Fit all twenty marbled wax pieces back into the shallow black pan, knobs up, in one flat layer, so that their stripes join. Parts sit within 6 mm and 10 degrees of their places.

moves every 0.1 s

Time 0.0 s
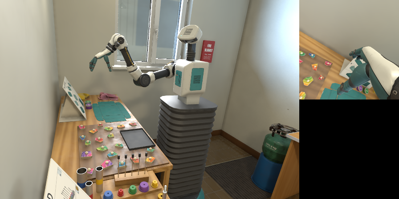C517 R424546542500600500405500467096t515488623i521606624m504606625r487607622l472604602e492560560

R502498499
Rm500498500
Ri498500500m500481499r500489501l500498501
Ri496500500m500456485r500458494l502476507
Ri495500500m502445462r502437467l506446496
Rm502459456r503449447l507439468
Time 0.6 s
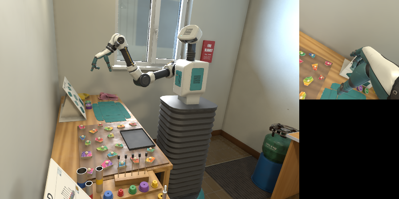C517 R424546542500600500405500467076t515488623i517605624m505553599r488550603l476562606e492560560

Ri498500500m502482469r502477457l505461455
Rl501489465
Rm500499494r500500496l500500486
Rt500501500i500499500m500500495r500501495l500501493
R501496500t500512501i500489501
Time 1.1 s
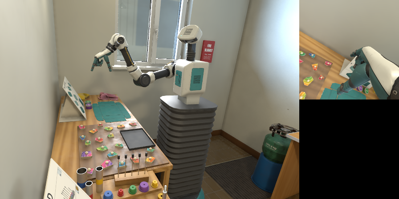C517 R424546542500600500405500467070t515489623i516604624m506543575r490540568l478538561e492560560

R501491500t500514501i500488501
R501490500t500515501i500485501
Rt500513500i500486500
Rt500513500i500487500
Rt500513500i500488500
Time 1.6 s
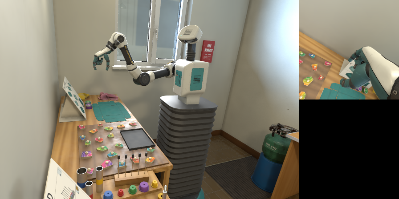C517 R424543543501600500405500467038t515510624i516582625m506543574r490540566l478539559e491558560

Rt500512500i500488500
Rt500510500i500488500
Rt500509500i500490500
R502497498t500508500i500495500
R503497498t500503500i499497500
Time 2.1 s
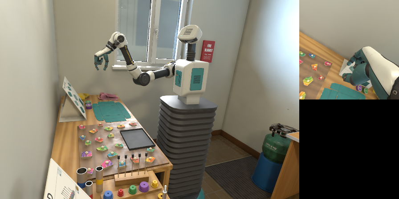C517 R424543543500600500405500467015t515525625i516567625m506543574r490540566l478539559e491558560

Ri499500500
Rt500505499i500493499r500500499
Rt500502500i500499500r501500500
Rt500506499i501494499r500500499
R501498499t500499500i500502500r500500501
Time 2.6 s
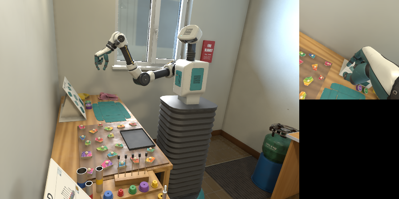C517 R425543542500600500405500467007t515531624i516562625m506543574r490540566l478539559e491558560

R502494499r499500500e500496501
R502486500e501488501
R503477500e502479502
R502471500500500501500e502472502
R502468499e501469502
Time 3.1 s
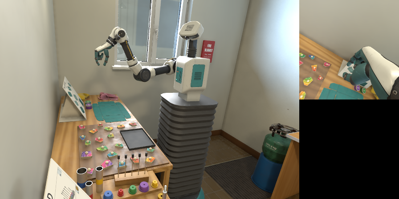C517 R425534543500600500405500467011t515528624i516565625m506543574r490540566l478539559e492551560

R501471499r501500500e501471502
R501474499e501473502
R501476499e502475502
R501476499e501475501
R502476499e501475501
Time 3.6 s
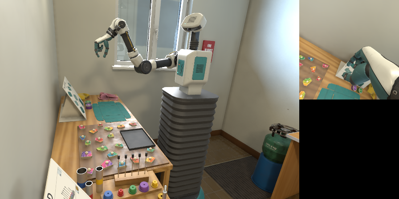C517 R425522543500600500405500467011t515528624i516565625m506543574r490540566l478539559e492537561

R502477499e501476501
R501477499e501477501
R501483498e501482501
R501491499e501490500
hold
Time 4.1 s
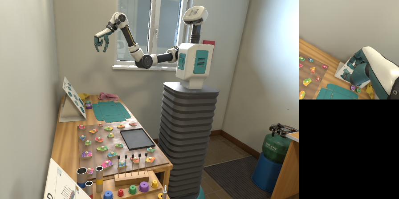C517 R424515542500600500405500467011t515528624i516565625m506543574r491540566l478539559e493528561

R502498499500500500500
hold
hold
hold
B500501502
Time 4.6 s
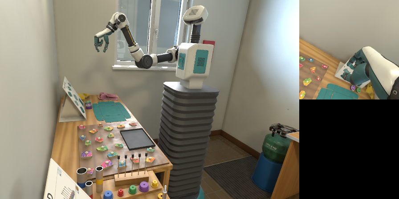C517 R425515542500600500405500467011t515528624i516565625m506543574r491540566l478539559e493528561

B499503508
B498507519
B497511531
B496515542
B495518552
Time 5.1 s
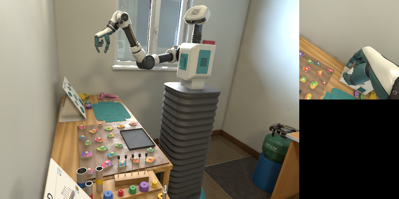C517 R431515523500600500409500458011t515528624i516565625m506543574r491540566l478539559e497528551

B494522562
B493525569
B492527575
B491528580
B491529583
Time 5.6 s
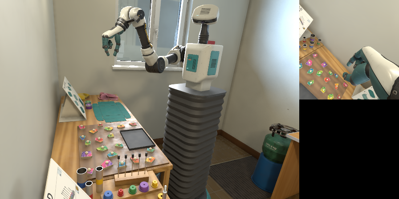C517 R457515476500600500423500436011t515528624i516565625m506543574r491540566l478539559e512528521

B491529582
B491529582
B491528579
B492526576
B493524570
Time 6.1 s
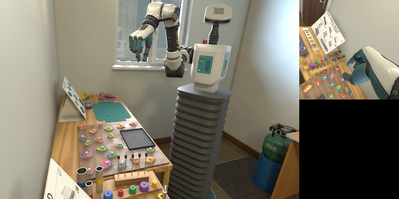C517 R497515435500600500444500417011t515528624i516565625m506543574r491540566l478539559e538528494

B493522563
B494519553
B496515543
B497512533
B498508522
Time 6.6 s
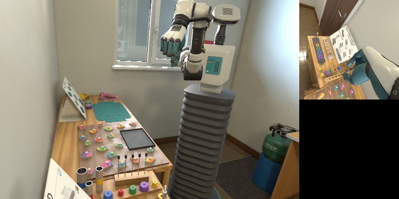C517 R526514418500600500459500409011t515528624i516565625m506543574r491540566l478539559e558528481

hold
hold
hold
R499499502 B500500501
R499503501500501499500
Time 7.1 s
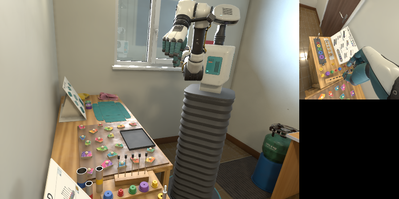C517 R526515417500600500460500409011t515528624i516565625m506543574r491540566l478539559e559528480

R496512501500504497500
R489524502501507494500
R479536504501511491500
R472546508501514489500
R468557512501517487500
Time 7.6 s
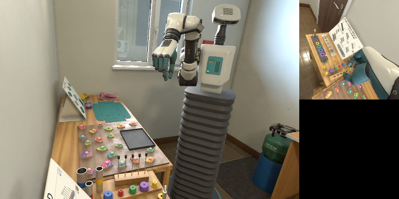C517 R518530418513599501446508416011t515528624i516565625m506543574r491540566l478539559e554537483

R465565517502519486500
R463571522502522485500
R464573529503524486500
R464576536503525486500
R466574541504525487500
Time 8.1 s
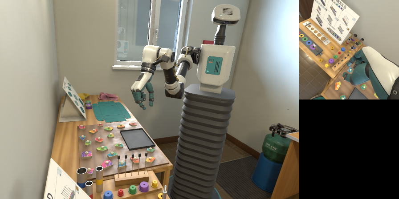C517 R501566430536593496423527442011t515528624i516565625m506543574r491540566l478539559e542558497

R468571546504525488500
R471566548505525490500
R474561551505524491500
R478553550505522493500
R483544547505519494500
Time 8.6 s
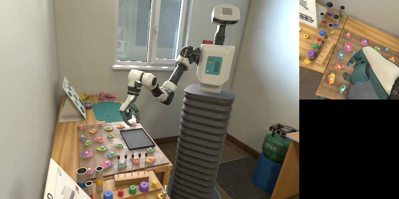C517 R487595453547587487413543477011t515528624i516565625m506543574r491540566l478539559e531576522

R487537542505517495500
R490530537504514496500
R492522531503511498500
R495514522502508499500
R498507513501505499500
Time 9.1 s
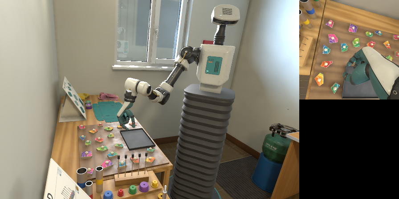C517 R482608467548586482413548497011t515528624i516565625m506543574r491540566l478539559e527581538

hold
R501499501
hold
hold
R496496508502498500500
R490494518504496500500
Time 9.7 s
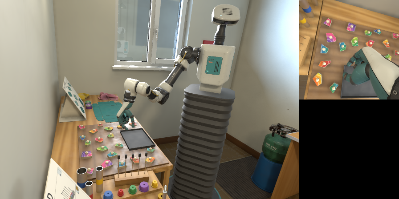C517 R482608469549586482413549498011t515528624i516565625m506543574r491540566l478539559e526581540

R482490530506493500500
R477488538507491500500
R472486546509489500500
R469484551510488499500
R468484553511487499500
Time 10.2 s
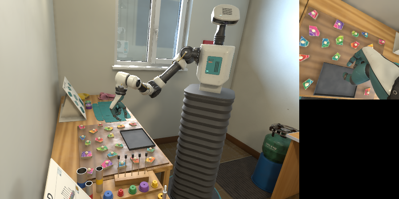C517 R467603490550586503414550490011t515528624i516565625m506543574r491540566l478539559e512574552

R468484553511487499500
R468484552511487500500
R467483553511487500500
R468484553510487500500
R468484552510488499500
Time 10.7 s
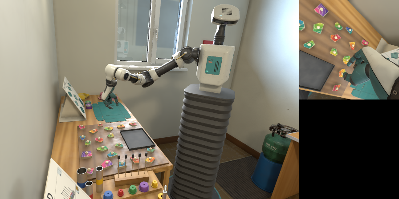C517 R450596516547583529417553481011t515528624i516565625m506543574r491540566l478539559e499560567

R472486548510489499500
R475487542509490500500
R482490532507492500500
R488492522504494500500
R495496511502497500500
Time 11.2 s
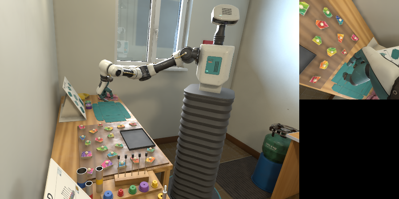C517 R440591532543579544421556476011t515528624i516565625m506543574r491540566l478539559e495550574

hold
hold
hold
R502502492498503499500
R504507484495507498500
R506514473491513496500
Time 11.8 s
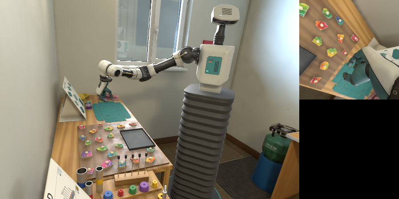C517 R440593530545579541421557477011t515528624i516565625m506543574r491540566l478539559e495552572

R507518465488516495500
R508523457486520493500
R509525453485521492500
R510525456485521493500
R509521461486518494500
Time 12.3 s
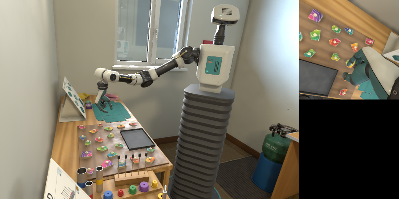C517 R444604510562578507423562489011t515528624i516565625m506543574r491540566l478539559e498558559

R507516471490514496500
R506510480493509497500
R504504490496505499500
hold
hold
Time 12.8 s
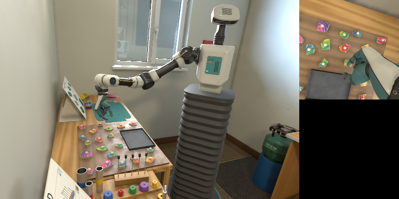C517 R447609500566575489425565493011t515528624i516565625m506543574r491540566l478539559e500560556

hold
hold
hold
R502504492501501505500
R502510483503502512500
R503520469504504520500
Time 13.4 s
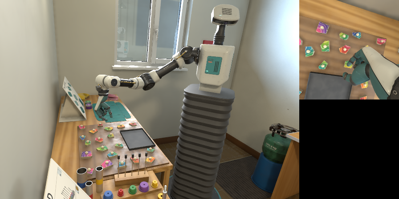C517 R446611498561579490420560495011t515528624i516565625m506543574r491540566l478539559e502563554

R502525460506505526500
R503530453507506529500
R502532451508506531500
R503534453508506530500
R503535458508505527500
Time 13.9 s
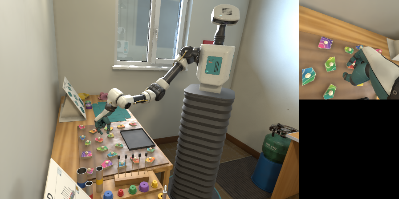C517 R445627477519598495402519508011t515528624i516565625m506543574r491540566l478539559e520575534

R503530469506503520500
R502525481504501512500
R501515493
R501506499500500502500
R502500501
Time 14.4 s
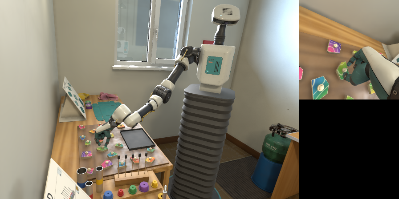C517 R445637469501600501401501511011t515528624i516565625m506543574r491540566l478539559e527573522

hold
hold
R501504500t500504500i500497500
R501510500500501500500
R501509501t500504500i500496500
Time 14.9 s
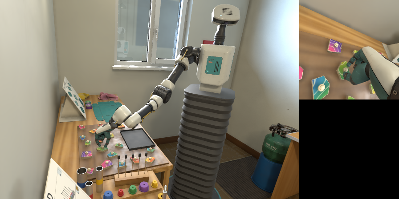C517 R446640469500600500401500511007t515531624i516563625m506543574r491540566l478539559e527573521

Rt500503500i500496500
Rt500503500i500496500
Rt499499500i500496500
Rt500502499i500498499
Rt500504499i500497499m500500498r500500498l501501498
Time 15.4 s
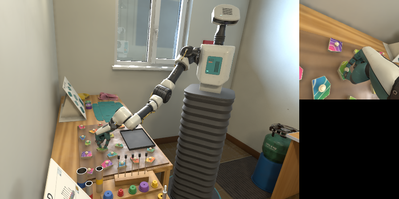C517 R445641469500600500401500511005t515532624i516559626m506543574r491540566l478539559e527572521

Rt501506499i501497499m500500497r500500497
R502497500m500500497l501500497
R502488501t500505499m500500497r499500497l500500498
R502479502500498500500t500504499i500496499m500500497
R505475510500493501500
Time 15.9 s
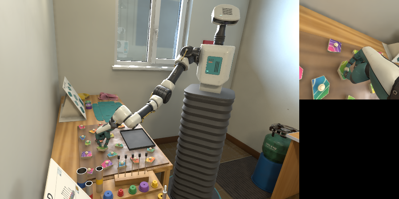C517 R446637469500600500401500511003t515533624i516559625m506544570r490540562l479539556e527574523

R510477518500487500500
R514480525500482500500
R517484531500476500500r500501499l500501499
R520491538500471500500
R523496544500466500500
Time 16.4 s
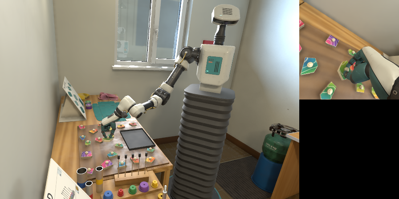C517 R451630481500600501402500479003t515533624i516559625m506544569r490541561l478540555e528584548

R526497549500461500500
R528497552500459500500
R528497551500460499500
R526498547500462499500
R525500545500463499500
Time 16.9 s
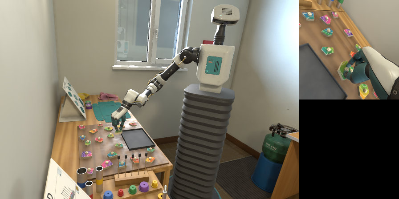C517 R463630505499600501434500425003t515533624i516559625m506544569r490541561l478541555e517570593

R524504543500465499500
R520508535500472499500
R511513520500484499500
R503513506499494499500
R500508500
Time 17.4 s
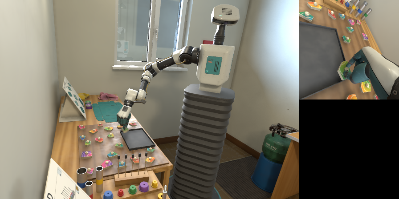C517 R470635519500600500467500406003t515533624i516559625m506544569r490541561l478541555e508549606

R500501499
R500498500501500500500
hold
hold
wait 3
R500498498
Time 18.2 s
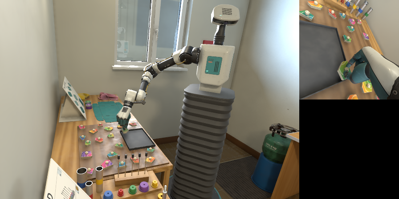C517 R470635519500600501467501406003t515533624i516559625m506544569r490541561l478541555e508550606

hold
hold
hold
R501500499500501500500
R501503499500503500500
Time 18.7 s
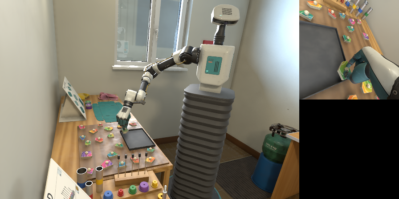C517 R470636519500600501466501406003t515533624i516559625m506544569r490541561l478541555e509550606

R500506499
R500508500
R500507500
R499505500
R499503500
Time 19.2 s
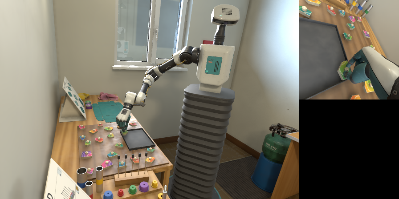C517 R469639519500600501465501406003t515533624i516559625m506544569r490541561l478541555e512556605

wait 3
Rt500502499i500498499
Rt500499500i500499500
Rt500498500i500502500
Rt500496500i499505500
Rt500496500
Rt500498500
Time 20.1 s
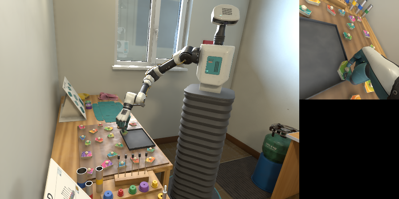C517 R469640519500600501465501406009t515529624i515562625m506544569r490541561l478541555e512556605

Ri499503500
hold
R501493498
R501483497500501500500i500502500
R499477486500507500500m500500502r500500502l500500501
R496479468500516500500l501499503
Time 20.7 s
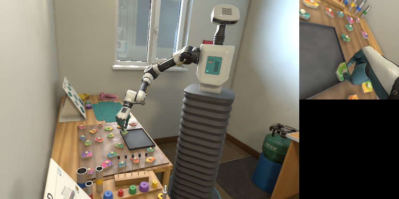C517 R469635518500600501462501407011t515529624i515565625m506544569r490541561l478541555e510552605

R493485451500525501500m500500502r500499503l501498503
R492492443500529501500m500500502r500499503l501499503
R492497439500532501500i500499500m500500502r500500502l500500502
R491499435500534500500m500500502r500500502
R491500430500536500500m500500502l500500501
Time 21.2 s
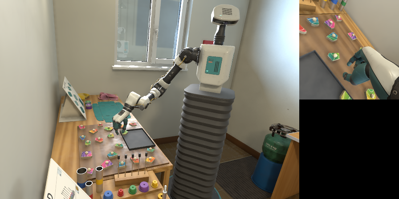C517 R465632492500600500424500435011t515529624i515566625m506543572r490540565l478539559e527583576

R491500429501536500500m500500502
R492501431501535501500
R492502440501531501500
R494505448500527501500
R496510464500519501500
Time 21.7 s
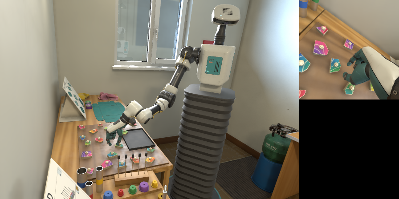C517 R462633462501600501401501483011t515529624i515565625m506543574r490540566l478539560e536582529

R499513478500511501500
R500511492500505501500
hold
hold
hold
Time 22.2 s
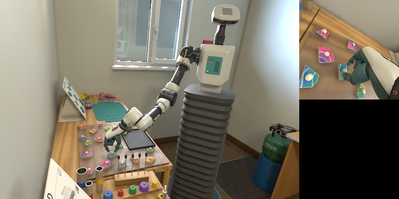C517 R461637456500600500400500493011t515529624i515565625m506543574r490540566l478539560e536577520

hold
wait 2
R501499501
R501499502
hold
hold
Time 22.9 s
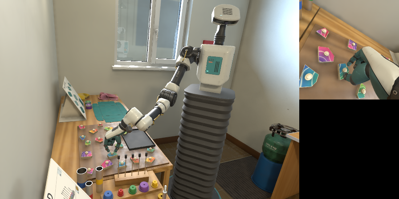C517 R461638456500600500400500493011t515529624i515565625m506543574r490540566l478539560e536577520

hold
R501504500t500505500i500496500
R501509500
R501508501i500496500
Rt500504500i500496500
R501499501t500504500i500496500
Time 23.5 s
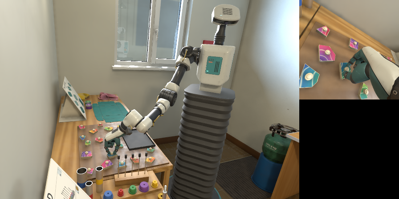C517 R461641456500600500400500493004t515533624i515561625m506543574r490540566l478539560e536577519

Rt500500499i500499500
Rt501504499i501496499m500500499r500500499l501500499
Rm500500497r500500497l501500497
Rt500505499
R502497501i500496499m500500497r500500497
R502488501m500500497r500501498l500501498
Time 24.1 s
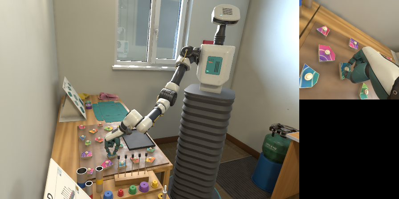C517 R461641456500600500400500493003t515534624i516560626m506543571r490540563l479539557e536577520

R502478503500497500500r500501498
R503472510500488500500
R506474519500478500500
R510481529500467500500
R511487536500457500500
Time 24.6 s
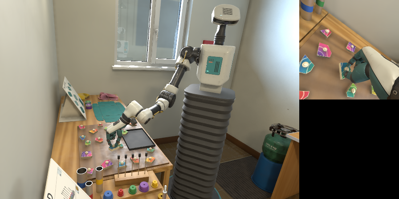C517 R462632461500600500403500475003t515534624i516560626m506544569r490541561l479540555e536584534

R513493541500451500500
R513496542500448500500
R514498541500449500500
R514498540500450499500
R514498539500450499500
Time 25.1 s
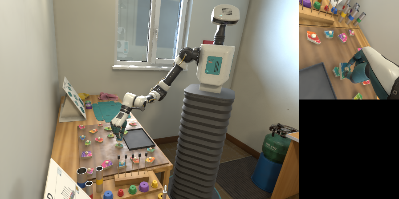C517 R468630482499600501457500410003t515534624i516560626m506544569r490541561l479540555e523582570

R513498539500451499500
R512498540500451499500
R511498540500452499500
R511498540500451498500
R511498540500450498500
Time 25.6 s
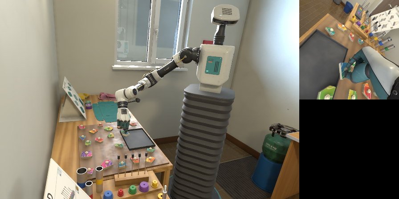C517 R473630501499600501536501407003t515534624i516560626m506544569r490541561l479540555e507563586

R511498542500449499500
R511498542500450499500
R511499541501450499500
R511502537501455499500
R509507531501462499500
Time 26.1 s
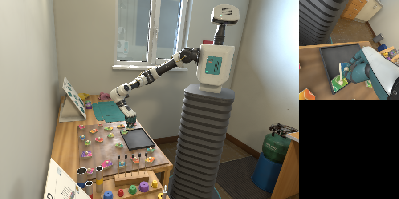C517 R478630520499600500593501463003t515534624i516560626m506544569r490541561l479540555e503560585

R505512519501477499500
R502514509501489500500
R501510502
hold
hold
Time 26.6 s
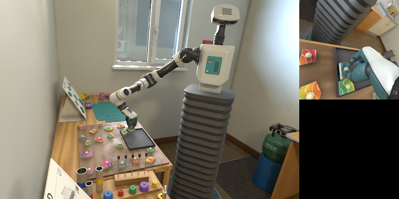C517 R480635526500600500599500483003t515534624i516560626m506544569r490541561l479540555e506564582

hold
R500501500501499500500
R499503500
R499506500500499500500
R500507500
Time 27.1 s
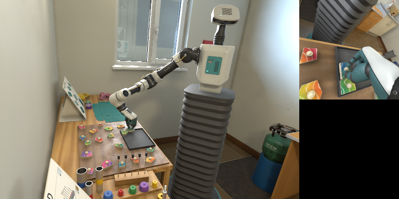C517 R479637526500600501599500484003t515534624i516560626m506544569r490541561l479540555e507566580

R500507501
R500505500
R500502500
R500500500
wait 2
R501499500t501503499
Rt500501500i500499500
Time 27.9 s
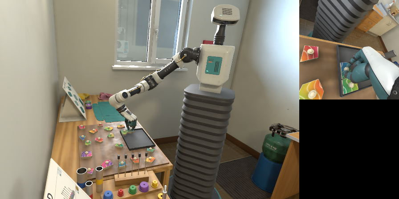C517 R479639526500600500599500485004t515533624i515560626m506544569r490541561l479540555e508568578

Rt500499500i500501500
Rt500497500i500503500
Rt500495500i499505500
hold
Ri499504500
Ri499504500
R501497500
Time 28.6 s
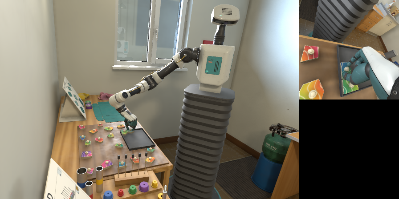C517 R479639526500600500599500485010t515529624i515565625m506543569r490541561l479540555e508568578

R500489499i500503500
R496480497500503500500m500500501r500500501
R483477488500515500500i500499500m500500502r500500502l500500502
R467481479500527500500m500499503l500499503
R453488470500538500500i500498500m500499503r500500502
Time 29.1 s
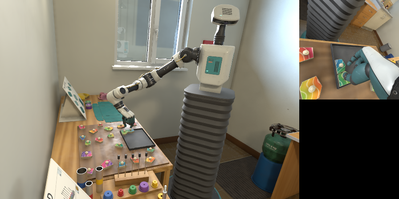C517 R473633522500600501595500468011t515529624i515567625m507543571r490541563l478540557e504563578

R447495465500543500500m500500502r500500502l500499502
R448502466500543501500m500501502r500500502
R456507471500537501500r500500502
R471511481500525501500m500501502l501500501
R485513489499514501500
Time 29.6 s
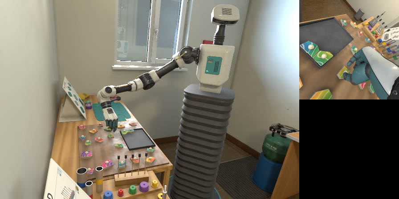C517 R451634508501600501559500419011t515528624i515566625m507543573r490540566l478539559e501562560

R496510496
hold
R502499500
hold
hold
R502505500t500505500i500495500
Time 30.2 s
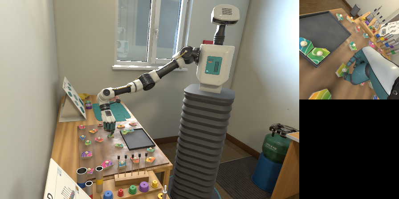C517 R449637507500600500556500417011t515528624i515566625m507544574r490541566l479539560e501562556

R502510500
R503509500t500505500i500495500
R502502500t500505500i501495500
Rt501500500i501495500
Rt500502499i500498499
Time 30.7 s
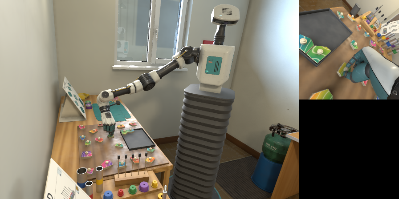C517 R449640506500600500556500417004t515533625i516560626m507544574r490541566l479539560e501561551

Rt500505498i500495498m500500498r500500498l500500499
Rt500506498i500496498m500500497r500500497l500500498
Ri501495499m500500497l500500497
R503497501m500500497r500500497
R503487501501501500500m500500497l500501498
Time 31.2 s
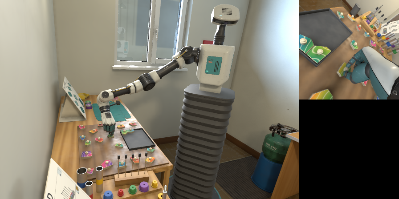C517 R449640506500600500556500417003t515534624i516559626m507544571r490540562l479539557e501561551

R503477501501503501500t500505499r500501498
R505474502500510501500
R510478504500518501500
R513482504499523500500
R514486503499526500500
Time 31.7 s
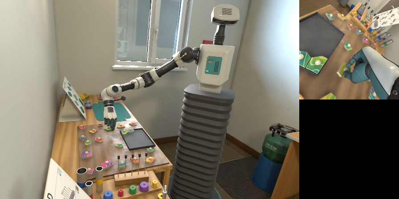C517 R452631508499600501534501406003t515534624i516559626m507544569r490541561l479540556e502562574

R515491502499528499500
R516496502500531499500
R515497503500532500500
R515498503499532500500
R515498502499530500500
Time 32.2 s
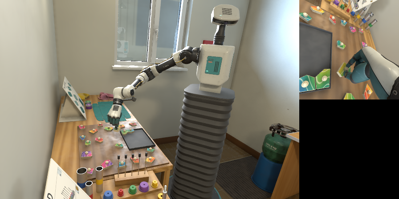C517 R458630510500600501485501401003t515534624i516559626m507544569r490541561l479540556e503554594

R515498501499529500500
R514498501500530500500
R514498502500532500500
R515498503500534500500
R516498503499537501500
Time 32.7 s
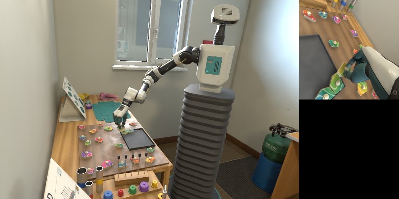C517 R465629511500600501439501421003t515534624i516559626m507544569r490541561l479540556e512559601

R519499504500543501500
R521499504500549501500
R523499505500553500500
R523501504500552500500
R521504504501548500500t502505499m500500499l500500499
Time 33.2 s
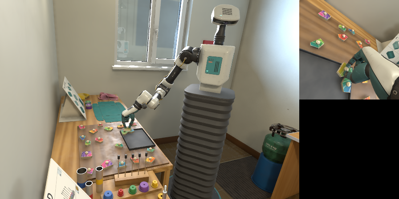C517 R475630514500600499401500490003t515534624i516559626m507544569r490541561l479540556e534582592

R517508502501538500500
R510514501501523500500
R505515500501511500500
R502510500
R501503500
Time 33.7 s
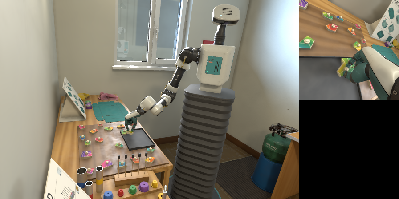C517 R479635515500600500402500519003t516534625i516559626m507544568r490541561l478540555e545590579

hold
hold
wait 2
R500498498
hold
R500499498
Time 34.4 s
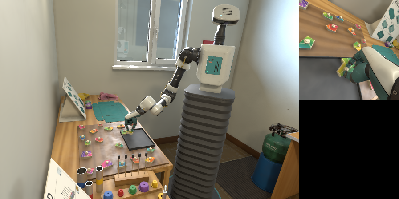C517 R479635515500600500402500519003t516534625i516559626m507544568r490541561l478540555e545590579

hold
R501499499
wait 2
R501500500500499500500t499505499
R501501501
R501504501500499500500
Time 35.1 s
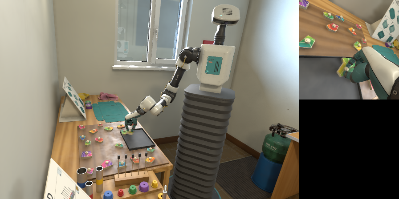C517 R479636515500600500402500518003t515534625i516559626m507544568r490541561l478540555e545590579

R501507501
R500508500
R500507501
hold
hold
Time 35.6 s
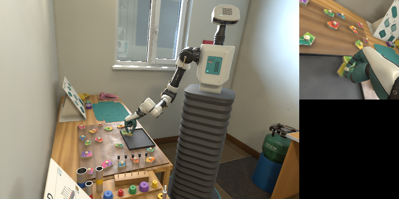C517 R479639515500600500402500518003t515534625i516559626m507544568r490541561l478540555e546590580

hold
Rt501503499i500497499
Rt500501500i500499500
Rt500498500i500502500
Rt500496500i500504500
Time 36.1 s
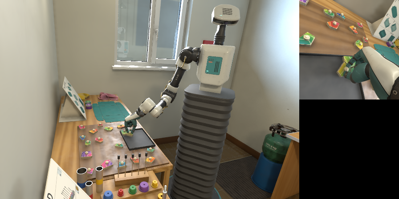C517 R479639515500600500402500518005t515532625i516561626m507544568r490541561l478540555e546590580

Rt500494500i499506500m500500501r500500501l500500501
Rt500496500i499505500m500500502r500500502l500500502
Rl501499503
Rm499500502r500500502
R501495499500499500500t500501500i500500499m499500502r500500502l500500502
R501487498m500500502l500500502
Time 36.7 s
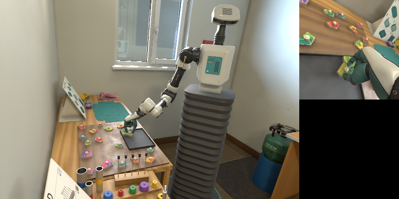C517 R479639515500600500402500518012t515528625i515566626m506544571r490541564l479539558e546590580

R505479491500494500500m500500502r500499502
R512479475500485500500m500500502
R520484459500475500500
R526491446500467500500
R529496440500463500500
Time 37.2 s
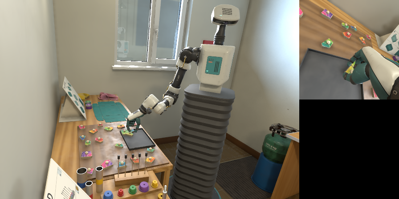C517 R485632503500600500401500489011t515529625i515566625m506544574r491540566l479539560e551592574

R530499438500461500500
R530500438500461500500
R530500439500460500500
R530499439499461500500
R531499438499460500500
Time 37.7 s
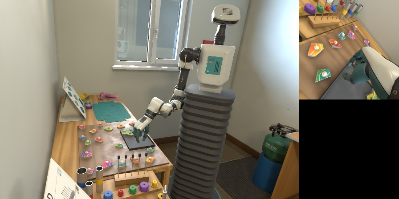C517 R500632474500600501427500432011t515529625i515566625m506544574r491540566l479539560e561595557

R530501439499462500500
R527505445500465499500
R521510457500473499500
R514513473500482499500
R508514487499491500500
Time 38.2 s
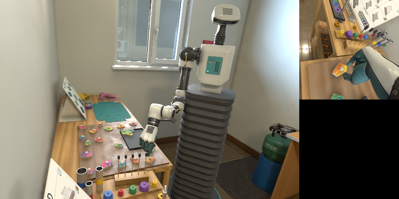C517 R512635451500600501469501405011t515529625i515566625m506544574r491540566l479539560e561592540

hold
hold
R501499501500500500500
hold
Rt501505500i500498501
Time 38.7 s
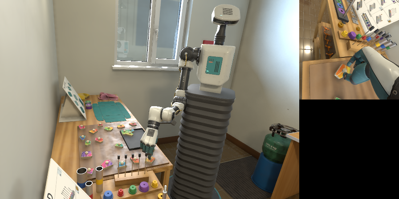C517 R512638450500600500472500404011t515529625i515566625m506544574r491540566l479539560e561592540

R500504500t500506500i500497501
R500510501t500506499i500496500
R500511501t500506500i501493500
R501505501t500501500i501494500
Rt500501499i500497499
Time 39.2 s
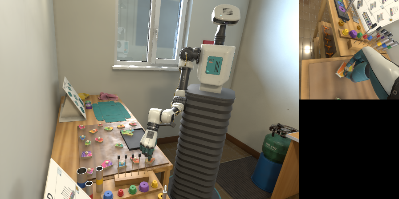C517 R512640450500600500472500404003t515534625i516561626m506544574r491540566l479539560e561592540

Rt500504498i500497498m500500498r500500498l500500498
Rt501505498m500500497r500500497
Rt501507499i501495499l501500497
Rm500500497r499500497
Ri501494499r499501498l500501498
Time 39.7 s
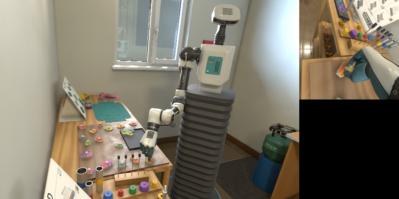C517 R512641450500600500472500404002t515535625i516561626m506544570r490540562l479539556e561592540

R501491501
R500480502500501500500
R492471514500507500500
R483470530500515500500
R472479549500523500500
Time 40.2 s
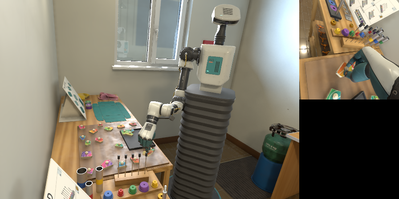C517 R508631457500600500460500408002t515535625i516561626m506544569r490541561l478540555e560593544

R465489559500528500500
R461496566500532500500
R460498566500532500500
R461499566501532500500
R461499565501532500500
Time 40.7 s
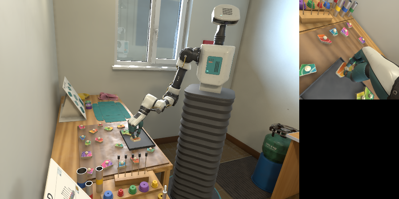C517 R488630488500600500420500439002t515535625i516561626m506544569r490541561l478540555e549593569

R463501561500531500500
R468504553500527500500
R478511536500519500500
R489515518501510501500
R498513504
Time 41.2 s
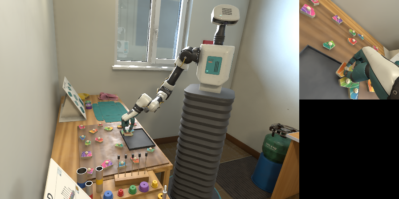C517 R476634507500600500405500468002t515535625i516561626m506544569r490541561l478540555e538586585

R501506499
hold
hold
hold
R501501500500501500500
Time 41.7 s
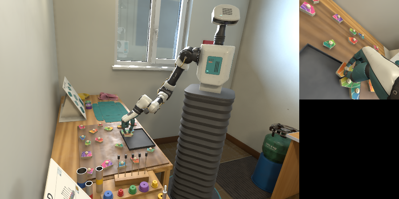C517 R476635506500600500405500468002t515535625i516561626m506544569r490541561l478540555e539586585

R501503501
R501506501
R500508501
R500508501
R499505501
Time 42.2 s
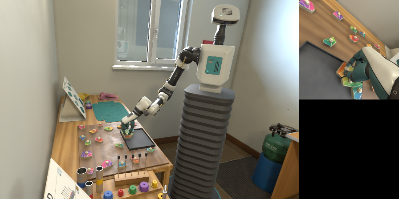C517 R475639507500600500405500469002t515535625i516561626m506544569r490541561l478540555e540587584

R499502501
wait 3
Rt500503499i500497499
Rt500499500i500499500
Rt500498500i500502500
Rt500496500i500504500
Rt500493500i499507500m500500501r500500501l500500501
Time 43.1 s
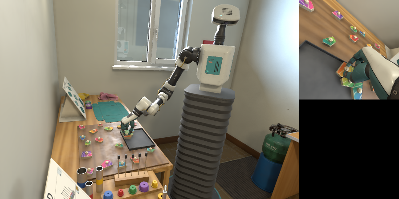C517 R475640508500600500405500469006t515533625i516563626m506544569r490541561l478540555e540587585

Rt500493500i499506500m500500502r500500502l500500502
Rt500494499i499505499m500499503r500499503l501499503
Rm500499503r500499503
R501494499i500501500m500500502r500500502
R500486498500501500500t500502500i500499500m500500502r500500502l500500501
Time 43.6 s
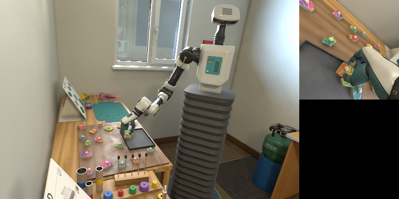C517 R475639508500600500405500469015t515526624i515569625m506544573r490540565l479539559e540587585

R498479492500508500500t501506500i501496500m500500499r500500499l500500499
R495479481500519500500t500502501i500497500m500500501r500500501l500500501
R492484470500530500500t500501500i500497500m499500500r500501500l501500500
R489491463500538500500t500499500i500499500m500500501r500500501l500500501
R488497461500541500500m500500501
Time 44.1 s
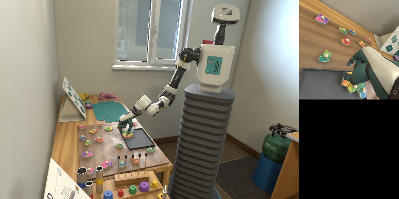C517 R472632497500600500401500510010t515529624i516565625m506543574r490540566l479539559e541591565

R488499460500542500500
R489502462501539500500
R490505466501536500500
R493509474500528500500
R497512485500518501500
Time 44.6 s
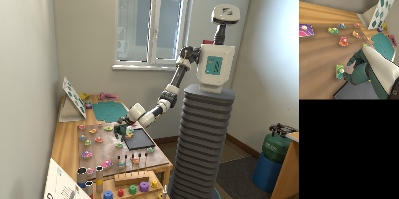C517 R467635480500600500422500563011t515529624i516565625m506543574r490540566l478539559e539583529

R500511494500508501500
R501505499500503500500
hold
hold
hold
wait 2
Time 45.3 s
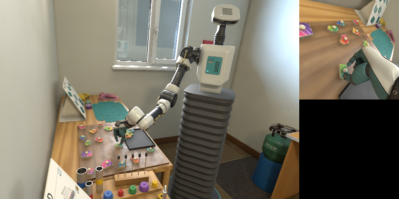C517 R467637480500600500425500566011t515529624i516565625m506543574r490540566l478539559e538581525

hold
R501498501
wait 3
R502505501t500504500i500496500
R502510502
R502509502i500496500
Rt500503500i500496500
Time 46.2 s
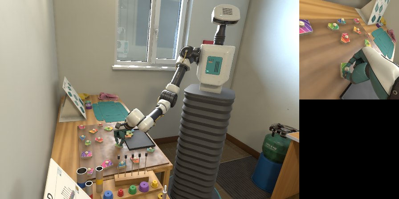C517 R467641480500600500425500566005t515532624i516561625m506543574r490540566l478539559e538581525

Rt500503500i500496500
Rt499499500i500495500
Rt500502499i500497499
Rt500504499i500497499m500500497r500500498l501500498
Rt501507499i501496499r500500497
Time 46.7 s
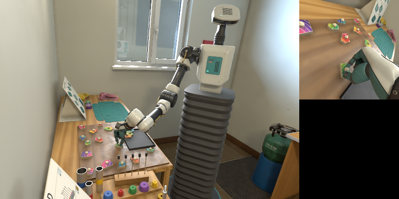C517 R467641480500600500425500566004t515533624i516559625m506544573r490540565l479539558e538581525

R502497500m500500497r500500497l501500497
R502488501500499500500t500505499m500500497r500500497
R502478502500497500500m500500497r500501498l500501498
R505473509500487501500
R510475517500476500500
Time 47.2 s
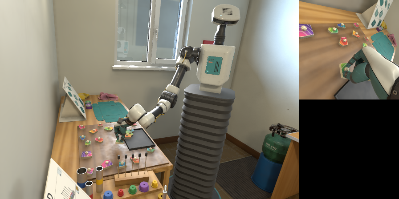C517 R468634482500600500419500558003t515534624i516559626m506544569r490541561l479540555e539583528

R515481527500465500500
R518487532500456500500
R520494536500450500500
R521497536500448500500
R520497535500448500500
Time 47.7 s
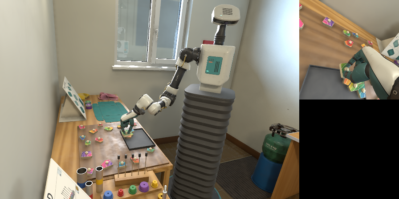C517 R476630498500600501401500487003t515534624i516559626m506544569r490541561l479540555e543591565

R521498534500448500500
R520498533500449500500
R520499532500450500500
R519501530499453499500
R518504527499457499500
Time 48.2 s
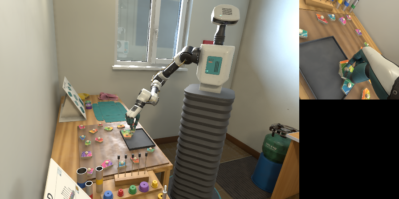C517 R485630514499600500442500419003t515534624i516559626m506544569r490541561l479540555e525567606

R514508521500466499500t501504499m500500499r500500499
R507513512500480499500
R502514504500492499500
R500509500
hold
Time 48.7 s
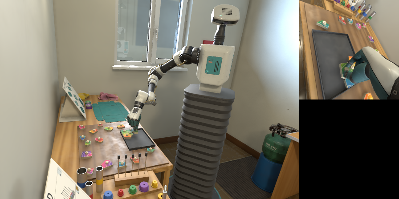C517 R487635519500600500464500407003t515534624i516559626m506544568r490541561l479540555e518555612

hold
hold
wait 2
R501499498
hold
hold
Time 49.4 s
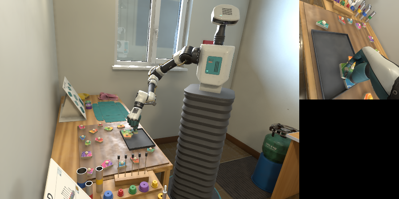C517 R487636519500600500464500407003t515534624i516559626m506544568r490541561l479540555e518556612

R500499499
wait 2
R500500499500501500500
R499503500500502500500
R499506500t502504499
R499508499
R499508498
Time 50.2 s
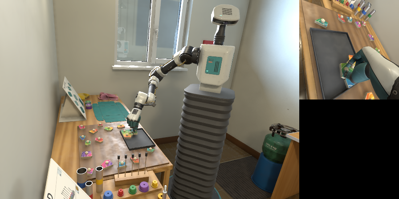C517 R487638519500600500462500408003t516533624i516559626m506544568r490541561l479540555e520559611

R499506498
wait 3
Rt500502499i500498499
Rt500499500i500499500
Rt500498500i500502500
Rt500496500i500505500
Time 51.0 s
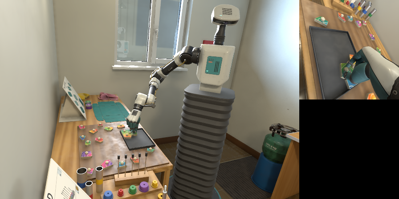C517 R486639519500600500462500408006t517531625i516560626m507544568r490541561l479540555e522561610

Rt499495500i499507500m500500502r500500501l500500501
Rt499497500i499507500m500499503r500500502l500500502
Rt499499500i499506500m500499504r500499504l500499503
Ri499505500
R499494499500501500500i499503500m500500502r500500502l500500502
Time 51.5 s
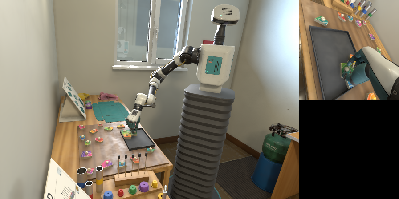C517 R486640519500600500462500408012t516528624i515567625m507543572r490540564l478539558e522561610

R497483500m500501502r500500502l501500501
R486478505500503501500t500504499i500497499r500500501
R469480512501507501500t500505499i501495499m500501499r500500498l501500499
R451487518501512500500t500502500i501498500m500500501r500501500l500500501
R439493522500514499500t500502500i501498500m500500499r500501499l500500499
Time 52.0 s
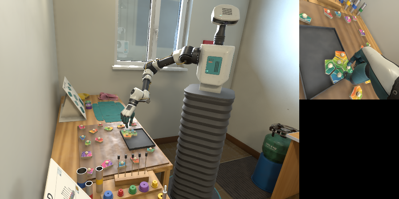C517 R472632524500600501452500412008t516531624i516565625m507543573r490540565l479539559e508543610

R433497524500516500500i500499500m500500498r500501498l500500498
R431498526500516500500t499497500i499500500m500500501r500500501l500500501
R431497526500516501500
R430497527500516501500l500500502
R435500526500516501500
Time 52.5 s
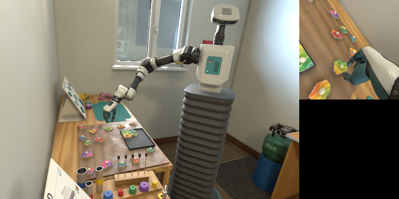C517 R438632535500600500431500428011t515529624i515565625m507543574r490541566l479539560e501539604

R443504523500514500500
R458510517500511500500
R476514509
R491514503501503500500
hold
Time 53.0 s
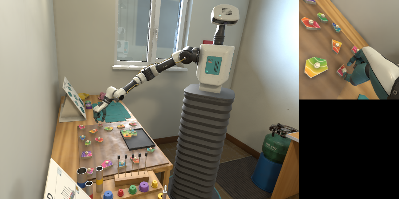C517 R422637541501600500422500438011t515528624i515565625m507543574r490541566l479539560e503553595

hold
hold
R503499499
R502500499t500505500i500497500
R502505499
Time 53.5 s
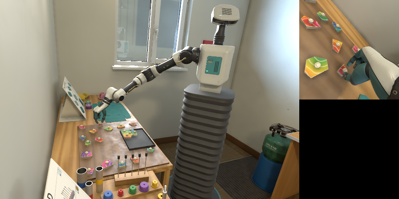C517 R422638541500600500422500437008t515531624i515564625m507543574r490541566l479539560e504555594

R502509499i500496500
R503508500t500504500i500496500
R502503499
Rt500501500
Rt501503499i501497499m500500499r500500499l500500499
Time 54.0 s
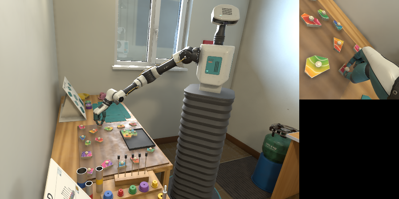C517 R423640541500600500422500437004t515534624i515561625m507543574r490541566l478539560e505558592

Rm500500497r500500497l500500497
Rt501504499i501496499
Rt500504499m500500497r500500497l501500497
R502497500m500500497l501501498
R502489500r500501498
R503480499500501500500
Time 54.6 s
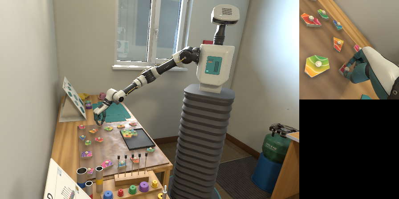C517 R423640541500600500422500438003t515534624i516560625m507544569r490541562l479540556e505557593

R509476494500506500500
R516478488500511500500
R520480484500514500500
R526484479500519500500
R534490473500527500500
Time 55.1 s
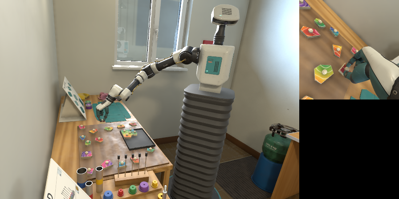C517 R429631536500600501412500452003t515534624i516560625m507544569r491541561l479540555e504549600

R541496466500533500500
R545497461500538501500
R548498459500540500500
R551499457500543500500
R553499456500543500500
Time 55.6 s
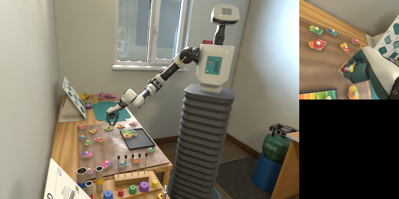C517 R450630520499600500401500511003t515534624i516560625m507544569r491541561l479540555e521577585

R554500454500544499500
R553501455501542499500
R548504459501539499500
R542508466501533499500
R526513479500521500500
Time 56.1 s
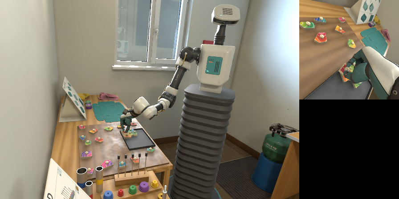C517 R474631501500600500428500570003t515534624i516560625m507544569r491541561l479540555e541590547

R513516491500509500500
R503512499
R501504501500500499500
hold
hold
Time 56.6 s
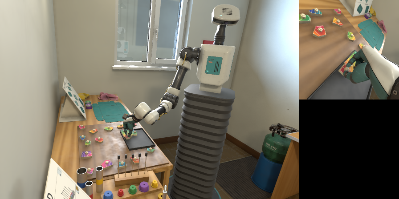C517 R477636499500600500435500576003t515534624i516560625m507544569r491541561l479540555e543589543

hold
hold
hold
R501498501
hold
hold
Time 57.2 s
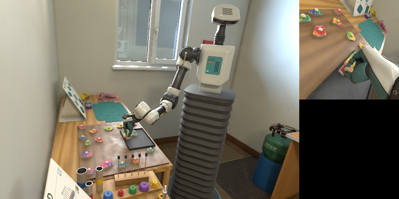C517 R477636499500600500434500575003t515534624i516560625m507544569r491541561l479540555e543590543

hold
R501500499500501500500
R501503499
R501506499500501500500t502504499i500497499m500500499
R500508500
R499507501
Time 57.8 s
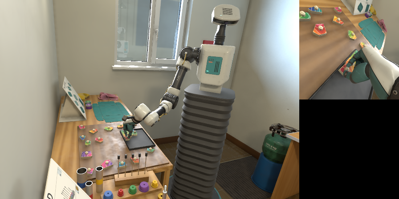C517 R477639498500600500435500576003t516534624i516560625m507544568r491541561l479540555e543589542

R499505501
R499502501
hold
hold
Rt500503499
Rt500501500i500499500
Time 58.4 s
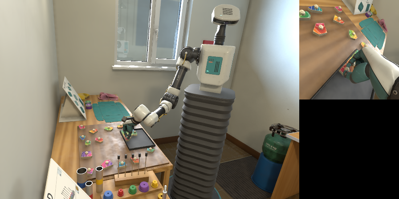C517 R477640499500600500435500576003t516534624i516560625m507544568r491541561l479540555e543589542

Rt500499500i500501500
Rt501497500i500504500
hold
Rt500498500
R501497500
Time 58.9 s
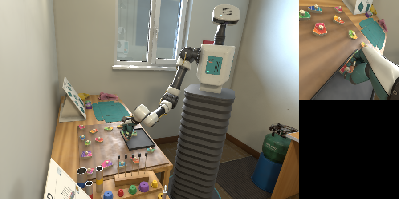C517 R476640499500600500435500576007t517531624i516563625m507544568r491541561l479540555e543589542

R501489501
R500480505500498501500t500499500m500500501r500500501
R494477519500492501500t499498500m500500502r500500502l500500502
R488482537500484500500i499501500m500499503r500499503
R482489553500478500500m499499503r500499503
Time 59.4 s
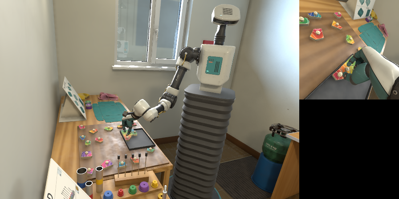C517 R474633505500600500428500570010t516529624i516564625m507543570r491541563l479540557e541590552

R480494561500474500500m499500502r499500502l500500502
R480497563500473500500m500500502r499500502
R480498562500473500500
R482502554500475500500m500501502l500499501
R485506546500479500500
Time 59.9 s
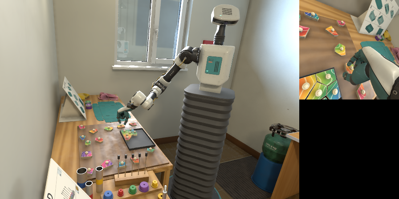C517 R463632534500600500406500534010t515529624i515565625m507543573r490541566l479540559e525574596

R490511532500485500500
R495513517500492500500
R498510506
R500504501501499500500
hold
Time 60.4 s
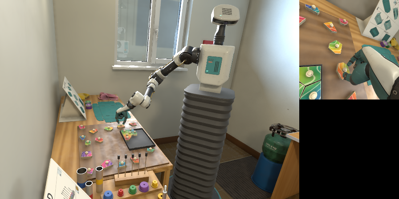C517 R460637543500600500402500519011t515529624i515565625m506544574r490540566l478539559e520563607

hold
R499506500t499504500i500497500
R499512499t500505500
R500510499i501496500
Rt500504500i500496500
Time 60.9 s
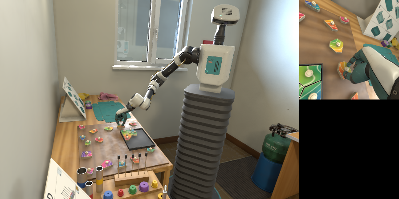C517 R460641543500600500402500519005t515533624i515562625m506544574r490540566l478539559e523567605

Rt500504500i500496500
Rt500504500i500501500
Rt500503499i500497499
Ri501496499m500500498r500500498l501500498
R500500499t501504499i501494499m500500497r500500497
R500498499m500500497l501500497
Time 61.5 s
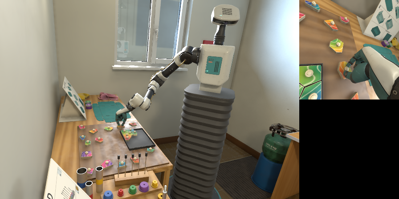C517 R460641543500600500402500519003t515534625i516560625m506544572r490540564l479539558e523567605

R501489499t500505499i500496499m500500497r500500497
R503479497500501500500m500500497r500501498l500501498
R511471485500505500500r500501498
R521471473500509500500
R530480461500512500500
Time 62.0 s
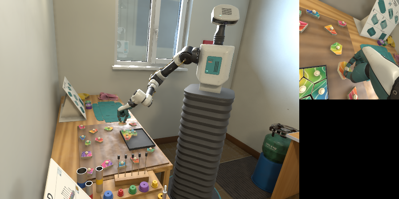C517 R464631537500600500404500527003t515534625i515560625m506544569r490541561l479540555e521565604

R534490456500514500500
R538498452500516500500
R541499448500517500500
R541501448500517500500
R539505451500516500500
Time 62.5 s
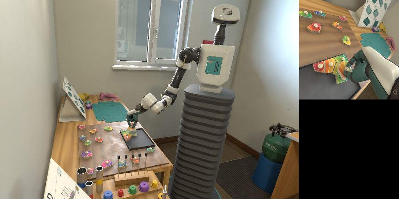C517 R483630514500600500414500551003t515534625i515560625m506544569r490541561l479540555e546591573

R529510464501512500500
R516515480
R505514494500502500500
R501508500
hold
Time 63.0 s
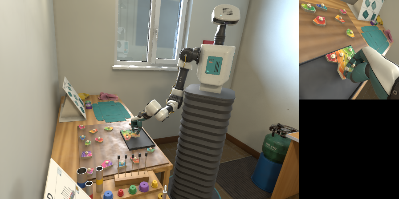C517 R489636507500600500419500558003t515534625i515560625m506544569r490541561l479540555e555594559

R501499500
hold
hold
hold
R502500499500501500500
R502501499
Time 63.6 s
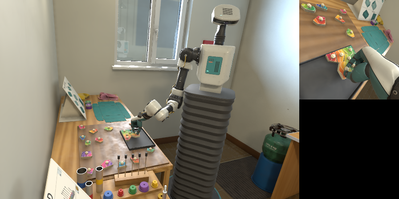C517 R489636507500600500419500558003t515534625i515560625m506544569r490541561l479540555e555594559

R502505499500501500500
R500507500
R500508501
R499505502
R500503501
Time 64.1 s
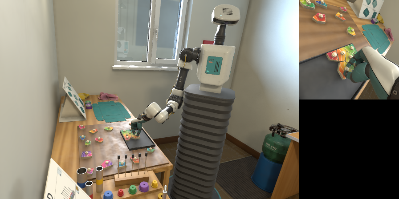C517 R489639507500600500419500559003t515534625i515560625m506544569r490541561l479540555e556594559

R500500500
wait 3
Rt501503499i500497499
Rt500501500i500499500
Rt500499500i500501500
Rt500497500i500503500
Rt500495500i500505500
hold
Rt500496500
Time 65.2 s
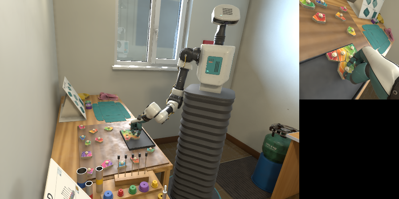C517 R489640508500600500419500559009t515530625i516565626m506544569r490541561l479540555e556594559

Ri499502500
R501497500
R501489499i499502500
R500481494500497500500i500499500m500500501r500500501l500500501
R496478479500488500500m500500502r500500502l500500502
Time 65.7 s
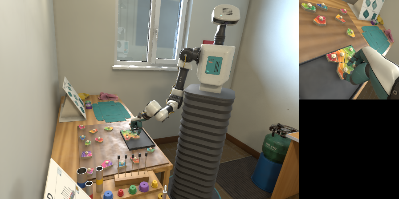C517 R489635506500600500418500557012t514528625i515566626m506544569r490541562l478540556e555594559

R493482462500478500500m500499503r500499503
R491489446500468500500m500499503r500499503l500500502
R489494438500463500500m500500502r500500502
R488498434500460500500m500500502r500500502
R487499434500460500500l500499501
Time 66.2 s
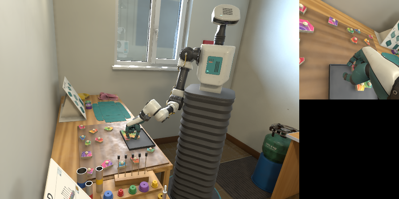C517 R485632480501600501400500506011t514528625i515565626m507543573r490540565l478540558e554593546

R488499434500460501500m500501502
R488498435499460501500
R489499434499459500500l501500501
R488500435499460500500
R489503440499464500500
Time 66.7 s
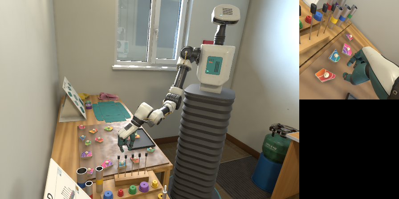C517 R479632449500600501417501444012t514528625i515565626m507544574r490540566l479539559e547586530

R491507449499469500500
R494511467499479500500
R497513483499488500500
R500509495
hold
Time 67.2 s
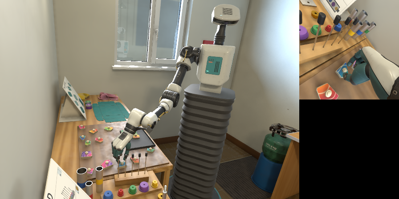C517 R477638437500600501434501425012t514528625i515565626m507544574r490540566l479539560e540578519

hold
hold
hold
R501505501t500506500i500494500
R501511501
R501510501i501494500
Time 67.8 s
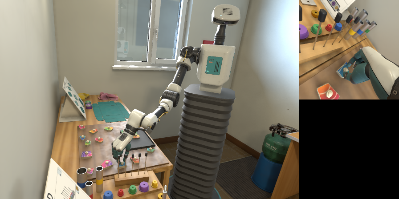C517 R477640437500600501434501425006t515532625i515561626m507544574r490540566l479539560e540578518

Rt501505500i501494500
R502500501t501503499i501497499
Rt501505498i501496498m500500498r500500498l500500498
Rm500500497r500500497
Rt500506499i500494499m500500497l500500497
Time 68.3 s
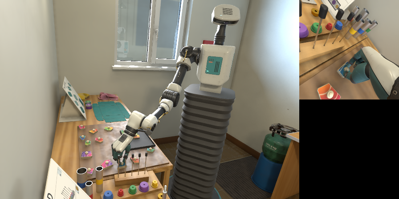C517 R477641437500600500434500425004t515533624i516559625m507544573r490540564l479540558e540578518

Rm500500497r500500497
R502498501500500500500
R502489502
R502479505500498500500t501506498i501494498m500500498r500501499l500501499
R506471515500490500500
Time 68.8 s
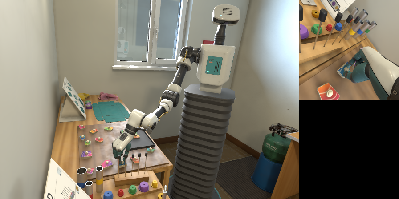C517 R477638437500600500434500425003t514533625i516559626m507544569r490540562l478540556e540579519

R511471527500480500500
R518477543500469500500
R522484556500458500500
R527491565500451500500
R528493567500448500500
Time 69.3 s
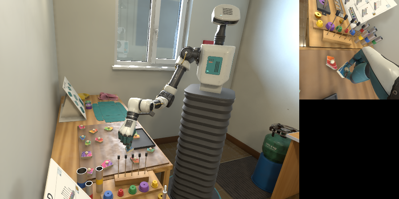C517 R484629458499600500481500402003t515533624i516559626m507544568r490541561l478541555e534587546

R529494567501448499500
R529494566501448499500
R527494563501451499500
R525494558500455498500
R519495547500464498500
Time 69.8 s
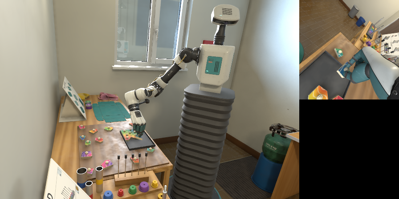C517 R495627486498600500552501414003t515533624i516559626m507544568r490541561l478541555e517577577

R514497534500474499500
R508498519501485499500
hold
hold
hold
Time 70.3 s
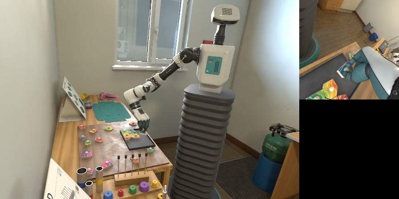C517 R500626498500600500576500435003t515533624i516559626m507544568r490541561l478541555e513571582

hold
hold
B499499501
B496496506
B492492512
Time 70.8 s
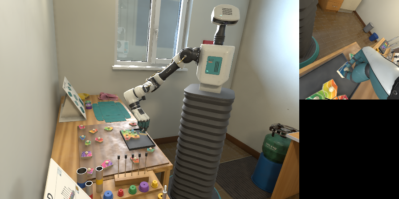C517 R500626497500600501577500436003t515533624i516559626m507544568r490541561l478541555e513571582

B488488519
B485484524
R501498502 B482479530
B479476535
B476473540
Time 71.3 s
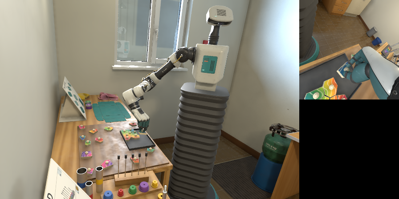C517 R499626499500600500582500442003t515533624i516559626m507544568r490541561l478541555e504571584

B474470544
B473468546
B471467549
B470466551
B469465552
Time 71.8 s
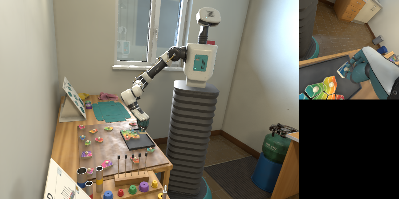C517 R499626501500600500591500459003t515533624i516559626m507544568r490541561l478541555e489571585

B469465551
B470466550
B471467549
B473468546
B474470544
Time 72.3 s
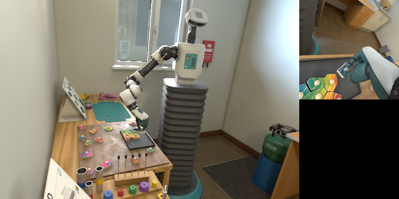C517 R498626502500600500597500475003t515533624i516559626m507544568r490541561l478541555e473571584

B477473539
B479477535
B483481529
B486484524
B489487519
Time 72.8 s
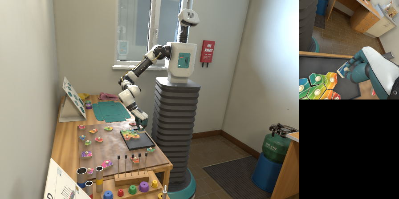C517 R497626503500600500599500486003t515533624i516559626m507544568r490541561l478541555e463572581

B492492512
hold
hold
hold
hold
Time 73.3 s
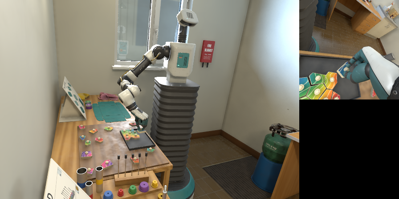C517 R497626503500600500599500488003t515533624i516559626m507544568r490541561l478541555e461571581

hold
hold
hold
hold
hold
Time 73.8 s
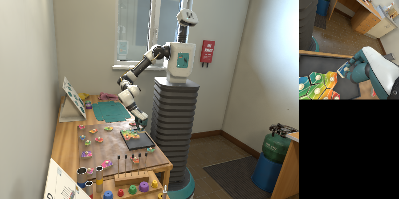C517 R497626503500600500599500488003t515533624i516559626m507544568r490541561l478541555e461571581

R500500507500493500500
R498501516500485500500
R495502527500475500500
R494503534500468500500
R493505541500461500500
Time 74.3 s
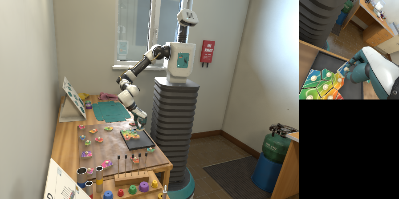C517 R494627513500600500598500522003t515533624i516559626m507544568r490541561l478541555e459570582

R493507545500457500500
R493509544500458500500
R494512538501464500500
R497515525501476500500
R499516511
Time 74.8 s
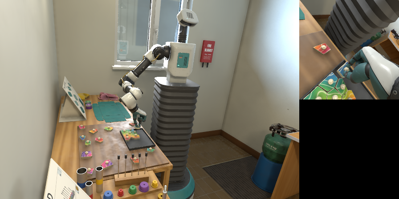C517 R491633530501600500571500570003t515533624i516559626m507544568r490541561l478541555e463574587

R501511502500497501500
hold
R501500500
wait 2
R501500500
R501502500
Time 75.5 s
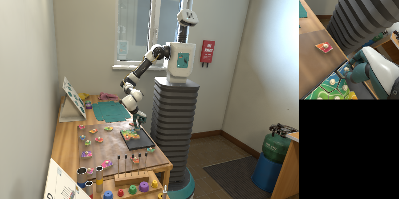C517 R491636531500600500570500571003t515533624i516559626m507544568r490541561l478541555e466576587

R500505500
R499508500
R498508500
R498506500
hold
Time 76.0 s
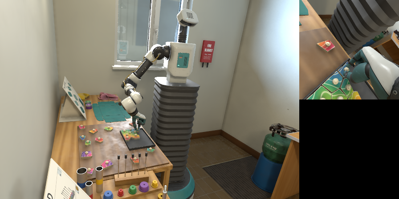C517 R490639531500600500570500571003t515533624i516558626m507544568r490541561l478541555e468578587

R500500500
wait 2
Rt501503499i501497499
Rt500499500i500499500
Rt500498500i500502500
Rt500496500i499504500
Rt500495500i499508500m500500502r500500501l500500501
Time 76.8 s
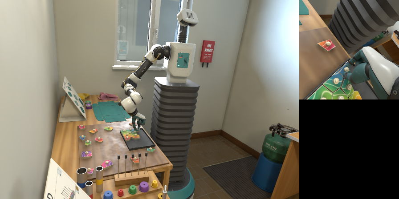C517 R489639530500600500570500571007t515530625i516560625m507544568r490541561l478541555e468578587

Rt500497500i499508500r500500502l500499502
Ri499508500l501499503
Rm499500502r500500502l501499503
R501494500r500500502
R499484498500501500500t501501500m500500502r500500502
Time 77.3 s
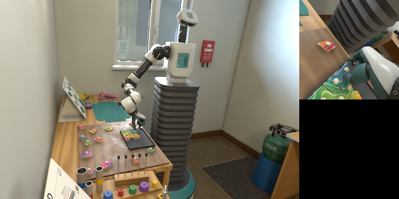C517 R489639531500600500571500571014t515528625i515568625m506544572r490541564l479539559e467578587

R490477489500507500500i500499500m500500502
R476479476500517500500i500497500r500500501
R463486465500530500500m500500502
R454493460500541500500
R452497461500548500500
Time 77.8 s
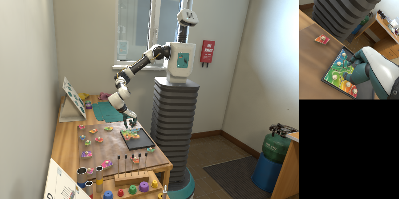C517 R475632517500600500593500536011t515529625i515566625m506544574r490541566l479539559e455565581

R453498466500552500500
R457498472499553500500
R460498478499553500500
R464499482499552500500
R465499484500552501500
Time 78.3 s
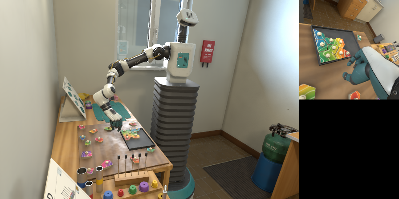C517 R455632504500600501588500452011t515529625i515566625m506544574r490541566l479539559e444548582

R469499487500549501500
R475499490499541500500
R479500493499536500500
R482500494500533501500
R484499495500530501500
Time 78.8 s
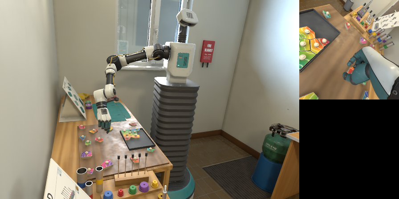C517 R443632499500600501542501409011t515529625i515566625m506544574r490541566l479539559e439538586

R487499496499528500500
R487499497499527500500
R487498497500528500500
R486498496500529501500
R485498496500530501500
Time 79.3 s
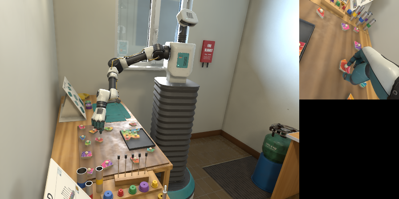C517 R436632497500600501497501400011t515529625i515566625m506544574r490541566l479539559e441543591

R484498496499532501500
R480498496500540500500
R476498496500547500500
R475498496500552500500
R475498496500552501500
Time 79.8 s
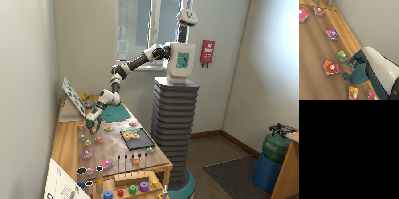C517 R425632495501600500433501426011t515529625i515566625m506544574r490541566l479539559e448557592

R475499497500552501500
R475499497500552501500
R475501498500553500500
R477502499500552500500
R480505500501547500500
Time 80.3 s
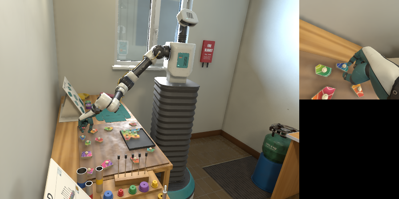C517 R413633494501600499400501502011t515529625i515566625m506544574r490541566l479539559e463571573

R484506500501539501500
R489509500501528500500
R494511501501518500500
R498508502
R500502502500503501500
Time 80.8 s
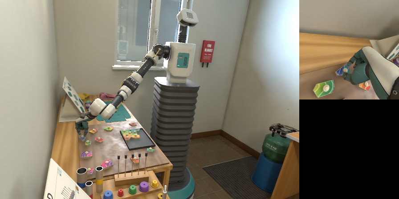C517 R408638494500600501407500536011t515529625i515566625m506544574r490541566l479539559e474570552

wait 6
R502497501
hold
hold
hold
R501504502t500505500i501495500
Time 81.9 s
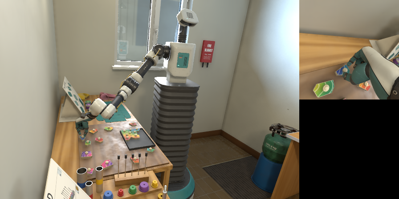C517 R409637494500600500407500536011t515529625i515566625m506544574r490541566l479539559e474570553

R501509502
R502509502t500505500i501495500
Rt499505500i500495500
Rt499500500i500495500
Rt500503499i500497499m500499499
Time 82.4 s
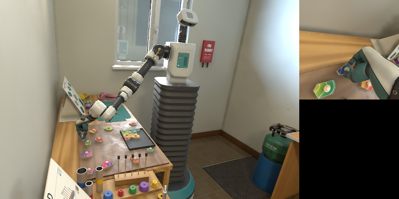C517 R408640494500600500407500536004t515533625i516560626m506544574r490541566l479539559e475570551

Rt501504498i501496498m500499497r500500498l500500498
Rt501508498i501495498r500500497
Rm500500497l500500497
R501496501m500500497r500500497
R501487501l500501498
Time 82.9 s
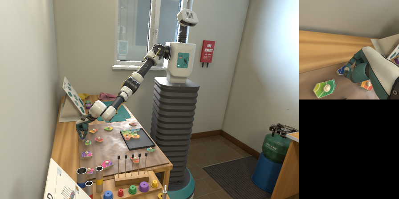C517 R409640494500600500407500536002t515534624i516560625m507543570r490541562l479539556e475570551

R503477502500499500500
R511474506500495500500
R520478509500490500500
R526483511500487500500
R531486512500484500500
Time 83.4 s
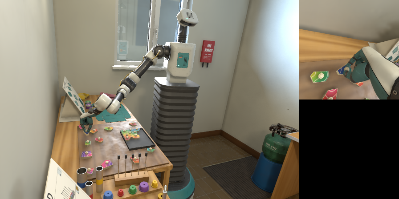C517 R416631497499600500403499524002t515535624i516560626m507543569r490541561l478540555e468573566

R540491514500477500500
R549495517500471499500
R556498520500464499500
R563498523500456499500
R566499524500450500500
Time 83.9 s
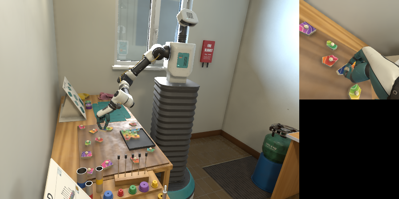C517 R437629505499600500403499477002t515535624i516560626m507543569r490541561l478540555e459571592

R566499523500447499500
R563500521500446499500
R559499519500446499500
R555499517500446499500
R552499516500446499500
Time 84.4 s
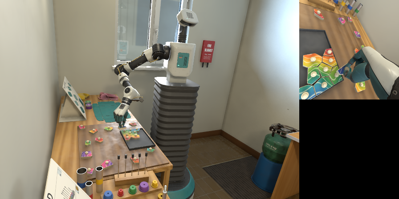C517 R467629518500600500463500407002t515535624i516560626m507543569r490541561l478540555e450556611

R550500515500446500500
R548500515500447500500
R543500513500451499500
R537500511500456499500
R531501508500461499500
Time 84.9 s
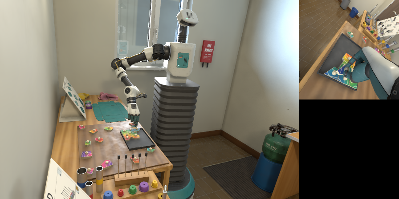C517 R487630526500600500540501408002t515535624i516560626m507543569r490541561l478540555e443544610

R527502507500464500500
R526503506500466500500
R524505506500469500500
R518509504500477499500
R511514502500486499500
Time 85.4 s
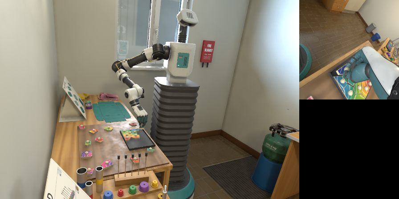C517 R497633529500600500578500437002t515535624i516560626m507543569r490541561l478540555e445550607

R505512500500494500500
R503506500
hold
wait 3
R501499499
R501500498
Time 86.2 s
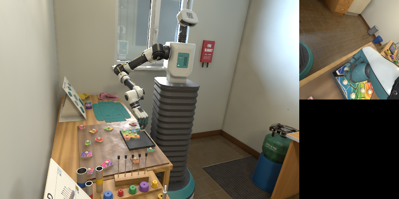C517 R498635529500600500580500440002t515535624i516560626m507543569r490541561l478540555e449556609

R501500497
hold
hold
hold
R500501501
R499502502500501500500
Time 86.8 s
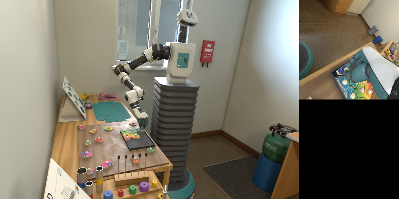C517 R498636529500600500580500440002t515535624i516560626m507543569r490541561l478540555e450556609

R499502503
R500502501
R501505501
R501508501
R502508502
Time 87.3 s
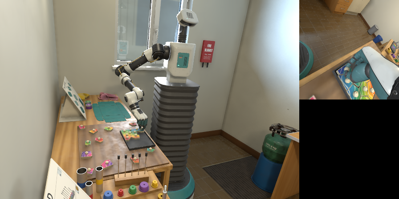C517 R497639530500600500579500439002t515535624i516560626m507543569r490541561l478540555e451558611

R502505502
hold
hold
R500501500
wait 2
Rt500503499i500497499
Rt500499500i500499500
Rt500498500i500502500
Rt500496500i500505500
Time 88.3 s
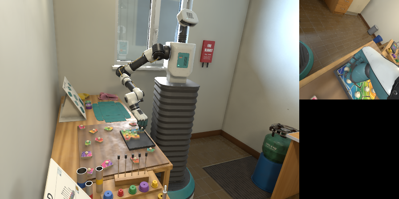C517 R498640531500600500579500439004t515533625i516560625m507543569r490541561l478540555e452559612

Rt500496500i499506500
Ri499505500
R501500500t500497500i499504500
Rt500497500i499504501
R500495499
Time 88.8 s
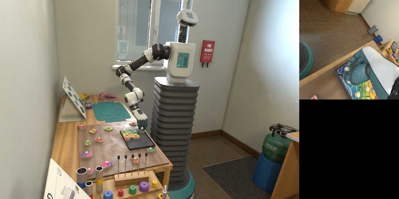C517 R497640531500600500579500439010t515529624i515565625m507543569r490541561l478540555e452559612

R499485497t501497500i500503501
R492478487500503500500i500501500m500500501r500500501l500500501
R482478473500508500500t500500501i500499500m500500502r500500502l500500502
R469486458500512500500t500501500
R459493450500515500500i500498500m500500502r500500502l500500502
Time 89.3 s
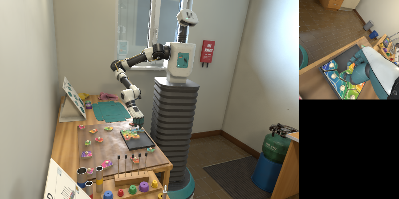C517 R489632519500600500572500431012t515528625i515567626m507543571r490541563l478540557e444548602

R452497447500517500500m500500502r500500502
R448498449500518500500m500500502
R444498453500518501500m500500502r500500502l500499501
R442499457500517501500
R439499461499517501500
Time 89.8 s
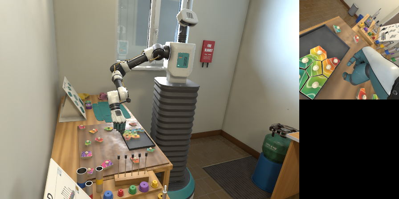C517 R463632496500600501550500413011t516528624i515565626m507543573r490541566l478539559e445552591

R437499466499518500500m499501501l501500501
R433499470500518501500
R432499474500518501500
R434501479500516501500
R440504485500515501500
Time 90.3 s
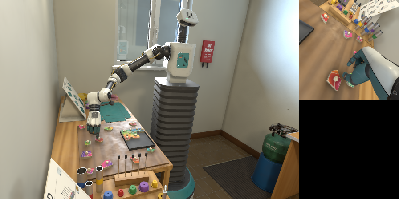C517 R431632482501600500523500403011t516528624i515565626m506544574r490541566l479539560e450558578

R455509491500511501500
R473513495500507501500
R489513499
hold
hold
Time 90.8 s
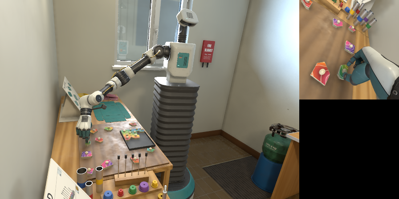C517 R421638479501600500515500401011t516528624i515565626m506544574r490541566l479539560e456561566

hold
hold
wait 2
R502497502
hold
R502497502
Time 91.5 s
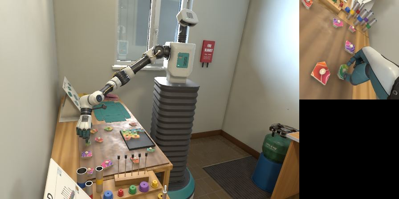C517 R421638480500600500515500401011t516528624i515565626m506544574r490541566l479539560e456561567

hold
hold
R501504501t499504500i500494500
R501509502
R502508502t500504500i501493499
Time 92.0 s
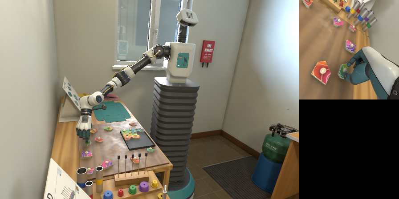C517 R421640480500600500515500401007t515531624i515561626m506544574r490541566l479539560e457562565

Rt500504500i501493499
Rt500499500i501494500
Rt500503499i500497499m500500499
Rt500504498i500497498m500500497r500500498l500500498
Rt501508498i501496498r500500497
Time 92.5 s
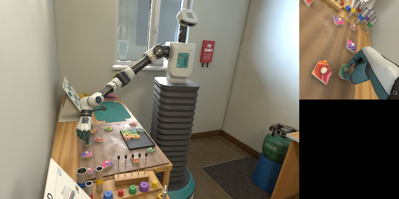C517 R421640480500600500515500401005t515531624i516558625m506544573r490541565l479539559e458562565

Ri501495499m500500497l500500497
R502496501t501506499m500500497r500500497
R502488501l500501498
R503479502
R511473506
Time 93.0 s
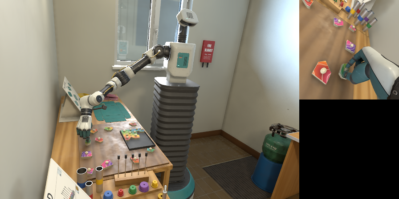C517 R421637480500600500515500401004t515532624i516558626m506544569r491541561l479540556e455561568

R523474512
R536479518500501500500
R547487523
R556495527500501500500
R561498529500501499500
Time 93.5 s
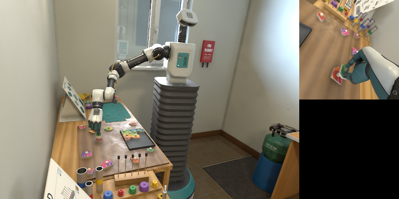C517 R437630489499600500514500401004t515532624i516558626m506544569r491541561l479540555e444550586

R564498529
R564498530500501499500
R564499531
R563499531500502499500
R562498530
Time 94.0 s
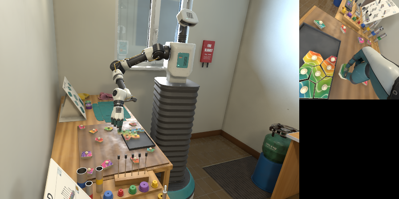C517 R467630504500600500513500401004t515532624i516558626m506544569r491541561l479540555e444550600

R562498529
R559500528500501500500
R554504524
R543509519
R526514511
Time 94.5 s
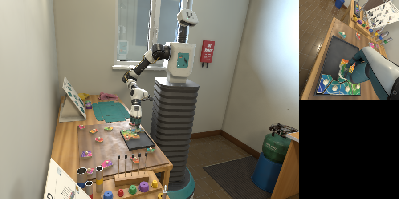C517 R491630517500600499511499401004t515532624i516558626m506544569r491541561l479540555e468573619

R511515504
R502510500
hold
hold
hold
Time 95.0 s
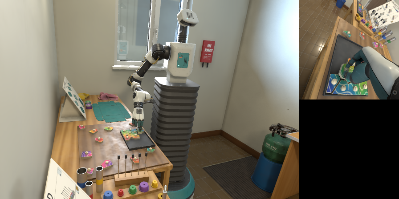C517 R495635519500600500511500401004t515532624i516558626m506544569r491541561l479540555e475577621

hold
R502499499
hold
R500500498500501500500
R500501497500502500500
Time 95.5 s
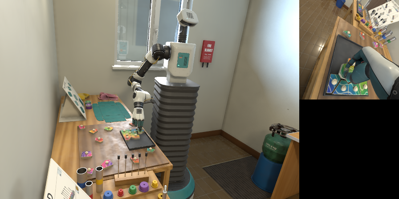C517 R495636519500600500510500401004t515532624i516558626m506544569r491541561l479540555e475577621

R500501497
R501503499
R501506500
R500508500
R500507500
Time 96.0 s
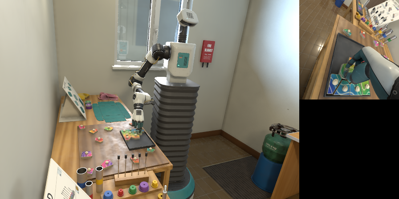C517 R495638519500600500509500400004t515532624i516558626m506544569r491541561l479540555e477579621

R499505500
hold
hold
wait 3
R501500498
R501501498
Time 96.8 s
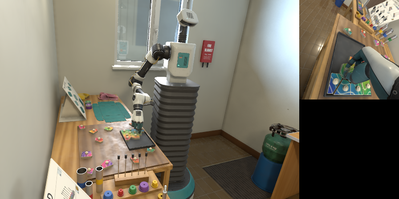C517 R494640519500600499509499400004t515532624i516557626m506544569r491541561l479540555e477579621

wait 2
Rt500504499i500496499m500500499
Rt500501500i500499500m500500499
Rt500498500i500502500m500500501
Rt500497500i500504500m500500501
Rt500495500i499509500r500500501
Rt500495500i499509500m500500502r500500502l500500502
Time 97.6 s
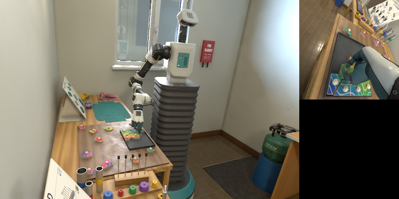C517 R494640519500600499509499400008t515529624i516560625m506544570r491541561l479540555e477579620

Rt500495500i499509500l500499503
Rt500496500i499506500m500500502r500500502
R501497499m500500502r500500502l500499502
R502488498501499500500t500501500i499501500m500499503r499500503
R504479491500496500500t500506499i500495499m500499500r499500500l501500500
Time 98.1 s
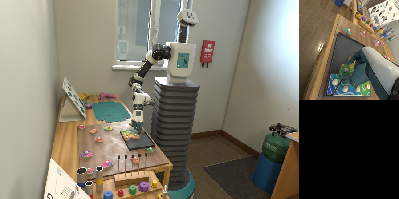C517 R494639518500600500509500400017t515525624i515568625m506544573r490540565l478539559e477579620

R510478475500487500500m500500497r500500498l501500498
R517484457500479501500t500499500i501500500m500500501r500500501l500500501
R522491442501471501500t500501500i500498500m500500501r500500501l501500500
R526496435501467500500t500498501i500501501m500500503r500500502l500500502
R527498432500465500500t500502500i500497500m500500499r500500499l500500499
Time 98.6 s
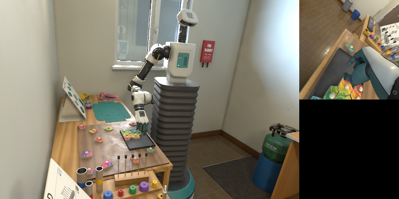C517 R502632499500600501543501410011t515528624i515565625m506543573r490540566l479539559e479585598

R526499435500466500500t500499500i499500500m500500501r500500501l500500501
R523502442499469500500t500500501
R519506452499474500500r500500501
R513511470499484500500
R508512484499492500500
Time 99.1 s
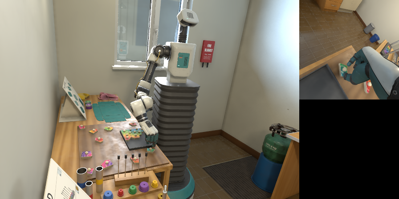C517 R513635473500600501579500438011t515528625i515565625m506543574r490540566l479539560e494587565

R503508496499497500500t500500499
R501502500
hold
R500498501500500500500
hold
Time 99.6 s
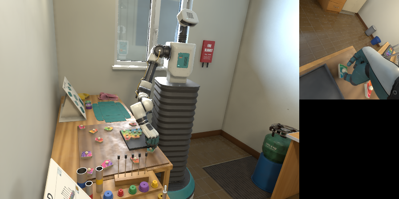C517 R513638472500600500581500441011t515528624i515565625m506543574r490540566l479539560e496586563

Rt500501500i500498500
R501503501t500504500i500496500
R501510501i500495500
R501510501t500504500i501495500
Rt500503500i501495500
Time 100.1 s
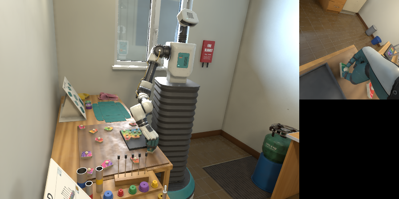C517 R513640472500600500581500441006t515531624i515561625m506543574r490540566l479539560e496586563

R500500501t500499500i501495500
Ri500498500
Rt500505499i500496499m500500499r500500499l500500499
Rt500505499i500496498m500500497r500500497l500500497
Rt500506499
Rm500500497r500500497l501500497
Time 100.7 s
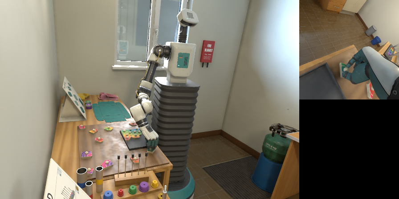C517 R513641472500600500581500441004t515532624i516558625m506544572r490540564l478539557e496586563

R500493502t500504499m500500497r500501497l501501498
R500482503500501501500i501495499m500500497l500501498
R498473513500509501500
R495470530500520500500
R491479550501532500500
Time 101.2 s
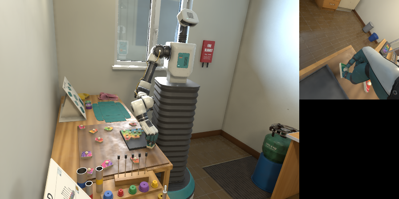C517 R512633477499600500573501432004t515532624i516558626m506544569r490541561l478540555e492588571

R489488563500541500500
R488495571500546500500
R488497572499548500500
R488500567500545500500
R490505558500540500500
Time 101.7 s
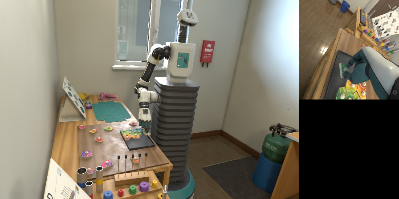C517 R505630508500600500511500401004t515532624i516558626m506544569r490541561l478540555e492589610

R493512540500528500500
R497517520500515501500
R499514505
R500508500
hold
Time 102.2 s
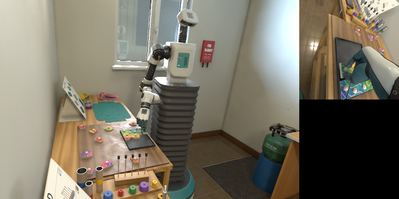C517 R502636518500600500485500401004t515532624i516558626m506544569r490541561l478540555e500587622

hold
hold
hold
R500500500500502500500
R499502500500504500500
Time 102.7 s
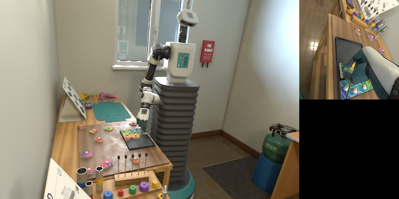C517 R502636519500600500485500401004t515532624i516558626m506544569r490541561l478540555e500588622

R499506501
R500508502
R500508503
R500506503t501505499
R501503502
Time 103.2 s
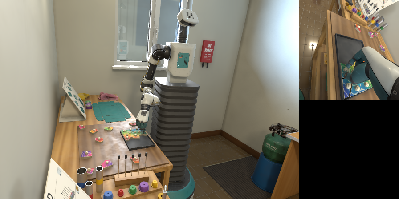C517 R502639520500600500482500402004t515532624i516558626m506544569r490541561l478540555e501587623

R501500501
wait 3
Rt500502499i500498499
Rt500501500i500500501
Rt500498500i500502500
Rt500496500i500504500
Rt500495500i499505499
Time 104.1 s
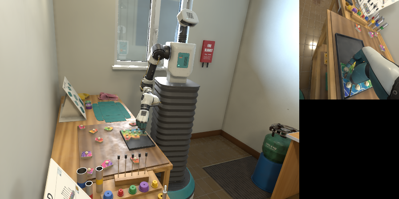C517 R502640520500600500482500402006t515530624i516560626m506544569r490541561l478540555e501587624

Rt500498500
Ri499504500
hold
R501494498i500501500
R501485497500501500500
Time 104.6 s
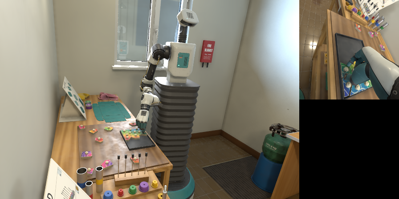C517 R502639520500600500482500402011t515528624i515564625m506544569r490541561l478540555e501587624

R499478486500503500500i500501500m500500502r500500501l500500501
R497479469500506500500r500500502l500500502
R494485451500510500500m500500502
R492493439501513500500m500500502r500500502l500500502
R491497434501514500500m500500502r500500502
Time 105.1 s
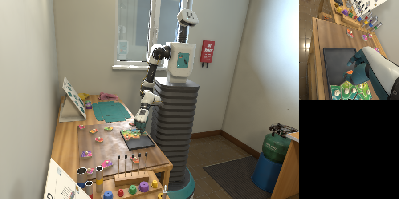C517 R499632501500600500468500405011t515528624i515565625m507543571r490541563l478540557e501592607

R491499431500514500500m500500502r500500502
R491499432500515501500m500500502l501500501
R491498433500515501500m500500502r500499501
R491498433499515501500r500499501
R491499433499514500500l500499501
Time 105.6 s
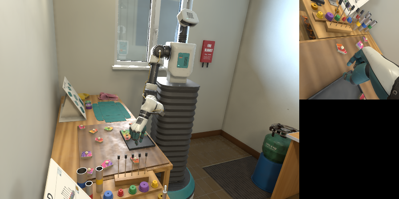C517 R495632469500600501447501415011t515528624i515565625m507543574r490540566l479540558e509592573

R492501436499513500500
R493504443499512500500
R495510458499509501500
R497514475499506501500
R500512490
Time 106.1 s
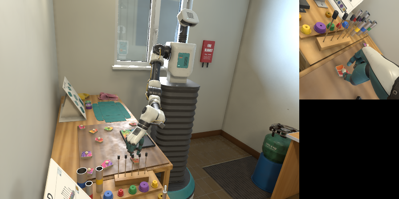C517 R493637447500600501434501425011t515528624i515565625m507543574r490540566l478539559e514581546

R501506499
hold
R501499502500500500500
R501499501
hold
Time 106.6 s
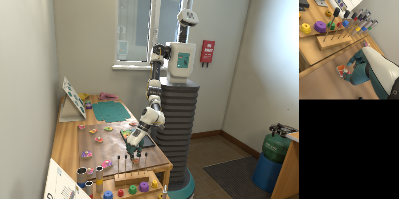C517 R493638447500600500434500425011t515528624i515565625m507543574r490540566l478539559e515580545

R501500501t500505500i500496500
R500505502
R500509503i500495500
R500508503t500504500i500495500
Rt500499500i500495500
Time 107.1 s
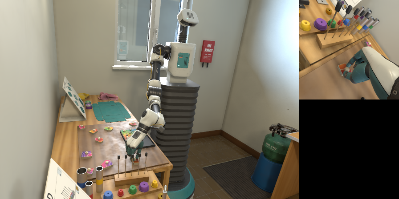C517 R493641447500600500434500425004t515533625i515560626m507543574r490540566l478539559e515580545

Rt500501499i500498499
Rt501504499i501497499m500500498r500501498l500500499
Rm500500497r500500497l501500497
Rt500506499i500497499m500500497
Rm500500497r500500497
R501498501t500505499i500496499m500500497l500501498
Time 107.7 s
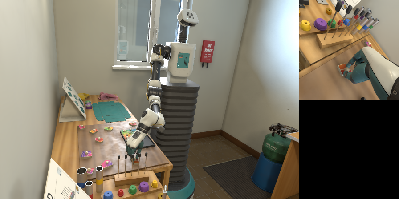C517 R493641447500600500434500425003t515534624i516559625m507544571r490540563l479539556e515580545

R501489502500499500500
R500478504500496500500
R499471511500484500500
R498472521500469500500
R497481529500456500500
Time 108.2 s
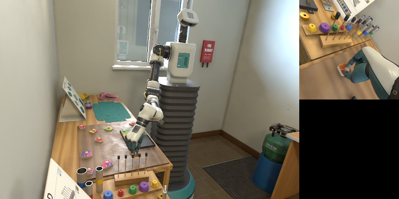C517 R492633450500600500449500414003t515534624i516560626m507544569r490540561l479540555e510584552

R497489533500450500500
R497495534500446500500
R498498534500445500500
R498498534500446499500
R498498534500446499500
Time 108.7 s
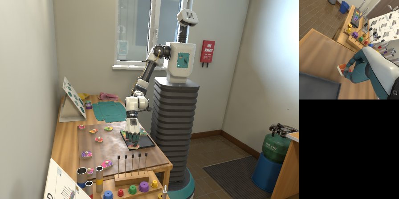C517 R490630464499600500523500403003t515534624i516560626m507544569r490540561l479540555e485584568

R498498534500446499500
R498498533500446499500
R497499534501446499500
R497498533501446499500
R497499533501446499500
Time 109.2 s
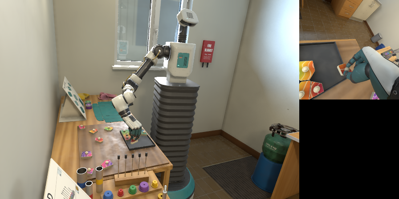C517 R488630482499600500593501465003t515534624i516560626m507544569r490540561l479540555e471575567

R497499533501447499500
R497502531501451500500
R498505527501458500500
R499511519501472500500
R500515510501485500500
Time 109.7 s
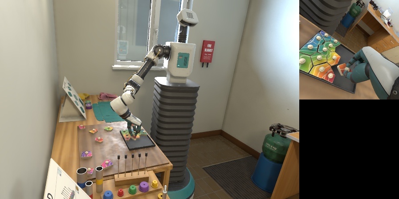C517 R487632494500600499594500533003t515534624i516560626m507544569r490540561l479540555e476576561

R500512504
hold
hold
hold
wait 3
R501497501
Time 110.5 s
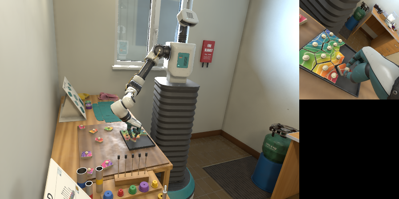C517 R486636496500600500592500540003t515534624i516560626m507544569r490540561l479540555e478577559

hold
hold
hold
R499500502500501500500
R498502503500502500500
R498505503
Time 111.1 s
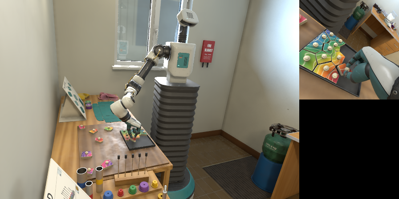C517 R486636496500600500592500539003t515534624i516560626m507544569r490540561l479540555e477577560

R500507503
R500507503
R500505503
R500503502
hold
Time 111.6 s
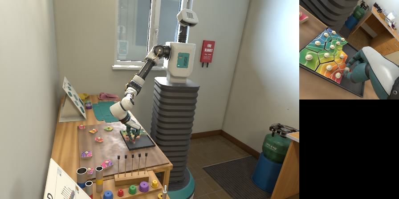C517 R485640497500600500592500538003t515534624i516559625m507544569r490540561l479540555e478577560

hold
Rt501503499i501497499
Rt500501500i500499500
Rt500499500i500501500
Rt500497500i500503500
Rt500495500i499506500
Ri499505500
Rt500496500
Rt500499500i499504501
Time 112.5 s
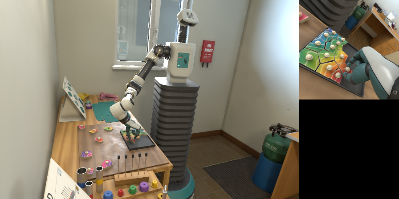C517 R485640497500600500592500538009t515529624i515562625m507544569r490540561l479540555e478577560

R501497502t500499500
R499488503i500501500
R495478506500498500500m500500501r500500501l500500501
R480477516500495500500m500500502r500500502l500500502
R465482529500491500500m500499503l500499503
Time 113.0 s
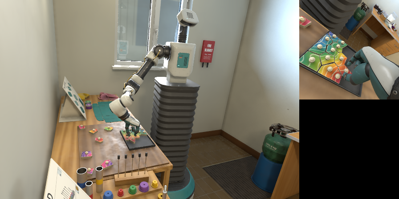C517 R482634499500600500591500541011t515528624i515566625m507543569r490540562l479540556e473575563

R450490540500488500500m500499503r500500502
R444495545500486500500i500499500m500500502r500500502l500499502
R440498547500485500500m499500502r500500502
R441499548501485500500m499501502r500500502
R446502544501487500500l501500501
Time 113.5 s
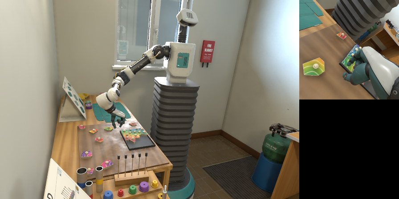C517 R455632519500600500580500560011t515528624i515565626m506543573r490540565l478539559e454562575

R455506537501489500500m500501501
R469511525500492500500
R484513514
R495510505
hold
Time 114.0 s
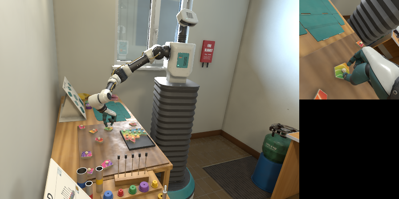C517 R441637530501600500573500569011t515528624i515565626m506543574r490540566l479539560e451559578

R501499500
hold
hold
R501504500500499500500t500505500i500495500
R501510500
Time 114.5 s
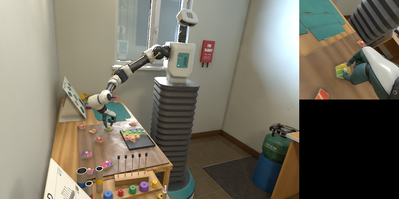C517 R441639530500600500572500569008t515530624i515563626m506543574r490540566l479539560e451559578

R502509501t500505500i500494500
Rt500505500i501494500
R501500501500500501500t500499500i501494500
R501500500t500502499i500497499
Rt501506498i501495498m500500498r500500498l500500498
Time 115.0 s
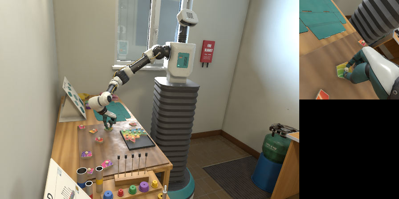C517 R441640530500600500572500569005t515532625i516559626m506544574r490540566l479539560e453562577

Rm500500497r500500497
Rt501507499i501495499m500500497l500500497
R501498500t500506499m500500497r500500497
R501489500m500500497l500501498
R504479499i501494498r499501498
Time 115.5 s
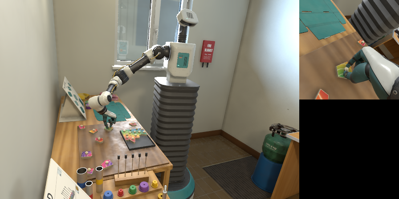C517 R441639530500600500572500569003t515533625i516559626m506544569r491540562l479539556e453561578

R517471494500503500500
R535471489500508500500
R552480482500520500500
R560490478500531500500
R560496477500542500500
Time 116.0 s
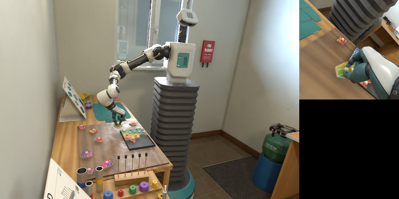C517 R461630523499600500589501546003t515533625i516558626m506544569r490541561l479540555e447553581

R554498480500548499500
R546499483499551499500
R539499485499550500500
R532499488499545500500
R527499490499540500500
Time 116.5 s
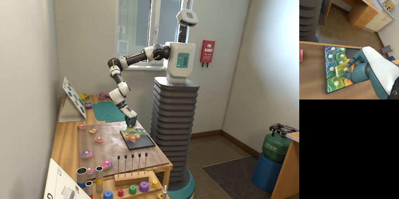C517 R480630517499600501596501470003t515533625i516558626m506544569r490541561l479540555e441543587

R523499491499535499500
R521499491499533499500
R520499492499533500500
R519499493499533500500t502506499
R520499493499536500500
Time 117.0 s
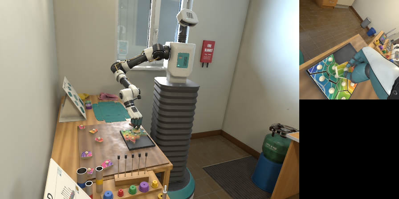C517 R489630513500600501566500425003t515533625i516558626m506544569r490541561l479540555e445551599

R520499492499538500500
R520499491500541501500
R520500491500541501500
R519502492500541501500
R518504493500540501500
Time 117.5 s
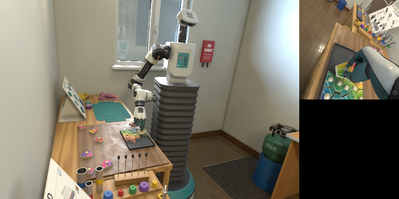C517 R498630510501600500507500400003t516533625i516558626m506544569r490541561l479540555e477582612

R517506493500538501500
R513511495501527501500
R508515497501514500500
R502513499
R500506500500501500500
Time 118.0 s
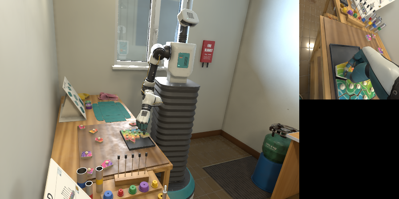C517 R502636509500600500476500403003t516533625i516558626m506544569r490541561l479540555e504591612

hold
hold
hold
hold
Rt499506498
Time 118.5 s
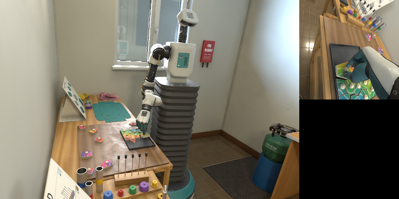C517 R503636509500600500475500403003t516533625i516558626m506544569r490541561l479540555e504592612

R501499498
hold
hold
hold
R500501500
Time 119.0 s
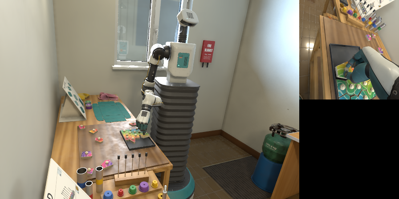C517 R503636508500600500475500403003t515533625i516558626m506544569r490541561l479540555e504592612

R499503501500501501500
R499506501
R500508502500501500500
R500508502
R500506503t501506499i500495499
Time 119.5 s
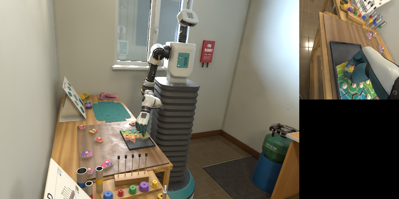C517 R502639509500600500474500403003t515533625i516558626m506544569r490541561l479540555e504591613

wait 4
Rt501503499i501497499
Rt500501500i500501500
Rt500498500i500502500
Rt500496500i499504500
Rt500493499i499508499m500500501r500500501l500500501
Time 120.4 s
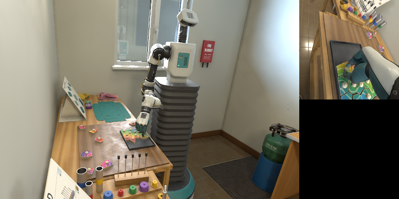C517 R502640510500600500474500403007t515531625i516561626m506544569r490541561l479540555e504591613

Ri499508499m500500502r500500502l500500502
Rm500499503
Rt500499500i499504500m500499503r500500502l500500502
R500494499500501500500t500501500i500501500m500500504r500499503l501499503
R498484498500502500500t500505500i500497500m500501502r500499502l501499501
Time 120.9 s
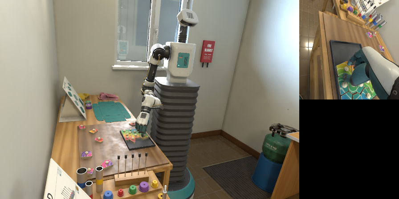C517 R501639510500600500473500404014t515527624i515568625m506543573r490540565l479539559e504591613

R486477495500510500500m500501498r500500499l501500499
R467479490500523500500t500504499m500500497r500500497l500500497
R447486486500537501500t500501500i500499500m500500501r500500501l500500501
R433494482500546501500t500497500
R427497480500550501500t500497501
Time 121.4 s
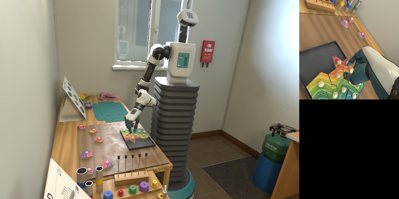C517 R480632504500600500431500428010t515530624i515565625m507543573r490540565l479539559e492590604

R426499480500551500500r500500501
R425498480500552500500
R425498481501552501500
R428499482501549501500
R436504483501544501500
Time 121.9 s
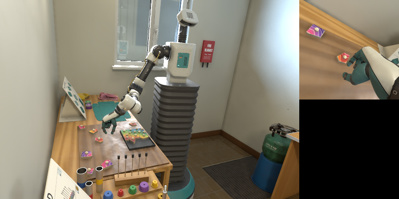C517 R445632494501600500400501502011t515528625i515565625m507544574r490540566l478539559e480584577

R452509488500534501500
R471513493500522501500
R488513498500510501500
hold
R500501501500501500500
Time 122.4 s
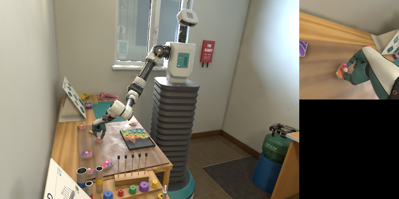C517 R435638491500600500404500528011t515528625i515565625m507544574r490540566l479539559e482580562

hold
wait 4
R500498501
hold
hold
R501504502t500506500i500496501
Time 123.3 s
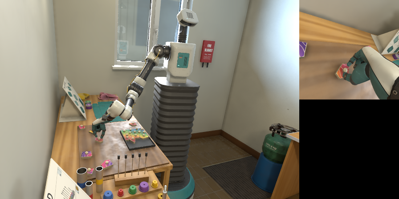C517 R434638491500600500404500528011t515529625i515565625m507544574r490540566l479539559e481580561

R501509502
R501509502t500506500i501495500
Rt500505500i501493500
Rt500502499i500497499
Rt501505498i501494498m500500499r500500499l500500499
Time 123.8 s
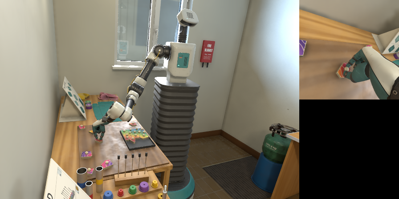C517 R434640491500600500404500528003t515534625i516560627m506544574r490540566l479539559e482580561

Rm500500497r500500497l501500497
Rt500507498i501493498
Ri501494499m500500497r500500497
R501497501m500500497r500501498l500501498
R502489501500499500500
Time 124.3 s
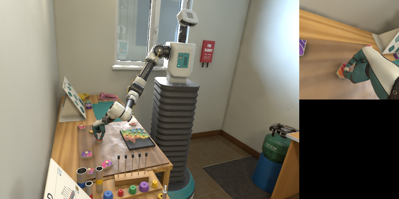C517 R434640491500600500404500528003t515534624i516559626m507544569r490540562l479540556e482580561

R504479501500497500500
R515472501500488500500
R530472502500477500500
R546480504500465500500
R555489504500457500500
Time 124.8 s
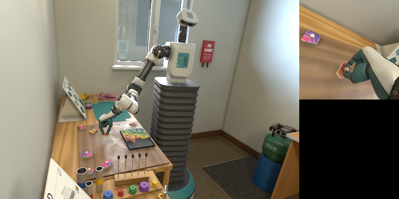C517 R446630492500600500400500495003t515534624i516559626m507544569r490541561l479540555e479582572

R559496505500454500500
R559498504500453500500t501506499r500501499
R559499504500453499500
R558499503500453499500
R558500503500453499500
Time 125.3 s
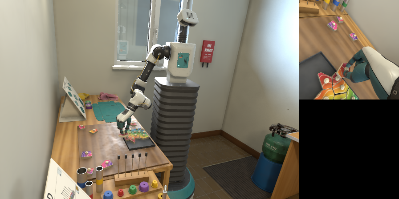C517 R474630495500600501432500427003t515534625i516559626m507544569r490542561l479540555e484588592

R558501503500454500500
R554504503499457499500
R546507502499464499500
R530513501500477499500
R514516499500489499500
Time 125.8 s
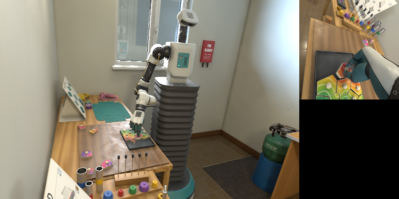C517 R494632497499600500481500402003t515534625i516559626m507544569r490542561l479540555e491590600

R504512499
hold
hold
hold
R501500500
R501502500
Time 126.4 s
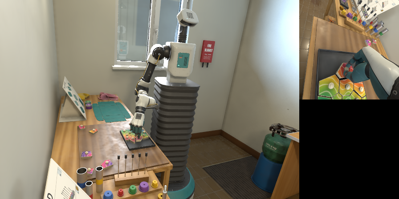C517 R495636497500600500484500401003t515534625i516559626m507544569r490542561l479540555e492590601

R500505501500501500500
R500508501
R499508502t502506499
R500506503
R500502502500500501500
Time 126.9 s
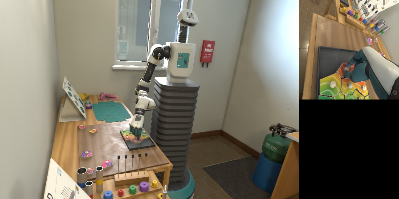C517 R494639498500600500483500401003t516534625i516559626m507544569r490542561l479540555e492591601

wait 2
R501500500
hold
Rt500503499i500497499
Rt500501500i500501500
Rt500498500i500502500
Rt500496500i500504500
Rt500492499i499507499m500500501r500500501l500500501
Rt499493499i499507499m500500502r500500502l500500502
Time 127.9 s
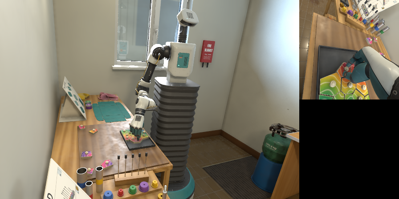C517 R494640498500600500483500401008t516530625i516563626m507544569r490542561l479540555e493591602

hold
Rt499497500i499503500m500500502r500500502l500500502
R500493500t499501500i499500500m500500504r500499504l501499503
R499484500500502500500t500505499i500497499m500500502r500499502l501499502
R489478503500510500500t500506499i501496499m500500499r500499499l501500499
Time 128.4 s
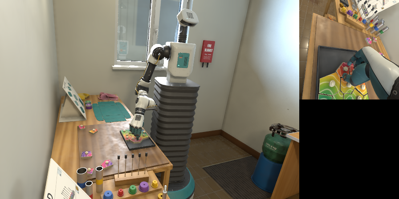C517 R494638498500600500482500402013t515527624i515567625m507544573r490541565l479539559e492590602

R473479507500523500500m500500497r500500497
R458486512500536500500t500499501i500501501m499500502r500500501l500500501
R449493515500544500500t500501500i500499500m499500501r500500501l500500501
R445497516500548500500t500498501i500500501m500500503r500500503l500500502
R443498516500550501500t500503500i500497500m500500501r500500501l500499500
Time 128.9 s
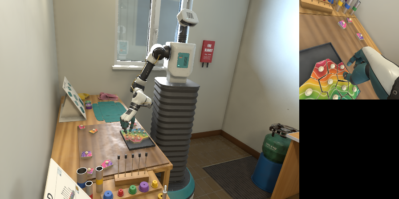C517 R474632503501600500432500426009t515530624i516565625m506544573r490541565l479539559e481586602

R443498515501550501500t500499500i500502500l500500501
R442499516501550501500t500498500i500501500m500500501
R442499516501550501500i499501500
R442499516500550501500
R442498516500551500500
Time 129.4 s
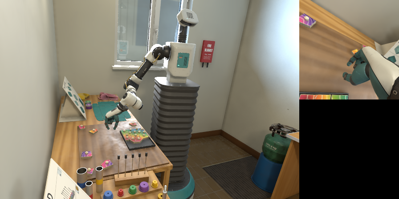C517 R447632510500600500400500499011t515528624i515565625m506543574r490541566l479539560e470580592

R442498517501550500500
R446500516501547500500
R451504514501542501500
R463509511500533501500
R478512507500521500500
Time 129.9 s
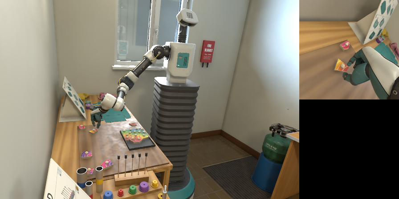C517 R421634516500600500425500566012t515528624i515565625m506543574r490541566l479539560e463572577

R491512504500511500500
R498506502
hold
hold
hold
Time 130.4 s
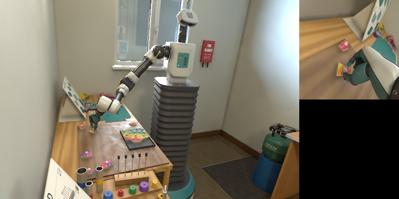C517 R419637517500600500431500573012t515528624i515565625m506543574r490541566l479539560e465573573

R500505501t500505500i501496500
R500510501500499500500
R501509501t500505500i501496500
R501503500t500504500i500496500
Rt500504500i500496500
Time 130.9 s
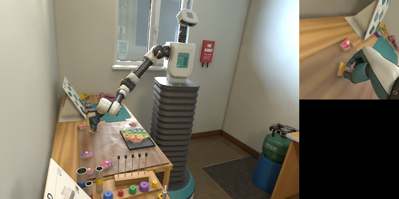C517 R418640517500600500431500572004t515533624i516561626m506543574r490541566l479539560e467574572

Rt500499500i500495500
Rt500503499i500497499m500500499l500500499
Rt500505498i500496498m500500497r500500498l500500498
Rt501507498i501496498r500500497l500500497
R502497500i501496499m500500497
R502488500t500505499m500500497r500500497l501500498
R503478500500497500500m500500497l501501498
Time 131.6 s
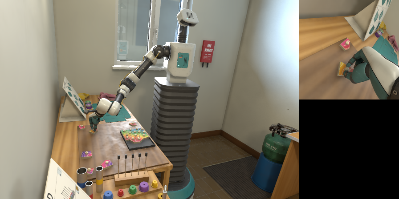C517 R419640517500600500431500572003t515534624i516560625m506544571r490540563l478539557e466574573

R511471498500484501500
R522472496500470500500
R533481495500458500500
R537489493500452500500
R539496493500449500500
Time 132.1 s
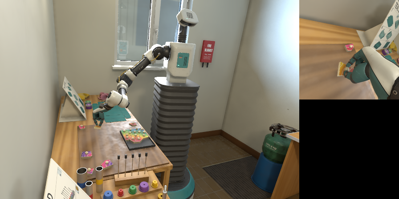C517 R429630515500600500405500530003t515534624i516560625m507544569r490540561l479540555e458570588

R538498491500449500500
R538499491500449500500
R538499491500449500500
R539499491500449499500
R539499491500449499500
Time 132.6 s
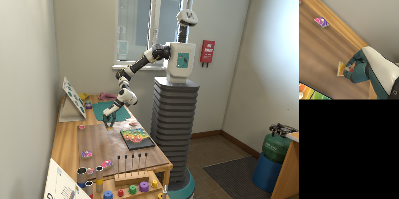C517 R447630512499600500414500449003t515534624i516560625m507544569r490540561l479540555e454564603

R539499491500448499500
R538500491500448500500
R538500491500448499500
R538500491500449499500
R535499491500453499500
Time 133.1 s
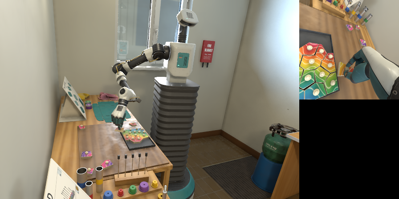C517 R465630509499600501482501402003t515534624i516560625m507544569r490540561l479540555e446553605

R531499491499458499500
R528498491499461499500t501505499i500495499r499501499
R526499492500463500500
R526499493500464500500
R526499494500464500500
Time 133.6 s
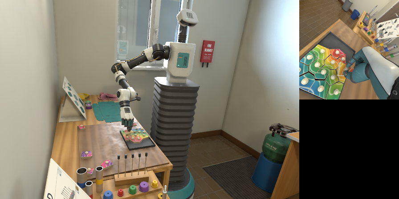C517 R479630506500600500546500411003t515534624i515560626m507544569r490541561l479540555e446553599

R527499494500463500500
R529499493501461500500
R532498493501458500500
R535498492500453500500
R538499492500449500500
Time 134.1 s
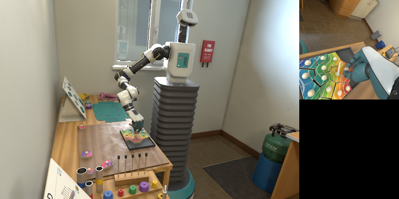C517 R492630504499600500590501457003t515534624i515560626m507544569r490541561l479540555e456567588

R539500491500448500500
R537502492501451500500
R532504493501457500500
R523509495501469500500
R512514498500483501500
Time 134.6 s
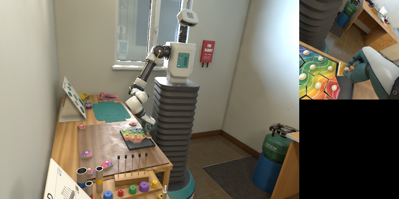C517 R509632500501600500595499530003t515534624i515560626m507544569r490541561l479540555e485584568

R504513501500494501500
R500507502
hold
hold
hold
R501500500500499500500
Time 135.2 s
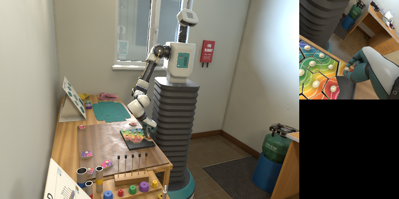C517 R509636500500600500594500535003t515534624i515560626m507544569r490541561l479540555e489585567

R501502500
R501505501500499500500
R501507502
R501507503
R501506503
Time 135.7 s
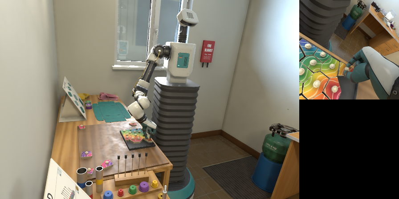C517 R509639501500600500593500536003t515534624i515560626m507544569r490541561l479540555e490585566

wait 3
Rt500503499i500498499
Rt500501500i500501500
Rt500498500i500502500
Rt500496500i499504500
Rt500494500i499506500m500500501r500500501l500500501
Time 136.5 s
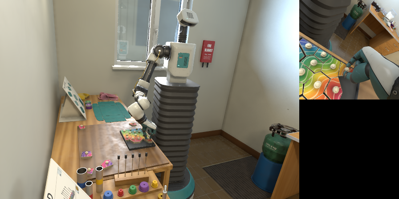C517 R509640501500600500593500536006t515532625i516561625m507544569r490541561l479540555e490586567

Rm500500502r500499503l500499502
Rt501495500i500502500l500499503
Rm500500502r500499503
R500494501500499500500t500498500m500500502r500500502l500500502
R500484503t500501500m500500502r500500502
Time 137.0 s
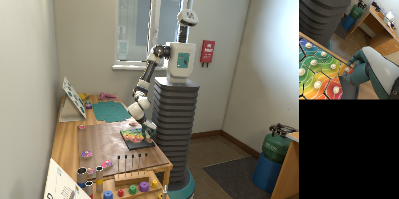C517 R509639501500600500593500537013t515526624i515566626m507544571r490540564l478539558e490586567

R495478512500495500500m500500502
R487479528500490500500t500502500m500500502r500500501
R479486544500483500500
R474492555500479500500
R472497560500477500500
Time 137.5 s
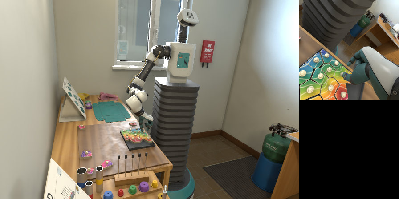C517 R503632512500600500586500551012t515528624i515566626m507543574r490540566l478540559e477582577

R471498562501476500500
R471499562501476500500
R471499562501476500500
R472502559501478500500
R476505551501480500500
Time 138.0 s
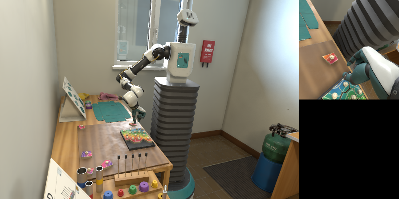C517 R487632544500600500558501582011t515528624i515566626m507543574r490540566l478540559e455566595

R482510539501484500500
R489513523500490500500
R496512510
hold
hold
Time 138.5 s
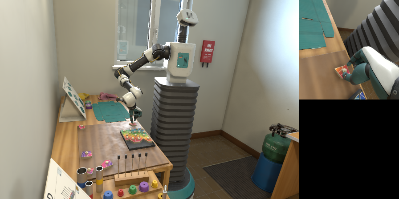C517 R481637555500600500544500590011t515528624i515566626m507543574r490540566l478540559e452562601

R501499499
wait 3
R501499499
R501499498
hold
hold
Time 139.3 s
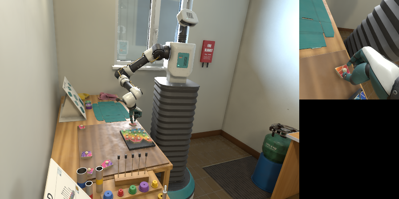C517 R481637555500600500545500590011t515528624i515566626m507543574r490540566l478540559e452562601

hold
R501505499t499505500i500495500
R501511499
R502510500t500505500i501494500
Rt500505500i501494500
Rt501500500i500495500
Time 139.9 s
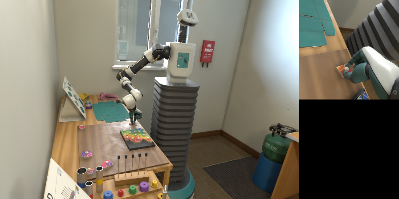C517 R481640555500600500544500590004t515532625i516560626m507543574r490540566l478540559e456566603

Ri500494500
Rt501506498i501496498
Rt500509498i501496498m500500498r500500498l501500498
Ri501496498m500500497r500500497
R500498498t500507499m500500497l501500497
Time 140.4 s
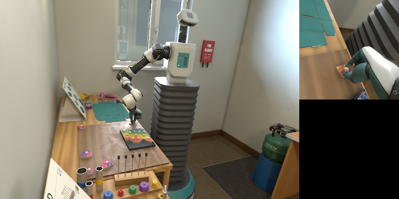C517 R481640555500600500544500590003t515533625i516559626m507544572r490540564l479540558e456566602

R500489498m500500497r500501497
R502478495500502500500i501494498m500500497
R508471481500509500500
R514472463500518500500
R520481443500528500500
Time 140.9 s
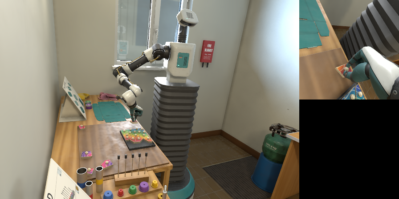C517 R483632549500600500554500584003t515533625i516559626m507544569r490541561l479540556e449559596

R524491432500533500500
R526498427500536500500
R526499427500536500500
R526499427500537500500
R525500429499536500500
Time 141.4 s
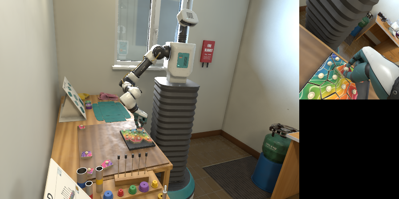C517 R496630515500600501591499541003t515533625i516559626m507544569r490541561l479540556e466576579

R523503435499533501500
R520507444499528501500
R513512464499518501500
R506516483499509501500
R501513497
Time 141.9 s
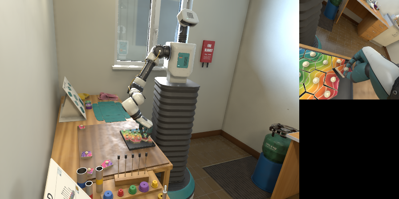C517 R504633493500600501600500504003t515533625i516559626m507544569r490541561l479540556e482582567

hold
R500500502499500500500
hold
hold
R501499500500503500500
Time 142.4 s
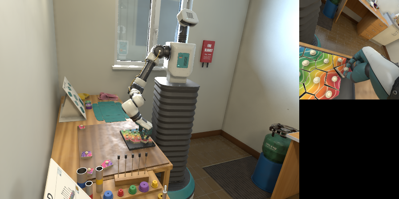C517 R504636493500600500600500503003t515533625i516559626m507544569r490541561l479540556e482582567

R500501500500506500500
R500505501
R500508503
R501507503
R500505503t502506498l500501499
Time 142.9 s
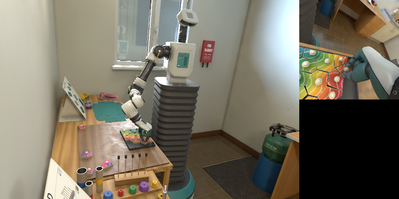C517 R504639493500600500600500497003t515533625i516559626m507544569r490541561l479540556e482583569

R500502502
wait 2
Rt500504499i500496499
Rt500501500i500499500
Rt500499500i500501500
Rt500497500i500503500
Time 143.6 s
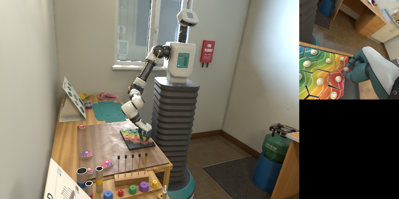C517 R503639494500600500600500498005t515532625i516560626m507544569r490541561l479541555e482583569

Rt500495500i499505500
Rt500495500i499506500m500500502r500500502l500500502
Rt500497500i499506500
Rt500499500i499506500r500500502
R501497501m499500502r500500502l500500502
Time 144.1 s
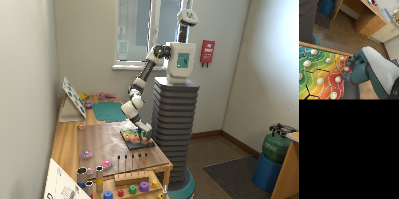C517 R503640494500600500600500498012t515528625i515565625m507544570r490541563l478540557e482583569

R500489500500501500500t500501500m499500502r500500502
R497478498500504500500i500500499m500500502r500500502
R484470490500514500500i500498500m500500502l500499501
R469467481500525501500m500500502r500499501
R455469473500535500500
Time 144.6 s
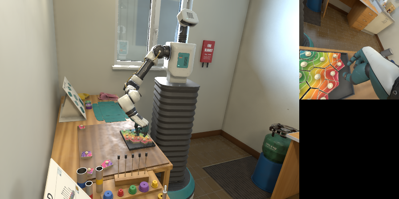C517 R496629489500600501597501476012t515529625i515567625m506543574r490540566l478540559e473578570

R448471468499541500500l501499501
R450474469499540500500i500499500
R456477473499536500500
R469484480500526500500
R479491487500518500500
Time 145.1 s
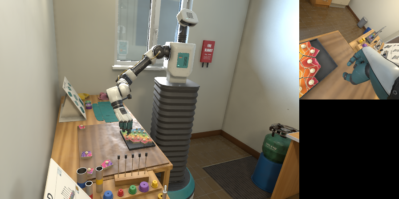C517 R475619476501600501569500428011t515529625i515566626m506544574r490540566l479539560e460567571

R491496494
R497498498499503501500
hold
hold
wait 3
R501498502
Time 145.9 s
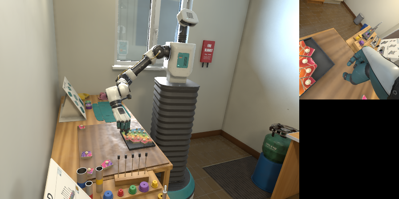C517 R473619474500600500566500424011t515529625i515566626m506544574r490540566l479539560e460567571

hold
hold
hold
hold
B503502497
B510505492
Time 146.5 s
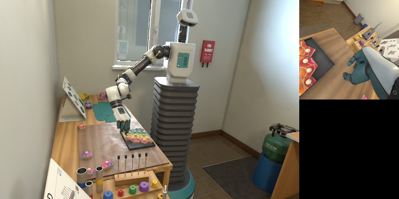C517 R473619475500600500565500424011t515529625i515566626m506544574r490540566l479539560e459567571

B517508486
B524511481
B530514476
B537517470
B541519466
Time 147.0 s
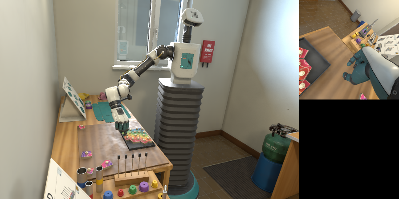C517 R472618470500600500560500420011t515529625i515566626m506544574r490540566l479539560e466567567

B546521463
B549522460
B552523457
B553523457
B555524456
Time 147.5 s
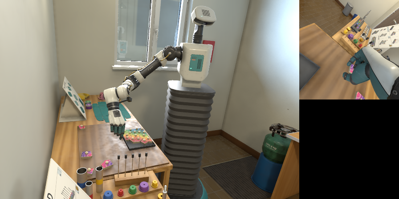C517 R469618461500600500547500412011t515529625i515566626m506544574r490540566l479539560e476567558

R501499499 B554524456
B552524457
B549522460
B545520464
B541519467
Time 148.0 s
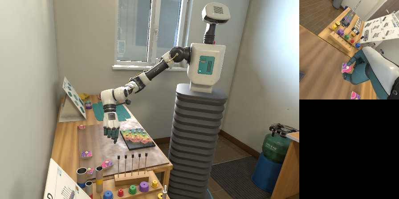C517 R464619451500600500534500406011t515529625i515566626m506544574r490540566l479539560e485567546

B536517470
B530514475
B524511480
B517508486
B510505492
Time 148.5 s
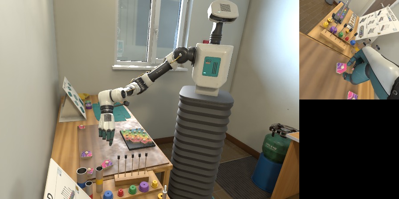C517 R460619446500600500526500403011t515529625i515566626m506544574r490540566l479539560e489566540

hold
hold
hold
hold
hold
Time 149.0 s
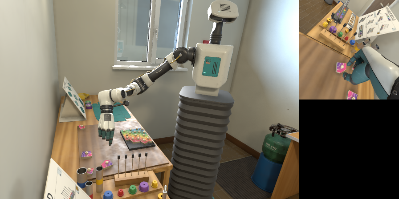C517 R460619447500600500525500403011t515529625i515566626m506544574r490540566l479539560e490567539

R497502492500507500500
R491506486500515500500
R484511477500526500500
R477514470500534500500
R473518463500542500500
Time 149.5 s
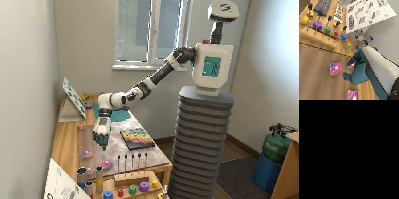C517 R455623439501600500497500400011t515529625i515566626m506544574r490540566l479539560e496573530

R470521459500546501500
R473523461500543501500
R476524465500538502500
R485522477500526502500
R492519487500515501500
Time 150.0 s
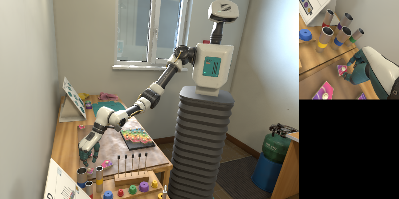C517 R443634422501600500438500422011t515529625i515566626m506544574r490540566l479539560e509576502

R497511497500506501500
hold
R501499501
hold
hold
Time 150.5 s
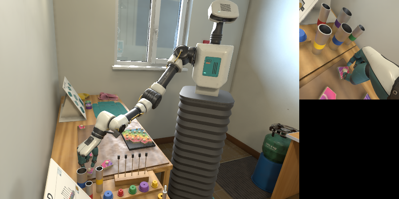C517 R442638421500600500434500425011t515529625i515566626m506544574r490540566l479539560e510575498

R501504501t500506500i500494500
R501510502
R502509502t500506500i501494500
Rt500506500i501494500
Rt500503499i500496499
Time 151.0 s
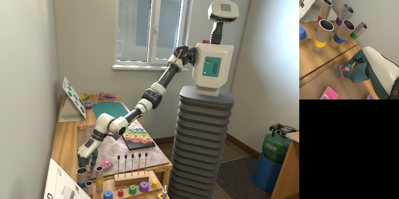C517 R442640421500600500434500425003t515534625i516560626m506544574r490540566l479539560e510574497

Rt501505498i501495498m500500498r500501498l500501498
Rm500500497r500500497l501500497
R501499501m500500497r500500497
Rm500500497r500500497l500500498
R501497501
R502488501
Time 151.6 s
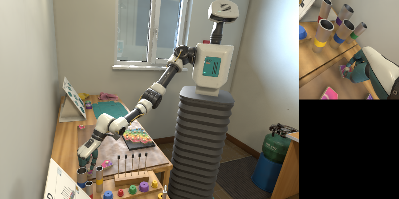C517 R442641421500600500434500425003t515534624i516560626m506544570r490540562l479539556e510574497

R503477504500501500500m500500498r500501499l500501499
R509470514500506500500
R518472528500512500500
R528480543500519500500
R535489555500524500500
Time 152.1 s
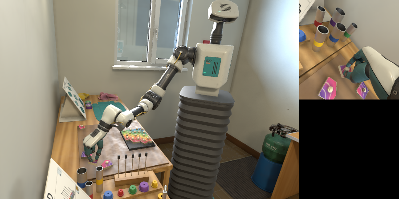C517 R447630430500600500424500435003t515534624i516560626m506544568r490541561l478540555e512582512

R540496562500527500500
R541498565500528500500
R541499564500528500500
R541499564501529499500
R541499563501529499500
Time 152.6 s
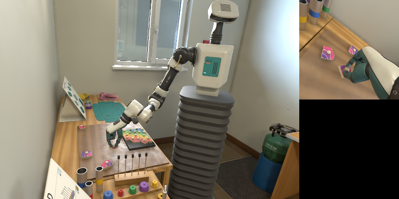C517 R465630460500600499403499474003t515534624i516560626m506544568r490541561l478540555e522589541

R541499563501529500500
R538503559501526500500
R533506553500523500500
R524511537500517499500
R513516519
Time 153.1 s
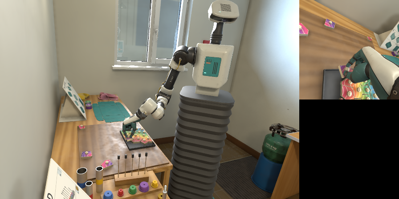C517 R480631487499600499401500514003t515534624i516560626m506544568r490541561l478540555e534588559

R504514505501503500500
R501508500
hold
hold
hold
hold
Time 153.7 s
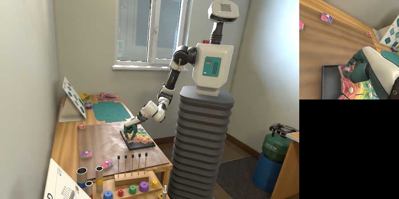C517 R481635489499600500401499516003t515534624i516560626m506544568r490541561l478540555e537589560

hold
R500499498
hold
hold
R500499499
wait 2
R501500498500502500500
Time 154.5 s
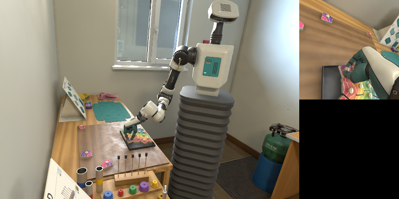C517 R481636488500600500401500516003t515534624i516560626m506544568r490541561l478540555e536589559

R501502497
R501506498500502500500
R500508500
R499508503
R498506503
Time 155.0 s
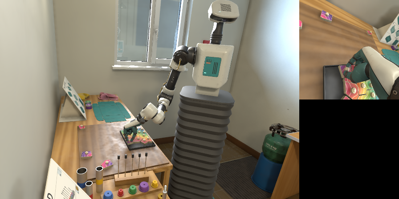C517 R481639488500600500402500519003t515534624i516560626m506544568r490541561l478540555e537589558

R499503502
hold
hold
Rt502505499i500496499
hold
Rt501502499i500498499
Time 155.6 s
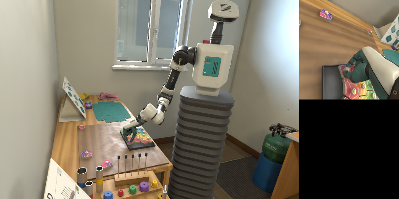C517 R480640489500600500402500519003t516534625i516560626m506544568r490541561l478540555e537589559

Rt499500500i501500500
Rt499498500i500502500
Rt500496500i500504500
Rt500495500i499504500
hold
Rt500497500
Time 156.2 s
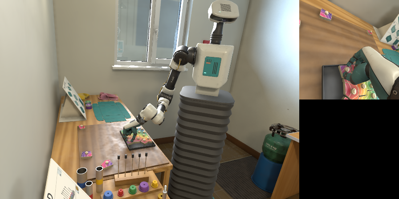C517 R480640489500600500402500519010t515529624i516564626m506544568r490541561l478540555e537589559

Rt500498500
R500494499t500498500
R498484498
R489477492m500500502r500500502l500500501
R474478481t500501500m500499503l500500502
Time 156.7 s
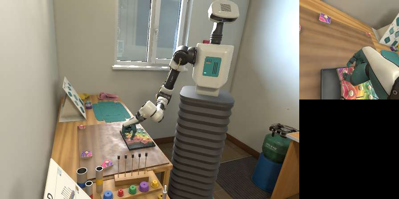C517 R478634488499600500402500519012t515527624i515565626m506544569r490541562l478540556e534589559

R458485470m500499504r500499503
R447493464r500499503l500500502
R443497460501501500500m500500502r500500502
R442498460m500501502r500500502
R442498459
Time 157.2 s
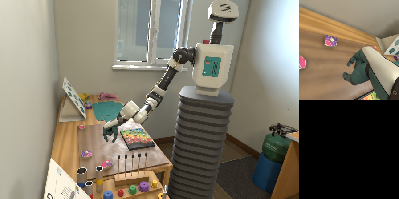C517 R453632470500600501402500520011t515528624i515565626m507543573r490540566l478540558e517587539

R442498460l501499501
R445500462
R451504467
R464509475
R479513484
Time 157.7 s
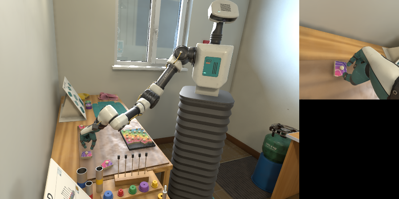C517 R431634454501600501402500520011t515528624i515565626m507544574r490540566l479539559e508579511

R492512493
R499507498
hold
hold
hold
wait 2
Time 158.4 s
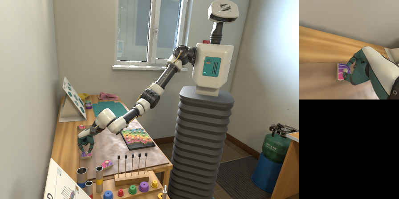C517 R428637452500600501402500520011t515528624i515565626m507544574r490540566l479539559e508577506

R502498502
hold
hold
hold
hold
R501505502t500505500i500494500
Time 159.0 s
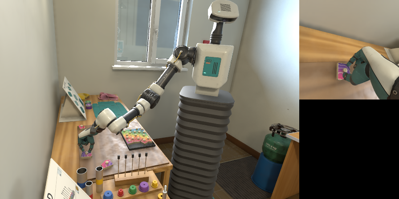C517 R428637452500600501402500520011t515528624i515565626m507544574r490540566l479539559e508577507

R500511503
R501510502t500505500i501494500
Rt500504500i501494500
Rt500502499i500497499
Rt501504499i501495498m500500498r500500498l500500499
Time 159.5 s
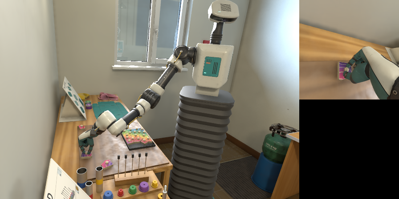C517 R428641453499600500402499520004t515532625i516559626m507544574r490540566l479539559e508577506

Rm500500497r500500497l500500497
Rt500507499i501494499m500500497
Rm500500497r500500497
R502498501
R502490501i501494498m500500498r500501498l500501499
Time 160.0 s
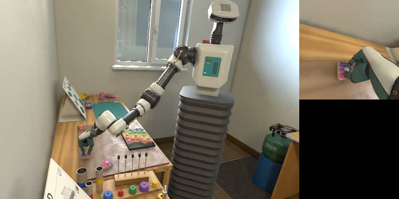C517 R428640453500600500402500520003t515533625i516559626m507544570r490540562l479539556e508577506

R503480502500498500500
R511473505499491500500
R521474510500483500500
R531478514500476500500
R540485517500468500500
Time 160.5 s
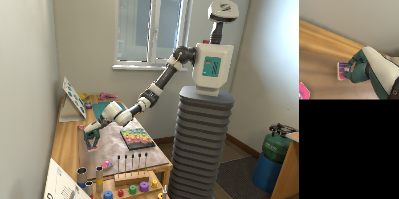C517 R436630457499600500400499496003t514533625i516558626m507544569r490541561l478540555e508581522

R548493520500461499500t502506498
R554498523500456499500
R557498524500453500500
R559499525500452500500
R560499524500451499500
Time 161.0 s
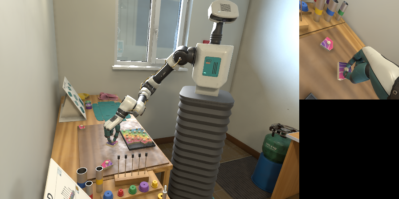C517 R461630469499600500428499430003t515533625i516558626m507544569r490541561l478540555e504574559

R560499524500451498500
R558500523500452499500
R553504521500456499500
R545508517500463499500
R528512510500476499500
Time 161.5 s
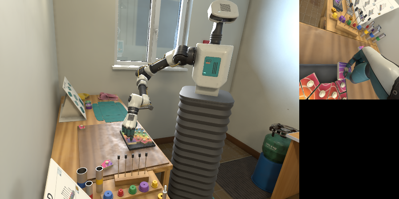C517 R484631479499600500486500401003t516533625i516558626m507544569r490541561l478540555e494552577

R513515504500488499500
R503511500
R500505499
hold
hold
hold
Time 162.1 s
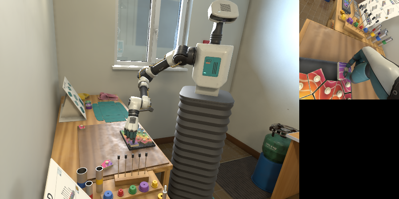C517 R487635481500600500497500400003t516533625i516558626m507544569r490541561l478540555e498555578

hold
hold
R500499498
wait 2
R501499498
hold
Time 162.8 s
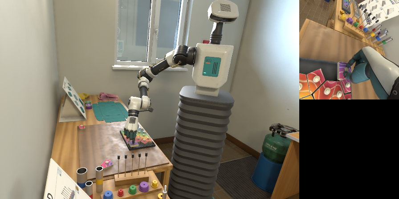C517 R487636480500600500497500400003t516533625i516558626m507544569r490541561l478540555e498556577

hold
R501499499500501500500
R501501500
R500505500
R500508499
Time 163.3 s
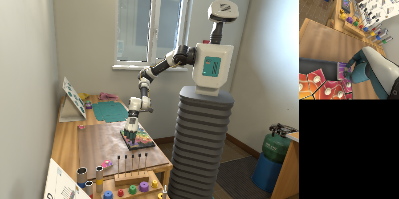C517 R487637481500600500496500400003t516533625i516558626m507544569r490541561l478540555e499557577

R499508498
R499506498
hold
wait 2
Rt500505499i500496499
Rt500502500i500499500
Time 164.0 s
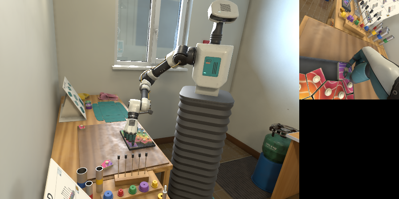C517 R487639480500600500496500400004t515533625i516558626m507544569r490541561l478540555e502561577

Rt500499500i500501500
Rt500497500i500503500
Rt501495500i500505500
Rt500495499i499507499m500500502r500500502l500500502
Rt500498500i499505500m500499503
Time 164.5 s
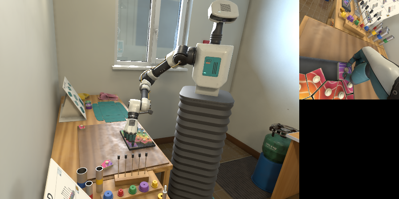C517 R487639480500600500496500400011t516528625i516563626m507544569r490541562l478540556e502561577

Rt499500500i499502500m500499504
R500498499t500501500m500500502r500500502l500500501
R499489497t500501500m500500502l500500501
R496480493500498500500r499500502
R487479479500490501500
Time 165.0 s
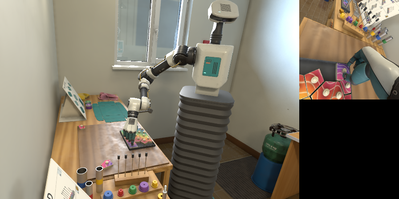C517 R486636479500600500496500400012t515528625i515565626m507543573r490541565l478540558e498557576

R477484464501483501500r500499501l500499501
R469490453501479500500m499501501
R469495450500478500500
R471498451500478500500l501500501
R472498453500477500500
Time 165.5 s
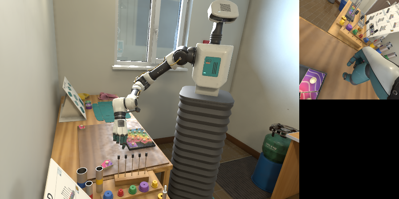C517 R474632462500600501524501403012t515528625i515565626m506544574r490540566l478539559e494567554

R472497454500478500500
R474499458499480500500
R479501464499483501500
R480504469500485501500
R485507475500488501500
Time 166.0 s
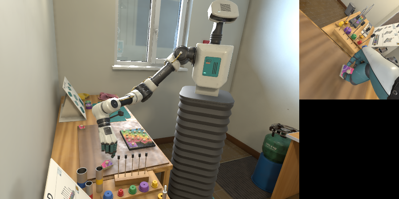C517 R462633440500600500556500417012t515528625i515565626m506544574r490540566l479539560e497572518

R490511483500492501500
R496511492500496501500
R499506498
hold
hold
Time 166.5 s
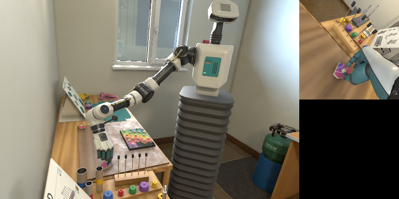C517 R459638435500600500562500422012t515528625i515565626m506544574r490540566l479539560e498568504

R501498501500500500500
hold
hold
R502504501t500506500i501493500
R502509501
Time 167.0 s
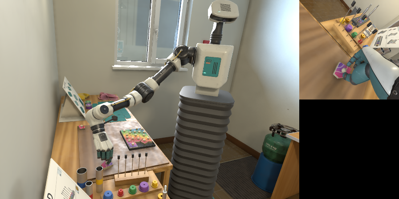C517 R459638435500600500562500422010t515529625i515564626m506544574r490540566l479539560e498568503

R502508501t500506500i501493500
Rt500505500i501493500
Rt500504499i500496499
Rt500505498i500495498m500500497r500501498l500500498
Rr500500497
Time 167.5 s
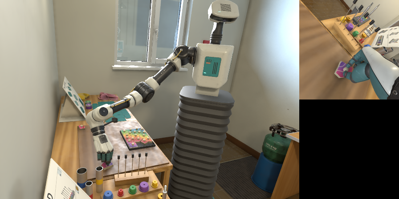C517 R459640435500600500562500422004t515533625i516558626m506544574r490540566l479539560e498567502

Rm501500497l500500497
Rm501500497r500500497
R502497502
R502488502m500500498l500501498
R502479503500501501500
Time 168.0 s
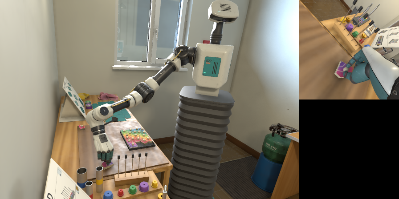C517 R459639435500600500562500422004t515533624i516558626m507544569r490540561l478540556e498568503

R505476508500507501500
R511480514500513500500
R515484518500517500500
R517485518500519500500
R520490522500525500500
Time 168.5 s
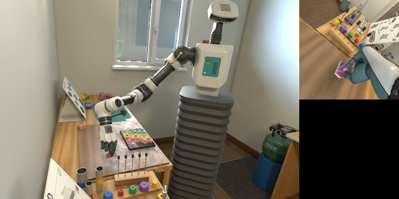C517 R464630442499600501542501409004t515533624i516558626m507544569r490540561l478541555e497573525

R525494528500531500500
R529498532499535499500
R529497532499536499500
R529498531499536499500
R530498532500538500500
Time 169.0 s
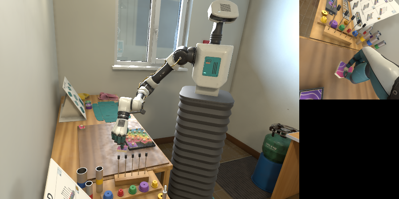C517 R476630458500600500486500401004t515533624i516558626m507544569r490540561l478541555e501573555

R532499534500541500500
R533499537500544500500
R535500541500547500500
R536501543500549500500
R534504540501546500500
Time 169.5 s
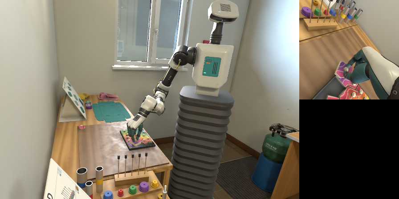C517 R491630477500600499423499436004t515533624i516558626m507544569r490540561l478541555e529582570

R528508533501539500500
R518514520501525499500
R508518509501512499500
R502513501
R501506499501501500500
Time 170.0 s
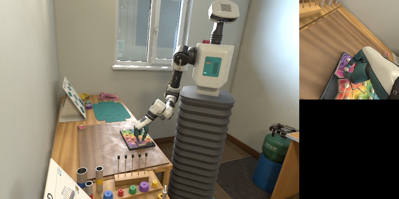C517 R497635485500600499408500462004t515533624i516558626m507544569r490540561l478541555e550586569

hold
hold
hold
R501499500500501500500
R500500501500502500500
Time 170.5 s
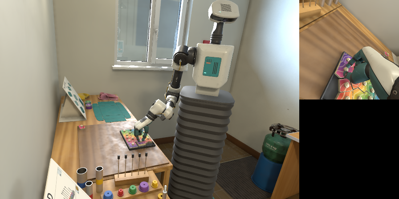C517 R497636485500600500407500462004t515533624i516558626m507544569r490540561l478541555e551587569

R500500502
R500501501
R501504499
R501508499
R500508498
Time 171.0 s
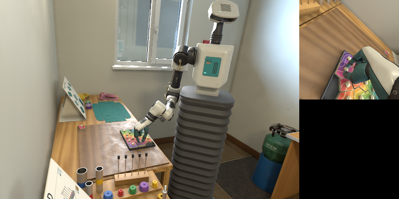C517 R497638485500600500407500463004t515533624i516558626m507544569r490540561l478541555e551587569

R500506499
hold
hold
hold
Rt501503499i500497499m500500499r500501500
Rt500501500i500499500m500500499
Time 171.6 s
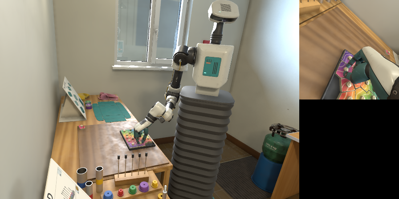C517 R497639486500600500407500463004t515532624i516558626m507544569r490541561l478541555e551587569

Rt500499500i500501500m500500501r500499500
Rt500497500i500503500m500500501r500499500
Rt500495500i499505500
Rt500495500i499507500m500500502r500500502l500500502
Rt500499500i499505500m500499503r500500503l500499503
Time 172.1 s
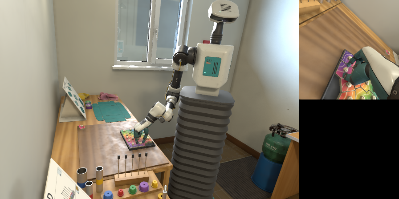C517 R497639485500600500407500463012t515527625i515564626m507544571r491540562l478540556e551587569

Rm500499503r500501503l501498503
Rm499500502r500500502l501499503
Rm499500502r500500502
R500498499l500500501
R498489499m500500501
R492480499500501500500i500499499
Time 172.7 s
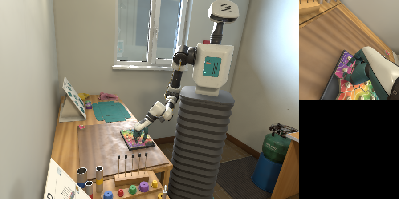C517 R497637485500600500407500463012t515528625i515566626m506544574r491540566l479539559e551587569

R475478501500503500500
R456484504501506500500
R439491508501508500500
R432495511500509500500
R428497515500509500500
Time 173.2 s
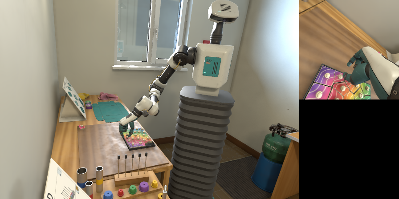C517 R472632489500600500404500474011t515528625i515565625m506544574r491540566l479539559e520577573

R428498519500509500500
R428498522500509501500
R430498525500510501500
R430497528501510501500
R432497531501510500500
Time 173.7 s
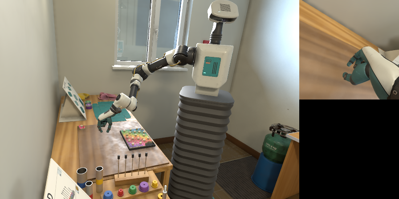C517 R437632500500600500401500489011t515528624i515565625m506544574r491540566l479539559e489549572

R433497536500510500500
R435497539500510501500
R437497543500509501500
R440498544500509501500
R447501543501508501500
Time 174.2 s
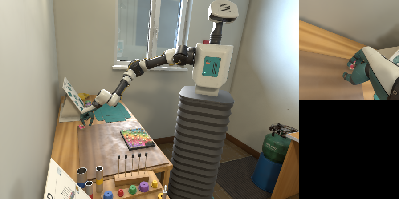C517 R406632518500600499400500505011t515528624i515565625m506544574r491540566l479539559e482541566

R456506539501507501500
R472512527501505500500
R486515516
R498512505500501500500
R502505500
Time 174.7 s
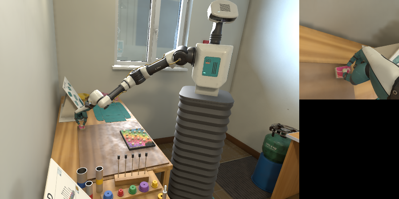C517 R394637528501600500401501511011t515528624i515565625m506544574r491540566l479539559e486554559

hold
hold
hold
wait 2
R503497500
hold
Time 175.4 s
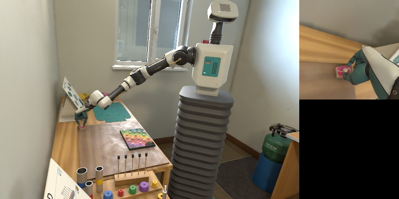C517 R395637528500600500401500511011t515528624i515565625m506544574r491540566l479539559e486555559

hold
hold
R501504500t500505500i500497501
R501510501
R502510500t500505500i501495500
Rt500505500i501493500
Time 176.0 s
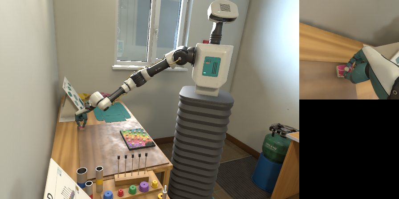C517 R394640528500600500401500511005t515533625i515562626m506544574r491540566l479539559e487558557

Rt500501500i501493500
R502500500t500502499i500497499
Rt501506498i501494497m500500498r499500499l500500499
Rm500500497r499500497l500500498
Rt501507499m500500497r500500497l500500497
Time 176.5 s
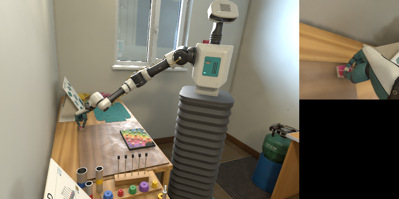C517 R394640528500600500401500511003t515533624i516559625m506544573r490540564l479539559e487558556

R503497500i501495499m500500497r500500497
R502488499m500500497r500501498l501501498
R504477497501499501500
R511469484500495501500
R524470469500490500500
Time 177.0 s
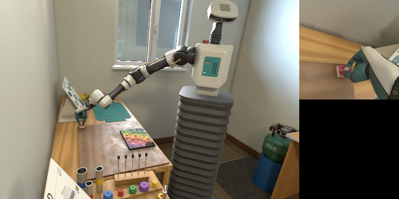C517 R395634527499600500400499509003t515534625i516560626m506544569r490541561l479540556e485550562

R537479454500484499500
R547489447501480499500
R553496445500478499500
R554497448500477500500
R558498452499477500500
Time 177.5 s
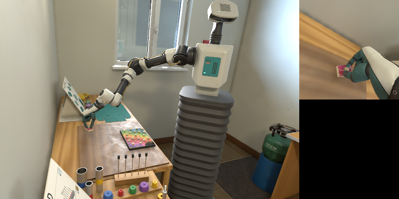C517 R417630504500600501403500478003t515534625i516560626m506544569r490541561l479540556e481538566

R560498457500476500500
R565498461500476499500
R566498465500475499500
R570499471500475499500
R570499476499475500500
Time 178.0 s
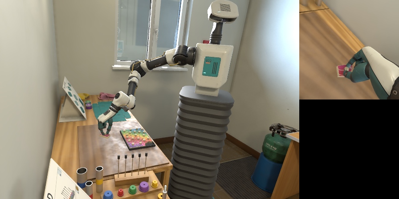C517 R448630487500600501419500441003t515534625i516560626m506544569r490541561l479540556e486544571

R572499483500476500500
R573499488500476499500
R575499493500476499500
R574499498500477499500
R574500503500478499500
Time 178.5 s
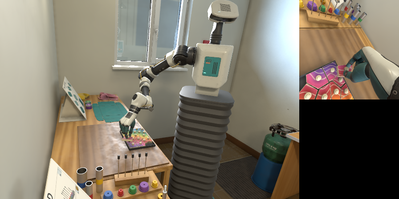C517 R483629483499600500448500415003t515534625i516560626m506544569r490541561l479540556e502558580

R573501507500478499500
R566504510500480500500
R557507510500483500500
R536513507500490499500
R518517503501495499500
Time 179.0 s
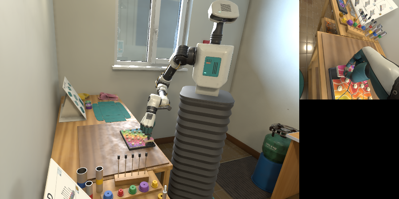C517 R511632488499600499474499403003t515534625i516560626m506544569r490541561l479540556e534571588

R504513500
hold
hold
R501499499
hold
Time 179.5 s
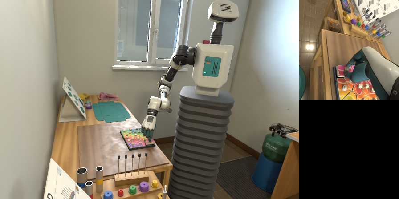C517 R512635488500600500476500403003t515534625i516560626m506544569r490541561l479540556e536572587

hold
hold
R500500498
R499501498
hold
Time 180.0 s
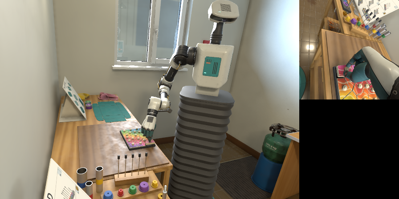C517 R512636488500600500476500403003t515534625i516560626m506544569r490541561l479540556e536572587

hold
hold
R501498500
R501499500500499500500
hold
R501501500
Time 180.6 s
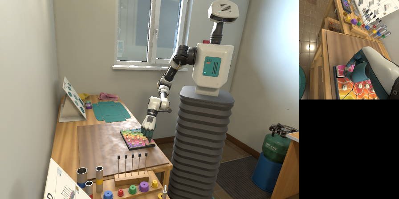C517 R512636488500600500476500403003t515534625i516560626m506544569r490541561l479540556e536572588

R501505500
R501508499
R501508498
R501505498
R501503499
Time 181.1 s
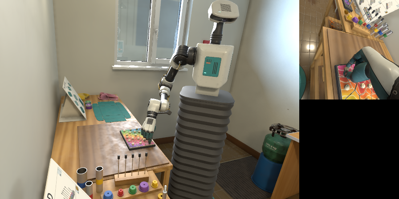C517 R512639489500600500476500403003t515534625i516560626m506544569r490541561l479540556e538573587

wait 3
Rt500503499i500497499
Rt500499500i500499500
Rt500498500i500502500
Rt500496500i500504500
Rt500494500i499507500m500500501r500500501l500500501
Rt500496500i499505500m500500502r500500502l500500502
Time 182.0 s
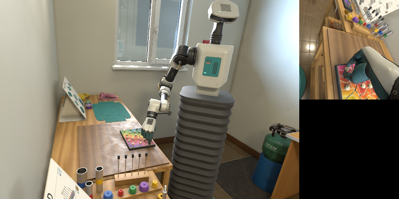C517 R512639489500600500477500403009t515530625i516564626m506544569r490541562l479540556e538573587

Ri499502499r500499503l500499502
Rt500500499m500500502r500500502l500499502
Rm500500502r500500502
Rm500500502r500500502l500500502
R500494497m500500502
R499484496500499500500
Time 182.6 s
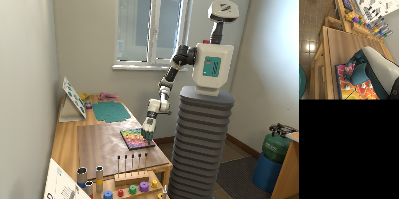C517 R512639489500600500476500403012t515528624i515566625m506544573r490540566l478539560e538573587

R493477487500493500500
R483475474500485500500
R473478461500477500500
R466481458500471500500
R464484461501469500500
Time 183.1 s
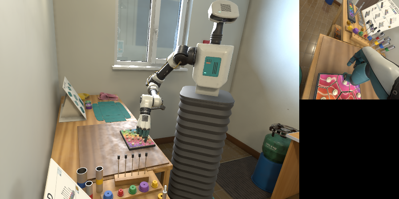C517 R503629476500600500503500400012t515528624i515566625m506544574r490540566l478539560e510567578

R464484470500468500500
R465485479500469499500
R464486486500469500500
R462485494500467500500
R460484503500464500500
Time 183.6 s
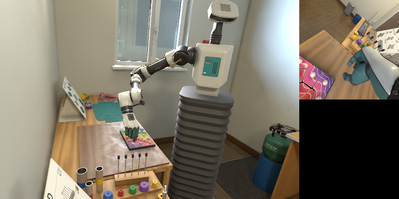C517 R487624466499600501548501412012t515528624i515566625m506544574r490540566l478539560e485552560

R458483515500462499500
R457482528500459499500
R458482539500460499500
R463484543500465499500
R472489540501473499500
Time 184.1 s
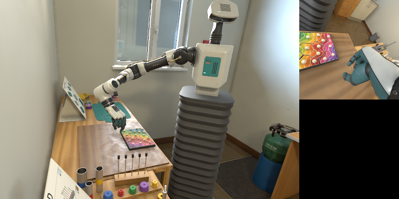C517 R464615479500600499592500461012t515528624i515566625m506544574r490540566l478539560e478544551

R482494530501481500500
R492498519501489500500
R498500509
hold
hold
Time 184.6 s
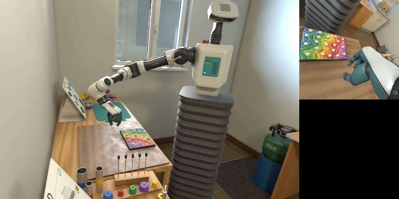C517 R458614487500600500598500479012t515528624i515566625m506544574r490540566l478539560e477543550

hold
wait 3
R502498501
hold
hold
hold
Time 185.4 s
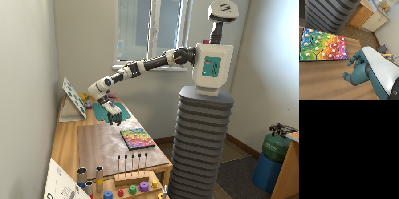C517 R458614487500600500598500479012t515528624i515566625m506544574r490540566l478539560e477542551

R501498500
hold
hold
hold
hold
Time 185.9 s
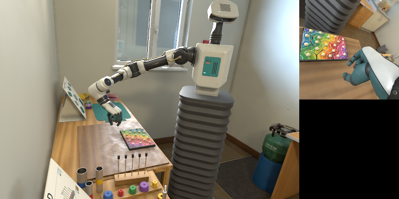C517 R458614488500600500598500479012t515528624i515566625m506544574r490540566l478539560e477542551

hold
hold
hold
hold
hold
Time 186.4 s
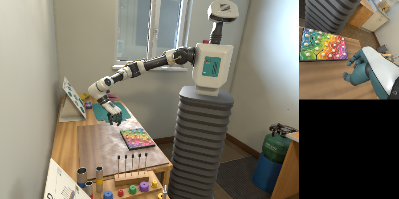C517 R458614488500600500598500479012t515528624i515566625m506544574r490540566l478539560e477542551

done
